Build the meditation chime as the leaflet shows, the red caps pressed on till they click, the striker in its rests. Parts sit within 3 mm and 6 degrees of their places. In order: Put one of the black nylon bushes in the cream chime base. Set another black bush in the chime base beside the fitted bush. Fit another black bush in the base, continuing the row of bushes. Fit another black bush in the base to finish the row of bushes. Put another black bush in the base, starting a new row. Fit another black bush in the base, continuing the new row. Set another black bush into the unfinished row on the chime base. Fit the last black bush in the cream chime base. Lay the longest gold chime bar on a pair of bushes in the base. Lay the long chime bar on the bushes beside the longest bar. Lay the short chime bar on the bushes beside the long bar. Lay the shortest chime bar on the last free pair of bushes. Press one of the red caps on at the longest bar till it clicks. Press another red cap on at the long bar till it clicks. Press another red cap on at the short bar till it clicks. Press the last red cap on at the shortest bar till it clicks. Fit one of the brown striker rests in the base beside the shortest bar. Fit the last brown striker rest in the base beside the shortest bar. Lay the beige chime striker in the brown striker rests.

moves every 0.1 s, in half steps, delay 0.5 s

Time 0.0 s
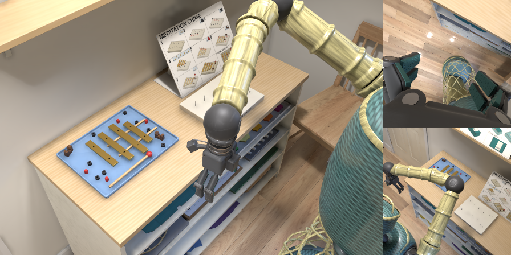C546 R517717406500600500557500582112e561644517

hold
B501500503
B503500512
B506500525
R498502497 B509500537
B512501548
B514501557
B516501564
B517501569
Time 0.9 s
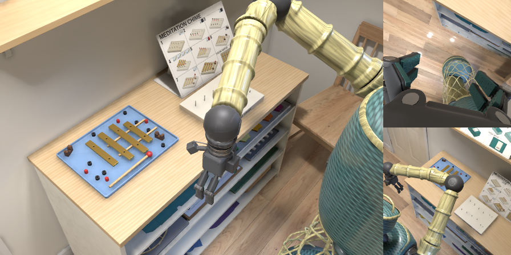C546 R517717402500600499554501584112e556644514

R500500497 B518501574
B519501576
B519501575
B518501573
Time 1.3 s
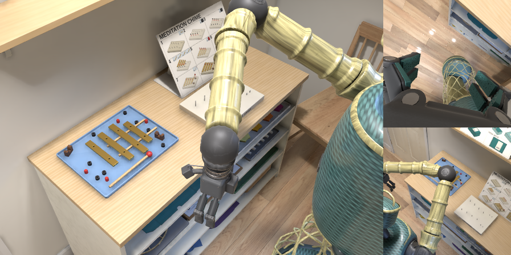C546 R515717382500600499539500592112e535644500

B517501568
B516501561
B514501553
B511501543
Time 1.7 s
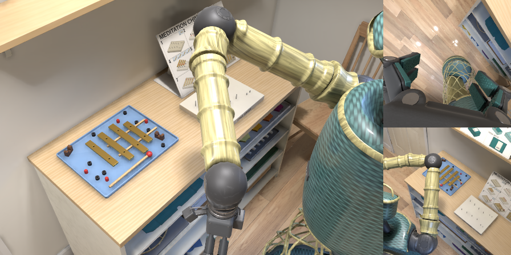C546 R518717356500600500517500599112e510644475

R501498502 B508500532
B505500520
R500498503 B502500509
R498500504
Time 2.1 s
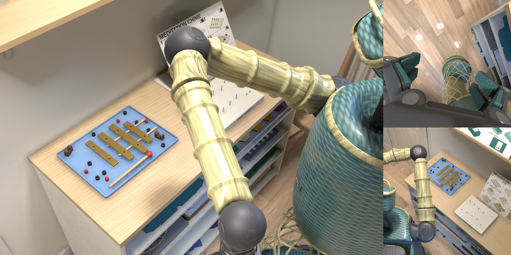C546 R524717335500600500498500600112e495644451

hold
hold
hold
R496502505500500500460
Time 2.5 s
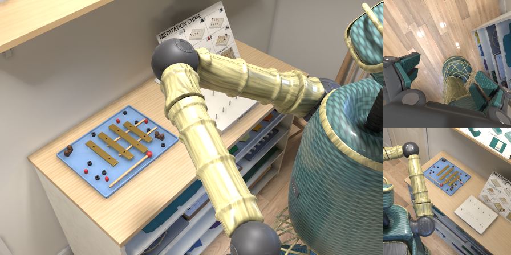C546 R528717328500600500491500600112e490644442

R489504516500502500460
R470510537500504500460
R452518559500506500460
R436522578500506500460
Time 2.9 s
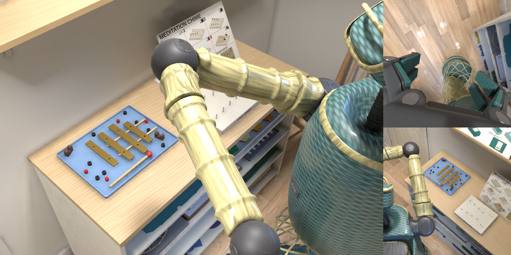C546 R527717329500600500491500600112e490644442

R429524588500506500471
R426526591500508500500
R426528591500508500500
R426528591501506502500
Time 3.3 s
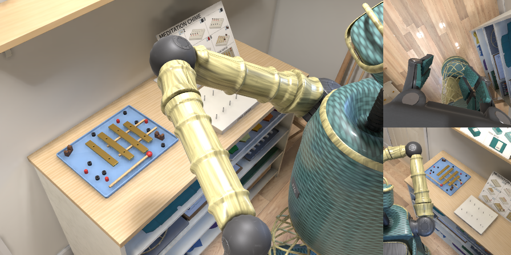C546 R521720336500600500494500600057e487646451

R427528592503506500500
R426528591502508499500
R426528591500508500500
R426526591501508502500
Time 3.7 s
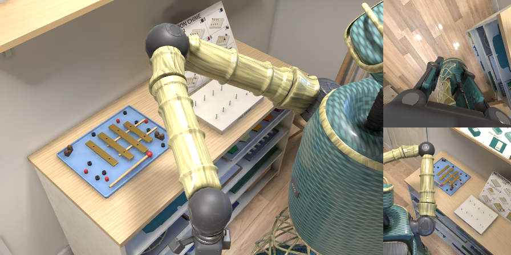C546 R505726356500600499500501600028e483651474

R426526591501508502500
R427528590501508502500
R426528591501508502500
R425526589500506500500
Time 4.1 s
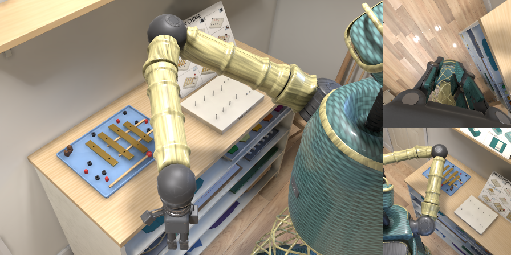C546 R488732376501600499505501600028e484657496

R425526589502506499500e519534568
R426528591503508500500e520534563
R426530591501508502500
R426528591501508502500
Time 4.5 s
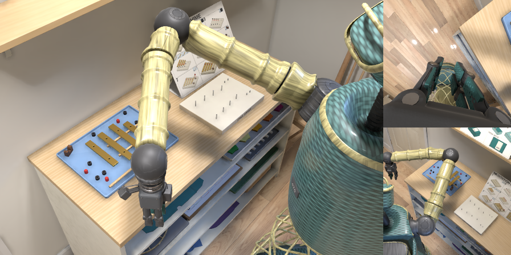C546 R471738397500600499511501599028e487663515

R426526591501508502500
R425526589501508502500
R425528589501508502500
R426528591501506502500
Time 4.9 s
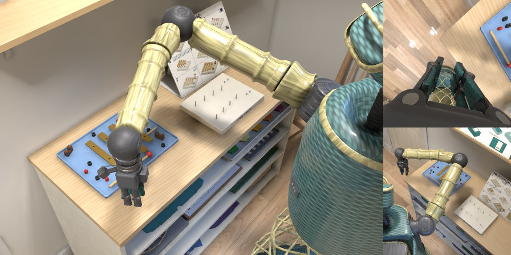C546 R454745417501600499516500599028e492670530

R426526591501506502500e514530532
R426526588501508502500
R426528588500508500500
R428530587501508502500
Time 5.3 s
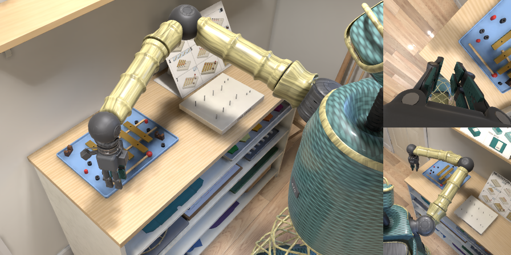C546 R437751437500600500522500597028e497675540

R433532580501508502500
R442540566501506502500
R454548552501504502500
R470546533501504502500
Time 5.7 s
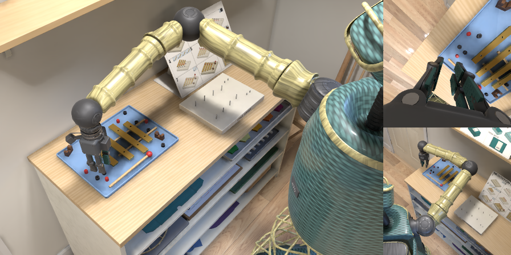C546 R420757458501600500528500596028e499681546

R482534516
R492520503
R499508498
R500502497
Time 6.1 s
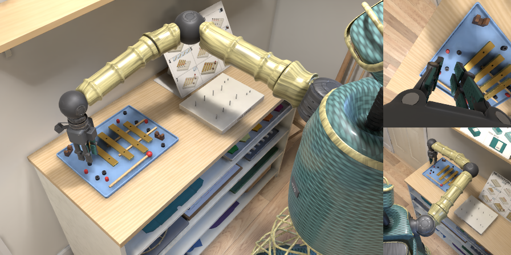C546 R407767473501600500532500595028e499686548

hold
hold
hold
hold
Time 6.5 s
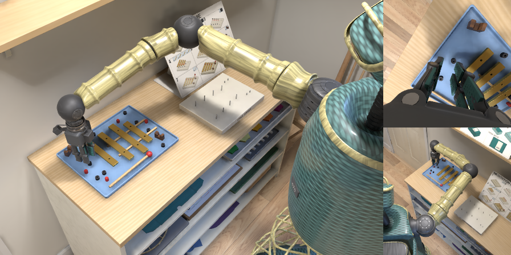C546 R405772476500600500533500594028e498689547

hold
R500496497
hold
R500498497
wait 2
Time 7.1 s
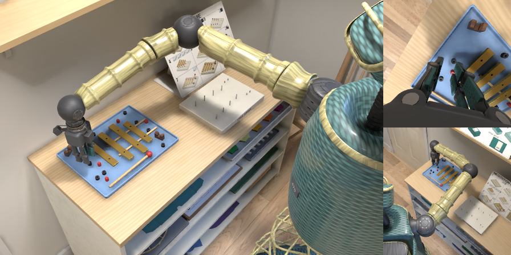C546 R405772476500600500533500594028e498689547

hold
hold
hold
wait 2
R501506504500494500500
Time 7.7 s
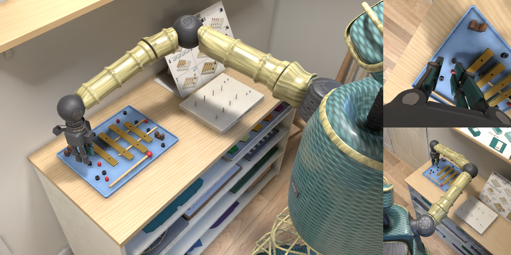C546 R405772476500600500533500594028e498689547

R501516512501488502500
R502524519501482502500
R501526522501478502500
R502522519501482502500
R501514512
R501506504500498500500
hold
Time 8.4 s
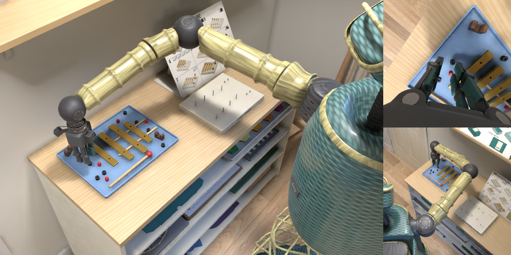C546 R405775478500600501525499597028e499690548

hold
hold
R502510499503498500500
R500524500
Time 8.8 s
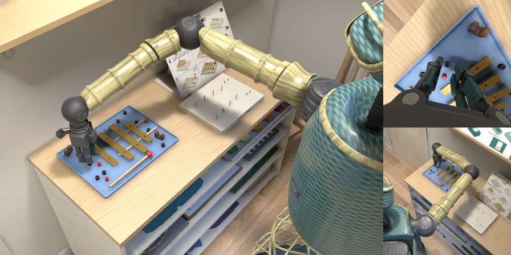C546 R405779481499600501517499599028e500692549

R499532498
R499532498
R500524500
R500514500
Re502510503
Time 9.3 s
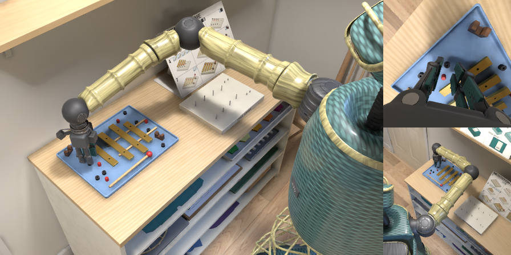C546 R405781481499600502516498599028e499692549

R502500499
hold
hold
R502498499500500500472
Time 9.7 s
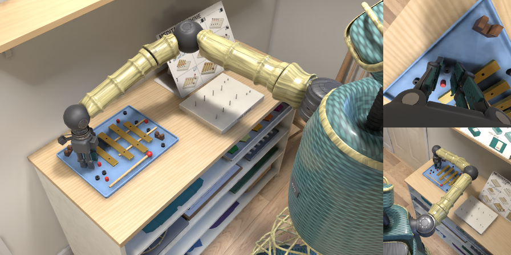C546 R405787481499600502516498599028e498695548

hold
R500500500
hold
R500498497
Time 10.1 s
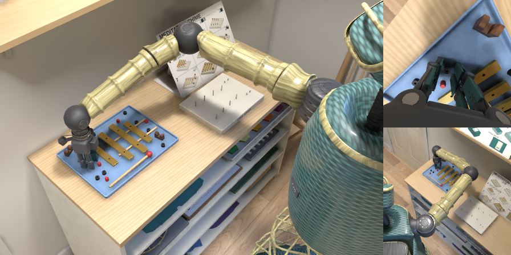C546 R405787481499600502516498599028e499696548

R502484499
R503466500
R518436507500502500500
R535416514500506500500
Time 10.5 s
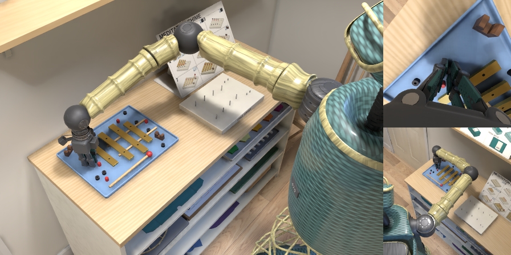C546 R405787481499600502516498599010e499696549

R565412526500510500500
R590424540500512497500
R606452548500514497500
R610478547500514497500e585504576
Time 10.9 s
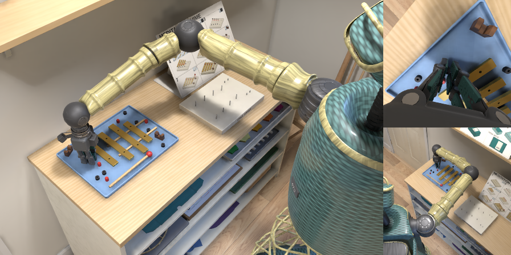C546 R406780482499600502517498599010e501692551

R612494549499514498500
R614498552498514497500
R617500552499516496500
R614500549500516497500
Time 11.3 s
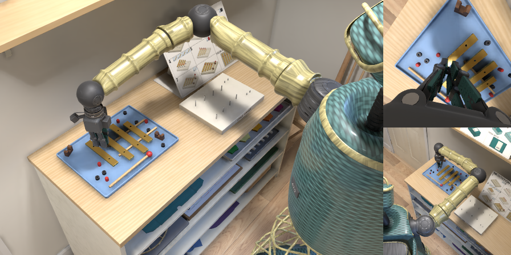C546 R424764490498600502525498597010e515685565

R613502547499514498500
R614500549499514498500
R616500551500516497500
R613500550500516497500
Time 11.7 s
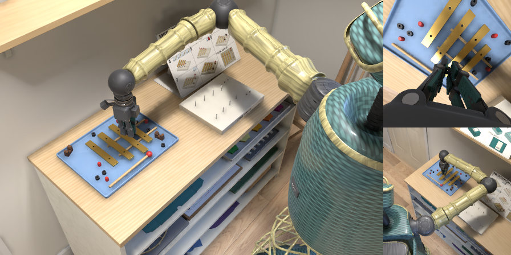C546 R448763501499600501536499593010e536688582

R613500547500514497500
R614500549500514497500
R614502549500514497500
R613502550499514498500e640556507
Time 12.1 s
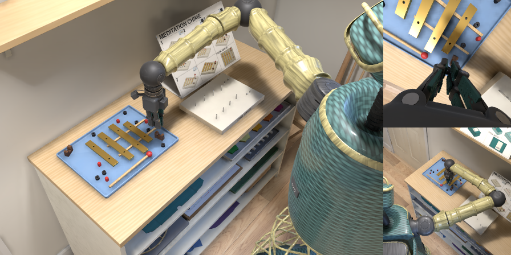C546 R473763513499600501546500589010e561695594

R609500548499516498500e640558497
R604500545500516497500e636554491
R588502537502512499500
R569506528502510499500
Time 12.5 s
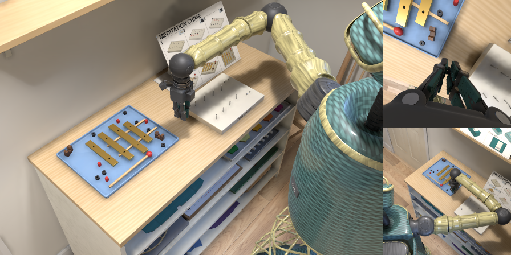C546 R498763524499600501555500583010e591708600

R544508519500508497500
R527508512
R511506504500502500500
R504504499
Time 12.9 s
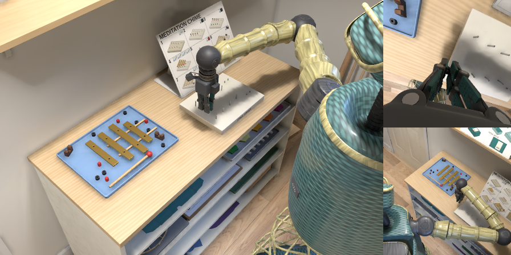C546 R519763534499600500564501577010e620719599

hold
hold
hold
hold
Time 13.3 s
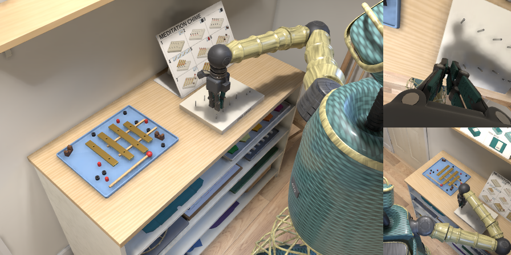C546 R526765537500600500567500574010e630723596

R500498500
R498500501
hold
hold
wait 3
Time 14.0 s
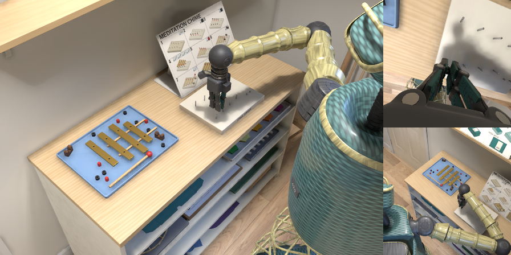C546 R526765537500600500567500574010e630723596

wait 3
R502512499
R503526498
R503536498502502499500
R503540498
R503534498
R502526499
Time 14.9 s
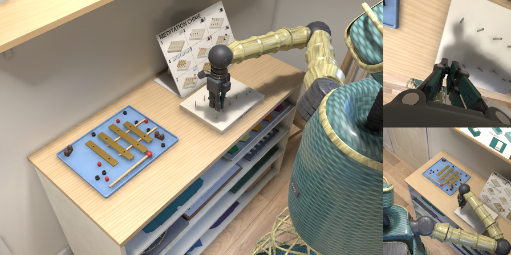C546 R526766537500600500567500574010e630723596

R502524499
R502526499
R499520498
R499512498
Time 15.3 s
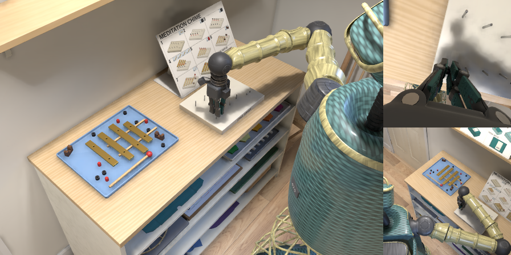C546 R527775537501600501568499574010e631723596

hold
hold
R502500499500500500516
hold
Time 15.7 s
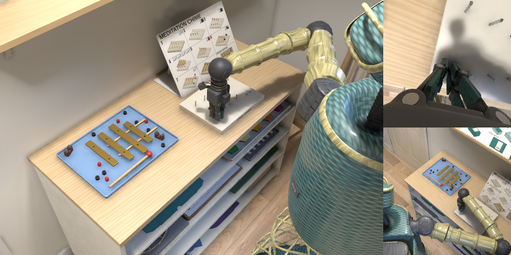C546 R527780537501600501568499574010e631722596

hold
hold
R499496498
R500482500
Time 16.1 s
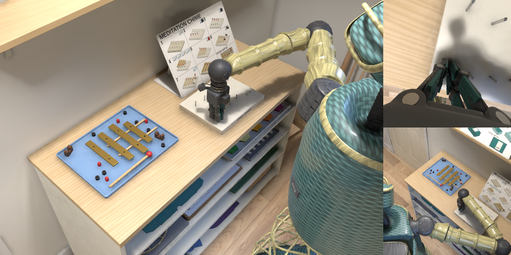C546 R527781537500600501568499574012e631722596

R497464500
R490450500499500498503
R474446502
R442462506500500500500
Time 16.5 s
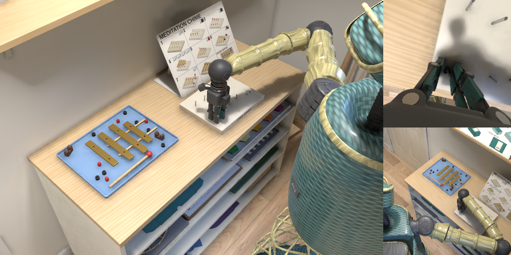C546 R527781537501600501568499574026e631722596

R410484510
R388496511500502500500
R378498514501502502500
R375498514
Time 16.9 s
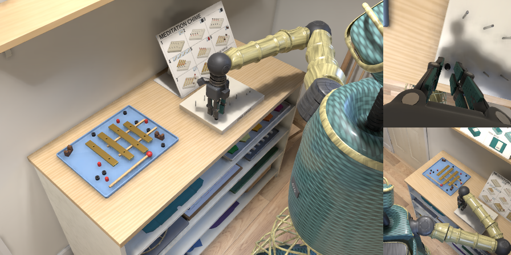C546 R524771537501600500568500574029e628722597

R375500514501502502500
R374500515
R374500515
R375498514502500503500
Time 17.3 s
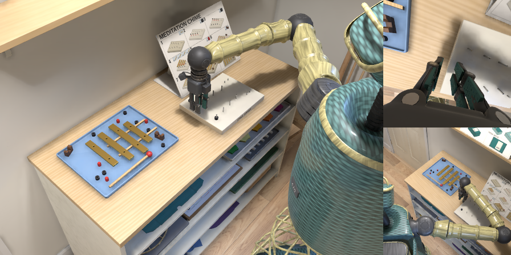C546 R501769540501600500568499573029e605714600

R375500514502502503500
R378502514
R384508512501502504500e406474468
R400520510e420490470
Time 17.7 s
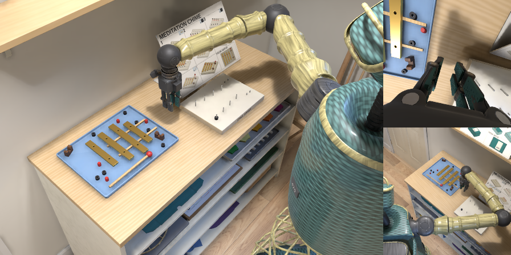C546 R474769543501600500569499572029e579703599

R420532510502500503500
R446536508
R471532504
R488520501
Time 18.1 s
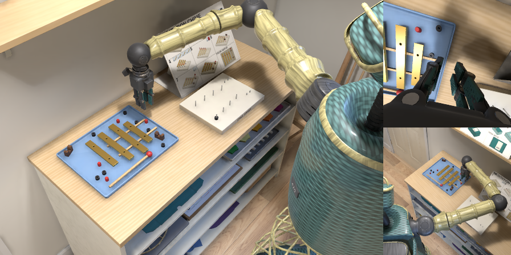C546 R447769546500600501570499572029e556695592

R497510500
R500504500
hold
hold
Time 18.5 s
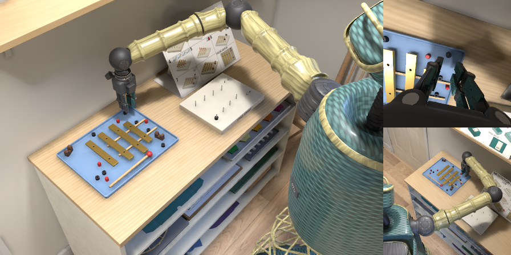C546 R434777547500600501570499572029e545694587

hold
hold
R500510500
R501524502
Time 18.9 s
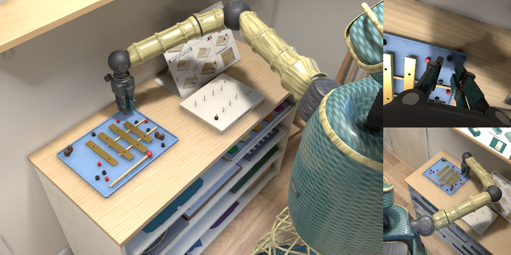C546 R433778547499600502570499572029e544694586

R501534502
R500534500
R502524499
R502512499
R500504497
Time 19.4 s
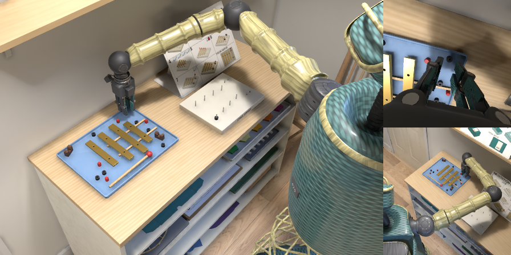C546 R433781548499600502570499572029e544695586

hold
hold
hold
hold
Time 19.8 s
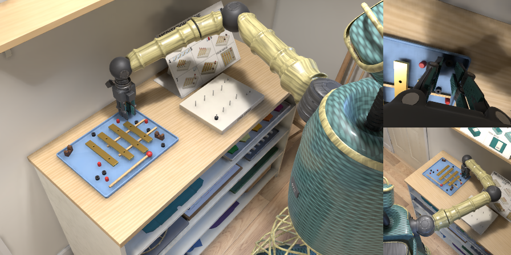C546 R433787548499600502570499572029e543696586

hold
R502498499
hold
R502498499
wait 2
R502498499500500500472
hold
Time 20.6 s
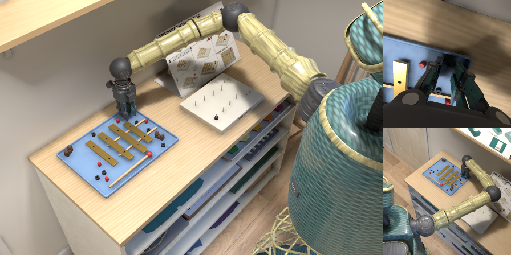C546 R434787548499600502570499572029e543696586

hold
hold
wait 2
R499490498
R500476497
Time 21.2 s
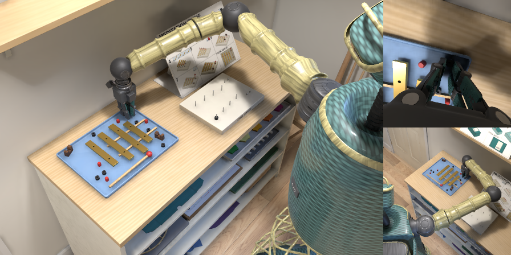C546 R434787548499600502570499572015e543696586

R510454497
R526428498
R553422498
R582440496
R605464496
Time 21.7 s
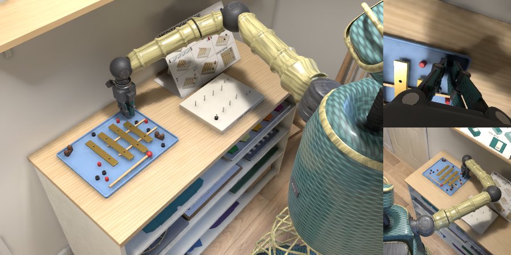C546 R434785548499600502570500572014e544696586

R617486492499498498500
R621498491498498497500
R622500493
R624500495
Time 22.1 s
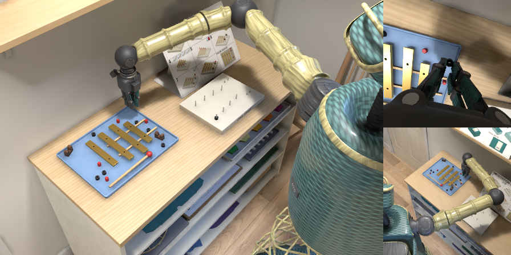C546 R445770548498600502570500572014e556695592

R625500493
R625500493499498498500e614546505
R624500495
R624502495499498496500
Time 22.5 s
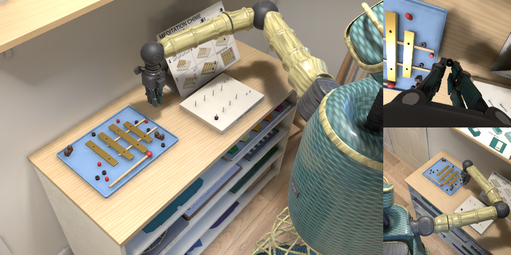C546 R470768547498600501569500572014e579703599

R622502493
R620500493
R615500493
R604504495
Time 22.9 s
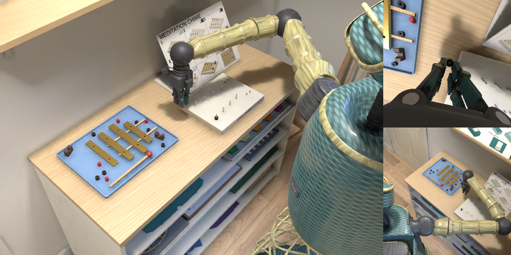C546 R497768546498600501569501573014e605714600

R584508495499498498500
R561514494
R538518497
R520516500500500497500
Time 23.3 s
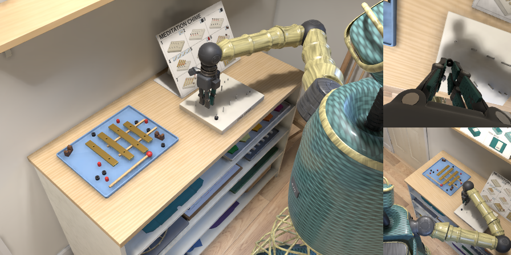C546 R523768545499600500568500573014e632724596

R509510498
hold
hold
hold
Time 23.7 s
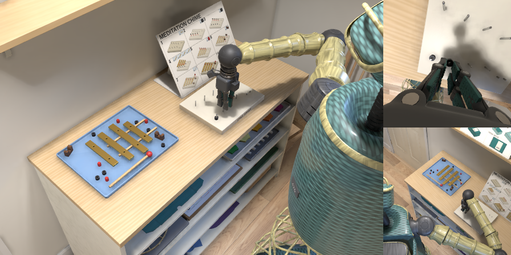C546 R537771544499600500567500574014e647729590

R500500500
hold
hold
hold
hold
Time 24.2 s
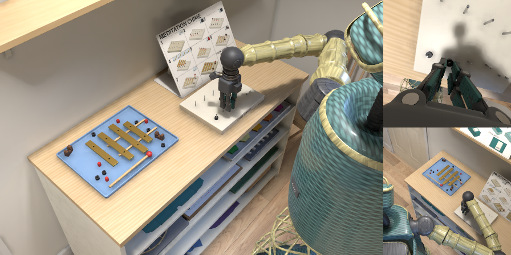C546 R538772545500600500567500574014e648729590

R500506500
R500514500
R500520500
R502522499
R502524499
R502524499498500501500
R500518500
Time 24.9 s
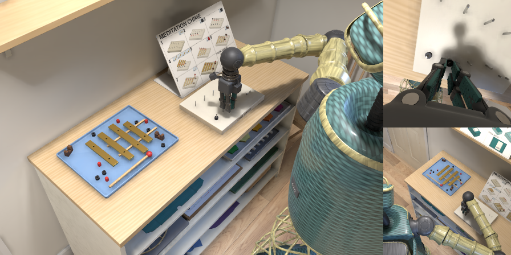C546 R538774545500600500567500574014e649729590

R500510500
hold
hold
R499504498499500498511
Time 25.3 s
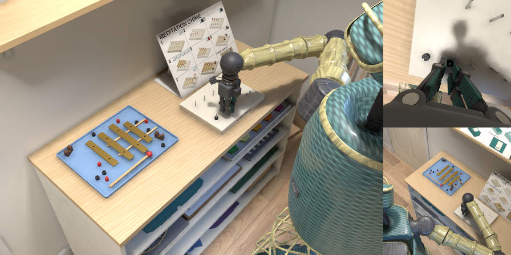C546 R538779545500600500567500574014e650729589

hold
R500502500
hold
R502488499
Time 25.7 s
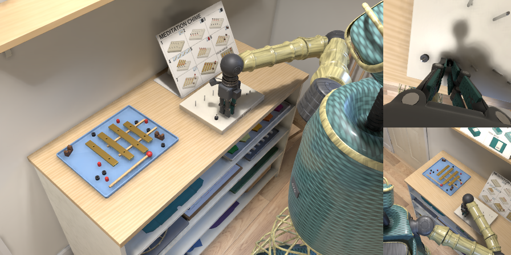C546 R538780545500600500567500574014e650729589

R499474498
R495458496500500500503
R487444490502498499500
R464452479503492500500
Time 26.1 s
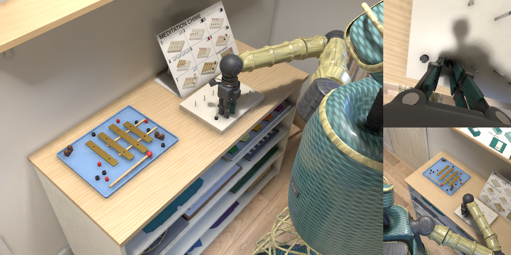C546 R538781545501600499567500574025e650729589

R435474464501488502500
R411492452500486500500
R400498447502484499500
R396498441500484500500
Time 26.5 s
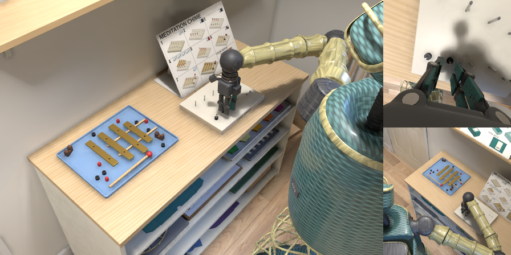C546 R537772544501600499567500574028e647728590

R394498439500484500500
R392498439501482502500
R389500439500482503500
R392502439500484503500
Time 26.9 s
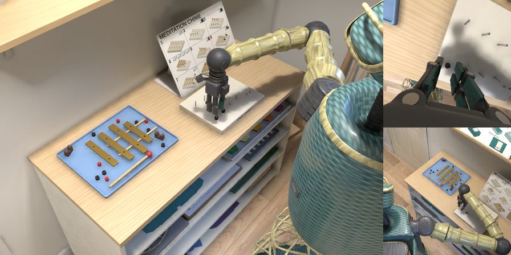C546 R519769534501600501559499581029e620720599

R394508439500482503500
R404518445500484503500
R419532456500486503500
R442538469500488503500e432490476
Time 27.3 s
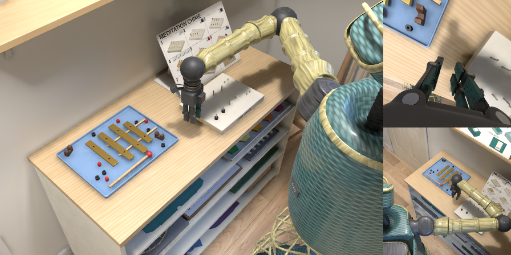C546 R496769521501600501548499588028e585706600

R463536478500492503500
R480526487500496503500
R492514496
R497506500
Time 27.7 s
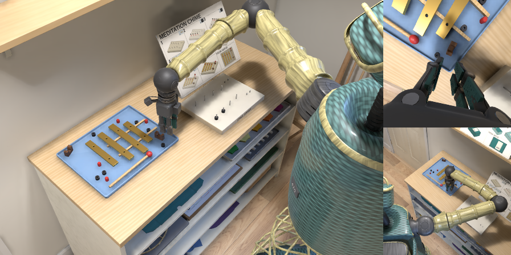C546 R475773509500600502537498593029e558695593

R500502500
hold
hold
hold
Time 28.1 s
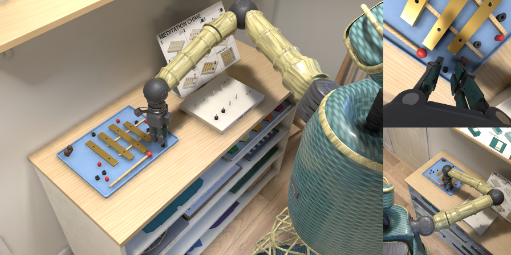C546 R469779506499600502533499594029e551695590

hold
hold
hold
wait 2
R502490499
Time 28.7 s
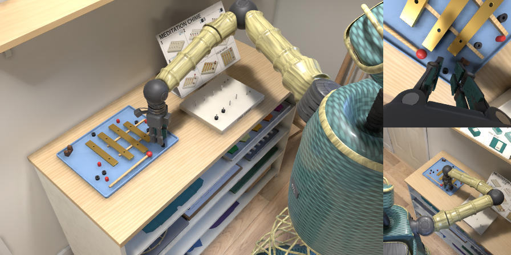C546 R469780506499600502533499594029e551695590

R502484499
R502486499498506494500
R503492498496512488500
R506498495491520482500
R511500494486526475500
R511500494483530470500
R511498492483532470500
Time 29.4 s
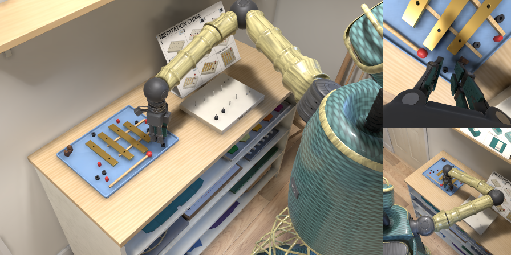C546 R469777506500600501535499594028e551695590

R511498492480532473500
R511498494478530474500
R509498496480528477500
R506498495482524483500
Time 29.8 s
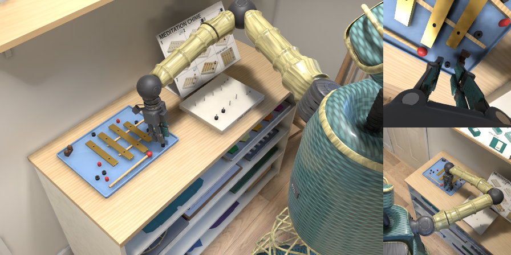C546 R471777505517598490552500586028e549694589

R504498495487516490500
R503498498492510493500
R503500498
hold
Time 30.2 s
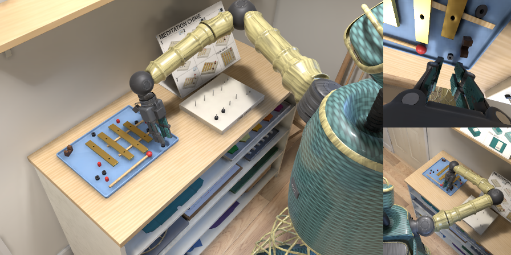C546 R473777504531590470570499571028e550696589

hold
hold
hold
hold
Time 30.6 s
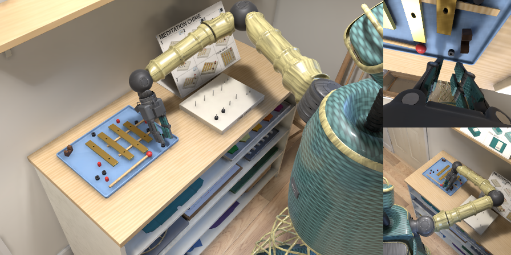C546 R474777503533586461576500565029e552697590

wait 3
R500512497
R500524497
R502530499
R502530499498500501500
R502522499
R500514500
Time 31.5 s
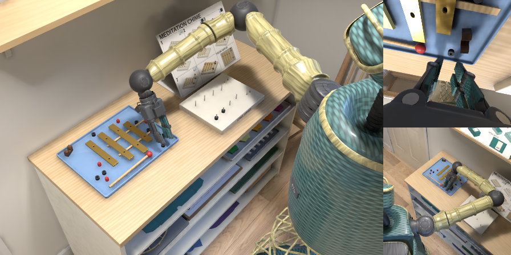C546 R474778503533586461576500565029e552697590

hold
hold
hold
R500498497500500500472
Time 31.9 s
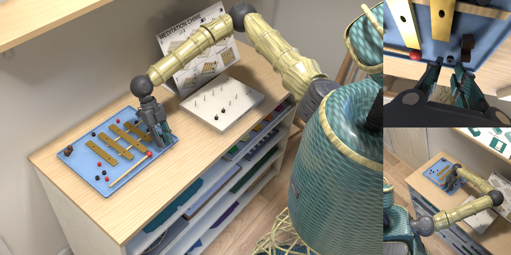C546 R474784503533586461576500565029e551699590

hold
hold
hold
R500490500
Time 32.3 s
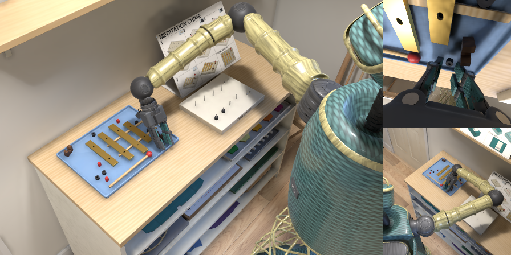C546 R474785503533586461576500565028e550699590

R503474500
R512448506
R526422518500498500500
R550420537
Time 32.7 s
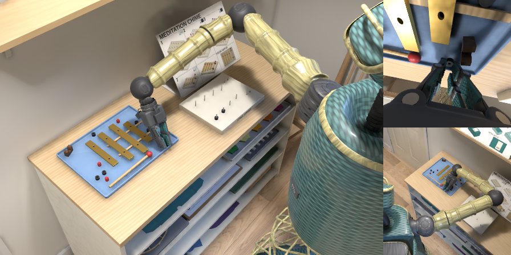C546 R474785503533586461576500565015e550699590

R578444557500496497500
R594470569499494496500
R601490574498494497500
R605500576499494498500e627544519
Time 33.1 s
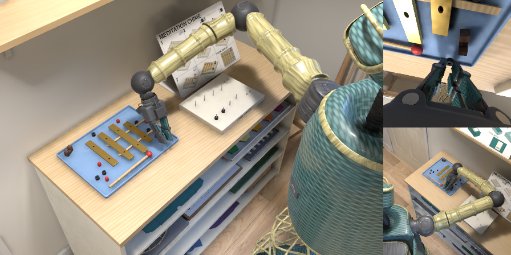C546 R477774505533586461576501565015e556698592

R606500578500494497500e631540511
R607500579500494497500e628542501
R606502578500494497500e631544494
R605500576500494497500
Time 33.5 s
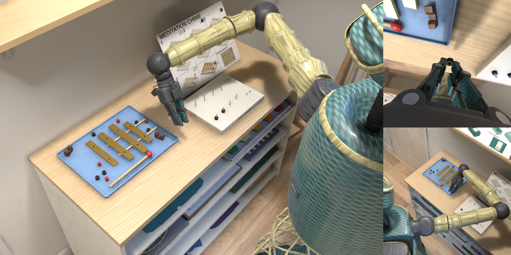C546 R495766520534585461574501567015e581705599

R602500576500492497500
R593502567e604514479
R579506558500494497500e587486482
R561510544e560466487
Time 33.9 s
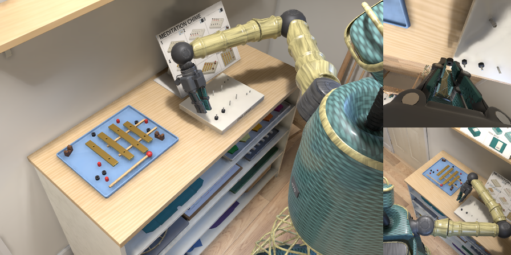C546 R518766537536585462571501570015e611715600

R538516527500496497500e534456495
R520516513e514462499
R508510504e503472500
R503504500e503484500
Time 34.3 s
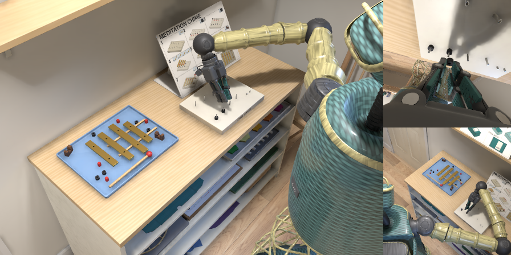C546 R538767553538585463569501573015e635718596

Re503492500
hold
hold
hold
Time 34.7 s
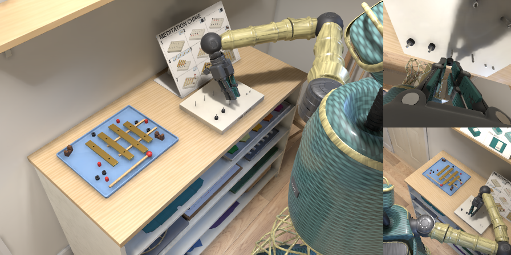C546 R544770557540584463567500574015e640711595

hold
hold
hold
hold
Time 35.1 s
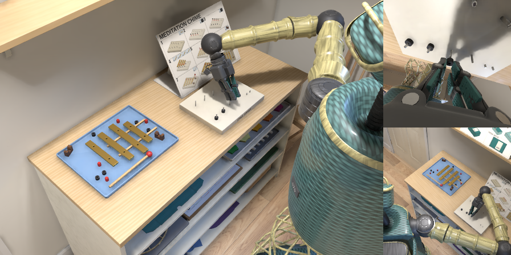C546 R544770557540584464567500574015e640710595

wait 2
R502506499
R502514499
R502520499
R502524499501500502500
R502526499
R502524499503502500500
R499518498
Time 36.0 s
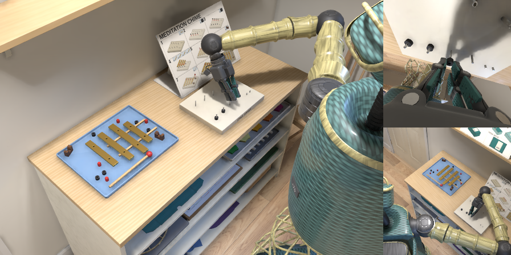C546 R544772557540584464567500574015e640710595

R500510500
R502504499
hold
hold
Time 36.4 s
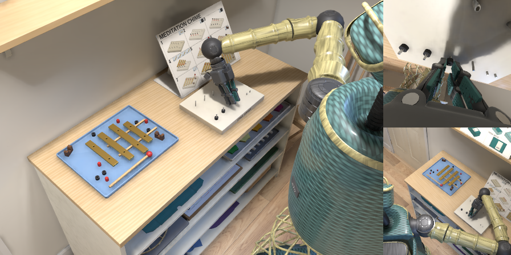C546 R544777557539585464568500574015e639710595

R500502500500500500510
hold
hold
R500500497
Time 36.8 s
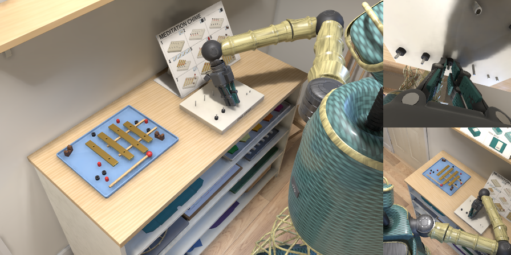C546 R544778557539585464568500573015e639710595

R500496497
R500484497
R499466498500500500503
R490448497501500502500
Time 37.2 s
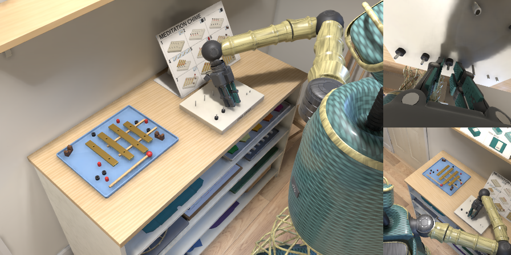C546 R544779557539585464568500573025e639710595

R475442494504500505500
R445460484508500507500
R415484477511500512500
R391496472514500515500
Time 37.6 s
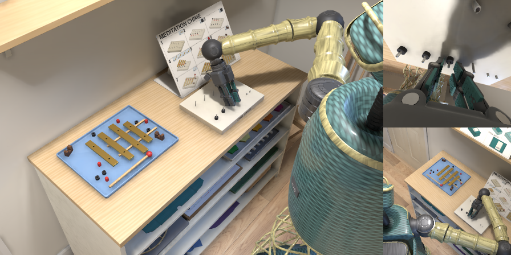C546 R544775557539585464568500573027e640710595

R383500471514500515500
R379500469515500516500
R376500468516502518500
R378498467516502518500
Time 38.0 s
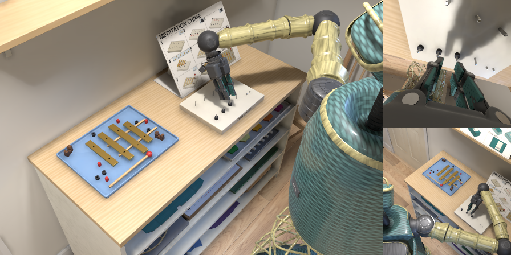C546 R533767554534589469568500573028e631710597

R378498467515502516500
R378500467515502516500
R375500467516500518500
R376500468516500518500
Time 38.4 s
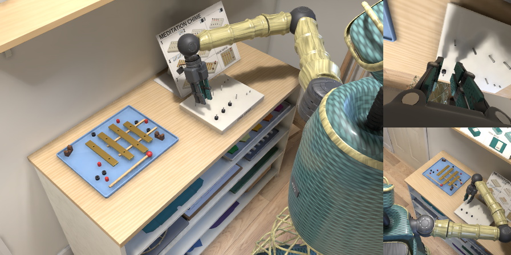C546 R506767548523595479568500573028e606708601

R379500469516502518500e394488479
R377500470516502518500e398492474
R378500471516500518500e399492469
R377500470516500518500e400490463
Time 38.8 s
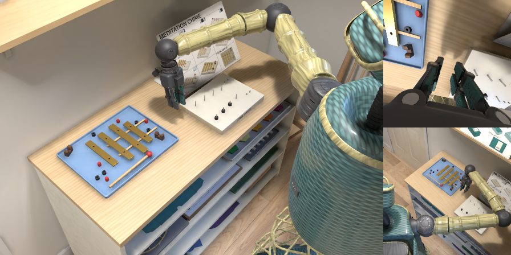C546 R479767541512599490569499573028e581703599

R377500470516500518500e402494459
R376498468517502520500
R379500469517502520500
R383502471518500517500
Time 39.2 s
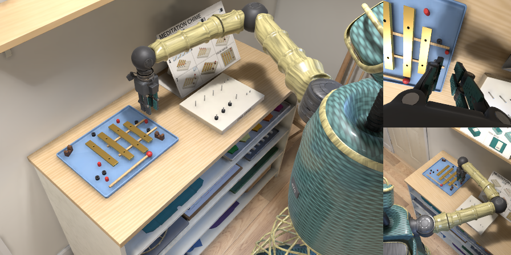C546 R452767534500600501569499572028e557701592

R387506473516500518500
R402520476515500516500
R423532480512500513500e442516456
R450536487510500510500e463518470
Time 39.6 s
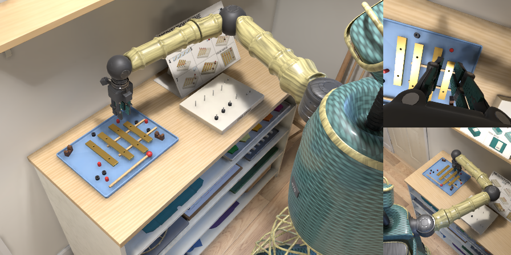C546 R426767527487598513570500572028e535699582

R471532494506500508500
R487518500
R498510497
R500504497
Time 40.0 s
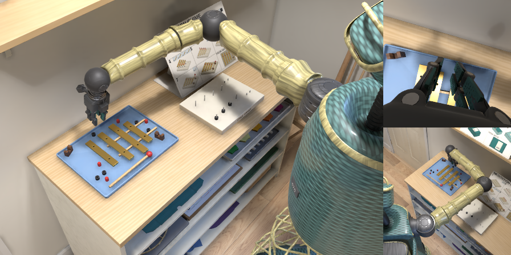C546 R404771521478595523570499571028e519699570

hold
hold
hold
hold
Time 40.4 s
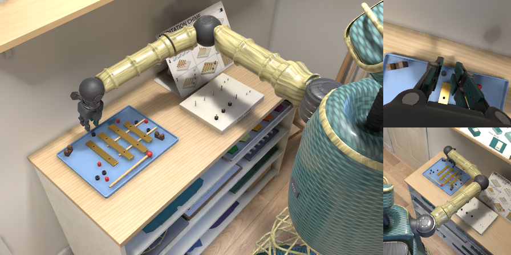C546 R400776521475593525570500571028e516700568

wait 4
R498512501500492500500
R498524501500484500500
R498532501500488500500
R500532500500494500500
R499524498
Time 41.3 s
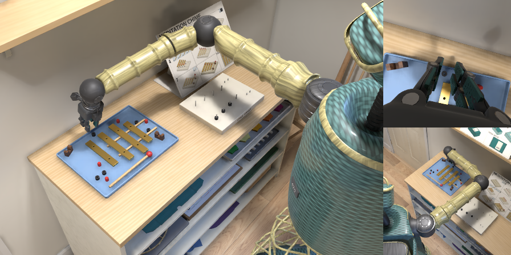C546 R400776520474593525570500571028e516701568

R502514499
R502506499
hold
hold
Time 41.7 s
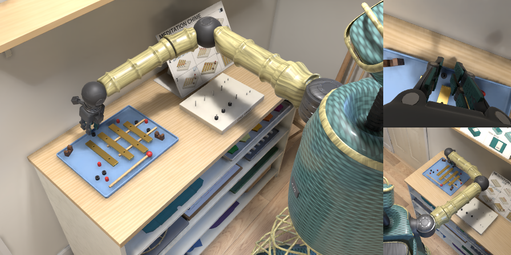C546 R400783521473593523564500577028e516703568

R502498499500500500472
hold
hold
hold
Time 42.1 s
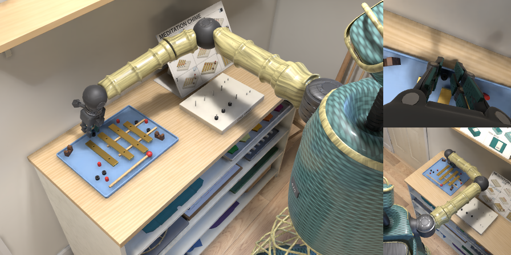C546 R400785521473593523564500577028e516703568

R500496497
R502482499
R504464499
R521436504
R542418513e538478531
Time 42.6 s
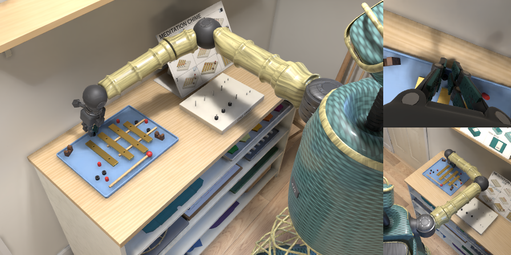C546 R400785521473593523564500577015e516703568

R575432526e564490549
R601460534500502500500
R615484536
R620496537
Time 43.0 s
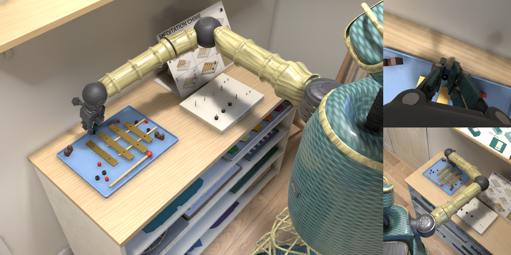C546 R401779521473593523564500577015e518700570

R623500537
R626500541500502497500
R626500541
R626502541498502497500
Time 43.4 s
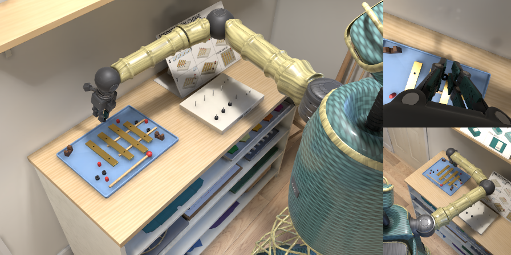C546 R418767527472593523564500577015e536698582

R623502540
R623500540
R624500539500502497500
R624500539e638524511
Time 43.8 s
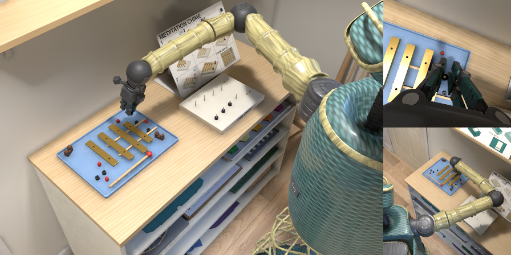C546 R445767536472593524565500576015e561700594

R624502539499502498500e646522501
R624502539e651520491
R624500539e653518480
R624500539500502497500
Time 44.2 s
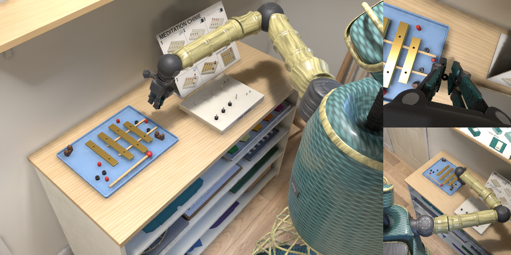C546 R472767545473593523565500576015e591706600

R622500539
R622500539
R619500538500502500500
R615500536
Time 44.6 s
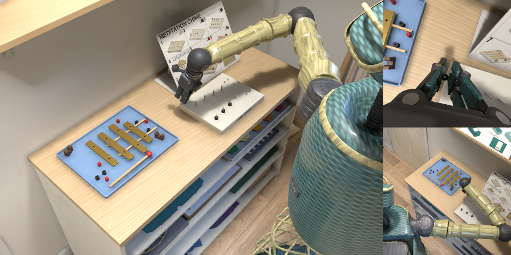C546 R499767554473594523566501575015e624710599

R598504531499502498500
R578510524
R552516516
R530518510
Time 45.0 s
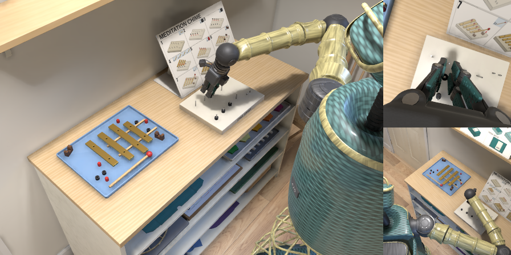C546 R526767563474594523567500575015e658714588

R514514505
R504506502
hold
hold
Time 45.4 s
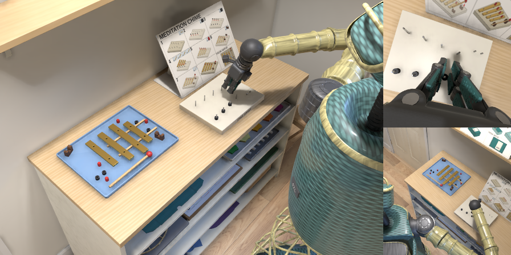C546 R545768570474594522567501574015e680715575

hold
hold
hold
R499500498
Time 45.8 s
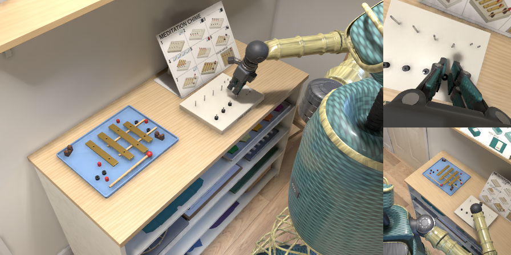C546 R548771571475594522567500574015e682715573

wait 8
R498506501
R498512501
R499518498502500499500
R499522498
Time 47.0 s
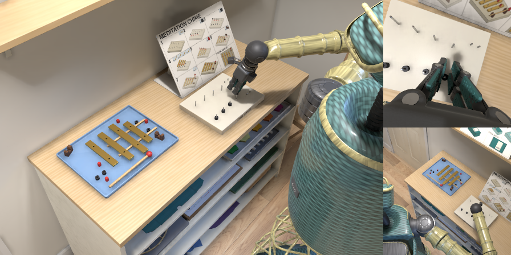C546 R548771571475594523567500574015e682715573

R499524498
R498524501
R500518500
R500510500
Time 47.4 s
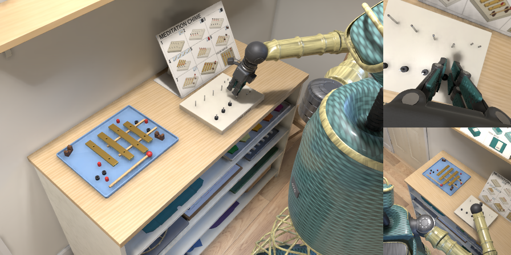C546 R548773571475594523567500574015e682715574

hold
hold
R499506498500500500510
hold
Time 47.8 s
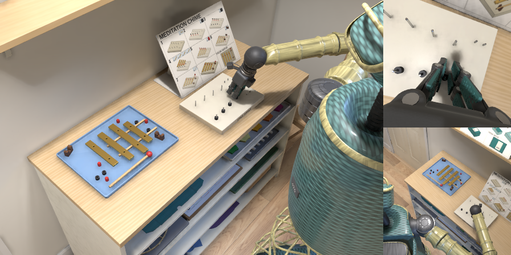C546 R548778571475594523567500574015e681715574

hold
hold
R502488499
R500472500
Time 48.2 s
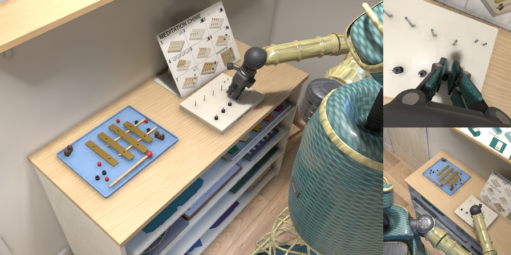C546 R548778571475594523567500574016e681715574

R495458496500502500503
R486446491500506500500e481500514
R464452479502510499500e450504537
R435474466500518500500
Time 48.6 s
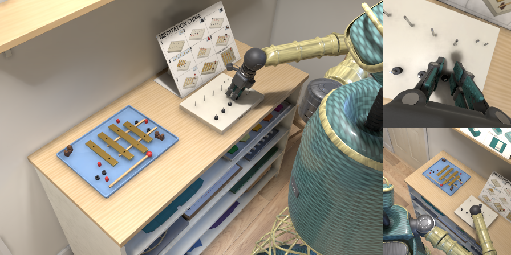C546 R548778571475594523567500574025e681715574

R412494456500522500500
R406500451500524500500
R406498448500524500500
R406498448500522500500
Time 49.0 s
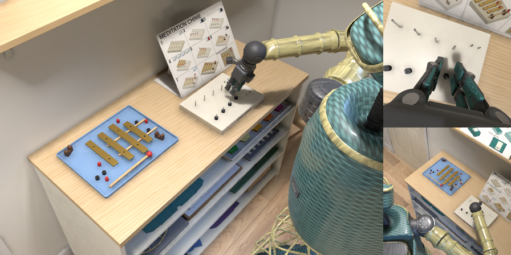C546 R544768569476594524570500571028e676715578

R405498447500522500500
R404500445500524500500
R402498443500524500500
R400498440501524502500
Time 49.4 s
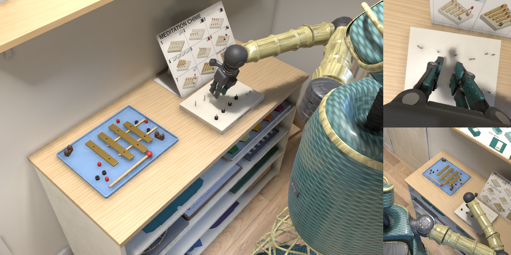C546 R524767559481594528582500557028e644713593

R402498439500526503500
R404498435500526503500
R402498429498526501500
R401498425500526500500
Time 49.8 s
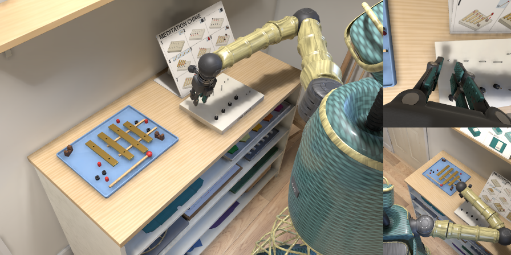C546 R503767547486594531591499542028e607709601

R402498423501526502500e351482452
R407498420500526503500
R409500416500526503500
R411498415501526502500
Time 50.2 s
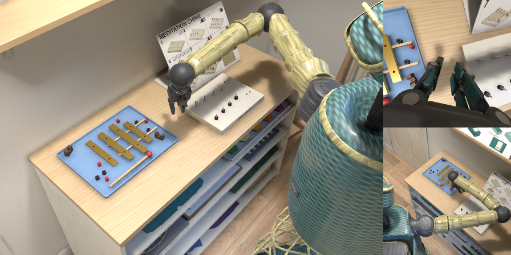C546 R481767532492594533597500522028e571702597

R413498411500526500500
R413498411500526503500
R414498412500526503500e400498417
R417502413500526503500e405506414
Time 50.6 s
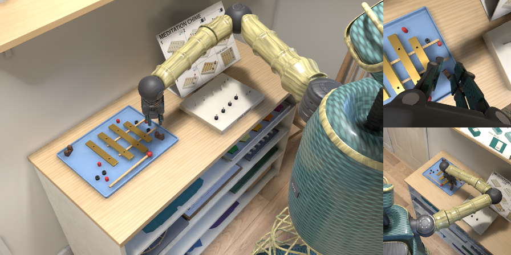C546 R460767514499594535600501502028e539698584

R419508413501526502500e415506414
R428520424501524502500e427508417
R442536439500520503500e442526429
R458536457500514503500e461522452
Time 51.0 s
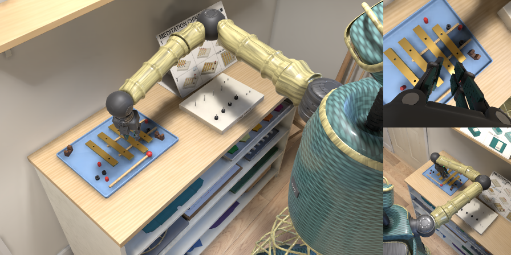C546 R441767494506594535598501481028e514695565

R475536474500510503500
R489528488
R498516497
R498504501
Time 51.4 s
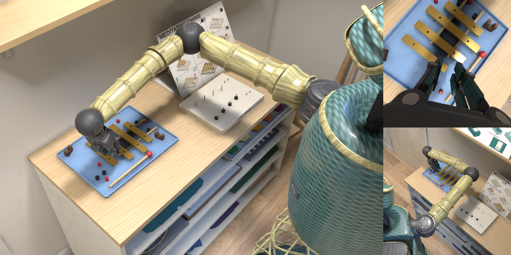C546 R425772477512593534593501463028e497699547

R501500502500500500500
hold
hold
hold
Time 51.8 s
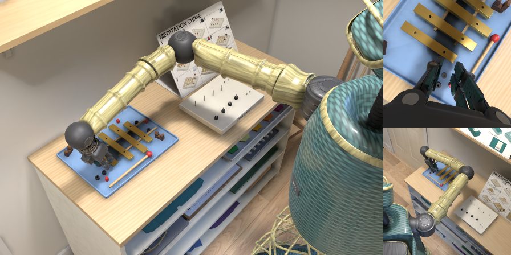C546 R421778473513593533591502459028e494701541

hold
hold
R503500500
hold
hold
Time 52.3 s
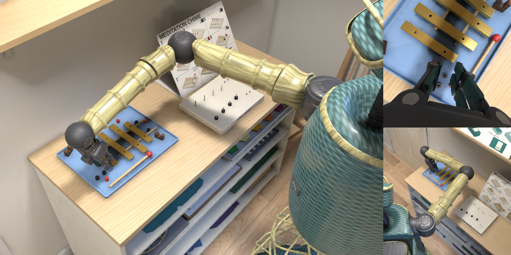C546 R421778473513593533591502459028e494701542

hold
hold
hold
hold
hold
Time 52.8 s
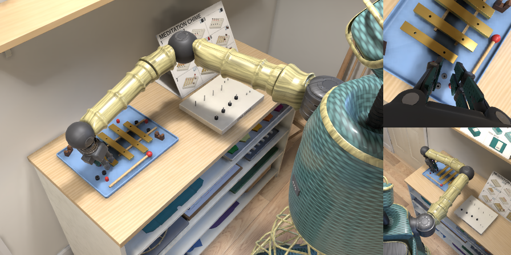C546 R421778474513594533591502459028e494701542

hold
R500510497e500514500
R501522494
R500530497
R499526498
R502522499
R502514499
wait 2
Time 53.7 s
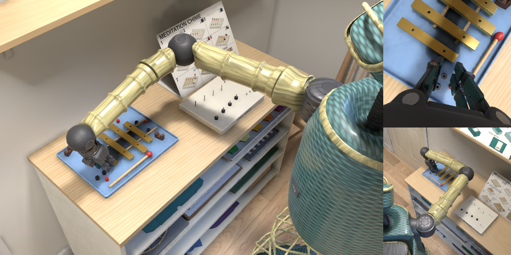C546 R421782473513594533591502459028e493704541

hold
hold
R500500500500502500472
hold
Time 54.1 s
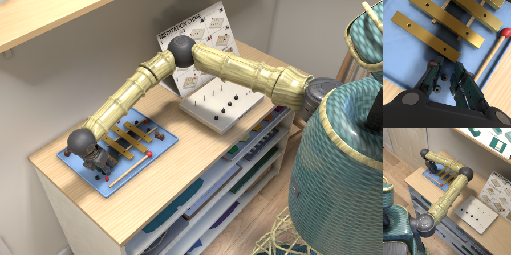C546 R422786473513593533591502459028e493705541

hold
hold
R500496497
R502484499
R504466502500498500500
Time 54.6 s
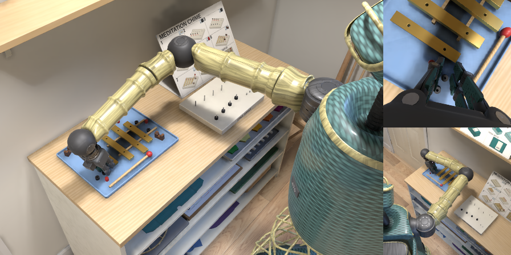C546 R421786473513593533591502458015e493705541

R514440512500494500500
R526420525500488500500e530468540
R548428547499478498500
R567452570499470498500
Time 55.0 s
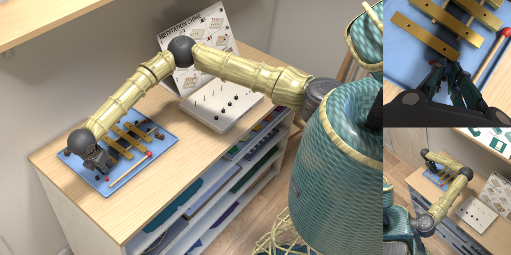C546 R421784473513593533591502458015e493705541

R578474584499466498500
R584492585500466497500
R585500583500464497500
R588502587500464497500
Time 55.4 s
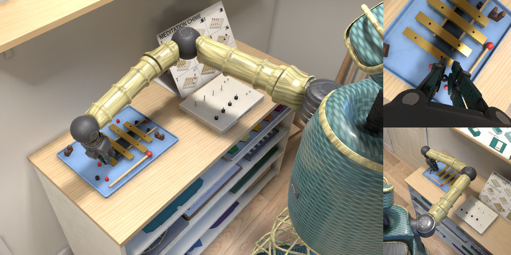C546 R427770479510594534595502468015e500699550

R587500589500466497500
R586500588500466497500
R584500585502466499500
R587502585502466499500
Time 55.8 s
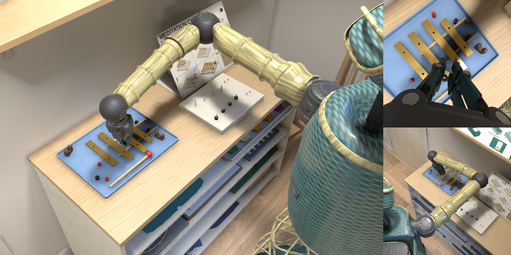C546 R445767497501594534600502494015e520696570

R587500585499464498500
R584500585499464498500e654520549
R583500583502466499500e656520535
R580500580502466499500e658524527
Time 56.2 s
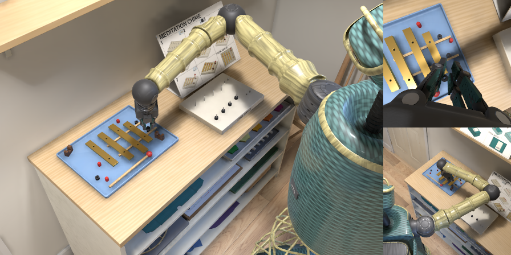C546 R463767517492594534598501521015e547698588

R580500577502466499500e662530513
R576498575502468499500e657526502
R565502566500470500500e637518492
R551506552500474500500e608516487
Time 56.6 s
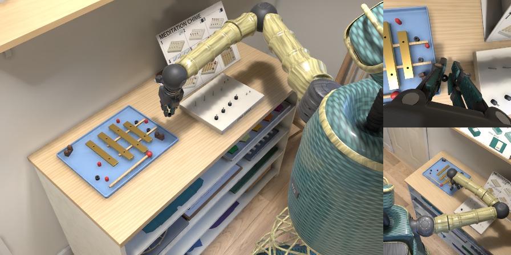C546 R482767537484594530589501546015e581703599

R535512534502482499500e569512488
R519514518502490499500e538506494
R509510508e519498498
R502504503500498500500
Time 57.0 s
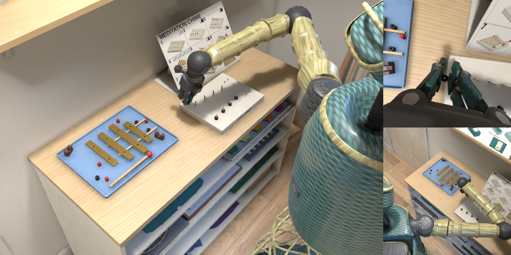C546 R498767553477594525574500567015e615709600

hold
R500500497
hold
hold
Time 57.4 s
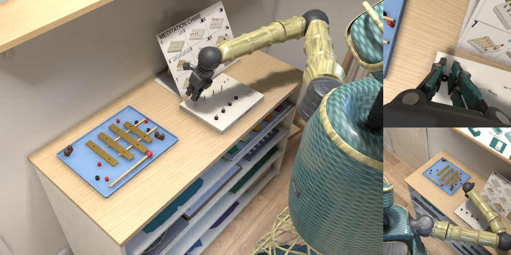C546 R504770559475594523568500573015e626711598

hold
R499498498
hold
hold
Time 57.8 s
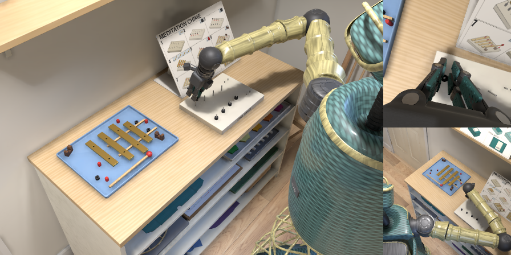C546 R504770559475594523567500574015e626710598

hold
hold
R499498498
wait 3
R497506500
R496512501
R497520500499500498500
R500524500
R502528499
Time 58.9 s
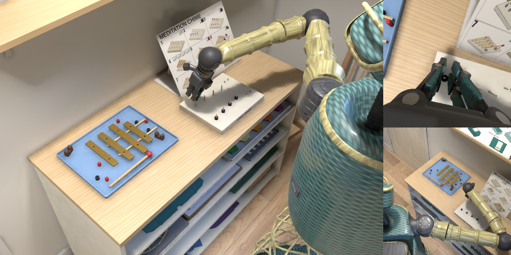C546 R503770559475594523567500574015e626710598

R500528497
R500520497
R500512497
hold
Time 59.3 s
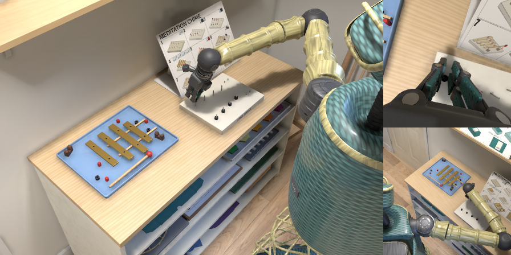C546 R503773559476594523567499574015e625710599

hold
hold
R500500500500500500510
hold
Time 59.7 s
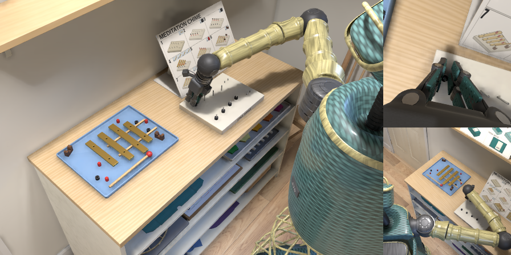C546 R503779559476594523567499574015e624710599

hold
R500498497
R500490497
R502474499
R496458495500500500503
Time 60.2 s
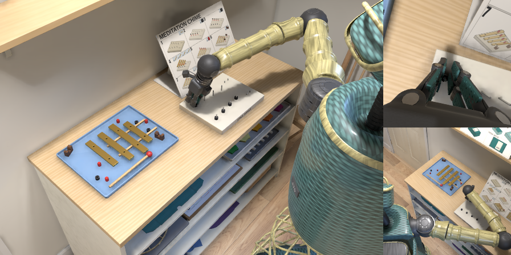C546 R503779559476594523567499574023e624710599

R489444488499500498500
R472450473498500497500
R451472452496500495500
R431490432496500495500
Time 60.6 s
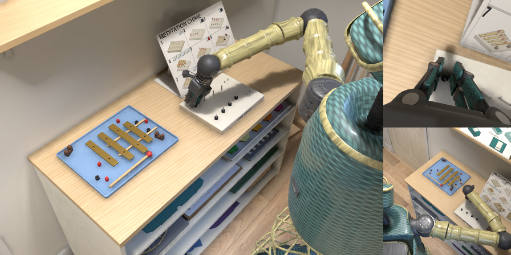C546 R503778559476594523567500574025e624710599

R420498420495502494500
R415498414494502495500
R414498412494500495500
R415498414495500494500
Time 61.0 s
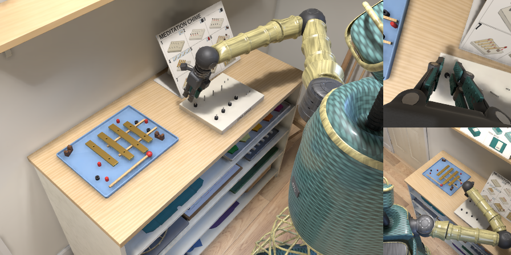C546 R499767555477595521567500574025e615709600

R415498414495502494500
R414498412494502495500
R414498412494500495500e372486456
R414498412494500495500
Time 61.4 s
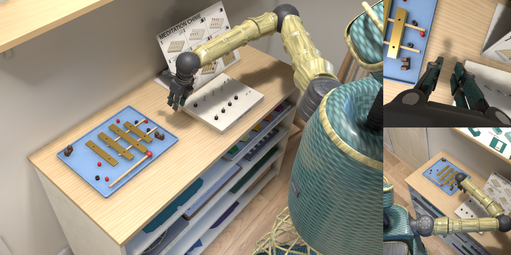C546 R481767537481597518568500573028e583704599

R415500414494500495500
R416498415493500498500
R415498414493500498500
R415498414494502495500
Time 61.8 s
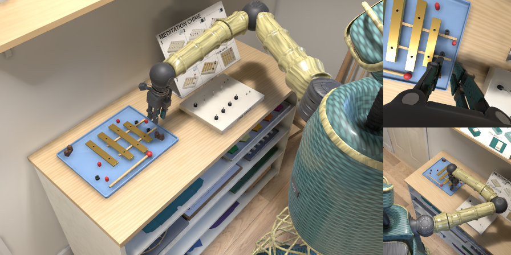C546 R462767518487598514569499573028e553699591

R413500415494502495500e405500427
R415506417495500496500e411510425
R420516420495500496500e417512423
R429528428495500496500
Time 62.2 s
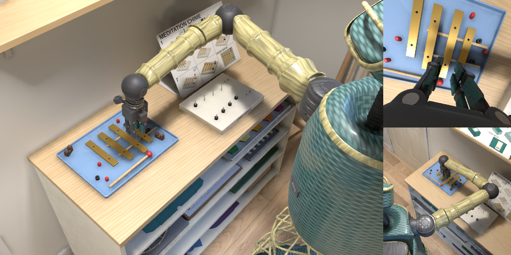C546 R443767498491599509569499572028e528696577

R443540440496500498500
R459540458494500499500
R475534476
R486522491
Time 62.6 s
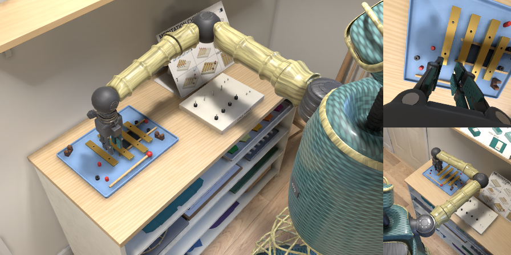C546 R424768479496600505570499572028e508696560

R495512496
R500506500
hold
hold
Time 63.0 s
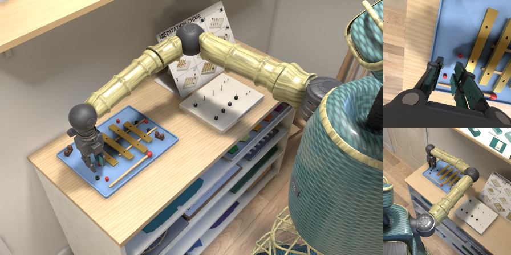C546 R413776467500600502570499572028e499700549

hold
hold
hold
hold
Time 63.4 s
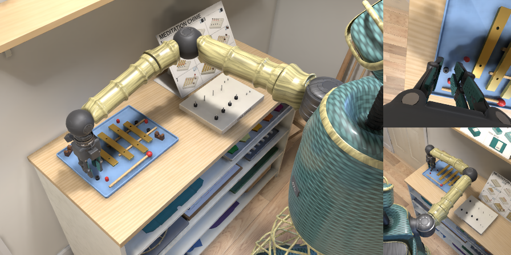C546 R412779466499600502570500572028e498701548

R502500499
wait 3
R502512499500502497496
R503524500
R502532499
R500530500
R500522500
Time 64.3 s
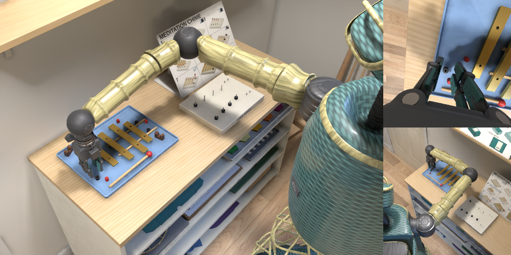C546 R412779467498600502570500572028e498701548

R500512497
R500506497
hold
hold
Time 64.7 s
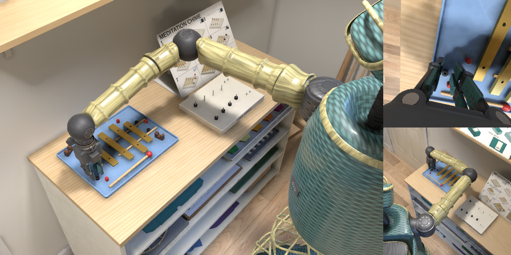C546 R412785467500600502570499571024e498703547

R502498499
hold
hold
R500498500500500500476
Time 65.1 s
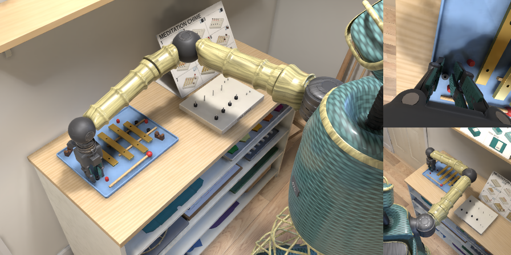C546 R412787467500600502570499571024e497704547

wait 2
R502500499
R502492499
R502474499
R508448507
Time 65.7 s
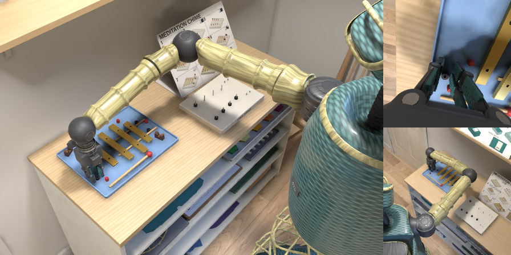C546 R412787467500600502570499571015e497704547

R523422520e526474531
R544420542
R568442567
R581466581499498498500
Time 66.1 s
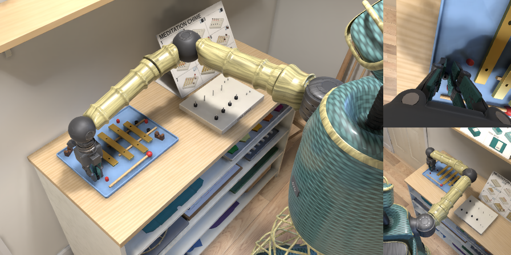C546 R412785467500600502570499571015e498703547

R589490585
R591498587
R593502590
R595502593
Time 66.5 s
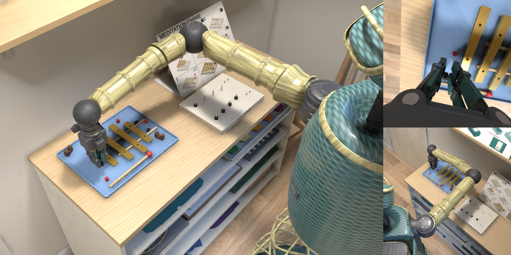C546 R421770476499600502570500571015e507697559

R594500592500498497500
R593500590
R593500590
R593502590499498498500
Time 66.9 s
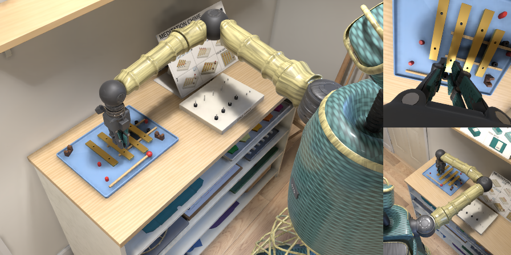C546 R441768495499600501570500572015e528697577

R593502590
R593500590e630516533
R592500589500500497500e629516525
R592502589e629518518
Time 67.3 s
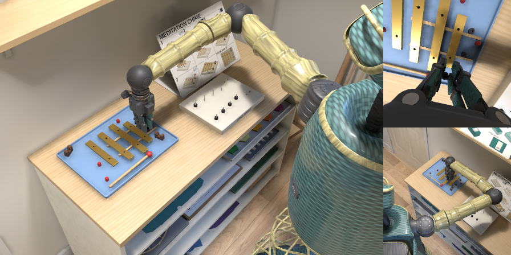C546 R461768516499600501569500572015e554700591

R593502590500498497500e634520512
R592500589e630514503
R589500585e624516495
R578500577
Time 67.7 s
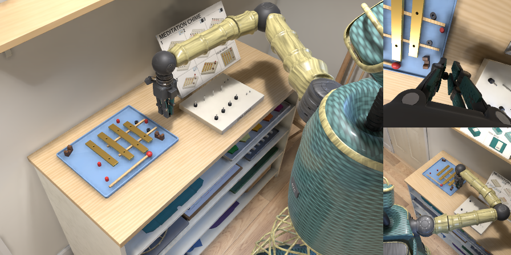C546 R481768536500600500568500573015e583704599

R565504564
R550510547
R532512529
R516512515
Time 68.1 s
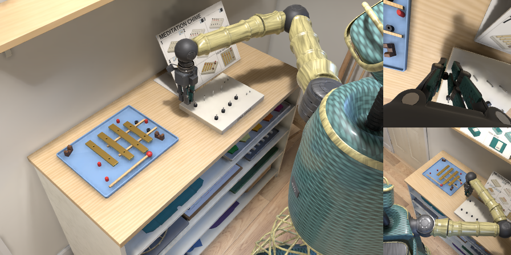C546 R501768556500600500568500573015e612708600

R506508505500498500500
R500504500
R499500498500500500500
hold
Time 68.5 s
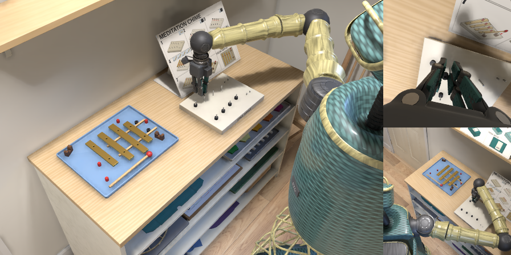C546 R512770567500600500568500574015e628710598

hold
hold
hold
R499498498
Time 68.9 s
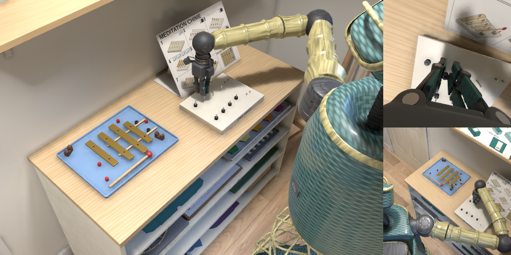C546 R513772568501600500567500574015e629710598

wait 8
R500506497
R502514496
R502522499
R502526499
R500536500
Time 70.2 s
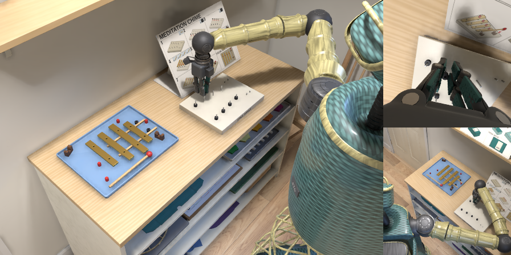C546 R512772568501600500567500574015e628710598

R500546500
R499536498501500502500
R500512500
hold
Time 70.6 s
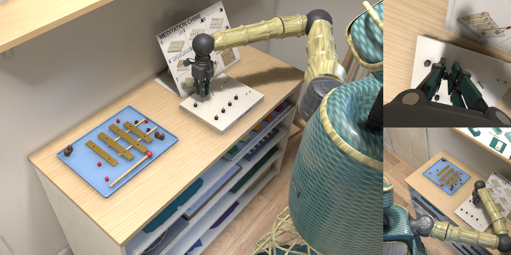C546 R513774568501600499567500574015e628710598

hold
R499498498
hold
R499498498500500500511
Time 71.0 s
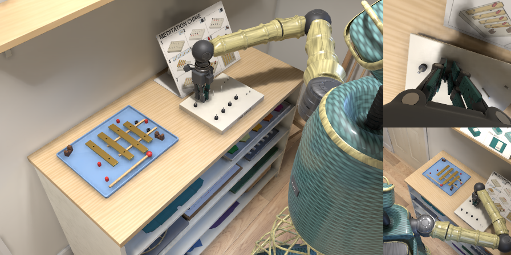C546 R513781568501600500567500574014e628710598

hold
hold
hold
R502496499
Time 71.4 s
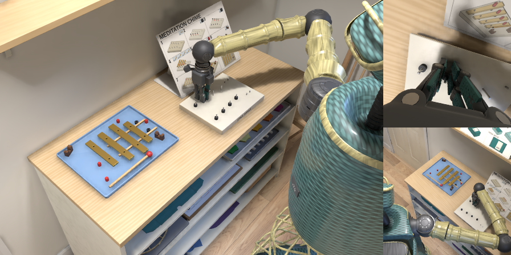C546 R513781568501600500567499574014e628710598

R502482499
R499462498500500500503
R490442490499500498500
R477434480495500494500
R449452458490498487500
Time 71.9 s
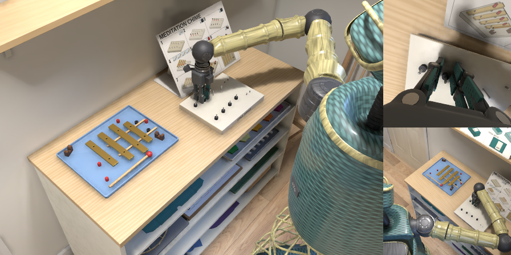C546 R513781568501600500567499574025e628710598

R423476438485498484500
R406494425484498482500
R403498421483498480500
R400498417483498480500
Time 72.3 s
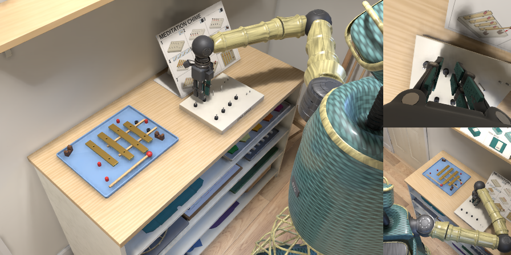C546 R511771567501600499567500574028e625710599

R400498417483498480500
R402500416483496480500e352482473
R407504420483498480500e362492466
R417518430484498482500
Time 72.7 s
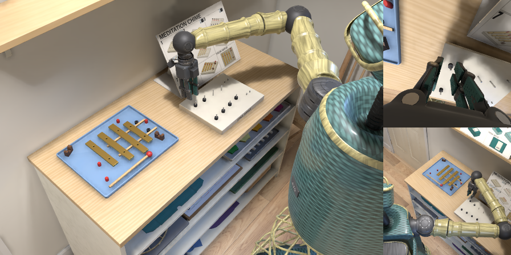C546 R494767553514598488566499575028e595706600

R432532443485498486500
R457536462490500493500
R476534481495500496500
R490522493
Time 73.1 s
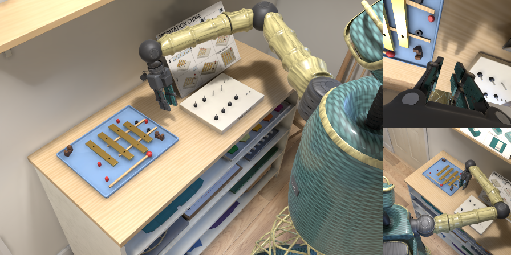C546 R472767535530592476564499577028e561701594

R498510497500500500500
R500502500
R503500500
hold
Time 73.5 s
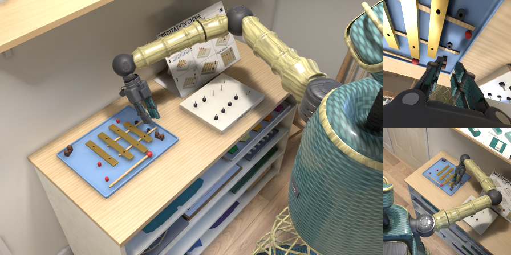C546 R459774524540586468563499577028e545702587

hold
R500498500
hold
hold
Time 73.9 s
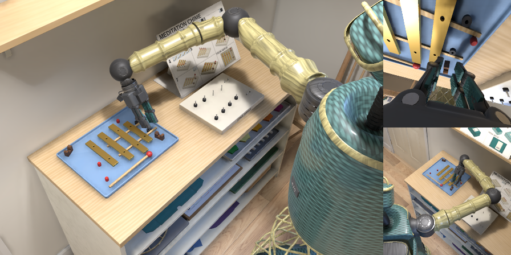C546 R458776523540586468563499578028e544702587

R502498499
hold
hold
hold
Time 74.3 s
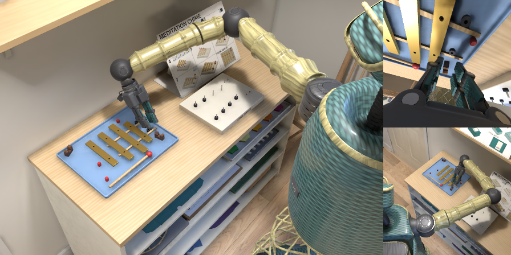C546 R458776523540586468563499577028e544702587

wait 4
R501510502500502500496
R501522502
R501530502
R500530500
R500522497
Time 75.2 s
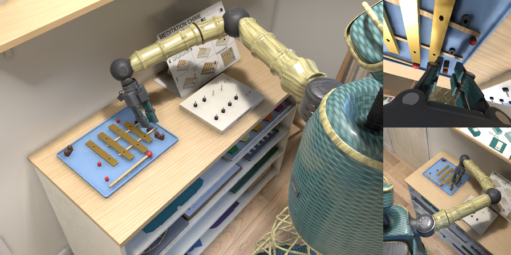C546 R459776523540586468563499577028e545702587

R500512497
hold
hold
hold
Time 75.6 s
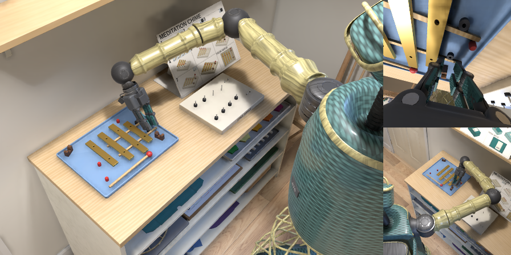C546 R459782524540586468564499577024e544704587

R502500499500500500476
hold
hold
hold
hold
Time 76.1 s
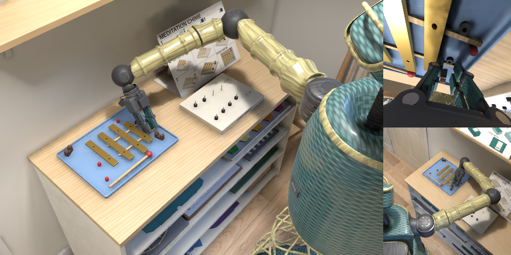C546 R459784524540586468564499577024e544704587

hold
R502494499
R502478499
R511452504
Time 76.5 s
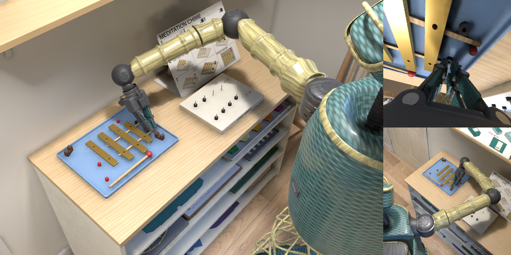C546 R459783524540586468564500577000e544704587

R524424515
R530430520
R521468512499500498500
R505496504
hold
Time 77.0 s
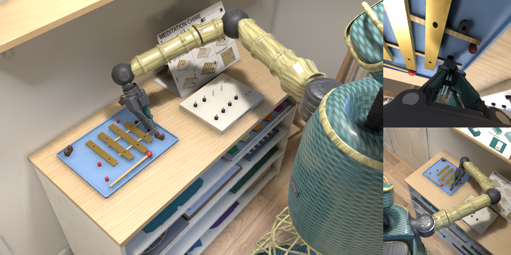C546 R459780524540586468564499577000e546703587

hold
hold
R493506498515500516528
R483516498529500536500
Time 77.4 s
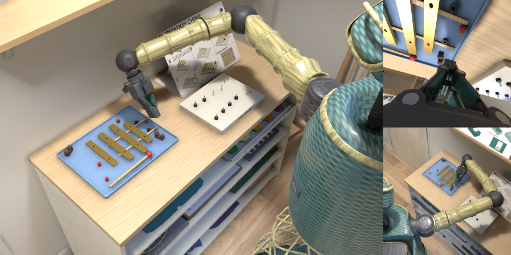C546 R464769527540586467564500577000e551701590

R483516498540500547500
R482516499546500555500
R480514500549498558500
R480514500548498557500
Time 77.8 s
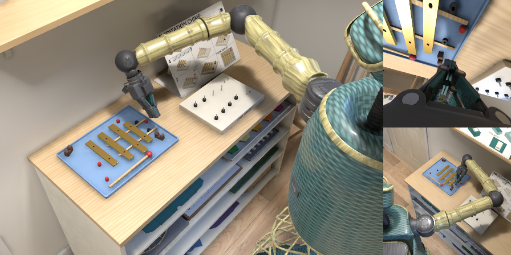C546 R463770528539587468564499577000e552701590

R482512496538500547500
R484508495526500535500
R492506499514500519500
R499502498
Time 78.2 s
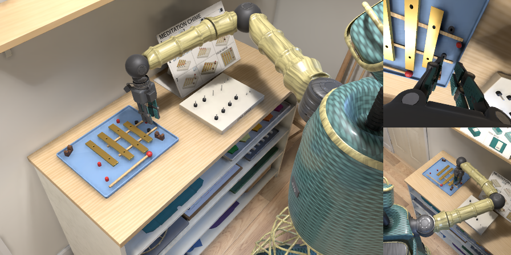C546 R459774527504600498564499577028e558700593

hold
hold
hold
hold
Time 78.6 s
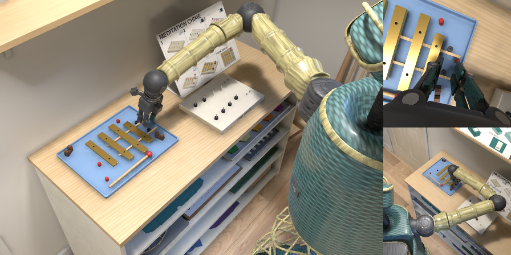C546 R455776527474594522564500577028e559701593

R500500500
R500502500
hold
hold
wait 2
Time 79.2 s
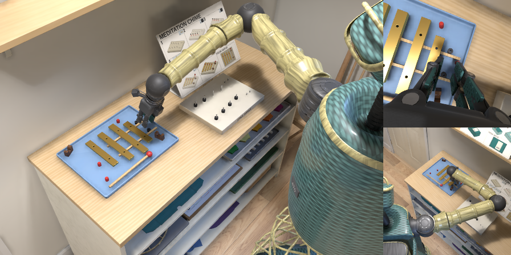C546 R455776527472593523564500577028e559701593

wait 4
R499510498502500499496
R499524498
R499532498
R500530500
R502522499
R502514499
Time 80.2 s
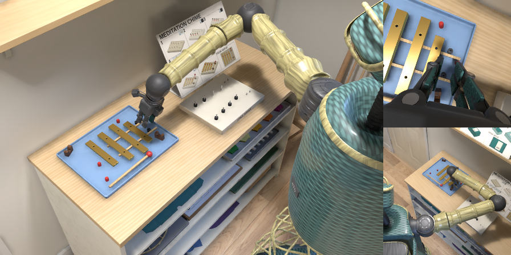C546 R455777527473593523564500577028e558701593

hold
hold
hold
R500498497501500502476
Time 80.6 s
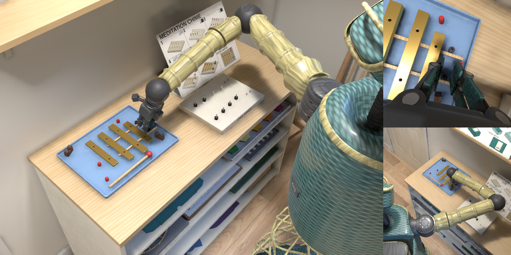C546 R455784527473593524564499577024e557702592

hold
hold
R500500500
R500490500
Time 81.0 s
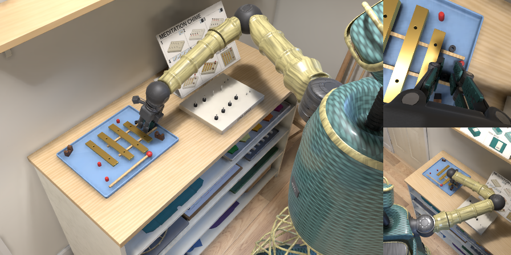C546 R455785527473593524564499577024e557702592

R503474500
R511452504
R524426515
R547422532499500498500
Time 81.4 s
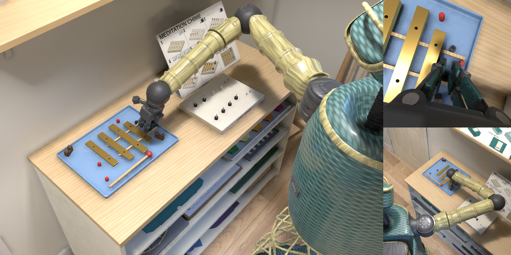C546 R455785527472593524564499577015e557702592

R574442552499502498500
R592468563
R600488570499502498500
R604498572e645528513
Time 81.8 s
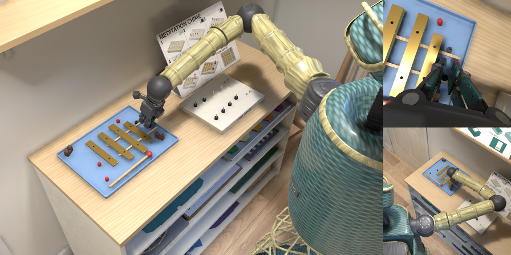C546 R457775529472593524564499577015e562701594

R604502572
R604502572502504499500
R602500573
R601500571499502498500
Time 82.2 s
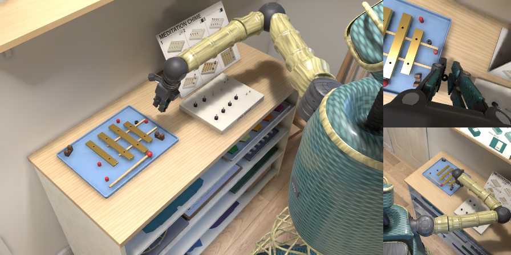C546 R476766542473593523564500577015e588705600

R599500568499502498500
R587502559e616510465
R573506550499504498500
R553510538
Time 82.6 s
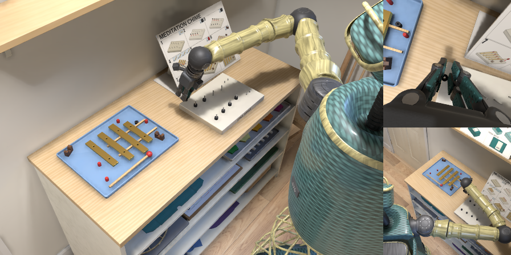C546 R498766559473593524566500575015e622712599

R532512523
R517512512502500499500
R508508504
hold
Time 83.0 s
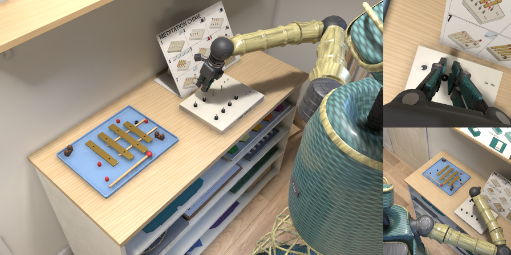C546 R518767573474594523567500574015e649715592

hold
R499500498
hold
hold
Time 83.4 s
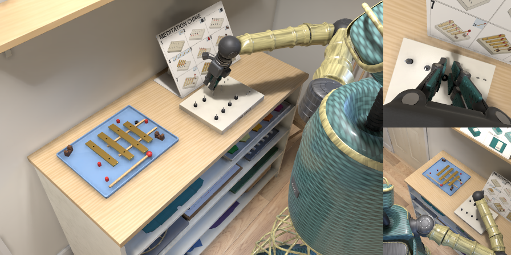C546 R523770576475594523567500574015e655716589

hold
hold
hold
hold
hold
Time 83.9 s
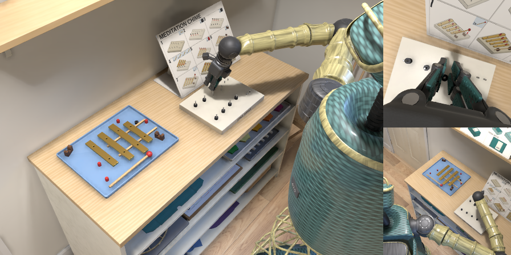C546 R523770576475594523567500574015e655716589

hold
R500504500
R500512500
R500520500
R499526498
R500528497
R502526499
R502518499
R500510500499500498500
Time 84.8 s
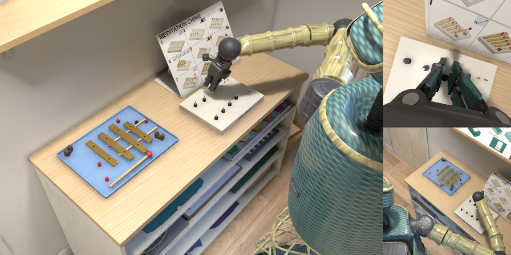C546 R523772577475594523567500574015e655716589

R499504498
hold
hold
R502502499500500500510
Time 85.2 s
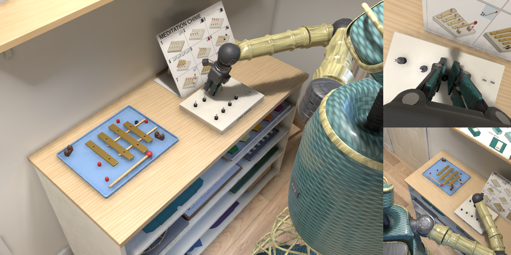C546 R523778577475594523567500574015e654716589

hold
hold
hold
R499494498
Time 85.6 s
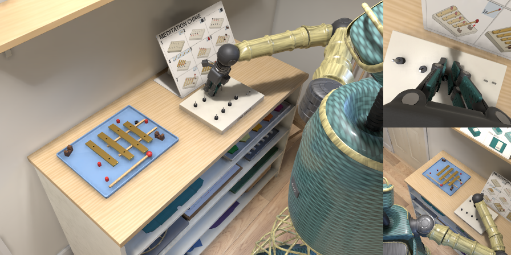C546 R523778577476594523567500574015e654715590

R499482498
R499466498500500500503
R491450494
R479446488499500498500
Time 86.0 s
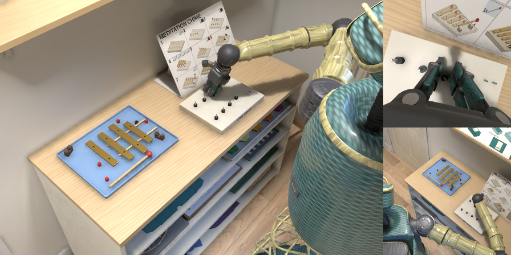C546 R523779577476594523567500574025e654715590

R450462477496500495500
R422484466494502492500
R400496457493502490500
R390498453492502493500
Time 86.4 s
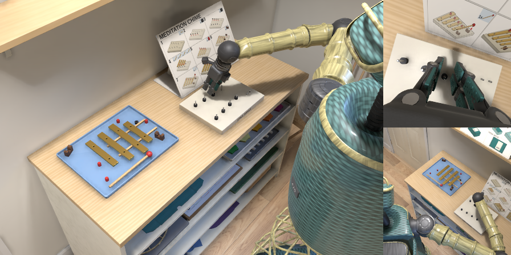C546 R522772576476594522567500574028e653715590

R388498451492502493500
R389498449491500492500
R389498449491500492500
R389498449492502493500
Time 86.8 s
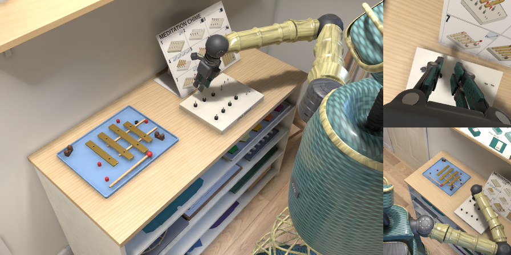C546 R507767569481596519568499573028e632713597

R389496449492502493500
R389498449492500493500
R393508451492500493500
R401516455492502493500
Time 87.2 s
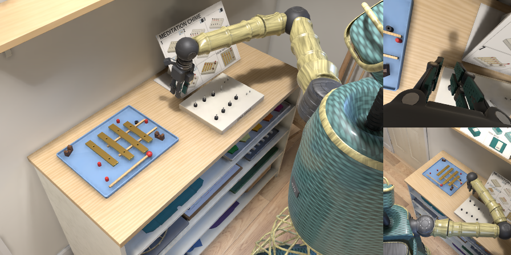C546 R482767558487598512569500573028e599707601

R415528464494502495500
R433540470495500496500
R456540481496500498500
R474530489497500500500
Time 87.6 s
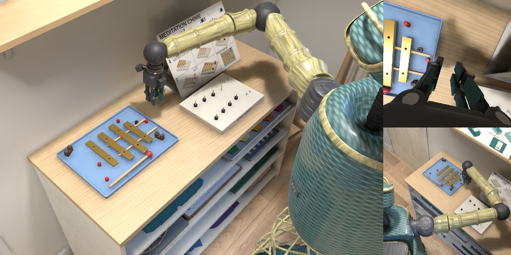C546 R457768547494600507569499572028e568701596

R491518494
R500508500
hold
R502500499
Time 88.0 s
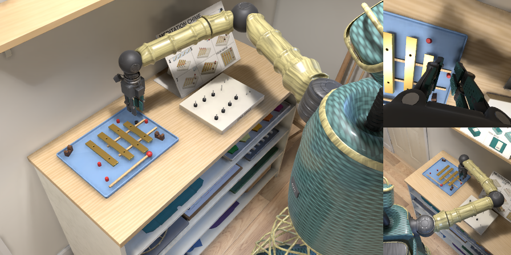C546 R442776540499600503570499571028e550699590

hold
hold
hold
hold
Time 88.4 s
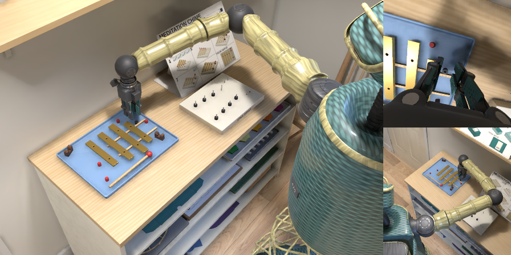C546 R440778540499600502570500572028e548699589

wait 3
R501512502499500498496
R502524503
R501532502
R500532500
R499524498
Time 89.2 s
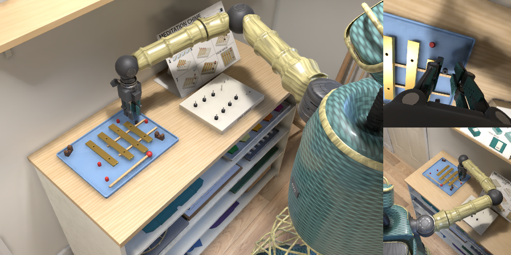C546 R440778540498600502570500572028e549699589

R500514497
hold
hold
hold
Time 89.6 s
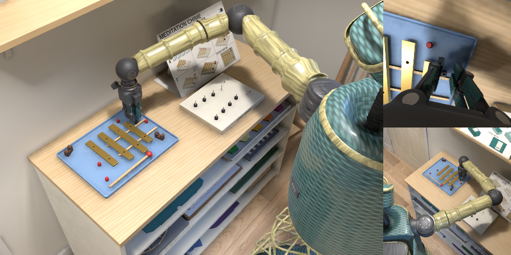C546 R441784540499600501570500572024e548701589

R500498500500502500476
hold
hold
hold
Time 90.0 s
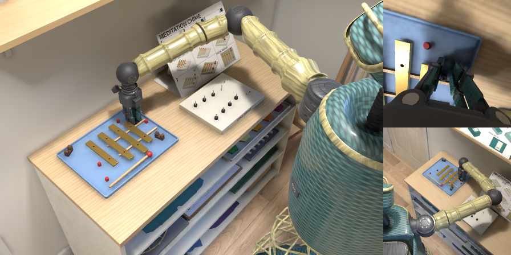C546 R440787540499600501570500572024e547701588

R502490499e501504502
R502472499e504502502
R512448503
R530422513500498500500
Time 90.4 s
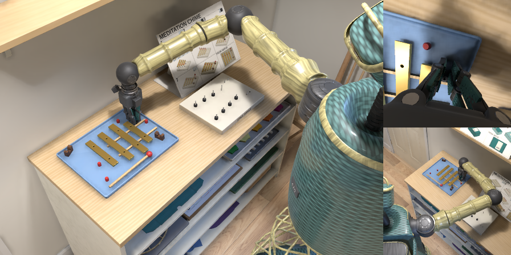C546 R440787540499600501570500571014e547701588

R558422527
R586444541
R606472551
R615490556500498497500
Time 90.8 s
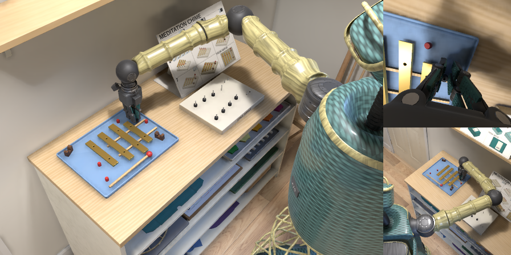C546 R441781541499600501570500571014e550701589

R618498557
R619500555498498497500
R619500555
R618500557e631524501
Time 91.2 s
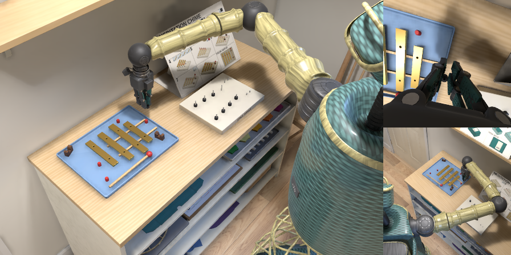C546 R458769549498600501570500572014e569701596

R618500557e631516494
R618500554500498497500e632522486
R618500554e629526478
R612498553499498498500e624520472
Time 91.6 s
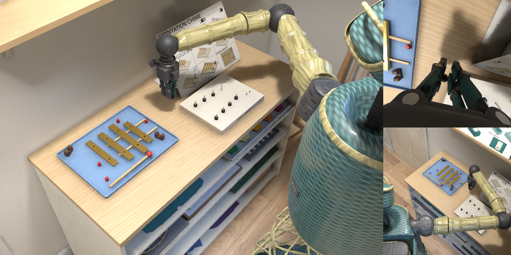C546 R484768562499600500569500573014e598708601

R603502547e607518469
R586502538e593512470
R566510528500500497500
R542512516
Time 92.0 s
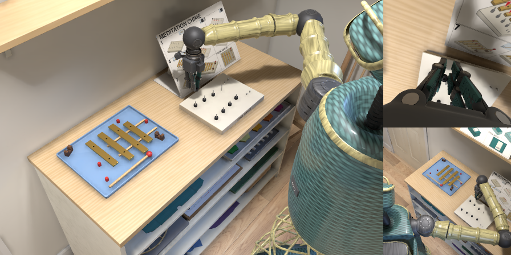C546 R509768576500600500568500573014e627712598

R522512509
R508508504
hold
R500502500
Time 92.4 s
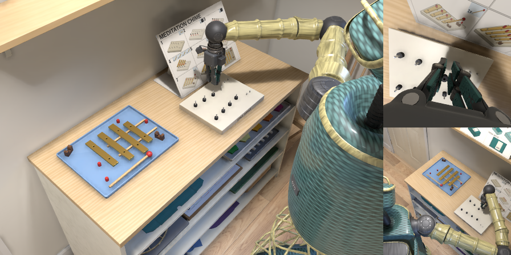C546 R528769585500600499568500574014e648715592

hold
R500502500
hold
hold
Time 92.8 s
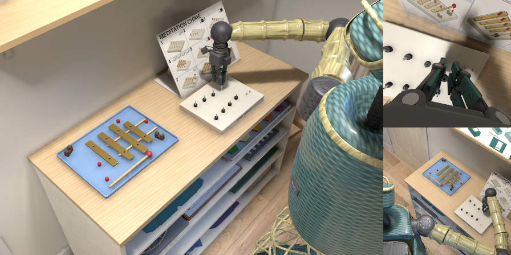C546 R531771586501600500568500574014e651716591

hold
hold
hold
hold
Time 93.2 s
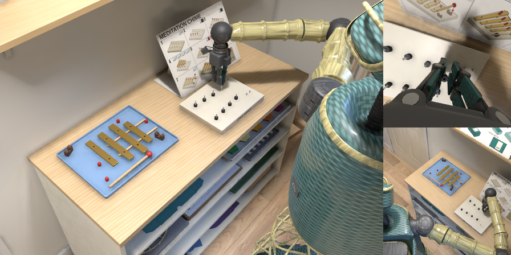C546 R531772587501600500568500574014e651716591

hold
R500504497
R499512498
R499520498
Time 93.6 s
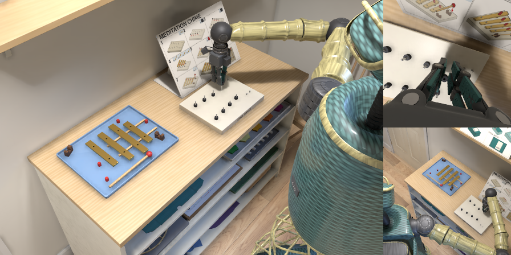C546 R531772587501600499568500574014e651716591

R499526498501498502500
R500528500
R502528499
R500520500
R499510498
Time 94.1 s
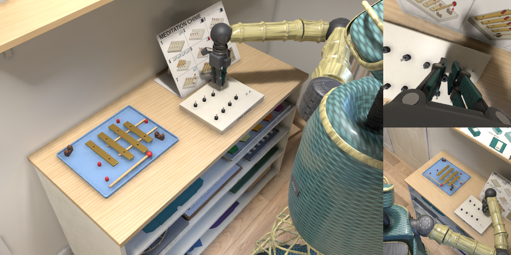C546 R531774586501600500568499574014e651716591

R500504497
hold
hold
R500502500501500502511
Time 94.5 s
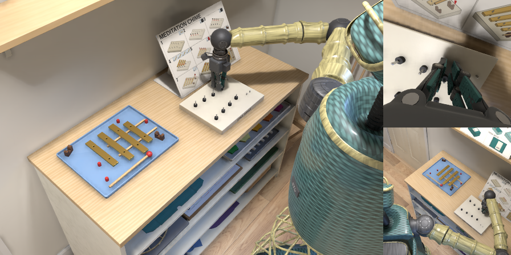C546 R531780587500600500567500574014e651716591

R500502500
hold
hold
R500488497
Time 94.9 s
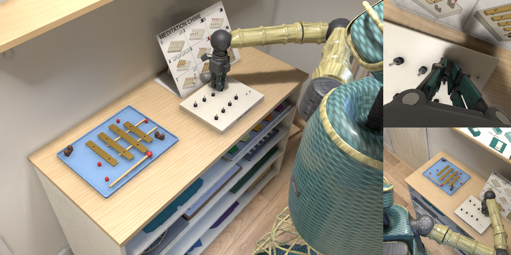C546 R531780586500600500567500574014e651716591

R500472497
R495456494500500500513
R488444487
R470450473
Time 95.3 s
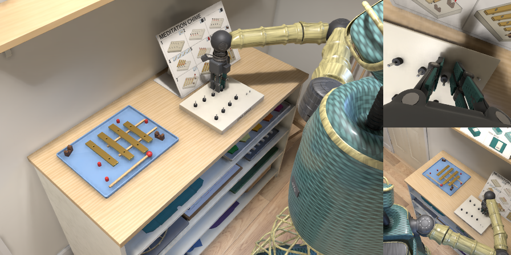C546 R531781587500600500567500574025e651716591

R444472455
R420490437
R409498429
R404498425
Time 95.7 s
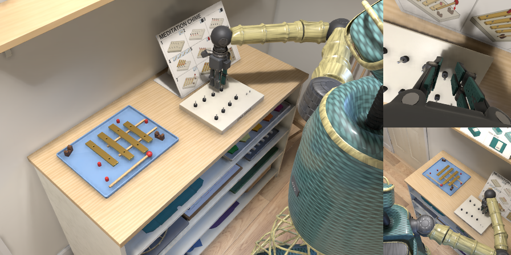C546 R530772586500600500567500574039e650716591

R404498425
R404500425501500502500
R402500423
R404498422
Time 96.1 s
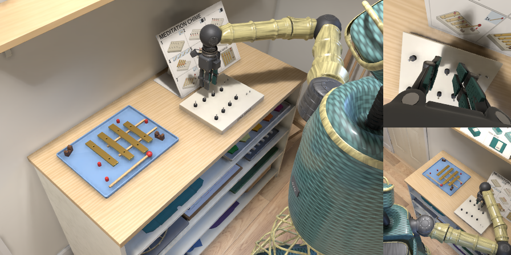C546 R514769573500600500567500574038e632714597

R404496422
R403496421
R401498422501498502500
R402498423e376476475
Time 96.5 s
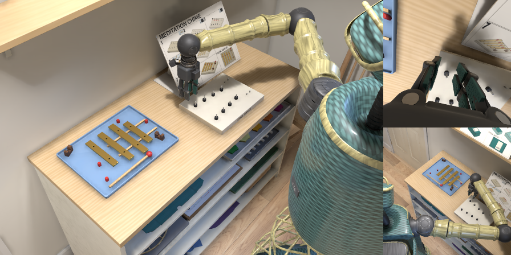C546 R493769556500600501567499574038e604708601

R402498423e382482469
R406502425e384488462
R409508429e390488457
R416518435
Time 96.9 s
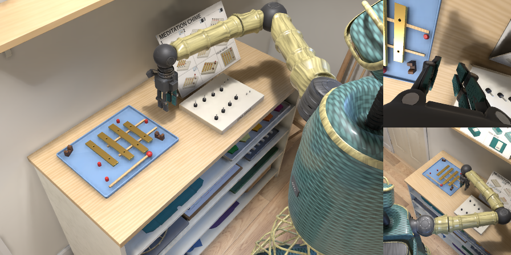C546 R471769539500600502567499575038e575702598

R432530446
R451536462
R470534477
R484526489
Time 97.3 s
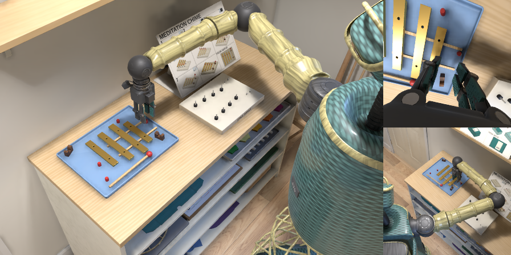C546 R450770522500600502566499575038e549698589

R495514496
hold
hold
hold
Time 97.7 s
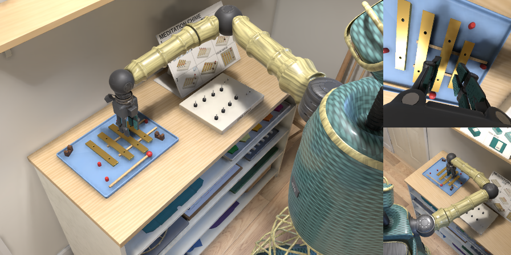C546 R438777513500600502566499575038e535698581

R500508497501500502500
R502518496
R500524497
R500524497
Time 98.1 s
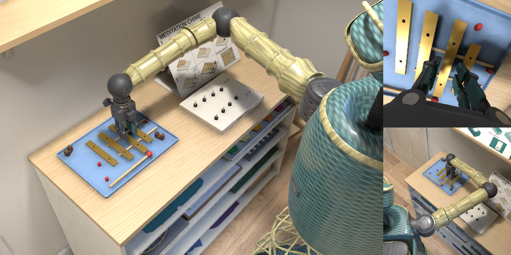C546 R438779512499600502566499575038e534699581

R502518499498500501500
R502510499
hold
hold
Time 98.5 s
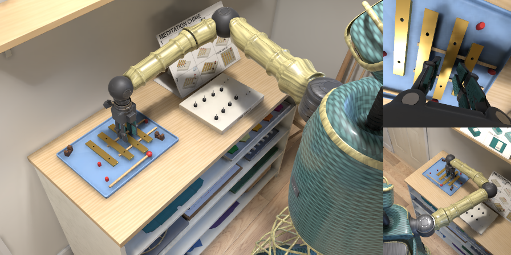C546 R438782512499600502566499575038e533699581

hold
R499498498500500500462
hold
hold
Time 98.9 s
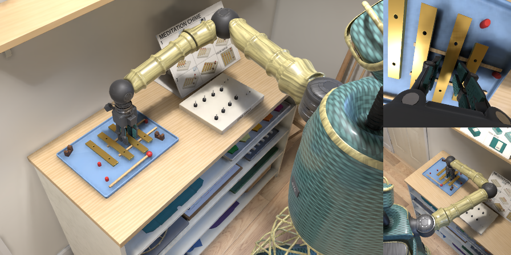C546 R438785512498600501566500575039e533700581

hold
hold
hold
R502490499
R503474500
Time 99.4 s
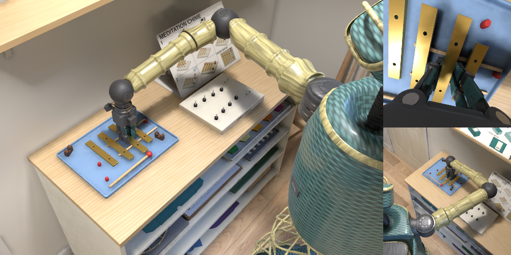C546 R438785512498600501566500575026e533700581

R512450503
R530426510
R555426524
R586452535e584502542
R606478545e607518549
R616492551500500497500
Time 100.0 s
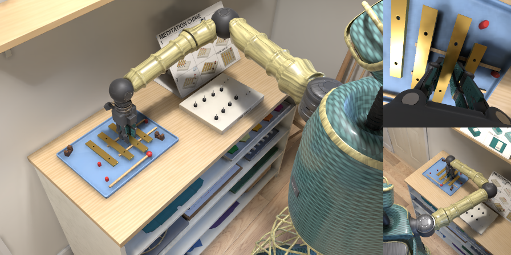C546 R438781512498600501566500575026e535698582

R618498551
R622500549499502496500
R622500549
R620500550
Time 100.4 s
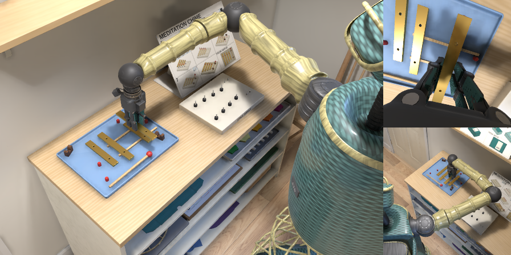C546 R453769519497600501566501575026e553699591

R617502549
R614502549
R605502543e629522495
R589504535498500497500
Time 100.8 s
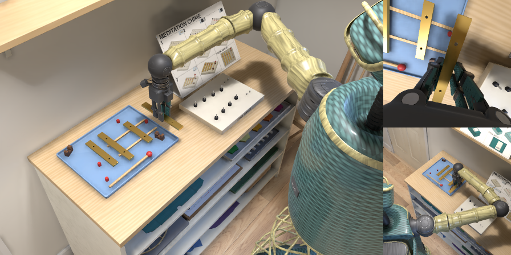C546 R478768530499600501567500574026e581703599

R565508526
R540510517
R522510509
R510506503
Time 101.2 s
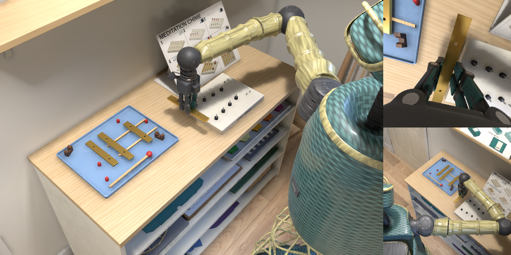C546 R503768541499600501567500574026e612710600

R503502500
hold
hold
hold
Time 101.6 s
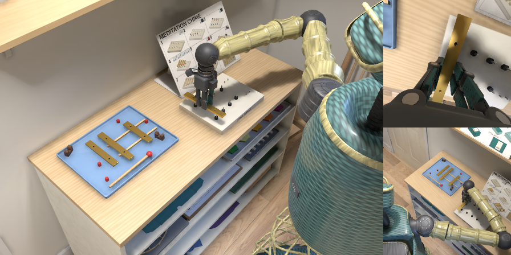C546 R516770547500600500567500574026e625712599

R500506497504502502500
R500514497
R500516497
R499514498501500502500
R500518500
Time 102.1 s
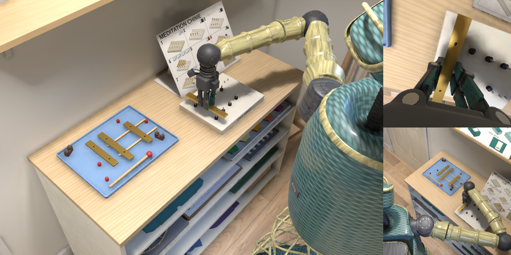C546 R517771547500600500567500574026e625712598

R500520500
R500514500
R500508497
R500504497
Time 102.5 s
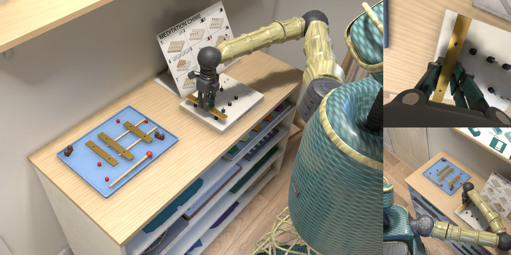C546 R516774547499600502568499574026e625712599

hold
hold
R502502499500502500510
R502502499500502500509
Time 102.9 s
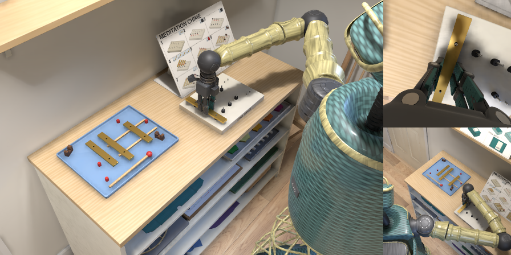C546 R516778547499600502568499574026e625712599

R500500500500500500500
hold
R499490498
R500476497
R498464497500500500503
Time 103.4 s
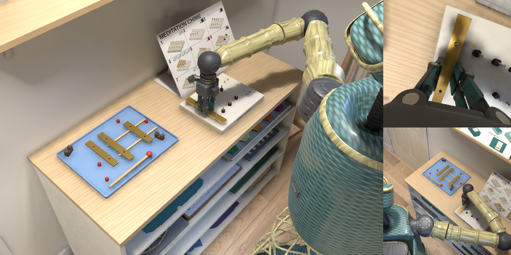C546 R516778547499600502568499573035e625712599

R490456493
R468462484
R441480472
R417494460
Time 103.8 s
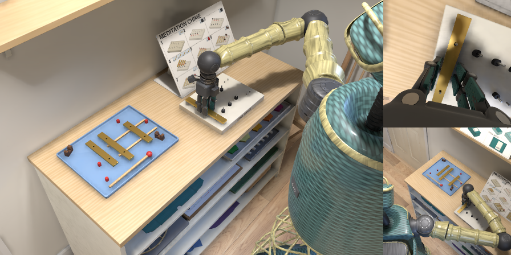C546 R516777547499600502568499573035e625712599

R400500450500498500500
R393500448
R392498446
R392498446
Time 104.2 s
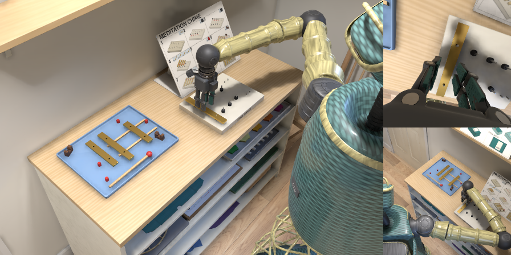C546 R511769544499600502568500573038e615711600

R392498446
R392498446
R392498446500498503500
R392498446e386484458
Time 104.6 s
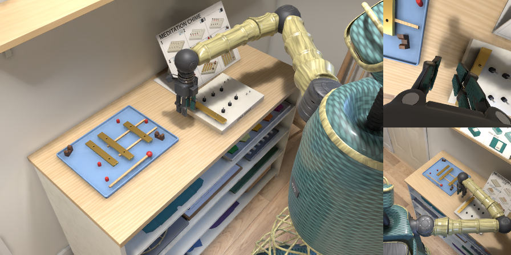C546 R490769534499600502567499574038e586705600

R392500446e390488453
R396504448e397490450
R400508450e401492445
R410518457501498502500e417496450
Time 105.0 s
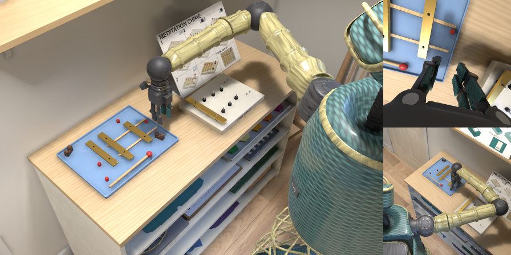C546 R466769522499600502567499574038e558698593

R425530464e431502454
R448536474e453508468
R468532484e473510480
R484524495
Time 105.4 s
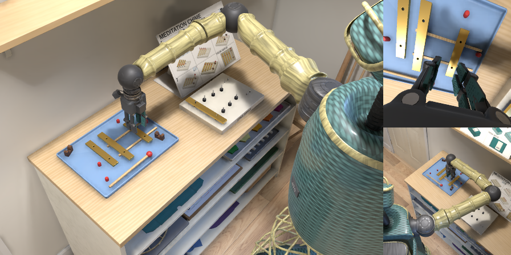C546 R442769510499600502567499574038e534696581

R494514499
hold
R502500499
hold
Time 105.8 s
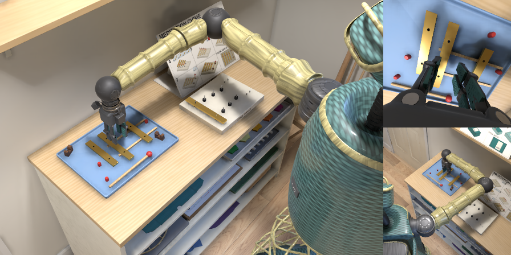C546 R428776502499600502566499575038e522697573

hold
hold
R502508499
R502518499
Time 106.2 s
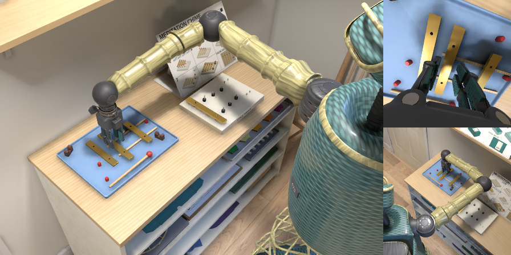C546 R426779502499600502566499575038e521698572

R502524499
R499524498
R499516498
R502508499
R502504499
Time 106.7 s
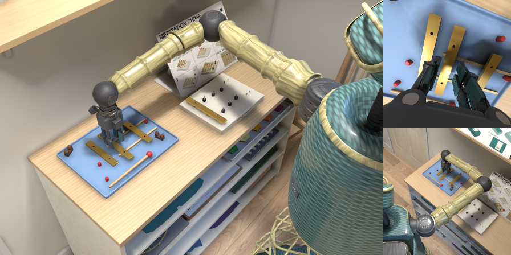C546 R426780502499600502566499575038e521698572

hold
hold
hold
R502498499498500501462
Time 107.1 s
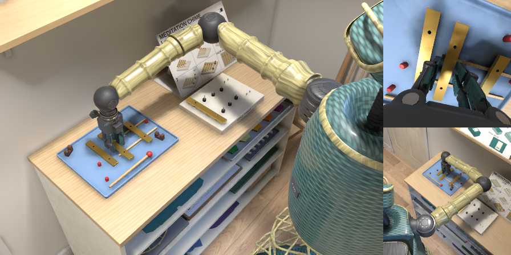C546 R426784502499600502566499575038e521699572

hold
hold
hold
hold
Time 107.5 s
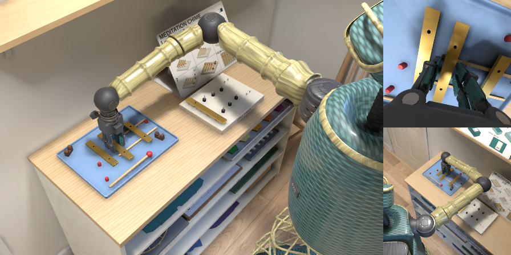C546 R426785502499600502566499575038e521700571

hold
R500490500
R502474499
R511450504
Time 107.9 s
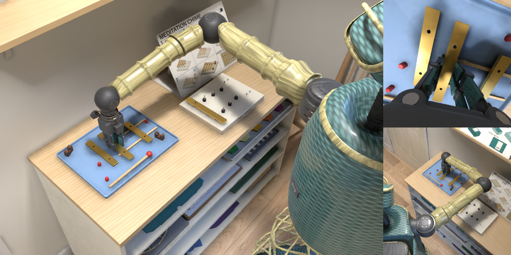C546 R426785502498600501566500575026e521700572

R527426512500500497500
R552428526
R581454541e581496554
R601478554e598512561
R610492560
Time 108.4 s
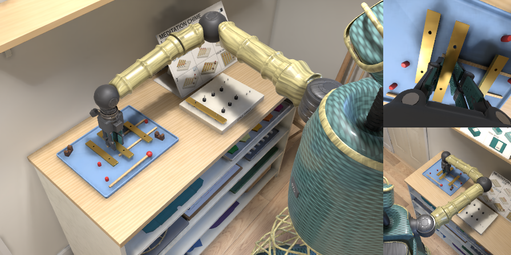C546 R427780503498600501566500575026e523698573

R612498559
R613500557499502498500
R614500559
R614500562
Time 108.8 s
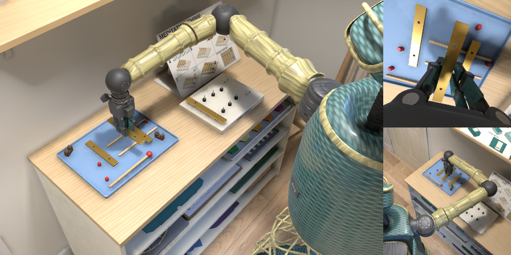C546 R443769511498600501566500575026e539696584

R613500560
R614500559
R614500559
R613500560e644526505
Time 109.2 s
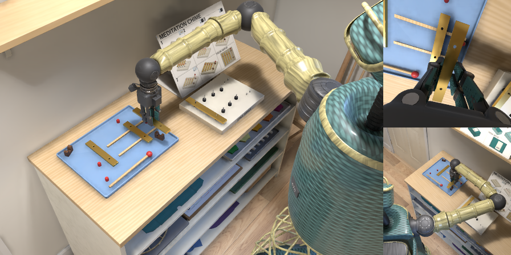C546 R468768525498600501567501574026e565700595

R610500560499502496500
R608500557
R597500549
R582504543
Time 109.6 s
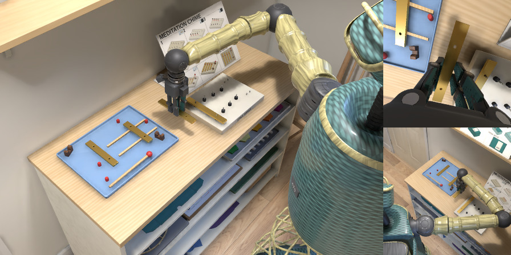C546 R492768538498600501567501574026e596707600

R560508533
R538510521
R520510510
R508506504
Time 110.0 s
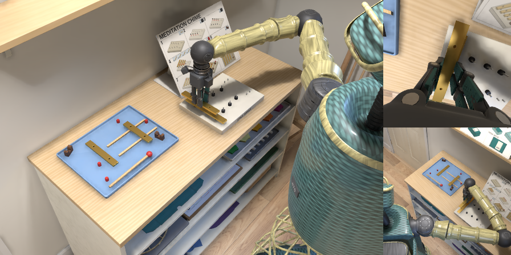C546 R515769551500600500567500574026e626713598

R503502500
hold
hold
hold
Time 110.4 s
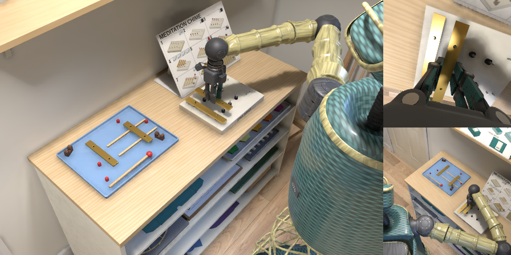C546 R525771556500600500567500574026e639715595

R499506498
R500514497
R502514499
R500512500501500502500
R500516500
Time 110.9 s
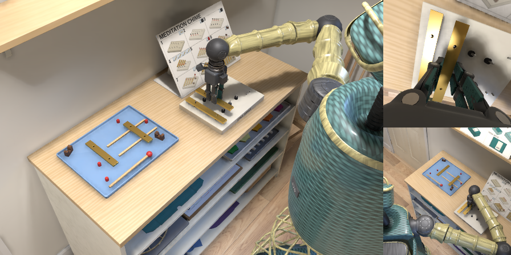C546 R525771557500600500567500574026e639715595

R500520497501500502500
R500516497
R502510499
hold
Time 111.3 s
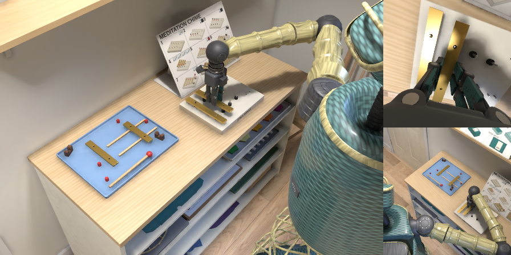C546 R525774557500600500567500574026e639715595

hold
hold
R500502500499500498510
hold
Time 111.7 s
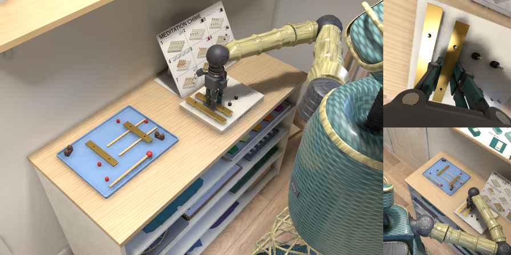C546 R525778557499600501567500574026e639715595

hold
hold
R500496497
R500482497
R499468498
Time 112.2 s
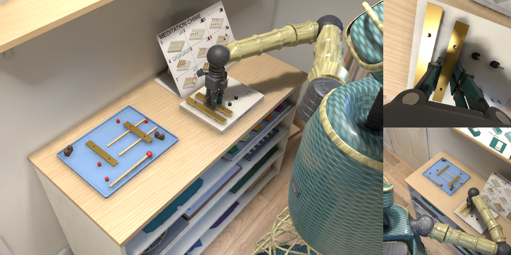C546 R525778557499600501567500574032e640715595

R492458496500500500503
R482456489
R455472474
R428490461
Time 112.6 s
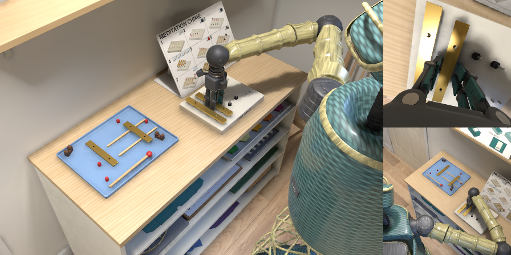C546 R525778557499600501567500574036e639715595

R408500451
R398498444
R396498441
R394498439
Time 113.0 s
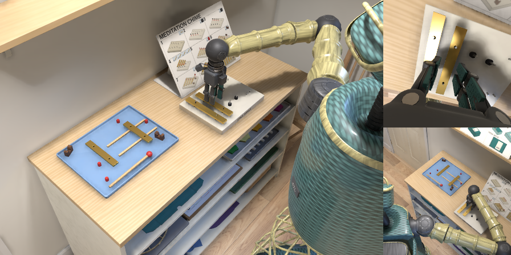C546 R522769555499600501567500574039e633714597

R394498439501498502500
R394498439
R394498442
R394498442
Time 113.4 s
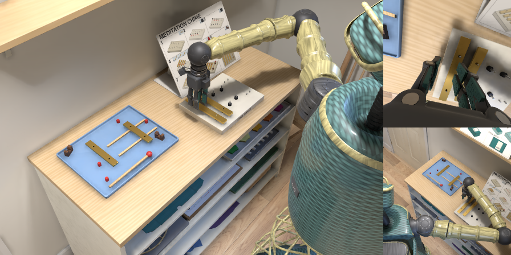C546 R502769544500600501567500574039e604709601

R394498442e379478466
R394498442e386488461
R394500442e388488454
R394500442
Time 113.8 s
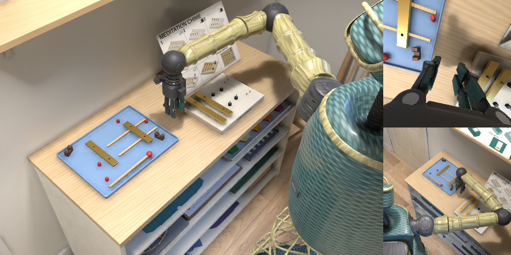C546 R478769530500600501567499574039e573702597

R394498439
R394498439
R398502444
R404510449500498503500e415500437
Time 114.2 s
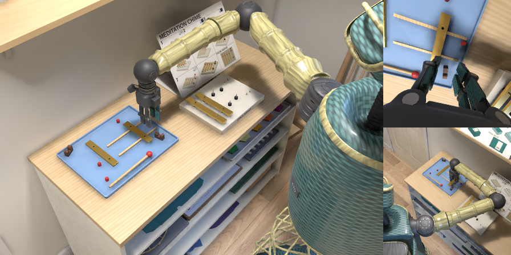C546 R455769517500600501567499575039e547697588

R420524457e432512446
R438536467
R457534480
R476528488
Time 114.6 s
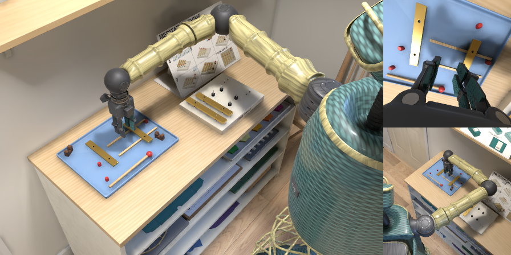C546 R432769504500600501567499575039e524694574

R490518497
R497510500501500502500
hold
hold
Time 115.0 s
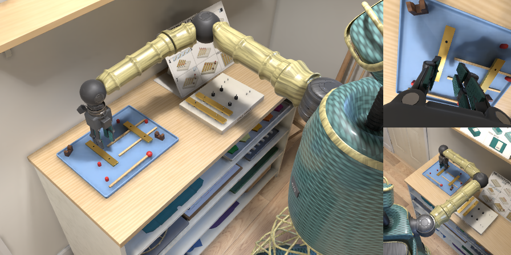C546 R416775495500600501566499575039e511696563

hold
R501510502497500500500
R501524502496500498500
R498534501
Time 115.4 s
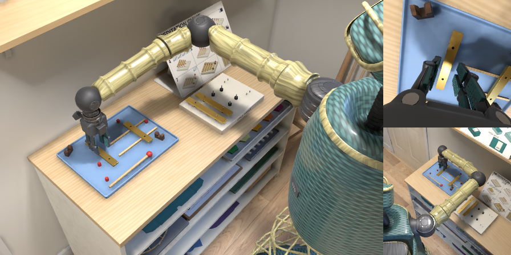C546 R414779494499600502566499575039e510697562

R499534498
R502524499
R503514500
hold
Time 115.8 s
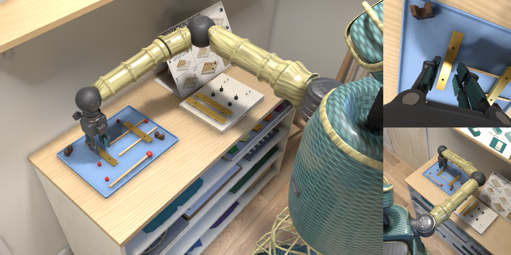C546 R414780494500600500566500575039e510699562

hold
hold
R500498497500500500461
hold
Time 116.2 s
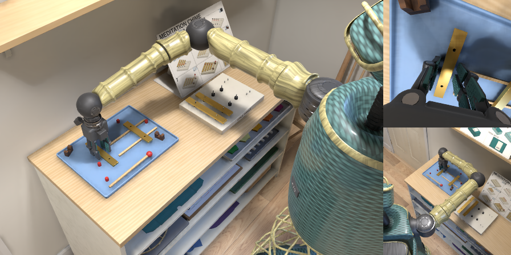C546 R413787494500600500566500575039e509701561

hold
hold
R500490500
R500474500
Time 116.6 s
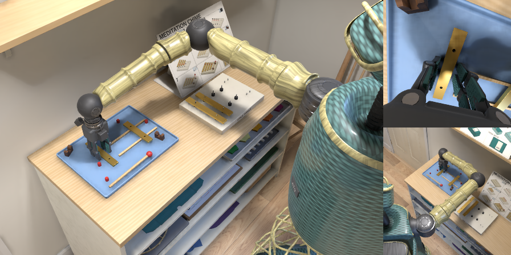C546 R414787495500600500566500575039e510701561

R511450504
R528424514e532478529
R552420529
R579440545
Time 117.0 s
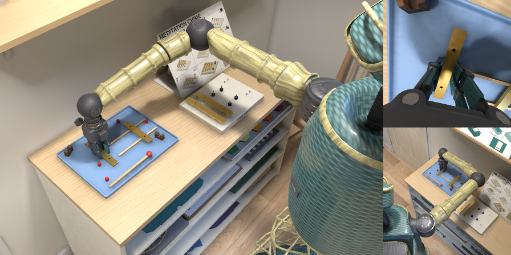C546 R414787494500600500566500575026e510700561

R598466557
R608486561499502498500
R611498564
R611500564
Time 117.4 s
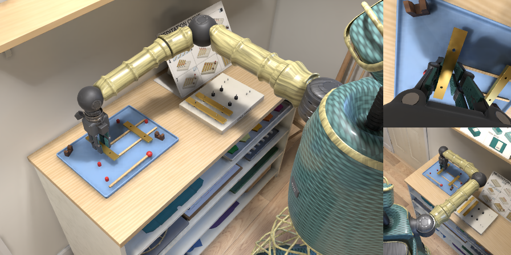C546 R417775497499600500566501575026e516696568

R612500563500500497500
R612500563
R611500564
R612500563
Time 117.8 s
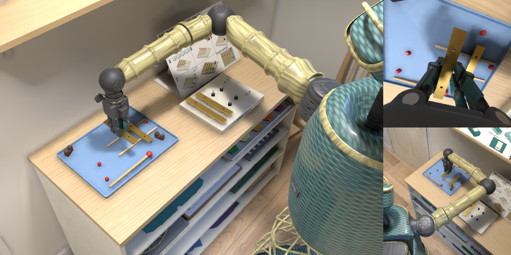C546 R439768510499600499567501575026e538695583

R612500563
R611500561
R611500561e634528515
R611500564
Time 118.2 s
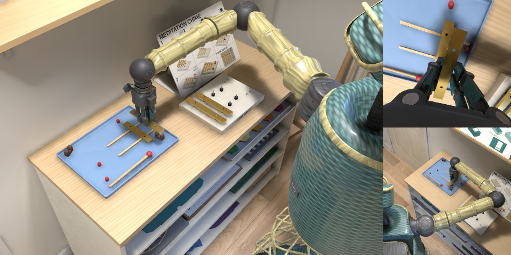C546 R463768524499600500567501575026e564699595

R611500564
R612500563
R610500563500502497500
R606500561
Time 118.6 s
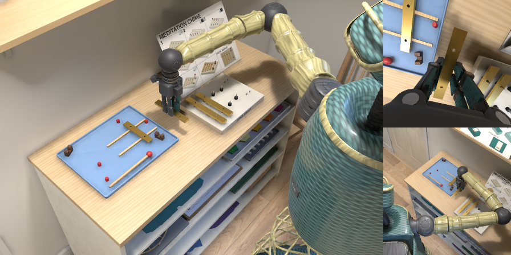C546 R487768538499600499567501575026e594706600

R595502553e619514468
R580504547
R561506534
R538510521502500499500
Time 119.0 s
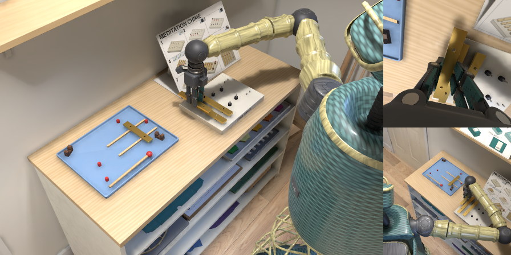C546 R511768553499600499567501574026e626713598

R518510511
R506506505
hold
R502500499
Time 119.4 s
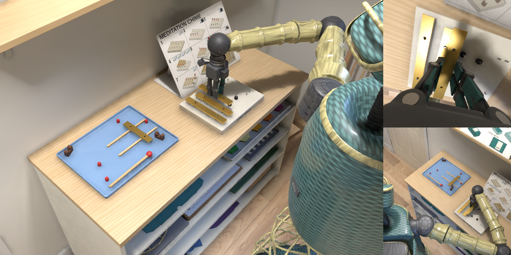C546 R530769564500600499567501574026e648716592

hold
hold
R499498498
hold
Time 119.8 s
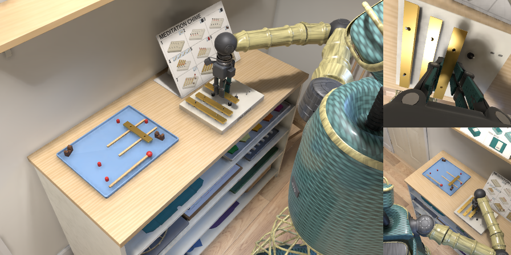C546 R534771566501600500567500574026e651717590

hold
R499498498
hold
R499498498
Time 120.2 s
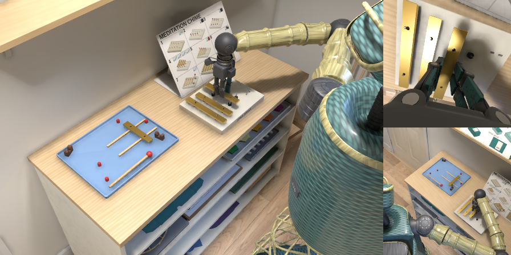C546 R534771566500600500567500574026e652717590

hold
hold
R500506500
R500514500
R502514499
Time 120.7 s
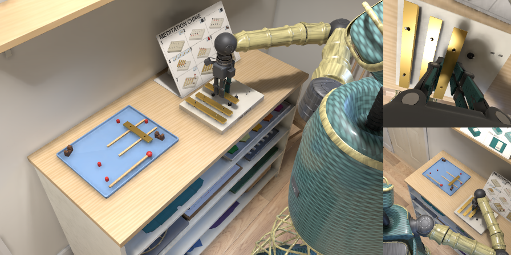C546 R534771566500600500567500574026e651717591

R502514499
R502516499
R499518498
R499516498
R502510499
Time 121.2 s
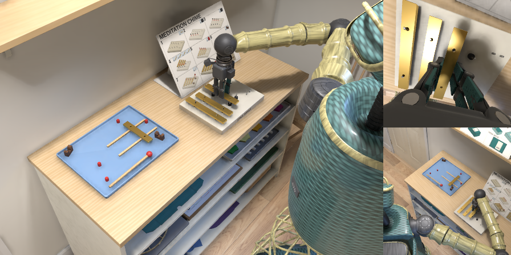C546 R534773566501600500567500574026e651716591

R502504499
hold
hold
R499500498500500500510
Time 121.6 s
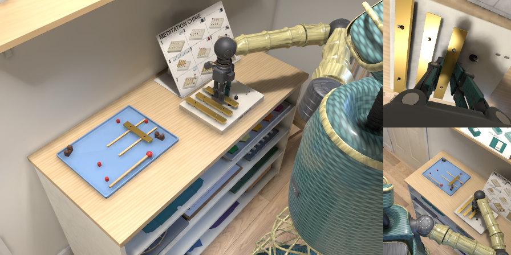C546 R534777566501600500567500574026e651716591

hold
hold
hold
R502490499
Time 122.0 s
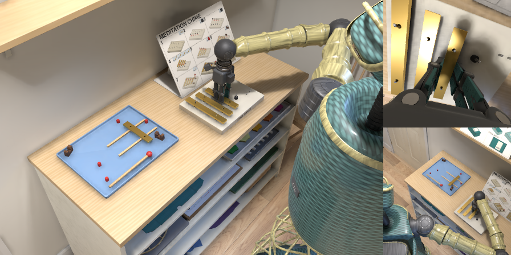C546 R534778566501600500567500574026e651716591

R502476499
R496464498
R490456493499500498503
R470462483
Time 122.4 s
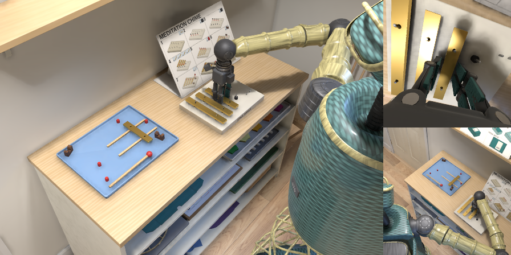C546 R534778566501600500567500574036e651716591

R444480472502500499500
R420494460
R404500449501500502500
R396500445
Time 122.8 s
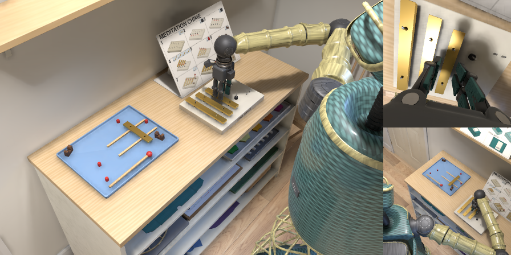C546 R533771566501600499567500574039e650717591

R394498445
R394498445
R395498444501498502500
R395498444
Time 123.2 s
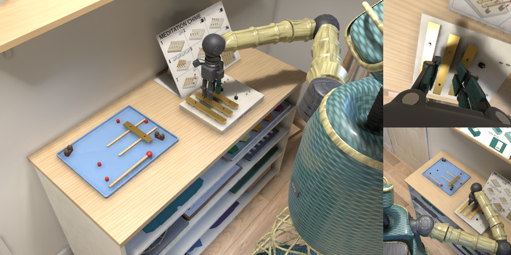C546 R516769557501600500567499574039e629714597

R394498445
R394498445500500503500
R394498445
R398502447
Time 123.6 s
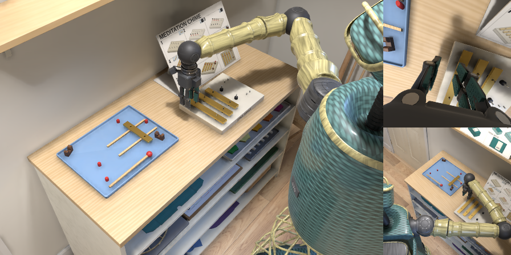C546 R493769545501600501567499574039e599708601

R403510451e394488469
R414520455501498504500
R430534463
R449534476
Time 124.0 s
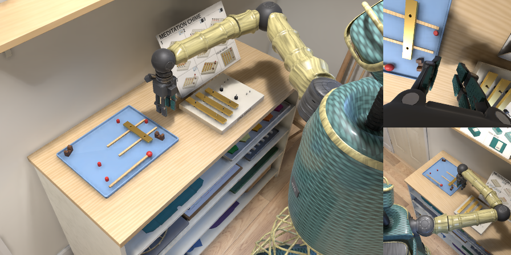C546 R470769533500600501567499574039e571701597

R471532484
R487524492
R496512498
R499504498
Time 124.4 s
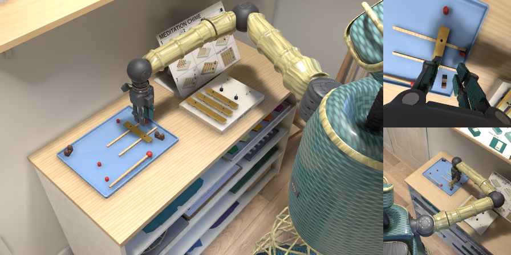C546 R451773523499600501566499575039e549699589

hold
hold
hold
hold
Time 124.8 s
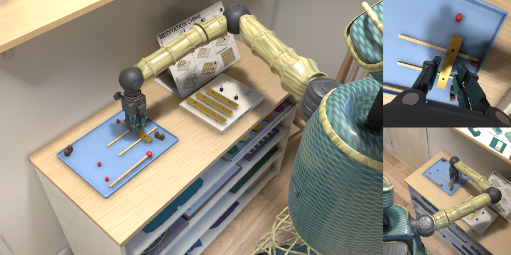C546 R446779521499600501566500575039e544699587

hold
R503498500
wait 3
R501508502498500497500
R502516503496500495500
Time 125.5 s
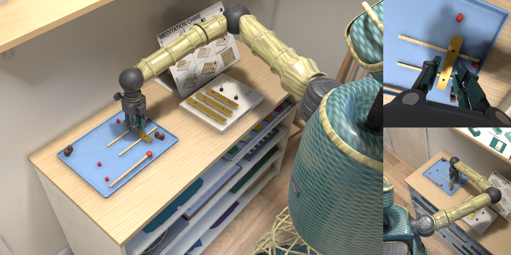C546 R446779520498600501566500575039e545699587

R502522503
R503524500
R502518499
R499510498
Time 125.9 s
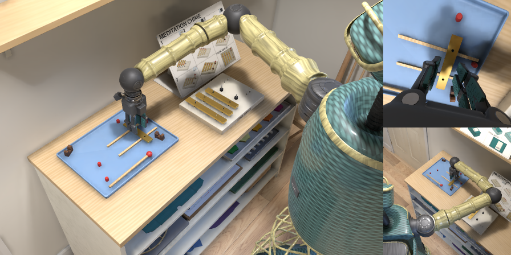C546 R446779521499600501566500575039e545699587

hold
hold
R502498499
hold
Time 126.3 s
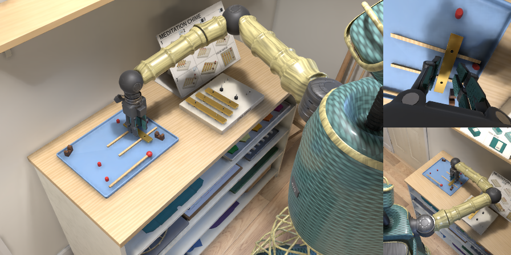C546 R447784521501600500566500575039e544700587

R502498499500500500461
hold
hold
R499500498
R499496498
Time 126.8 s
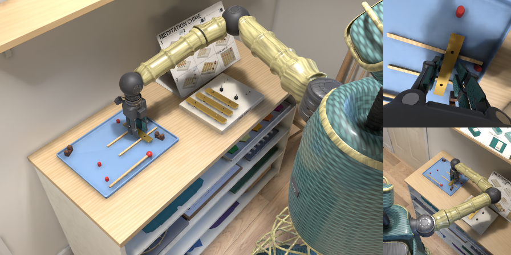C546 R447785521501600500566500575039e544700587

R502484499
R504464502
R519440508
R538424517
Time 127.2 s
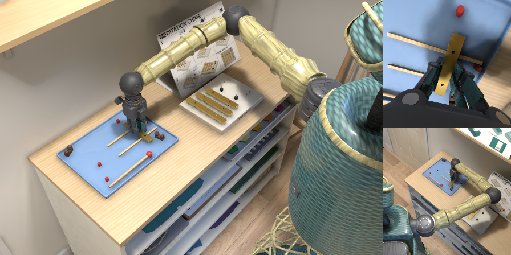C546 R447785521501600500566500575026e544700587

R564438532
R589464548
R603486557500502500500
R610496560
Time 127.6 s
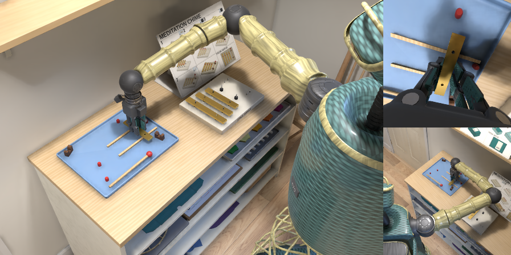C546 R447779522500600500566500575026e547699588

R612500559
R612500559
R612500559e634526512
R612500559e637526502
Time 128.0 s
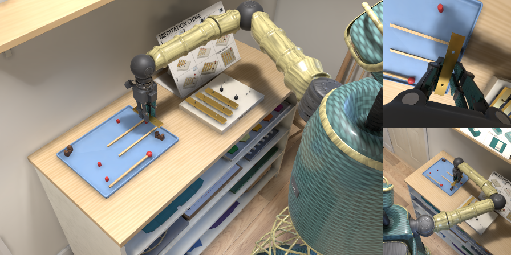C546 R463768531500600500566501575026e568700596

R613502560e641528494
R612500559
R612500559
R610500560
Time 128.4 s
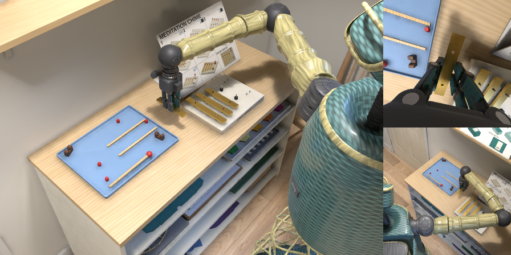C546 R487768544499600499567501574026e597707601

R609500558
R602500556
R588502547
R570506537
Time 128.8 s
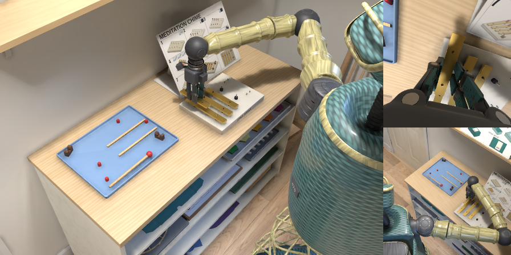C546 R511768558499600500567501574026e628714598

R546508525
R526510515502502499500
R512508506
hold
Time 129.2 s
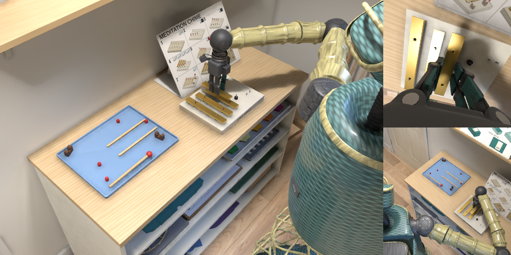C546 R534768571499600499567501574026e655718589

R502500499
hold
hold
hold
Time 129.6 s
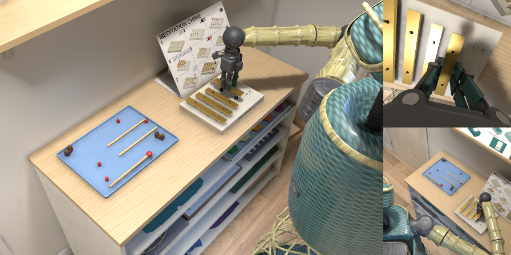C546 R543771576500600500567500574026e662719585

hold
R499498498
hold
R499500498
hold
R499498498
hold
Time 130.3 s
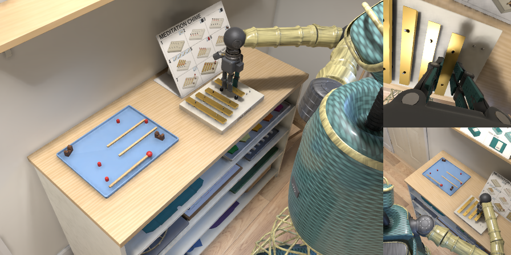C546 R543771576500600500567500574026e663719585

R500500500
R502506499
R502512499
R502514499
R500514497
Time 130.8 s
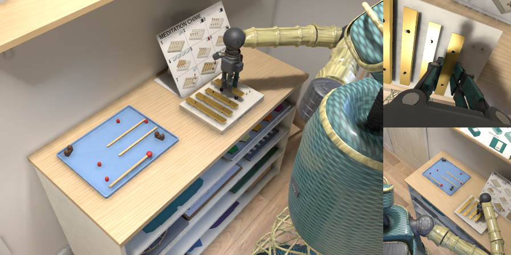C546 R543771576500600500567500574026e662719585

R500516497
R499518498
R500516500
R500510500
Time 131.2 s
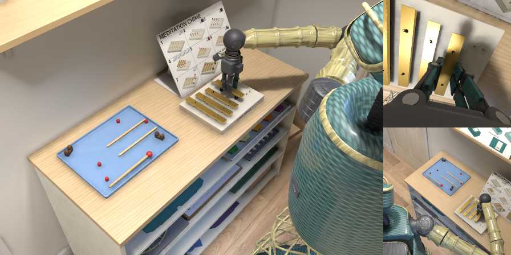C546 R543774576500600500567500574026e663719585

hold
hold
R500502497501500502510
hold
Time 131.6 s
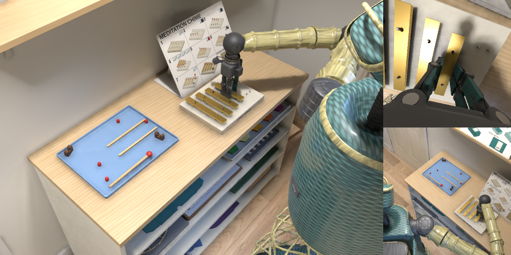C546 R543778576500600500567500574026e663719585

hold
R500498500500500500500
R500490500
R499474498
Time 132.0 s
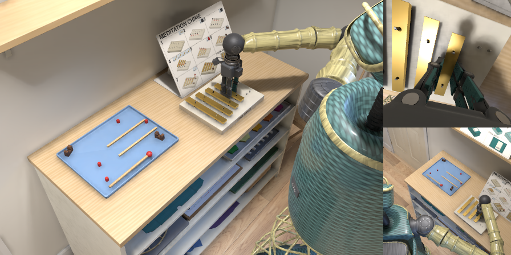C546 R543778576500600500567500574028e663719585

R496462495500500500490
R489456488
R468464477
R442482459
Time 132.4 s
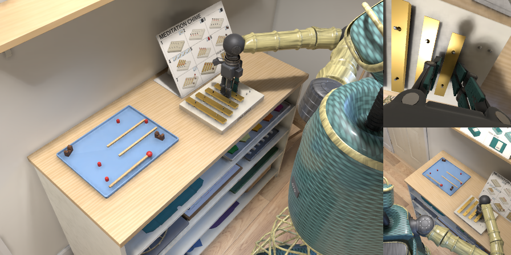C546 R543777576500600500567500574036e663719585

R421496442
R408500431
R403498428501502502500
R400498427
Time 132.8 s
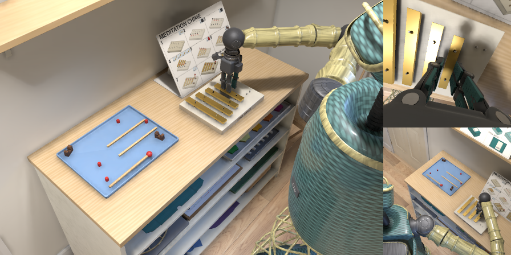C546 R540769573500600500567500574026e659719587

R399500426
R399498426
R400498427
R400498427
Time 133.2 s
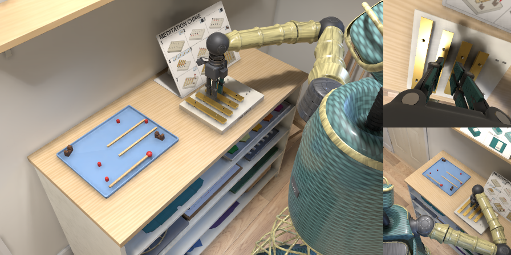C546 R520769559500600501568499573026e634715596

R401498425
R399498426500502503500
R400498427
R400500427
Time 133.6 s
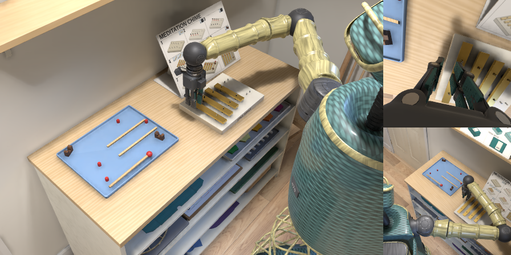C546 R498769543500600501568499573026e603709601

R400498427e375480464
R399498426e375484454
R400500427
R400498427501502502500
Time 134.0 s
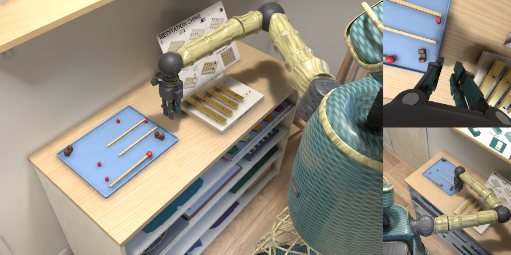C546 R476769526500600501569499573026e573701597

R400498427
R398498427
R402502429e403498431
R406508431
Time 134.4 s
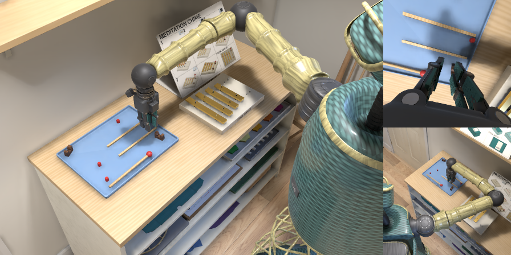C546 R454769510500600501569499573026e545697587

R414518439500502503500
R428530451
R448536464
R467534480
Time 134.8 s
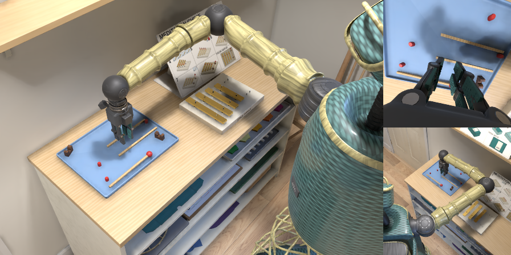C546 R432769493500600502569499572026e521694572

R483524490
R493514498
hold
hold
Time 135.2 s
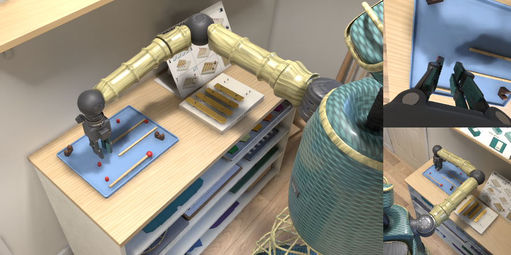C546 R417775481500600502570499571026e507695558

hold
hold
hold
R503500500
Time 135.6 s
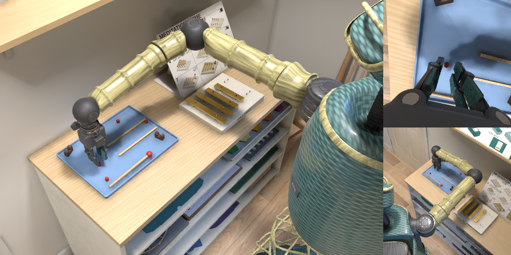C546 R414779480499600501570500571026e504696556

hold
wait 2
R500510497
R499524496
R500532497
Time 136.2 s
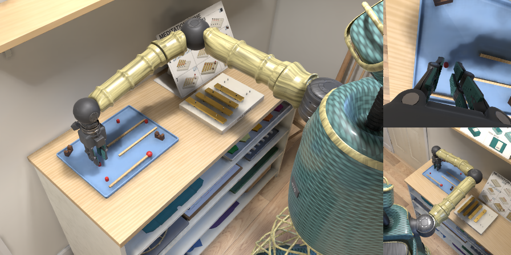C546 R415779480499600501570500571026e505696556

R502532499501500502500
R502522499
R500512497
hold
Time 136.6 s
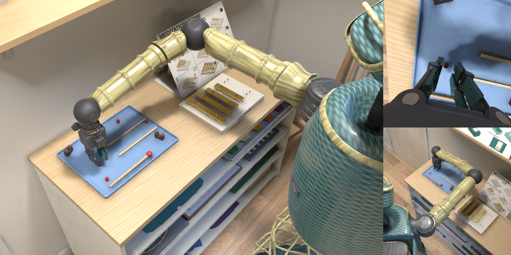C546 R415781480499600501570500571026e504697556

R500502500
hold
hold
R502498499500500500474
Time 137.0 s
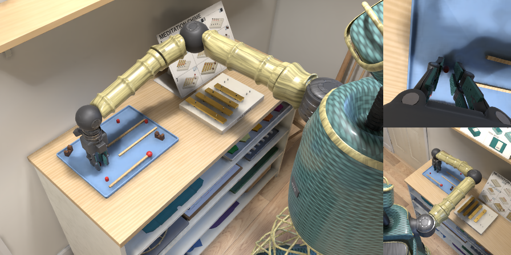C546 R415787480498600502570500571026e504699555

hold
hold
hold
R499498498
R502484499
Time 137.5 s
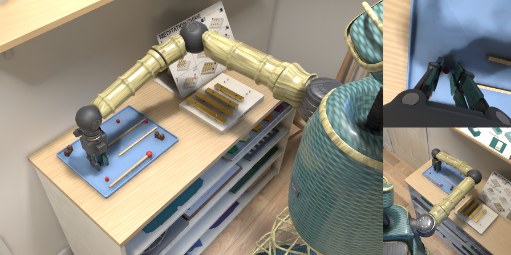C546 R414787480498600502570500571026e504699555

R503466500e504494505
R514438509e515484516
R530422523502498499500
R554430542
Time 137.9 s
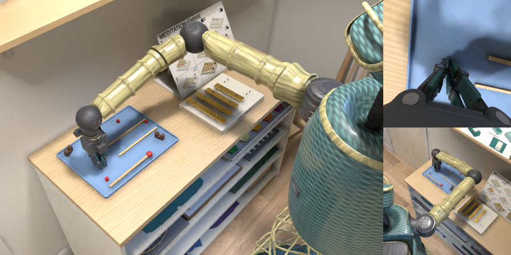C546 R415787480498600502570500571008e504699555

R576450561499500498500
R590476573
R593492577
R595500576500498497500e597518569
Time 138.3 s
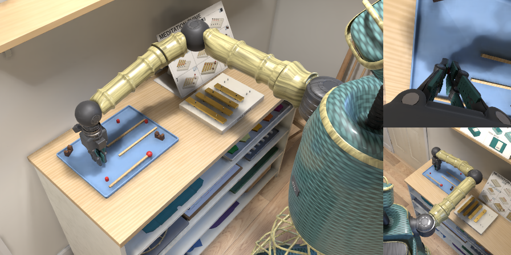C546 R417777482498600502570500571008e508695559

R596500575
R598500577
R596500578498500497500
R595500576498498497500
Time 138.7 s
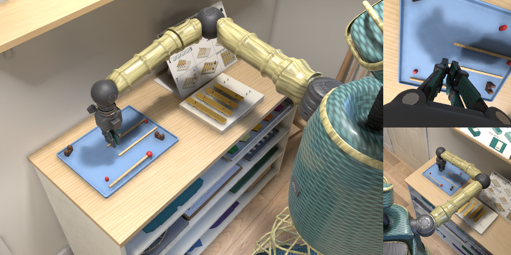C546 R433768496498600502570500572008e526693575

R595502576
R595502576
R598500577
R598500577500498497500
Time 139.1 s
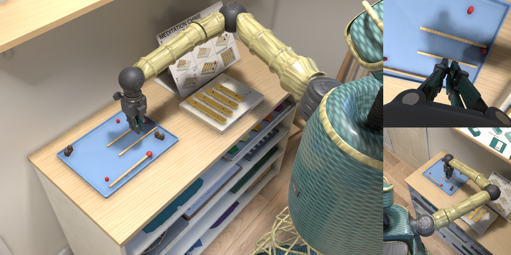C546 R454768513498600501569500572008e550697589

R595500576
R591502574
R587502569
R573504558
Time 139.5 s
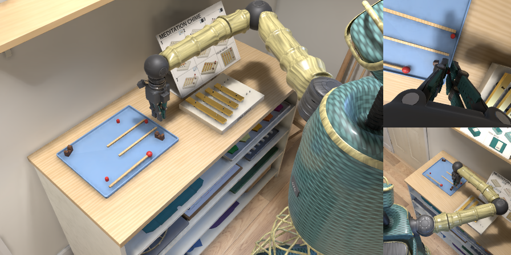C546 R474768530499600500568500573008e578702598

R556508545
R537512530500498497500
R522514516
R510510507
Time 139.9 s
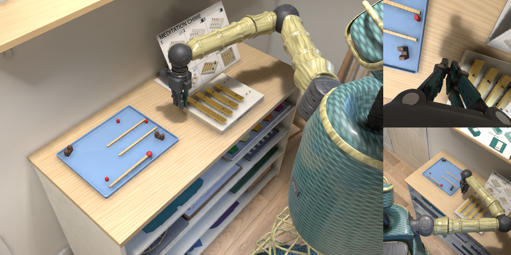C546 R494768547499600500568500574008e605709600

R504504502
hold
R499500498
hold
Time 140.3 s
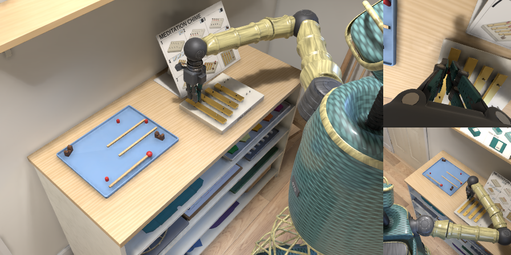C546 R505770556500600500567500574008e618712599

hold
hold
hold
hold
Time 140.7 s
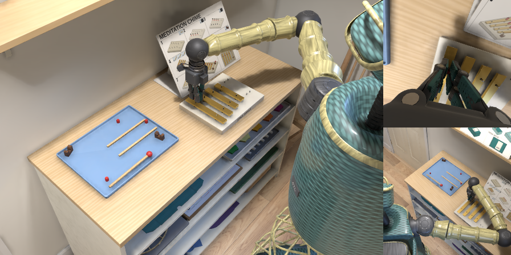C546 R506771557501600500567499574008e618712599

R500498497
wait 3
R500506500
R498514501498502501500
R498516501
R500514500500500500500
R500512497
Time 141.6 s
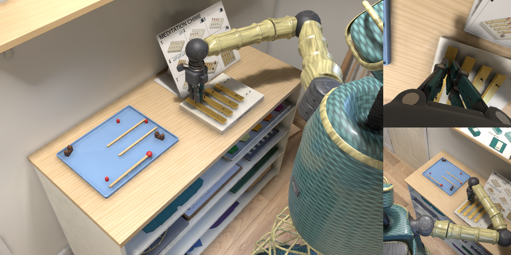C546 R506771556501600500567499574008e618712599

R500510497
hold
hold
R500510500
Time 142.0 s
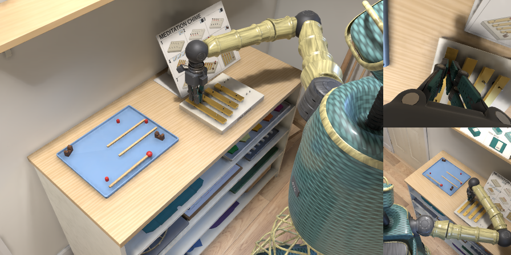C546 R506774557500600500568500574008e618712599

R500518500e498494501
R500524500e496492501
R502528499
R502530499
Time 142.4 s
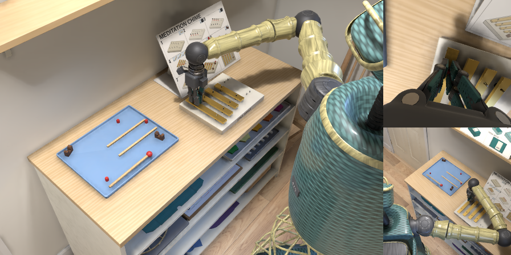C546 R506776557500600500568500574008e618712599

hold
hold
R502518499
R502506499
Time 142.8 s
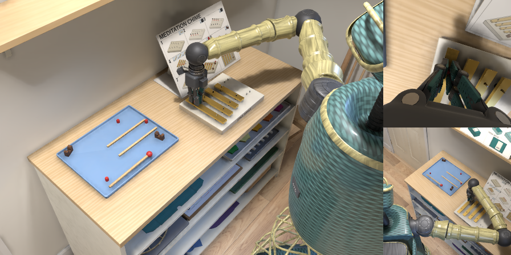C546 R506776557500600500568500574008e618711600

R502500499
R502496499
hold
R500494497
hold
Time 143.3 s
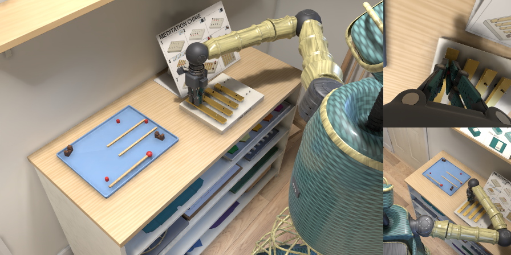C546 R506776557500600500567500574008e618712600

hold
R502494499500500500515
hold
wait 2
R499492498500500500503
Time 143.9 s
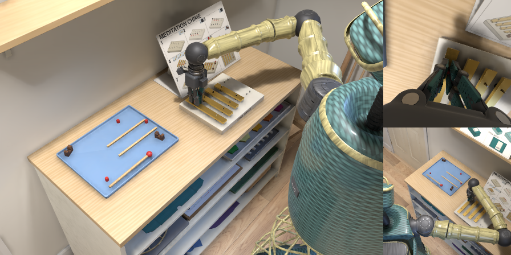C546 R506776557500600500567500574008e618712600

R499476498
R496468498
R486472495
R459482488
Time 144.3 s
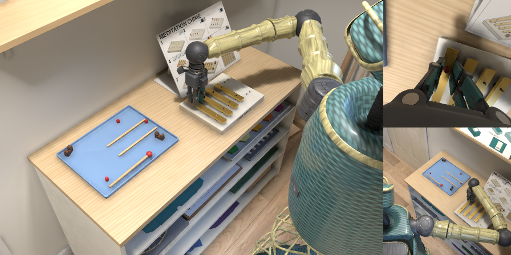C546 R506775557500600500568500574023e618712600

R426492481502498499500
R398498477
R381500472501498502500
R376500471501498502500
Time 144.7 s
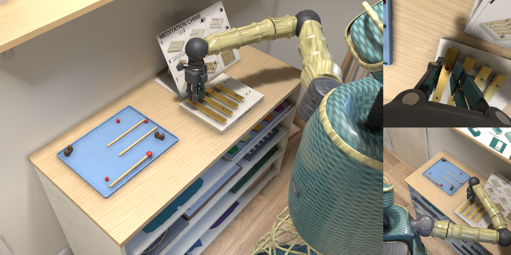C546 R504770556500600499568500574026e617712600

R374498469501498502500
R373498468501498502500
R373498468502496503500
R376500468e384480465
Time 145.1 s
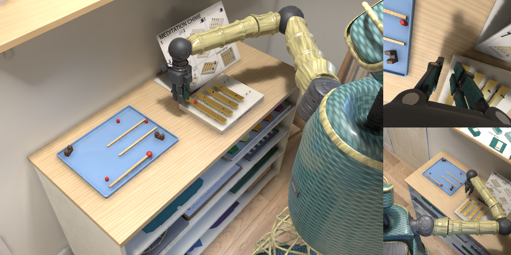C546 R484769551500600500567500575026e593706600

R377502470e386486458
R388512474501498502500e398492457
R406524478
R432534483501498504500
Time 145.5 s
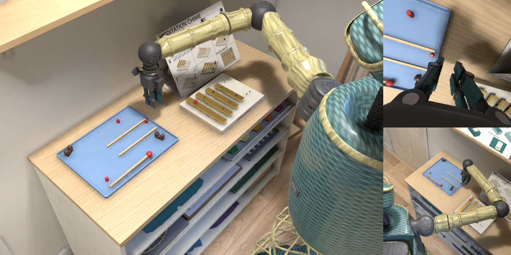C546 R456769545500600501565499576026e564699595

R456534491
R476528495
R490516497
R499506498
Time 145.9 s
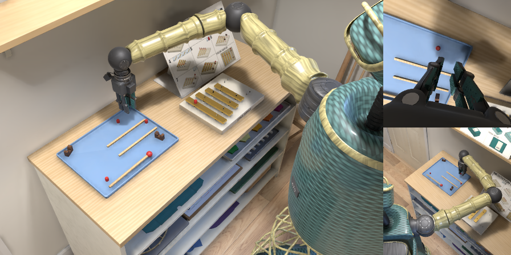C546 R431772539501600501564499577026e541697585

hold
hold
hold
hold
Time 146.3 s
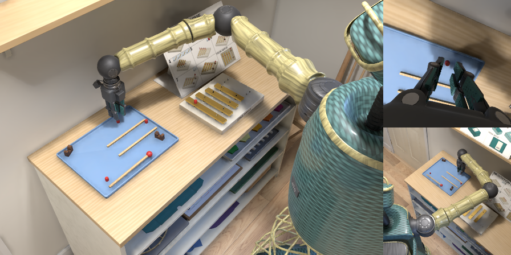C546 R425778537499600501563500577026e535698581

hold
hold
hold
hold
R501512502
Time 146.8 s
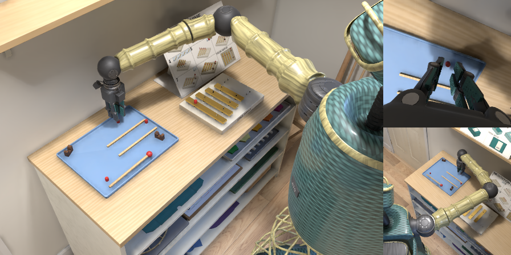C546 R425778537498600501563500577026e535698582

R501524502502500499500
R500532500
R500534500
R500526500
R500512500
R500504497
R500500497
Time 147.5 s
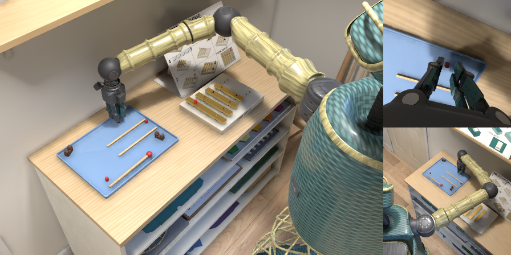C546 R425781538499600502563499577026e534699581

hold
hold
R502498499500500500474
hold
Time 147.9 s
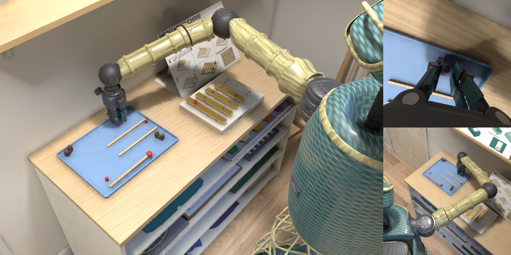C546 R425787538499600502563499577026e533700581

hold
hold
R500490500
R500476500
R511452502
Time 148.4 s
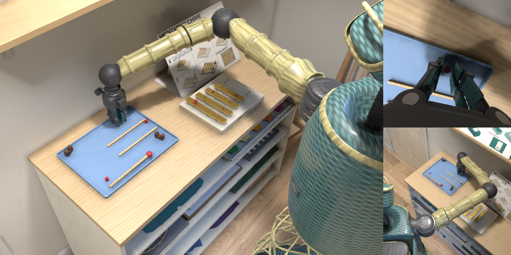C546 R425787538499600502563499577016e534700581

R526426505
R555422514
R584442522499502498500
R606468531
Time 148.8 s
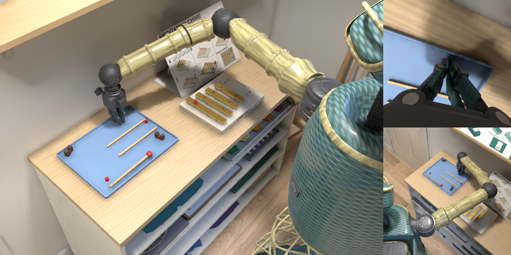C546 R425785538499600502563499577008e534699581

R615488533499502498500
R621498534
R622500533498502497500
R622502533
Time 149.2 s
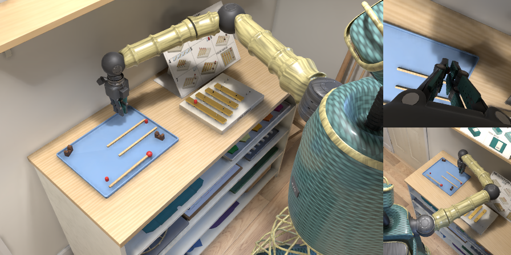C546 R433771540498600502564499577008e546696588

R621502534500502497500
R621502534500502497500
R621500534e625528506
R620500533499502496500
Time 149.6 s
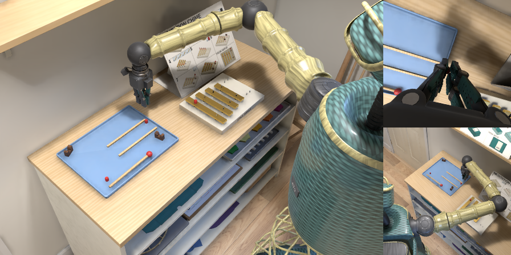C546 R458768548498600501565500576008e572701597

R616500531
R602502526499502498500
R584506522
R563510518
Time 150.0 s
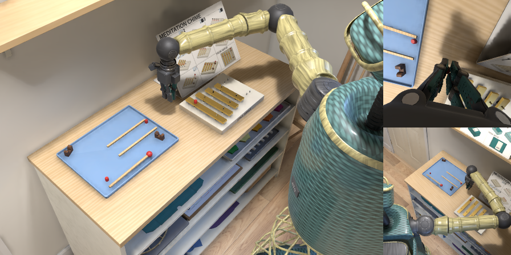C546 R484768556499600501566500575008e600708601

R540514510
R521512504
R508508501
hold
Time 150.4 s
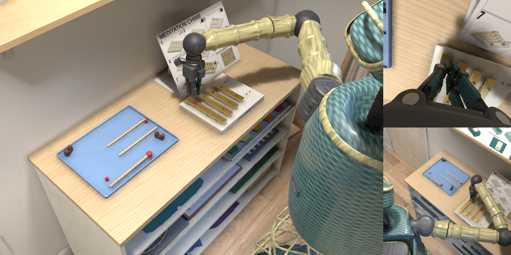C546 R508769563499600500567500574008e625714598

hold
R499498498500502500500
hold
hold
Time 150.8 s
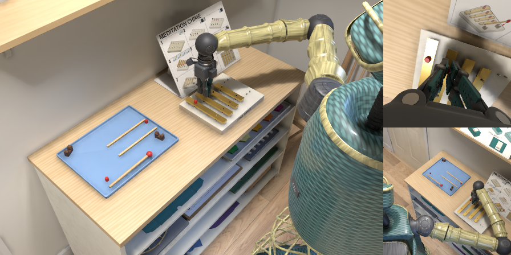C546 R515771565500600500567500574008e631715597

R500506500
R500512500
R500514500
R500514500
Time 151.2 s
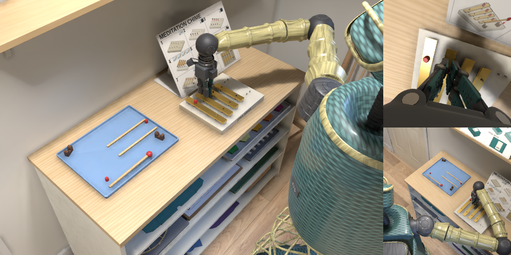C546 R516771565500600500568500574008e631715597

R502512499499498498500
R502508499
R500506497
hold
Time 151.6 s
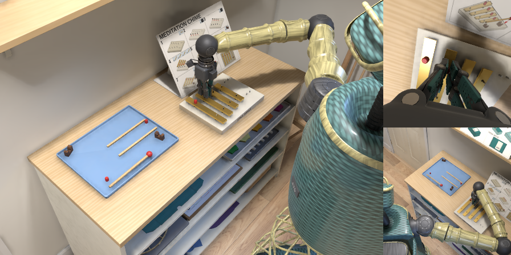C546 R515774566501600500568500574008e631715597

hold
R500512500
R500518500
R500526500
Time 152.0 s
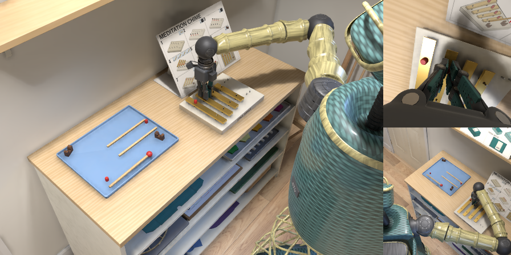C546 R516775565501600500567500574008e631715597

R500530500
R502530499
hold
R502530499499500498500
hold
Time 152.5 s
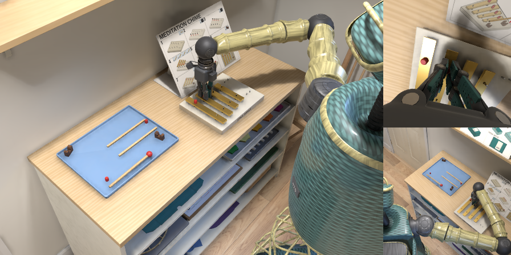C546 R515775565501600500567500574008e631715597

hold
R502518499
R502506499
R502500499
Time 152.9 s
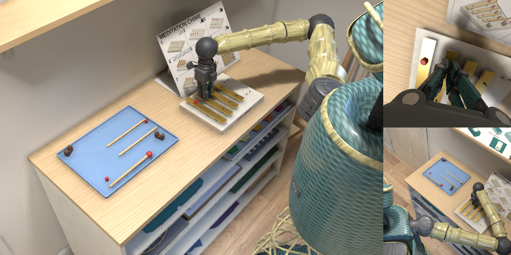C546 R515776565500600500567500574008e631715597

R502496499
hold
hold
R502496499502500499515
hold
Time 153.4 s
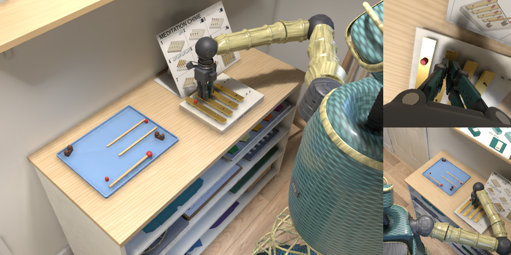C546 R515775565501600500567500574008e631716597

R499496498500500500500
R499498498
R500492500500500500503
R502476499
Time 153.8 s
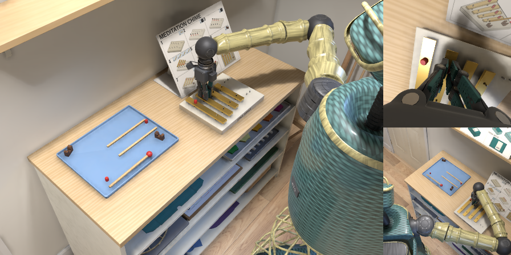C546 R516775566501600500567499574011e631715597

R497468492
R489474486
R472484469
R448494447
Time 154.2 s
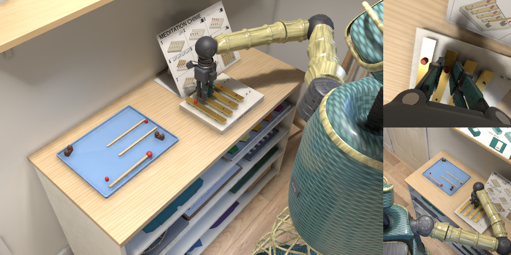C546 R516774566501600500567499574026e631715597

R428498427
R417498413500502500500
R415498407
R413498408501502502500
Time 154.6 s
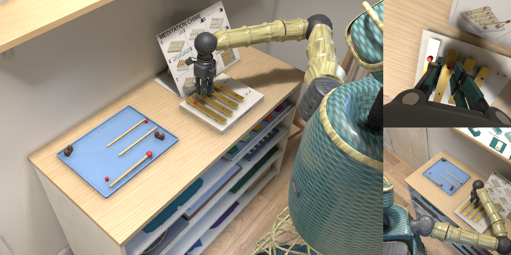C546 R513769562501600500567500574026e627715598

R413498408
R412500406
R410498407
R410498407500502503500e368474467
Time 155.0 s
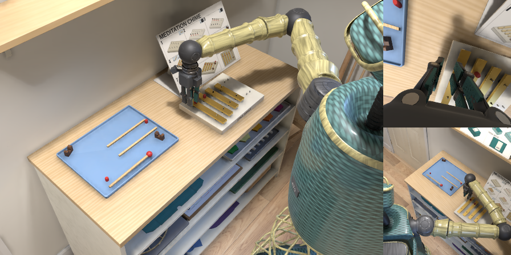C546 R495769544501600500568499573026e601709601

R413498408
R413500408
R410498407
R410498407
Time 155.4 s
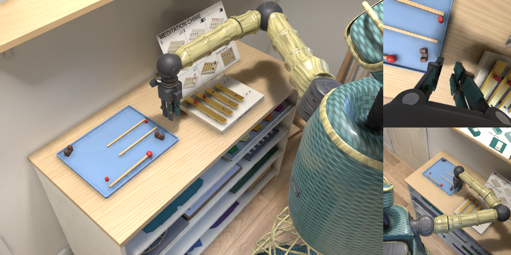C546 R476769524501600501568499573026e570700597

R410498407500502503500
R411498409e397492430
R414502409e401498425
R414506412e404500419
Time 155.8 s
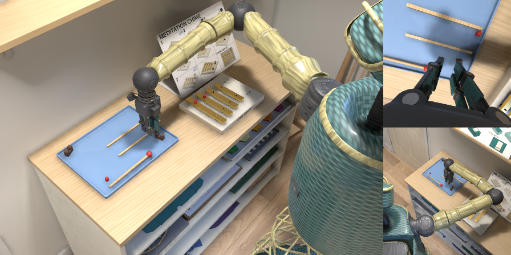C546 R457769503501600501569499572026e542695585

R421518419501500504500
R434534432
R451538452
R468536471
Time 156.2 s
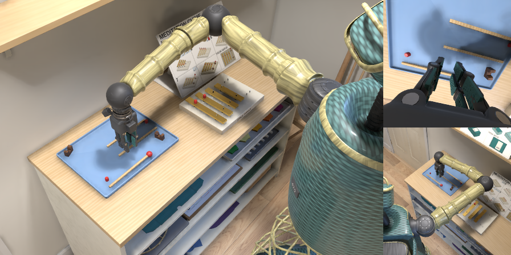C546 R438769483500600501570499572026e518693569

R485528486
R495514496
R500504500
R500502500
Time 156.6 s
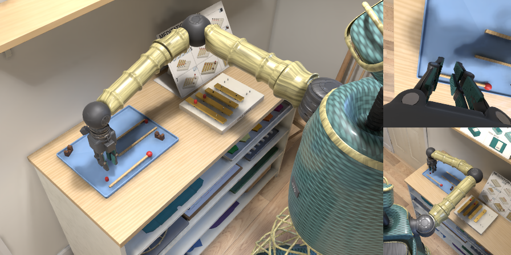C546 R423775467499600502570499572026e503694554

R500500500500502500500
hold
hold
hold
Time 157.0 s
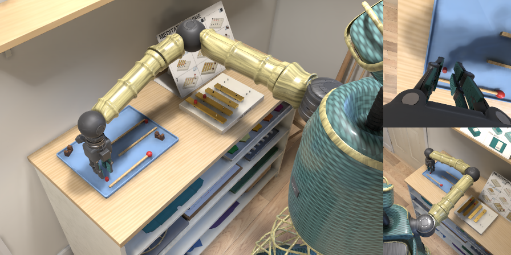C546 R421779465499600502570500572026e501695551

hold
R500500500
hold
R503500500
hold
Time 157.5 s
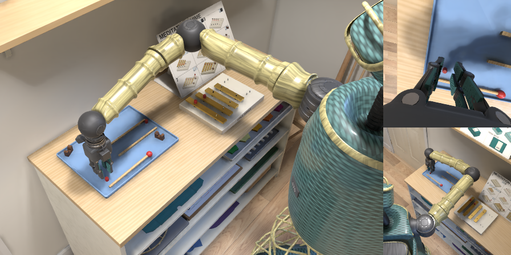C546 R421779466499600502570500571026e501695551

hold
R506502491500496500500
R512506486500490500500
R514516485500488500500
R510526487500488500500
R507530492
R502526496
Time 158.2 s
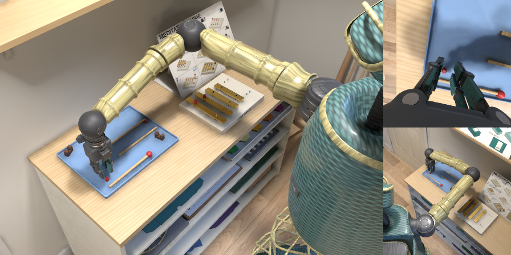C546 R422779466499600502570500571026e501695552

R499516498
R500508500
hold
hold
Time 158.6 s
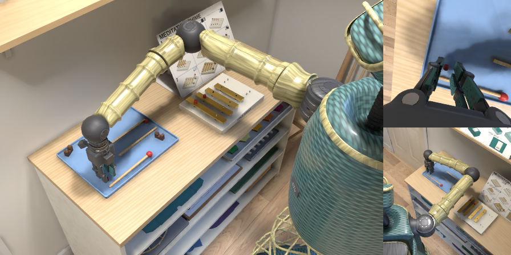C546 R424784463499600501564500577026e500697551

hold
R502500499500498500474
hold
hold
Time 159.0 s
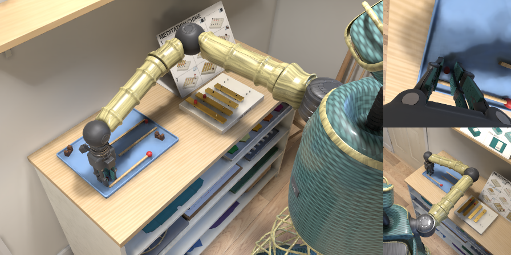C546 R424787463499600501564500577026e500698551

hold
hold
hold
R500490500e501502502
R500474500e501498502
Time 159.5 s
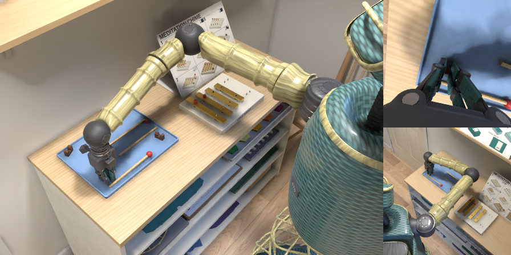C546 R424787463499600501563500578009e500698551

R508452507
R519426518
R540422540502502499500
R561438562
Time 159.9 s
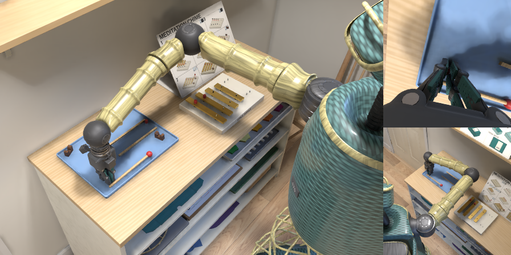C546 R424787463499600501563500578008e500698551

R576466581
R582486589499502498500e593508583
R586498591e597520579
R587502592
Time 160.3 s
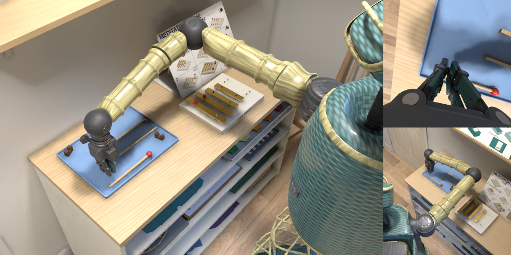C546 R428773467498600502563500577008e506693557

R586500591500500497500
R586500591
R586502591500502497500
R587502592
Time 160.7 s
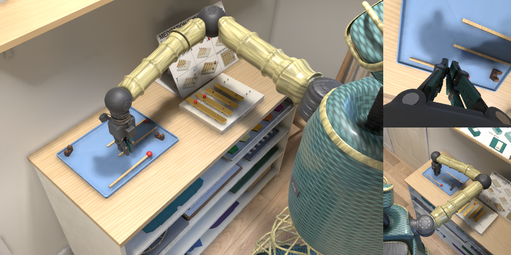C546 R446768486498600501564500577008e525693575

R586500591
R587500589500502497500
R586502591
R586502591
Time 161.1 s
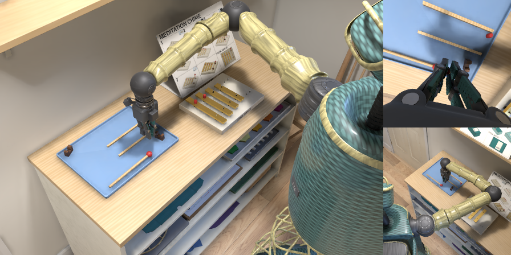C546 R464768507499600501565500576008e550696589

R587502592
R586500591500502500500
R586500591
R586500591500502497500e627530489
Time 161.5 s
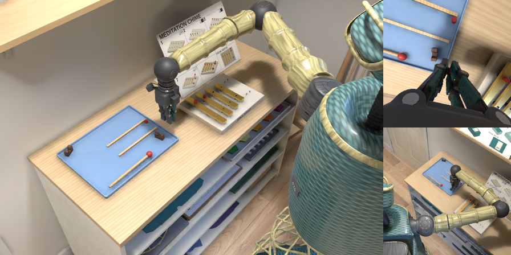C546 R482768527500600500566500576008e579702599

R585500589e624522485
R581500587502502499500
R573502578
R559504566
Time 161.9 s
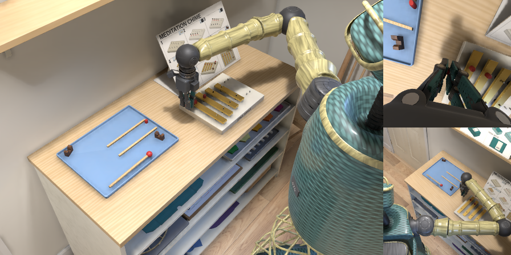C546 R501768547499600500566501575008e610711600

R543510548
R527514530
R514512515
R506508505
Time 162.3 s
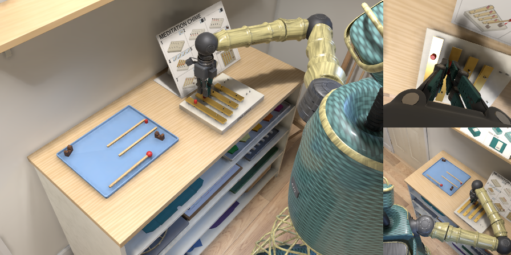C546 R519768566500600500567500574008e635716596

hold
R499500498
hold
hold
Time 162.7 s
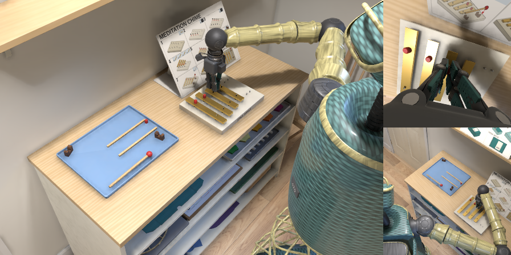C546 R525771574500600500567500574008e644718593

hold
hold
hold
hold
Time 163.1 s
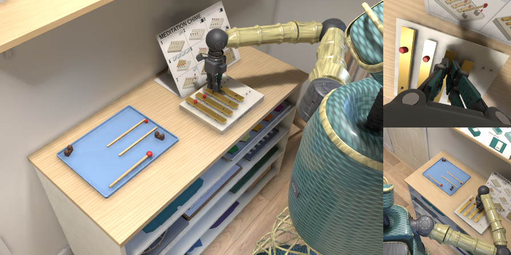C546 R525772574500600500567500574008e644718593

hold
R500506497500502500500
R500514497
R500516497
R500514500
R502512499
R500510497
R500504497
hold
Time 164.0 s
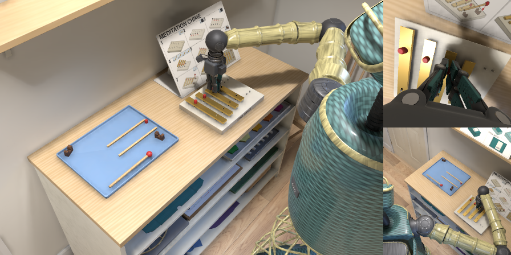C546 R525774574500600500568500574008e644718593

hold
R500510497
R500516497
R500524497
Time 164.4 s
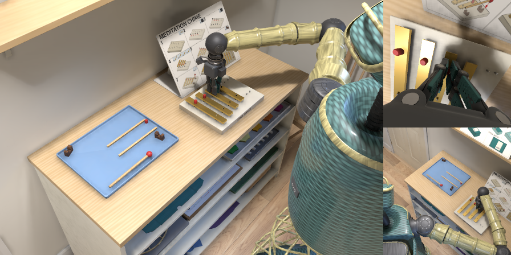C546 R525776574500600500568500574008e644718593

R502530499
R502530499
hold
hold
R500518497
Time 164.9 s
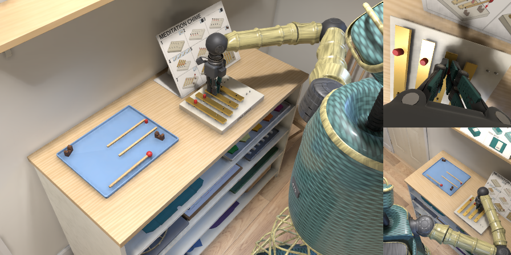C546 R525776574500600501568499573008e644717593

R500508497
R500500497
R500496497
hold
hold
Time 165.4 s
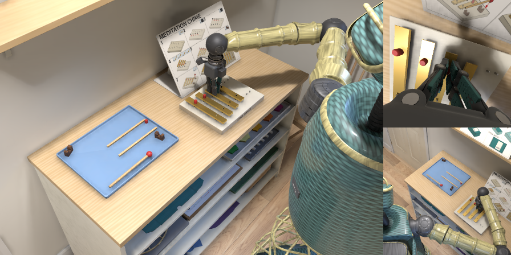C546 R525776574500600501568499574008e644718593

R500496497500500500515
hold
hold
hold
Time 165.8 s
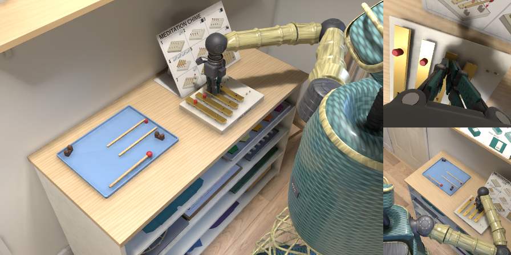C546 R525776574500600500568500574008e644718593

R500490497500500500507
R502474499
R496468498
R486470495
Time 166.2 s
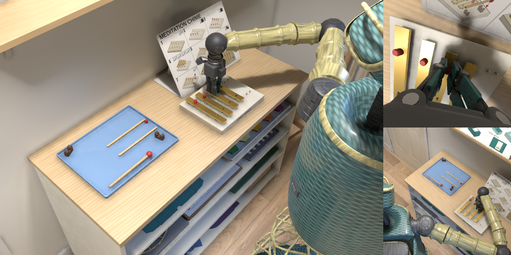C546 R525776574500600500568500574023e644718593

R462480483
R433492468
R408498457
R393500451501500502500
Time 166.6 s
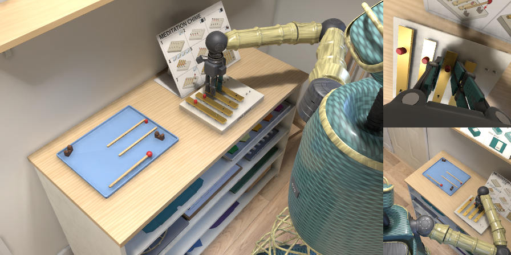C546 R525772574500600500568500574030e644718593

R385498447
R384498445501500502500
R384498445
R384498445
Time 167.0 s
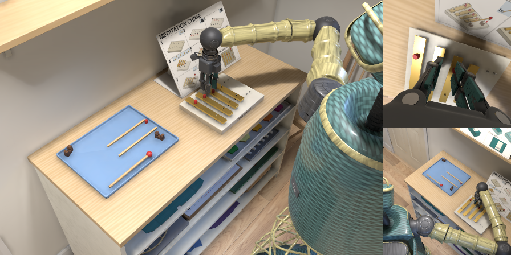C546 R515769569500600500568500574030e628715598

R384498445
R386502445
R397514450502500503500
R414528459
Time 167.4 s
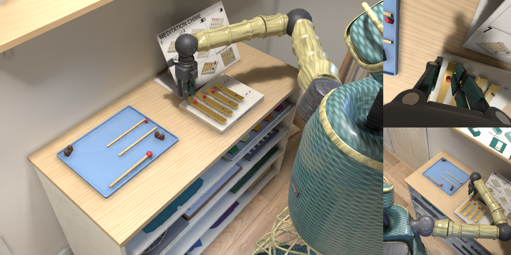C546 R489769557500600501568499574030e598708601

R437536470
R460536483
R478528494
R493516498
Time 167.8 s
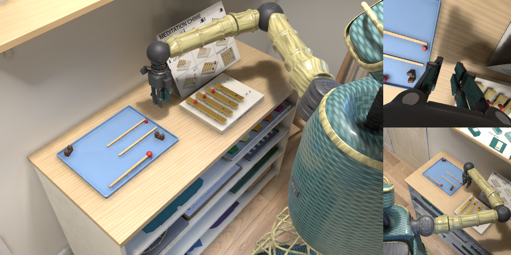C546 R464770546500600501568499574030e569701596

hold
R502500499
hold
hold
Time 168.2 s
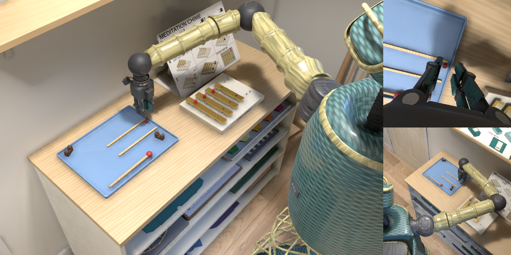C546 R452777540500600502568499574030e557699592

hold
hold
hold
R502498499
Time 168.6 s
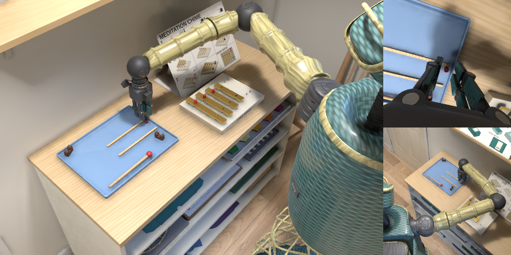C546 R451779539499600502568499574030e557699592

hold
R502500499
hold
hold
hold
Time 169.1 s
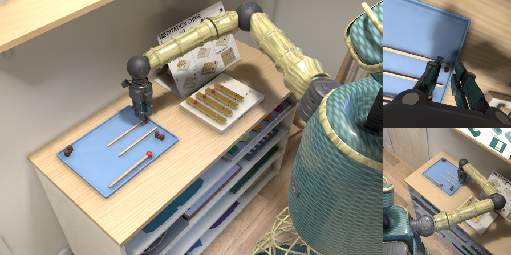C546 R451779540499600502568500574030e557699593

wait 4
R502498499500498500470
hold
R500498497500500500500
hold
R500500500
R501508502
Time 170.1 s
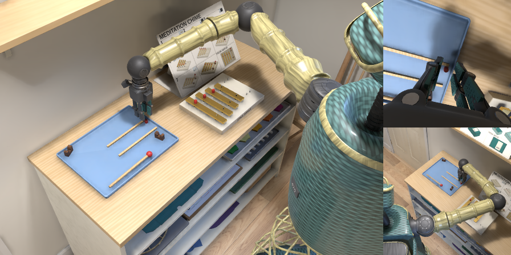C546 R452779540499600502567500574027e558699593

R500518503
R498520501
R500518500
R500514500
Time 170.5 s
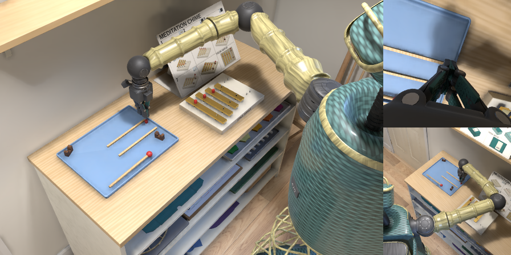C546 R451779539499600502567500574000e558699593

R500510500
hold
hold
R502502499
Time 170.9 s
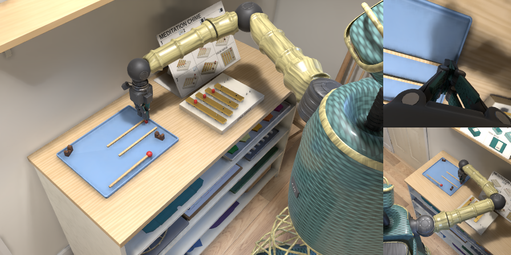C546 R451783540499600502567499574000e557700592

hold
R502504499
hold
hold
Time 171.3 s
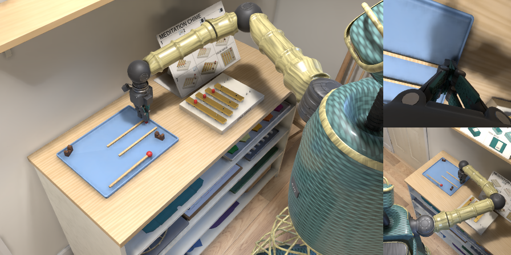C546 R451784540499600502567500574000e557700592

hold
R500502497
R501502494
R501502492
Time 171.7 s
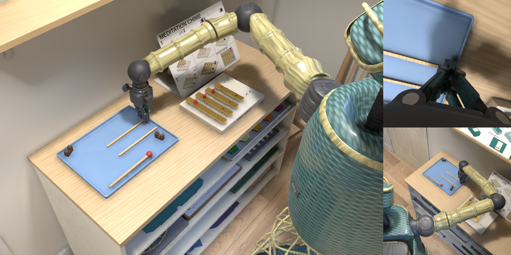C546 R451784540499600501567500574000e557700592

R502502486
R504502482
R503504480e494508499
R502504479
R502504479
R502504479
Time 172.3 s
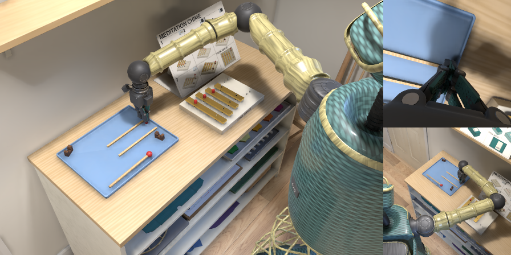C546 R451784539499600502567500574000e556700592

R502504483
R502502489
R501498494
R500492497
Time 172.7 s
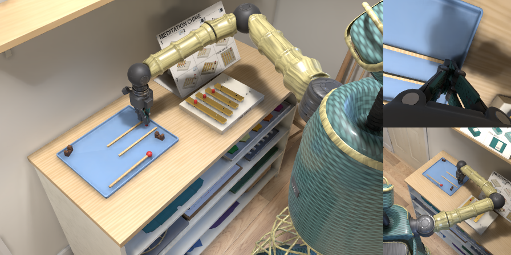C546 R452784535499600502567499574000e555701592

R500478497
R500468497500500500526
R499472498
R499484498
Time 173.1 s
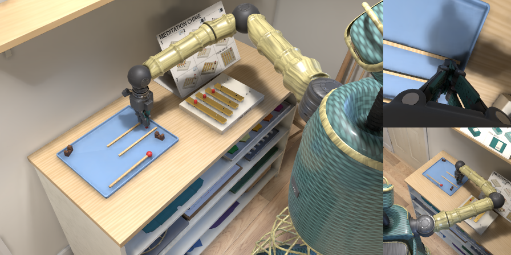C546 R452784533499600502567500574000e554700591

hold
R502498499
hold
hold
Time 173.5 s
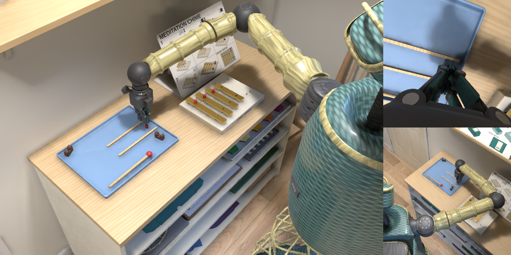C546 R452779532499600501567500574010e555699592

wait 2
R508502494500498500500
R513508488500494500500
R515518486500494500500
R513526490500494500500
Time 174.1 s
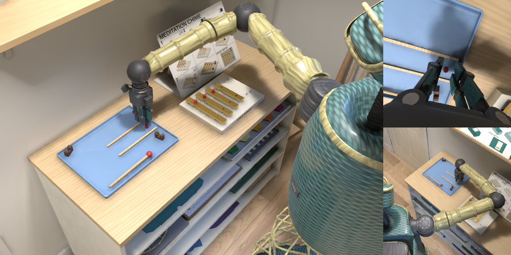C546 R452778532499600501567500574026e555699592

R506528495
R502524499
R502516499
R502510499
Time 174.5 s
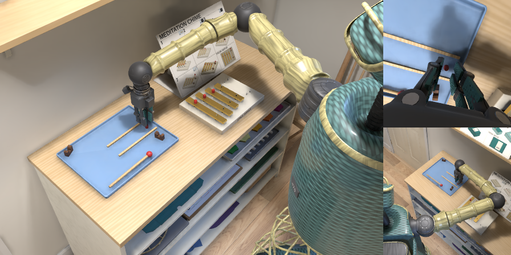C546 R454781531499600501565500576026e555700592

hold
hold
hold
R500498497500500500474
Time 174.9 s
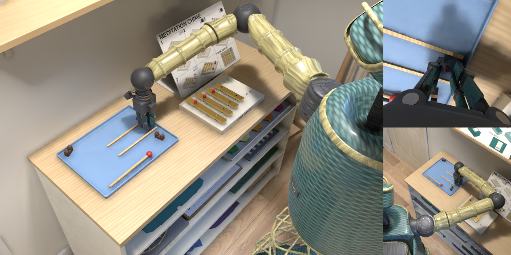C546 R455786530499600501564500577026e555701592

hold
hold
hold
R500490500
R500476500
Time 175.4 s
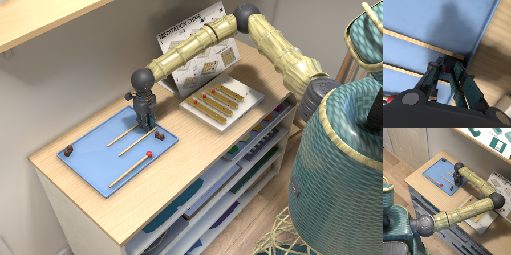C546 R455787530499600501564500577026e555701592

R511452504
R525426514
R549422528
R574442545
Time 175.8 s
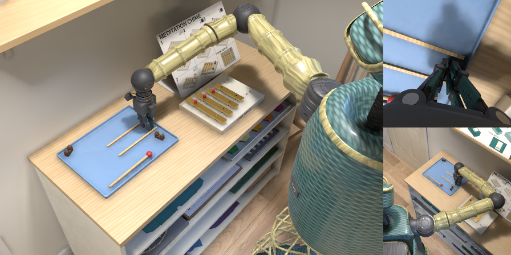C546 R455787530499600501564500577008e555701592

R592468559500502497500
R602488566
R606498565499502498500
R606500565e636534511
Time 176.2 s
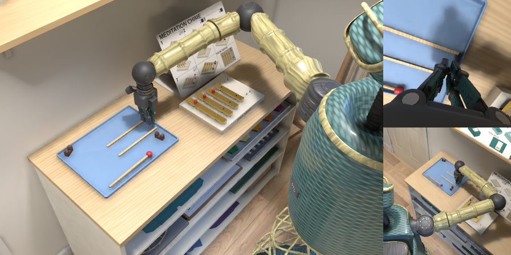C546 R459774533498600501564500577008e564700595

R608500567500502497500e631530501
R608500567e634528495
R605500566500502497500
R605500566
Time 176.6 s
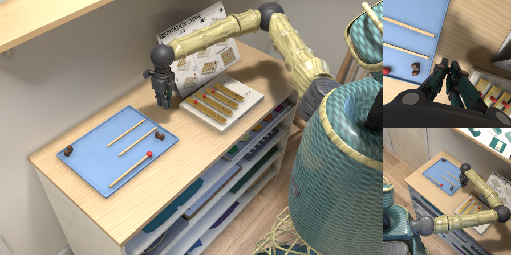C546 R479768546499600501564500577008e591706600

R605500566499502498500
R602502563
R590504557502502499500
R575506546500502497500
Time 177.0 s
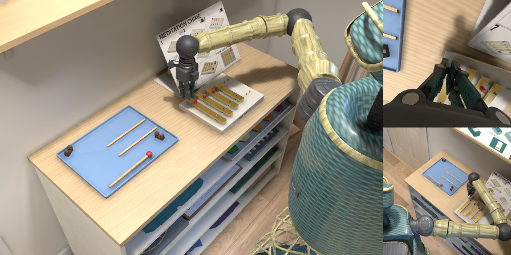C546 R502768561499600501565500576008e620713599

R554508532500502497500
R534512522
R518512511
R505508504
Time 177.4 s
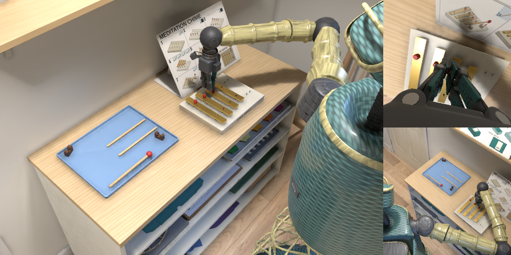C546 R524768575499600500566501575008e646719592

R500502500
hold
hold
hold
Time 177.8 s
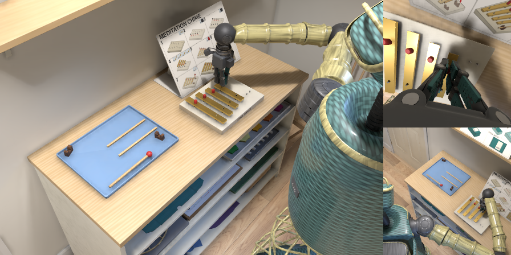C546 R535771582500600500567500574008e655721589

hold
hold
R499500498
hold
hold
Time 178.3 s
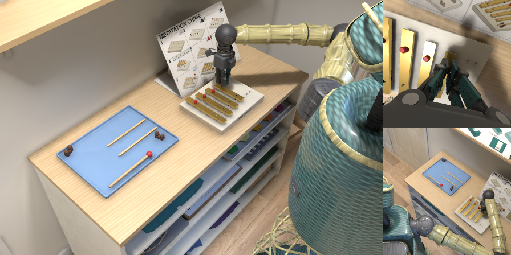C546 R535772583501600500567500574008e655721589

hold
R500504500
R498512501
R498514501
R499514498
R500514497
R499512498498502501500
hold
R499504498500500500500
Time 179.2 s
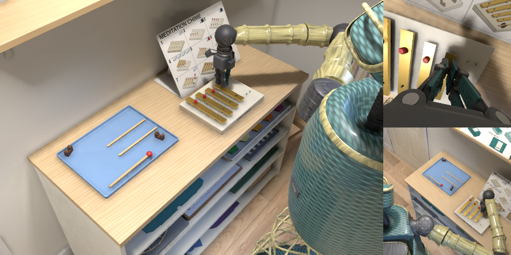C546 R535773583501600500567500574008e655720589

hold
hold
R499510498
R499518498
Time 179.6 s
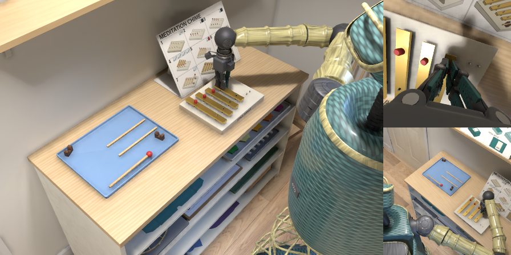C546 R535775583500600500568500574008e655721589

R499524498
R499528498
R499530498
hold
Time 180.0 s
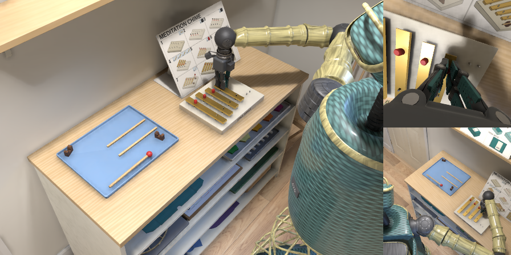C546 R535775583501600500568500574008e655721589

hold
R499518498
R499506498
R499500498
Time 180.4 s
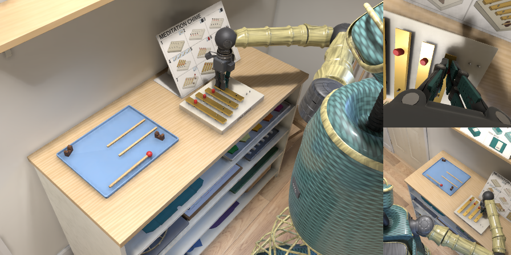C546 R535776583500600501568499574008e655720589

R499496498
hold
hold
R498496497500500500515
hold
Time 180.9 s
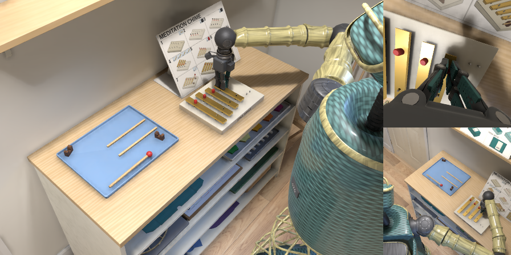C546 R535776583501600500568500574008e655721589

hold
hold
R502490499500500500505
R502474499
R496468495
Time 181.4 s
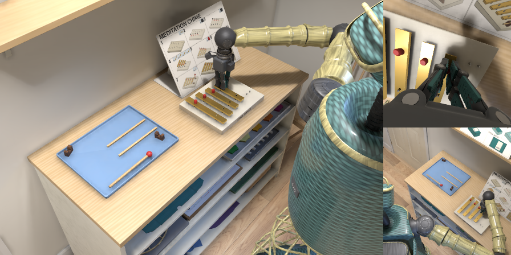C546 R535775583501600500568500574022e655721589

R489474488
R471482472500498500500
R450492447500494500500
R429500428500492500500
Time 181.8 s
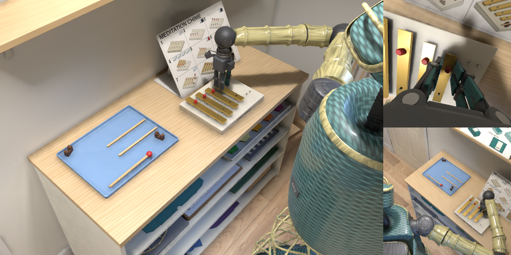C546 R535772583501600500568500574028e655721589

R416500415501492502500
R413498411501492502500
R411498409500492500500
R411498409500492500500
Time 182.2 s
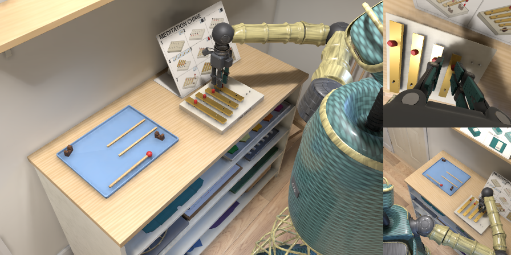C546 R529768576500600500566500575028e647719592

R410500410501494502500
R410500410501494502500
R410498410500492503500
R411500412500492503500
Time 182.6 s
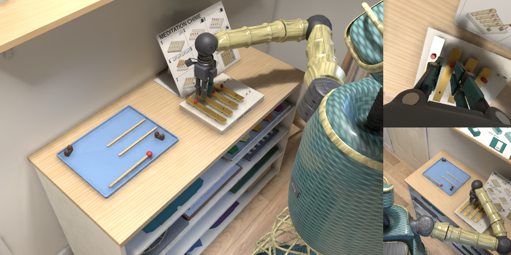C546 R510769557500600500561499579028e622714599

R415504414500492503500
R424516422498492501500
R435530434498494501500
R451536452500496503500
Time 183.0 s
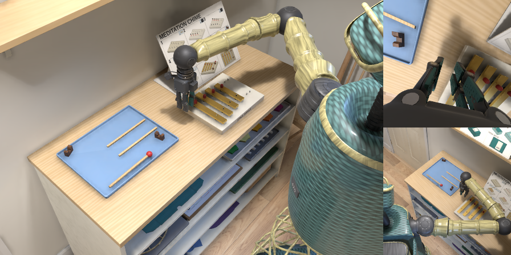C546 R490769537500600502557499582028e592707600

R470536470500496503500
R486528485
R494514495
hold
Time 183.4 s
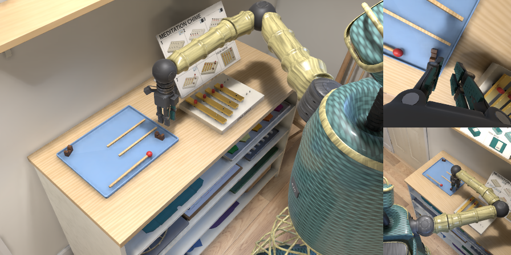C546 R473773520500600501552499585028e565700595

R500500500
hold
hold
R500500497502500499500
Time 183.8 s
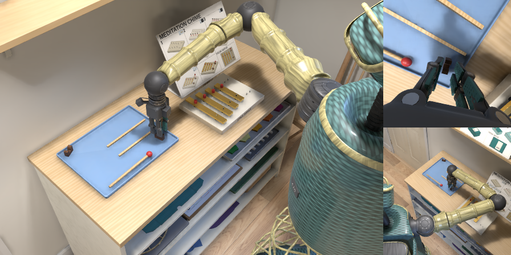C546 R469779515499600501551499586028e558699593

R500502497
R500512500
R500522500
R502528499
R502530499
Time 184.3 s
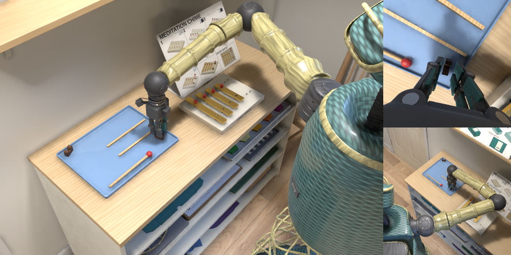C546 R469779515499600502551499586028e558699593

R500522500
R499512498
hold
R502500499
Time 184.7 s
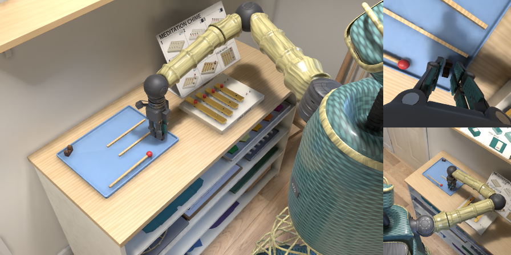C546 R469783515499600502551499586028e557700592

hold
hold
hold
hold
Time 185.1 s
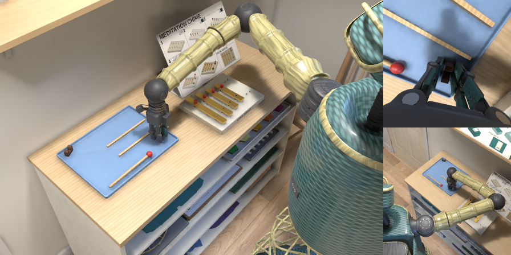C546 R469787515499600502551499586028e556700592

R502498499500500500472
hold
hold
R499500498
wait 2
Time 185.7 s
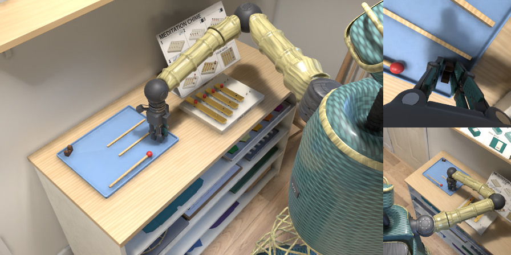C546 R469787516499600502551499586028e557700592

R502492499
R502476499
R508452507501504502500
R519426518500514500500
R540422537500526500500
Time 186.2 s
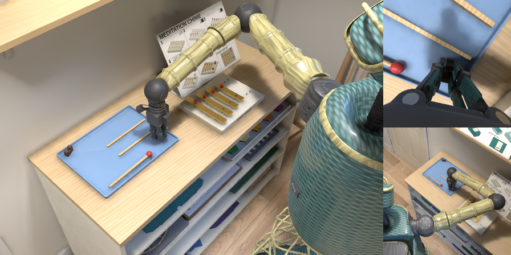C546 R469787515499600502551499586016e556700592

R563440560502536499500
R578466577500544497500
R585486583499550498500
R591498584499552498500e634536515
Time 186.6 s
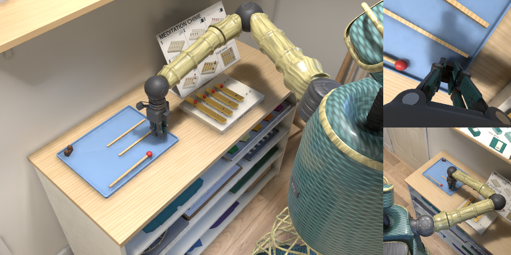C546 R470779517499600502553499585016e562699594

R594500582500550497500e635532506
R596502578502550499500e636530498
R599502575502550499500
R602500573499550498500
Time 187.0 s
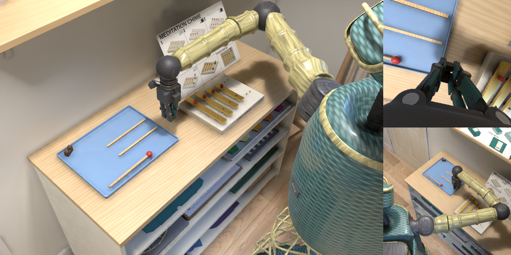C546 R484768531499600502575499566016e586705600

R603500567500550500500
R605500563502550499500
R609500558500550497500
R611500554499550498500
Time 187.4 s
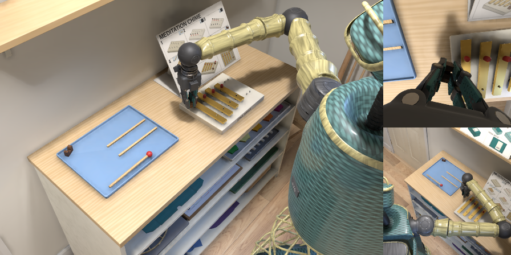C546 R504768549500600501594500533016e617713600

R614500552500550500500e630522437
R613500547500550500500e624512432
R608500544502550499500e608512431
R596502538500546497500e596492438
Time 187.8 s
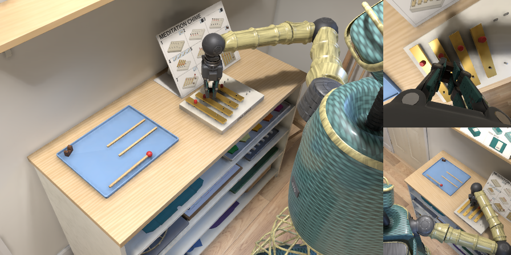C546 R527768564500600501600500495016e647721592

R580504530499540498500e579464448
R560504523500530500500e559468458
R538506514502520499500
R519506508502512499500
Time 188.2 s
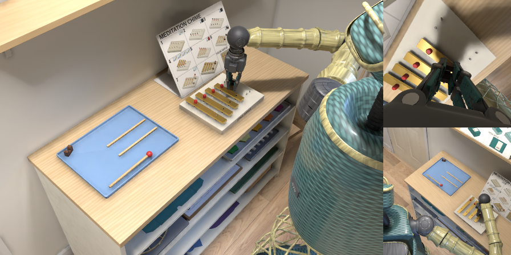C546 R552768576500600500591500458016e674725577

R507506502
hold
hold
hold
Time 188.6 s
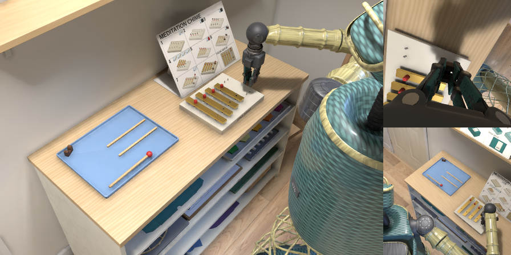C546 R568769582500600500576500435016e687720568

hold
hold
hold
hold
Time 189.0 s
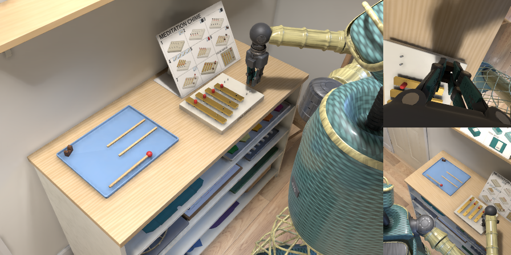C546 R570770583500600500574500433016e688720567

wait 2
R490506490
R480516480
R478528477499500498500
R480536477
R488532484
R495522494
R499514498
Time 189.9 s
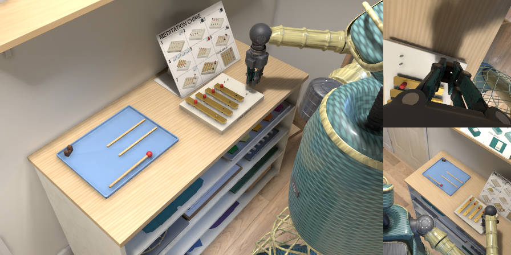C546 R568771582500600500574500433016e687721569

R500510500
R500506500
hold
hold
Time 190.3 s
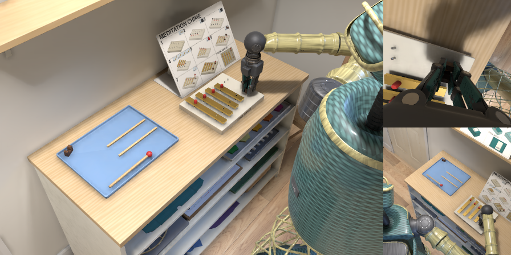C546 R565778578501600500574499433016e684721571

R499500498500500500510
R499500498500500500509
hold
hold
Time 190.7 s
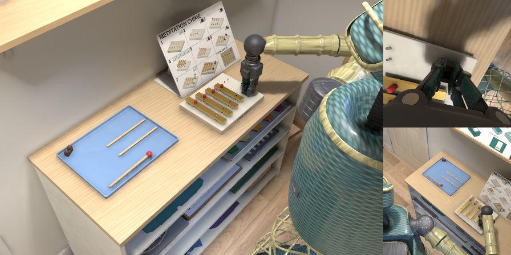C546 R565780578501600500574499433016e684722571

R502490499
R502474499
R495458496500500500503
R487448492
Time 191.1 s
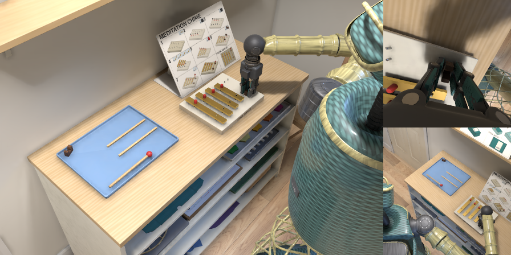C546 R564780578501600500574499433025e684722571

R464454485500498500500
R436474471500494500500
R410492460500492500500
R395498454500492500500
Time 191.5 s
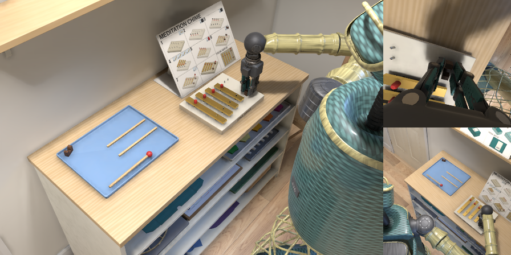C546 R564775578501600500574499433026e684721571

R390498450500492500500
R389500449500492500500
R387500450501492502500
R387498450501492502500
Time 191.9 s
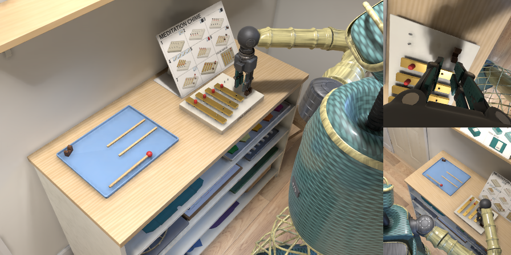C546 R551769572501600500576499435028e670719581

R387498450500492503500
R389498449498492501500
R389498449501492502500
R387498450501492502500
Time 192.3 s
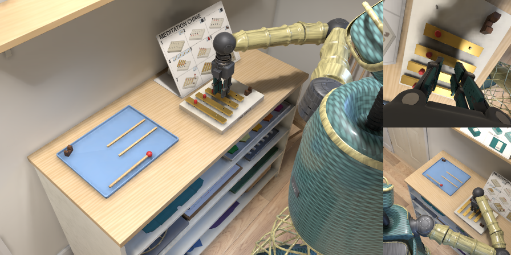C546 R527769561501600501580499440028e641716594

R387498450500492503500
R387498450500492503500
R388498451500492503500
R387498450501492502500
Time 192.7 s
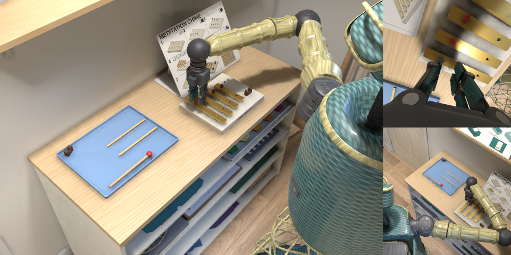C546 R502769549501600501584499445028e609710600

R387500450501492502500
R387498450500492503500e381480465
R388498451500492503500
R388500451500492503500
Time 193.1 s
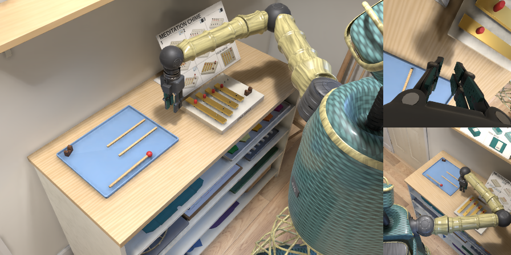C546 R477769538501600501587500451028e579703599

R387498450500492503500
R387498450500492503500
R388498451501492502500e402492439
R387498453502492503500e401498432
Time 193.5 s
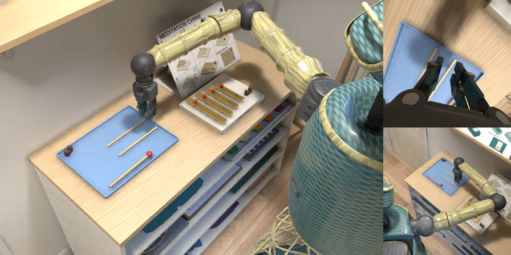C546 R452769527501600501590500456028e552697590

R387498453501492504500e406500428
R387498453500492503500
R390502453500492503500
R392504453502492503500
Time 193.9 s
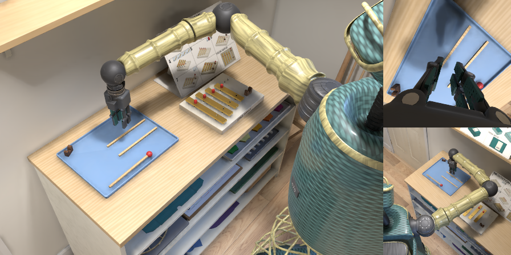C546 R427769515501600501592500461028e528694577

R404514459502492503500
R420528467500494503500
R443534478500496503500
R464532489
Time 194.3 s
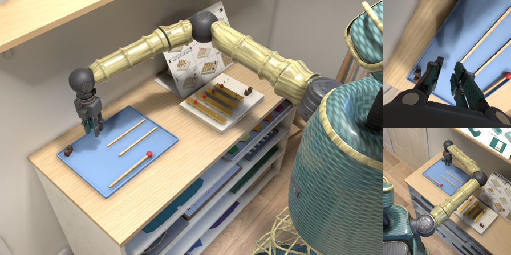C546 R402769504500600501594500467028e508694559

R482524496
R494514502
R500506503501498502500
hold
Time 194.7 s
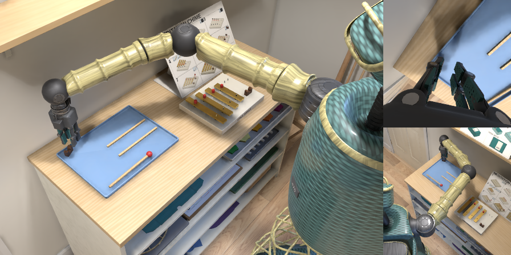C546 R385774496500600501596500472028e494697542

hold
R502498499
hold
hold
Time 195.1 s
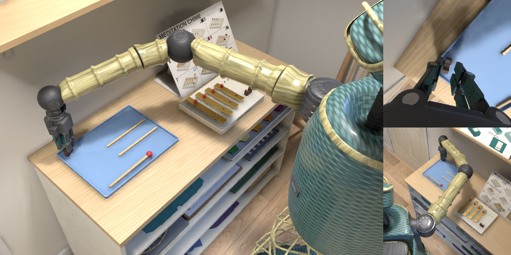C546 R382778495499600502596501472028e492699539

R502498499
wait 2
R502500499
hold
R502504499
R502512499498502501500
R499520498
R500522500
R500520497
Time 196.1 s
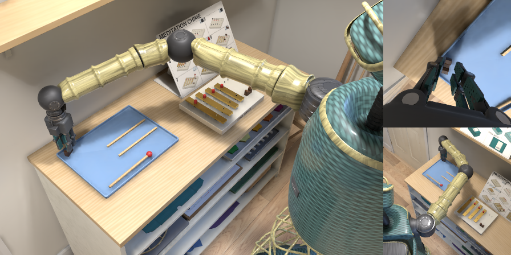C546 R383778495499600502596501473028e492699540

R502512499500502500500e497514500
R502506499
R500502500
hold
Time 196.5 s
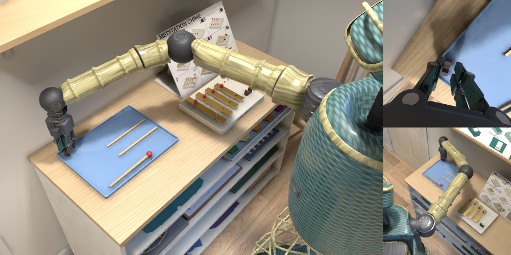C546 R383782495499600501596501472028e492700540

hold
hold
R502498499500500500472
hold
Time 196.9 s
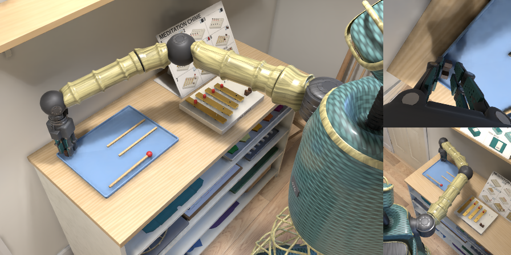C546 R383784495499600501596501471028e492702540

hold
hold
R500490500
R500474500
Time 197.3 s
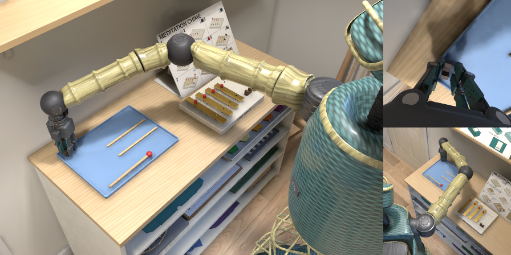C546 R383784495499600501596501471026e492702540

R511450504
R526424515500502500500
R551422532500504500500
R579442548502506499500
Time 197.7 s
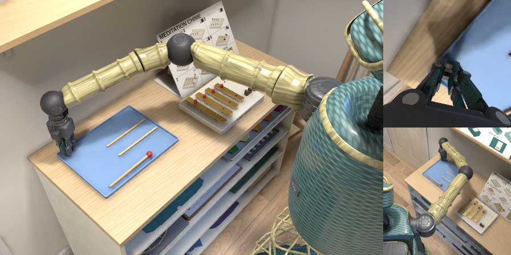C546 R383784495499600501596501471015e492702540

R597470562500508497500
R604488569499508498500
R607498569499508498500e596506591
R609500568498508497500e598512584
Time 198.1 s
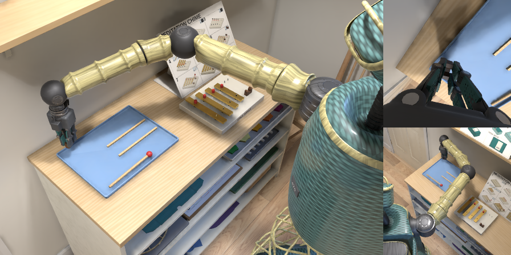C546 R388770499498600501595502470015e498695547

R609500568499508496500e600514577
R609498568500508497500e603510570
R609500568499508498500
R609500568499508498500
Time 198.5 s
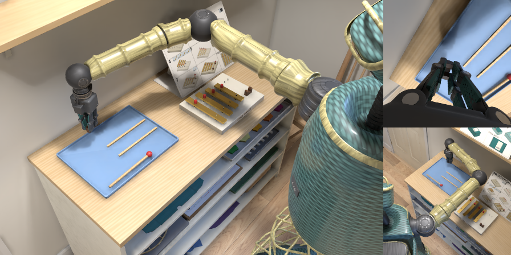C546 R410765513498600502593503464015e517692568

R610502570500510497500
R607500569500510497500
R609500568500508497500
R609500568499508498500
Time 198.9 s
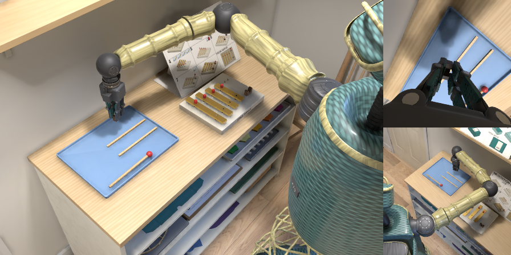C546 R433765529498600501591502459015e540695584

R609500568499508498500
R608500571500508497500
R607502569500508497500
R609502568500508497500e628528507
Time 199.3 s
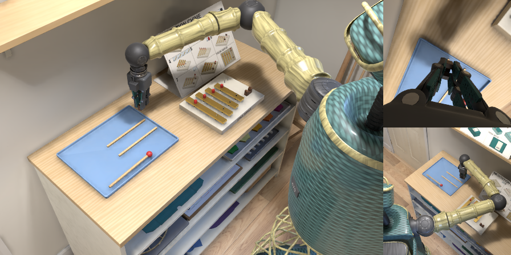C546 R457765544499600501588502452015e566699595

R609500568500508497500e627526499
R609498568500508497500
R606498568499508498500
R608498567499508498500
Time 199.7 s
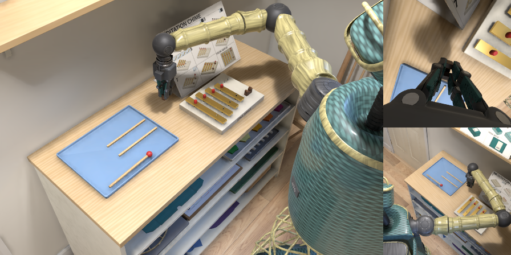C546 R480766560499600501585501447015e594707600

R608498567500508497500
R608498567500508497500
R605500563502508499500
R602498563502508499500
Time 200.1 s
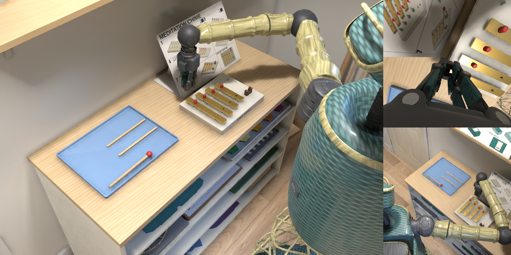C546 R503766576499600500582501442015e622713599

R592500556502508499500
R576502545500508500500
R557504532499506498500
R536508521
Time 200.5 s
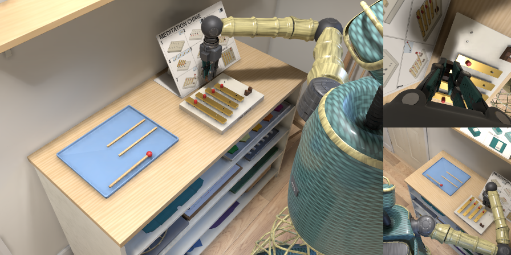C546 R527766591500600500578500437015e647719592

R517508510502502499500
R505506504
R501504502
hold
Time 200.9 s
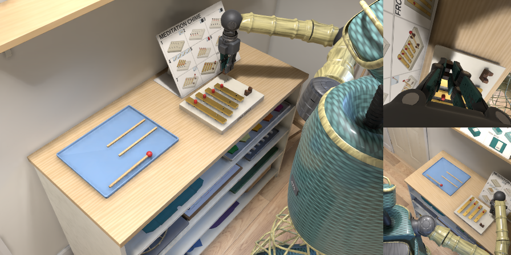C546 R544766602500600499574500433015e662722585

hold
hold
hold
R500502503
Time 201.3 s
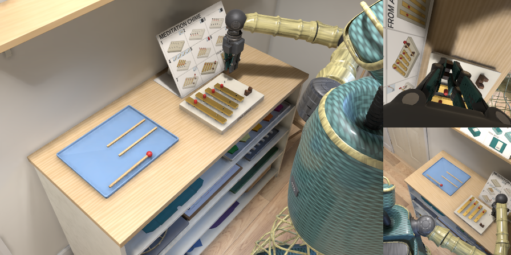C546 R546767604500600500574500433015e664722584

R497504502
hold
hold
hold
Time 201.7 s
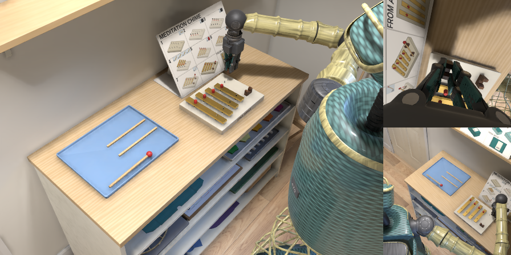C546 R546768604500600500574500433015e664722584

hold
hold
hold
hold
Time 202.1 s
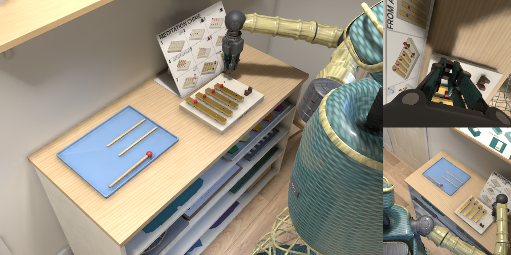C546 R546768605500600500574499433015e664722584

hold
hold
R496504491
R488510484
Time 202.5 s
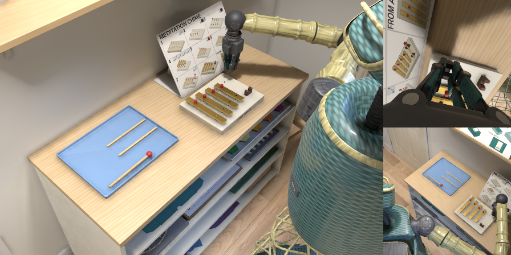C546 R546768604500600500574500433015e664722584

R482520476
R478528474
R484528482
R494522492
R500518497
R500516500
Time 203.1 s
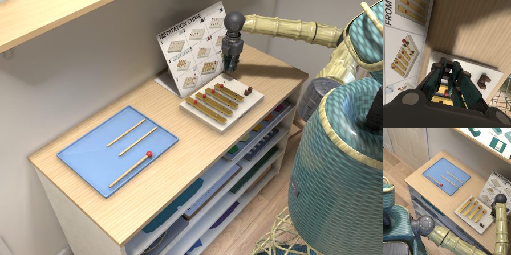C546 R544770602500600500574500432015e662722585

R500512500
R500508500
hold
hold
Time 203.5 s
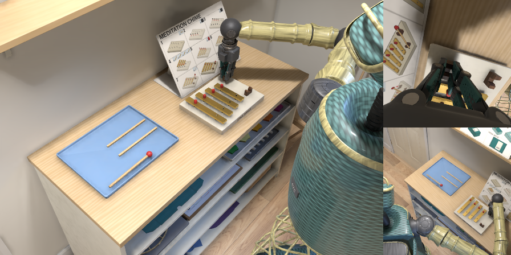C546 R542775599501600500574500433015e661723585

R500504500500502500510
hold
hold
hold
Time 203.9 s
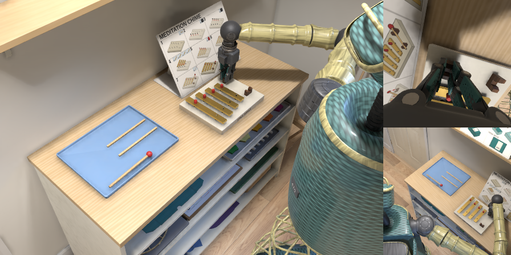C546 R542778599500600500574500433015e661723585

R500488497
R500470497
R496458491500500500497
R488456481
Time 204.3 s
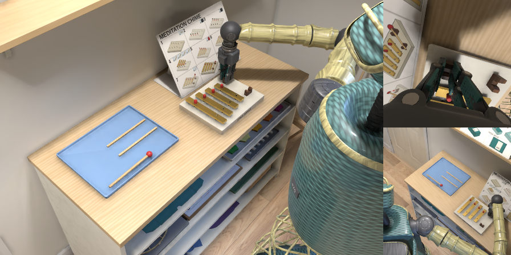C546 R542778599500600500573500432026e661723585

R474466462
R453484438
R433496415500498500500
R425500404
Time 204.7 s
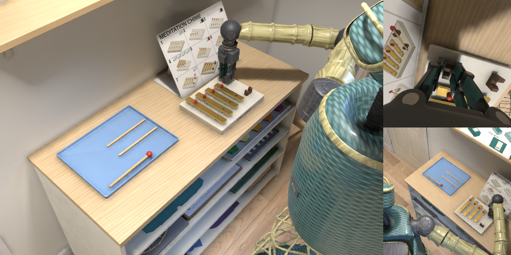C546 R542774599500600500573500432026e661723586

R421500399
R420500397500500500500
R421500399e396472531
R421500399e390466527
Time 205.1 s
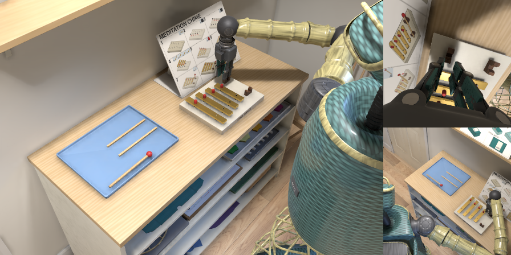C546 R534769589500600500573500432023e651721590

R420500400
R420500400
R420500400500500503500
R421500399
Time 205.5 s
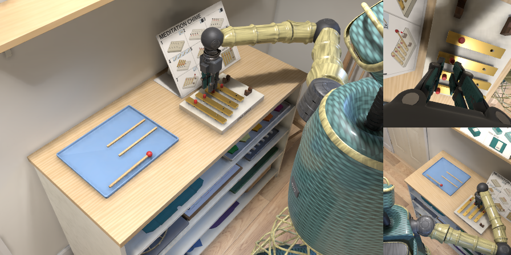C546 R517769567501600501574500432023e629716597

R420498397
R420498397500498500500
R419498399
R419498399
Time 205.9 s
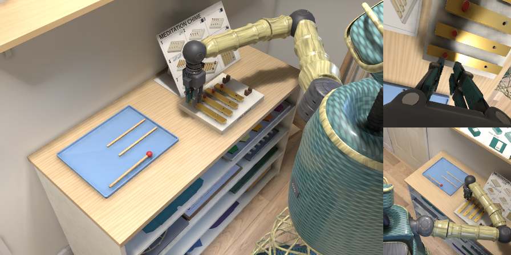C546 R499769544501600501574500432023e601709601

R420498400500500503500
R419498399
R420502400
R422506403e386484438
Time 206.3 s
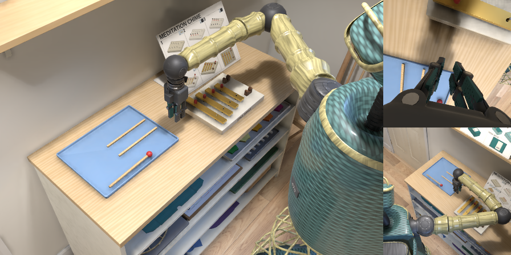C546 R482769522500600502574501433023e570701597

R429516413e400492440
R439532426e416498445
R456538445e435508454
R472538466
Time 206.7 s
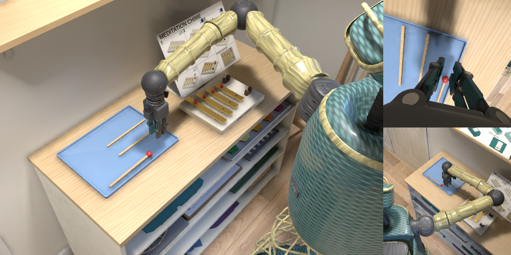C546 R464769499500600502574501433023e541693585

R484528482
R494516495
R499504498
R500500500
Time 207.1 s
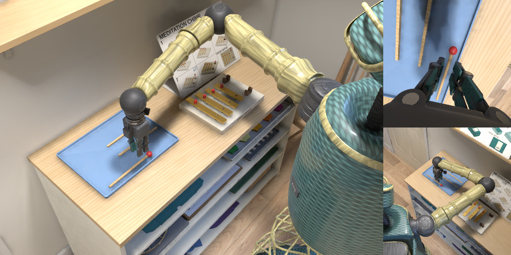C546 R450775481500600502574501433023e522693572

hold
hold
hold
hold
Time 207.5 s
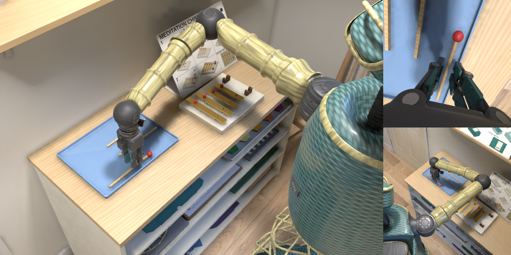C546 R447780478499600502574501433023e519694570

R503498498
hold
R500498497
hold
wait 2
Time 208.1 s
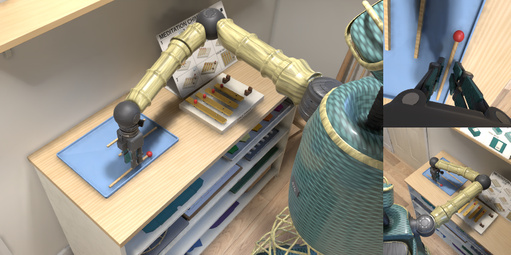C546 R448780478499600501574502433023e519694570

hold
hold
hold
hold
R503510500503500500496
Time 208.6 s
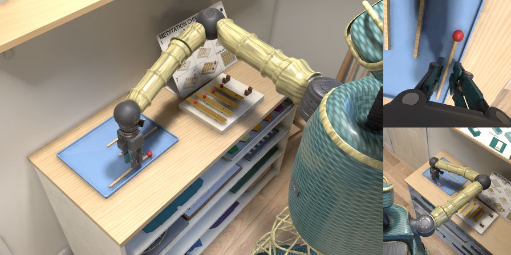C546 R448780477499600501574502433023e519694570

R504522502
R503530500500498500500
R500530500
R500522500
R500512500
R502504499
hold
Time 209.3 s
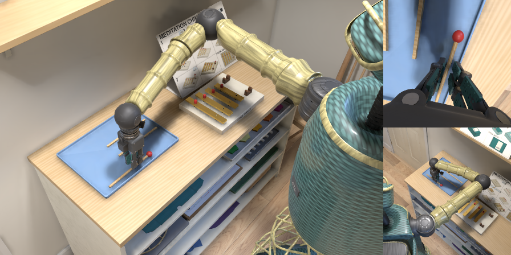C546 R448783478499600502574502433019e518695570

hold
R499500498
R499500498500500500482
hold
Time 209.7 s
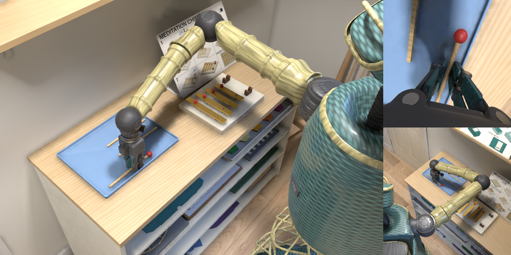C546 R448787478499600502575502434019e518697569

hold
hold
R502496499
R502482499
R504464502
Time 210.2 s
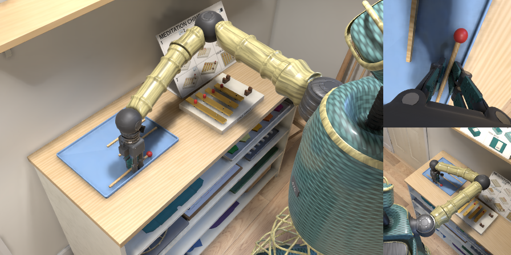C546 R448787478499600502575502434011e518697569

R514438515500494500500
R527418530500486500500e544482532
R550426553500478500500
R568450574499470498500
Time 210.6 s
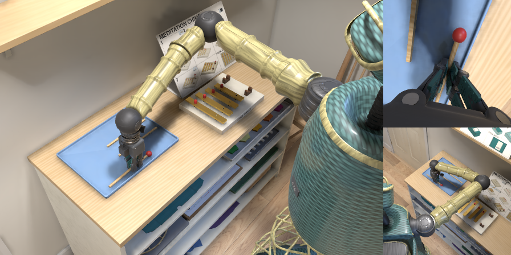C546 R448787478499600502575502434009e518696569

R579476585499466498500
R584494592500464497500
R585500593500464497500
R585500593499464498500
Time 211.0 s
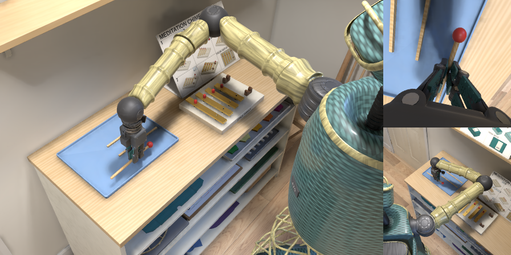C546 R452772483498600502580503439009e529692577

R585500593500464500500
R584500592502464499500
R586502591500464497500
R584502592500464497500
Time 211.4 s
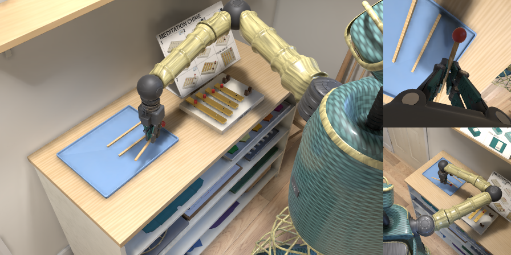C546 R469768502498600500592502462009e555696591

R585500593502464499500
R585500593502464499500e640540497
R585500593500464497500e637532489
R585500593500464497500
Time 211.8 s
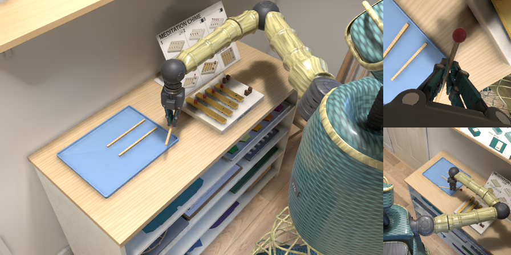C546 R488767523498600499599502488009e586705600

R584500592500464497500
R584500595500464497500
R584502595500464497500
R584502592502464499500
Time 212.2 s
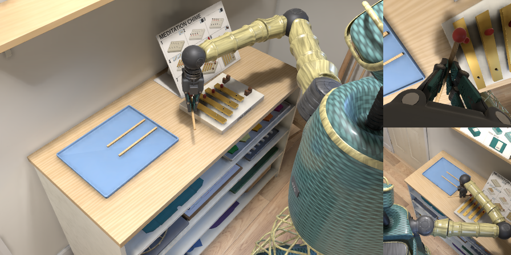C546 R506768544499600498599502516009e617714599

R583500590502464499500
R578500587502466499500
R565506574500468497500
R553512560500474497500
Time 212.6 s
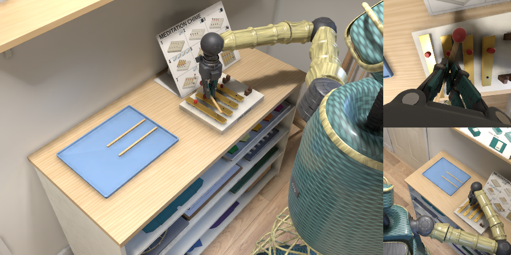C546 R524767564500600497591501542009e644720593

R536518541502482499500
R522522523502488499500
R510518510
R502508503
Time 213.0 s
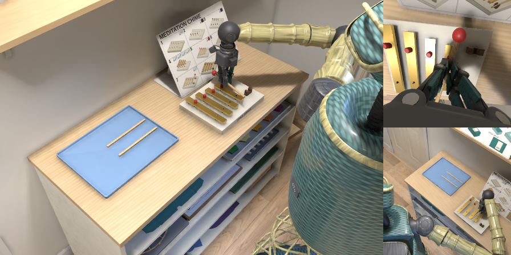C546 R542768584501600497577501564009e662723585

R500502500
hold
hold
hold
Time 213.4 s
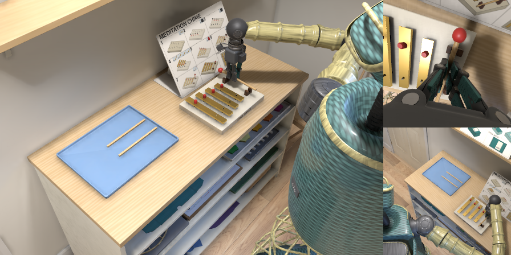C546 R549772592503600498568500573009e667723582

hold
R499498498
hold
R499500498
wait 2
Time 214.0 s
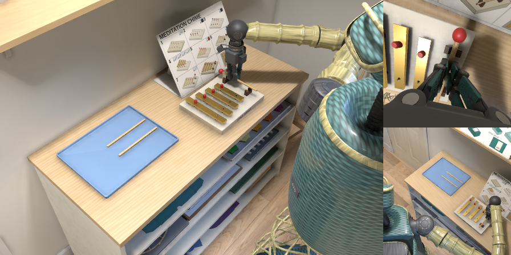C546 R549773592503600498568500573009e667723582

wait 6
R500504500500498500500
R501512502
R501514502
R502512499
R500514497
R499516498
R500512500
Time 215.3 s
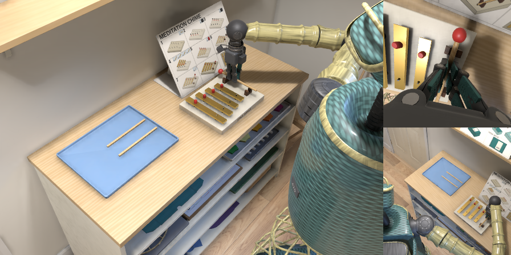C546 R548774592503600498567500574009e667723582

R500506500
R500502497
R500500497
hold
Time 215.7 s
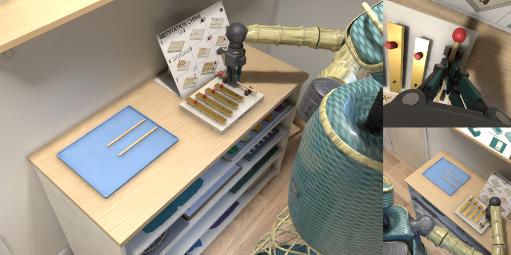C546 R549777592503600498567500574009e667723582

hold
R500498500500500500510
hold
hold
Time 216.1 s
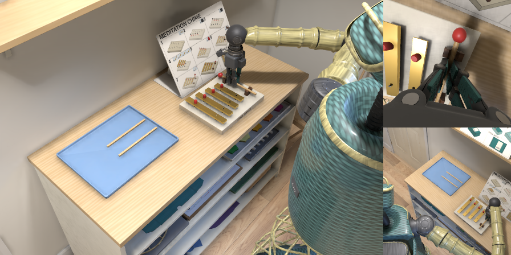C546 R549779592503600498567500574009e667723582

hold
R500492497
R500478497
R502452496500500500540
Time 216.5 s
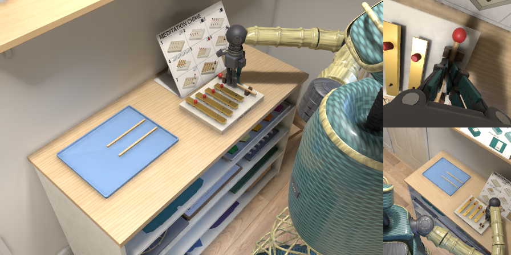C546 R549779592503600498567500574020e667723582

R502424493499500498540
R510412477500500497540
R521416452502500499540
R530432427500500500540
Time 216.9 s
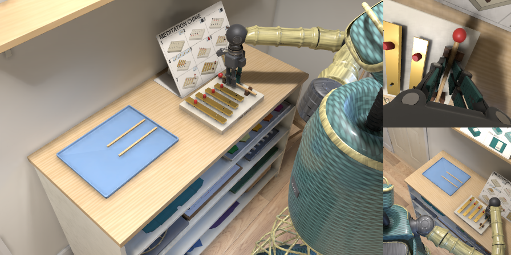C546 R549777592503600498567500574019e667723582

R538450411500500500539e531492482
R537464412e537460482
R531472424e536430485
R522480443e529434488
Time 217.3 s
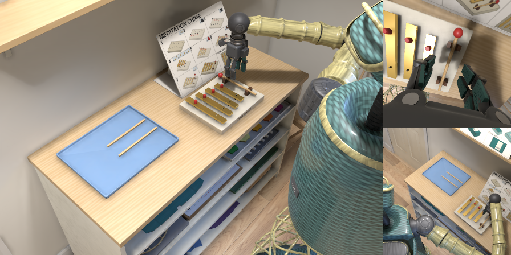C546 R551759587503600498567499574073e668721582

R514490465e514464492
R508496484
R502498493
hold
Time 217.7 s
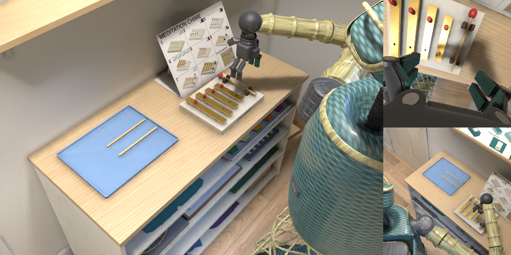C546 R559750569503600499567499574112e675713578

hold
hold
hold
hold
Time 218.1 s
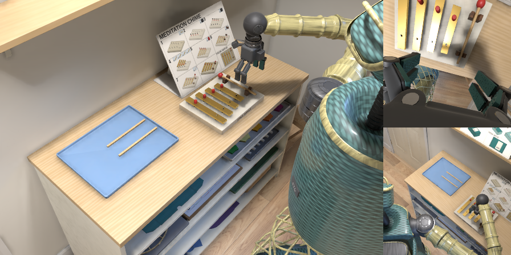C546 R561749565503600498567499574112e678709577

hold
hold
hold
hold
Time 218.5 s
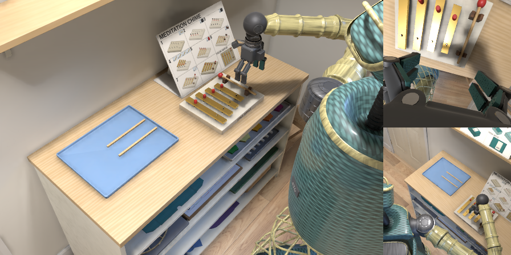C546 R561749565503600498567500574112e677709577

hold
hold
hold
hold
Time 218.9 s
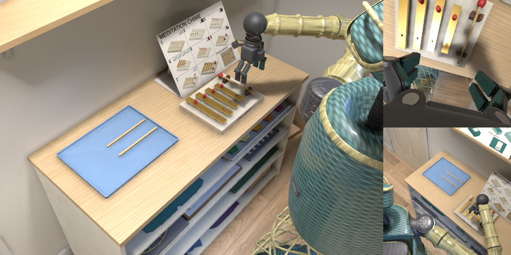C546 R561749565503600498567500574112e677709577

done
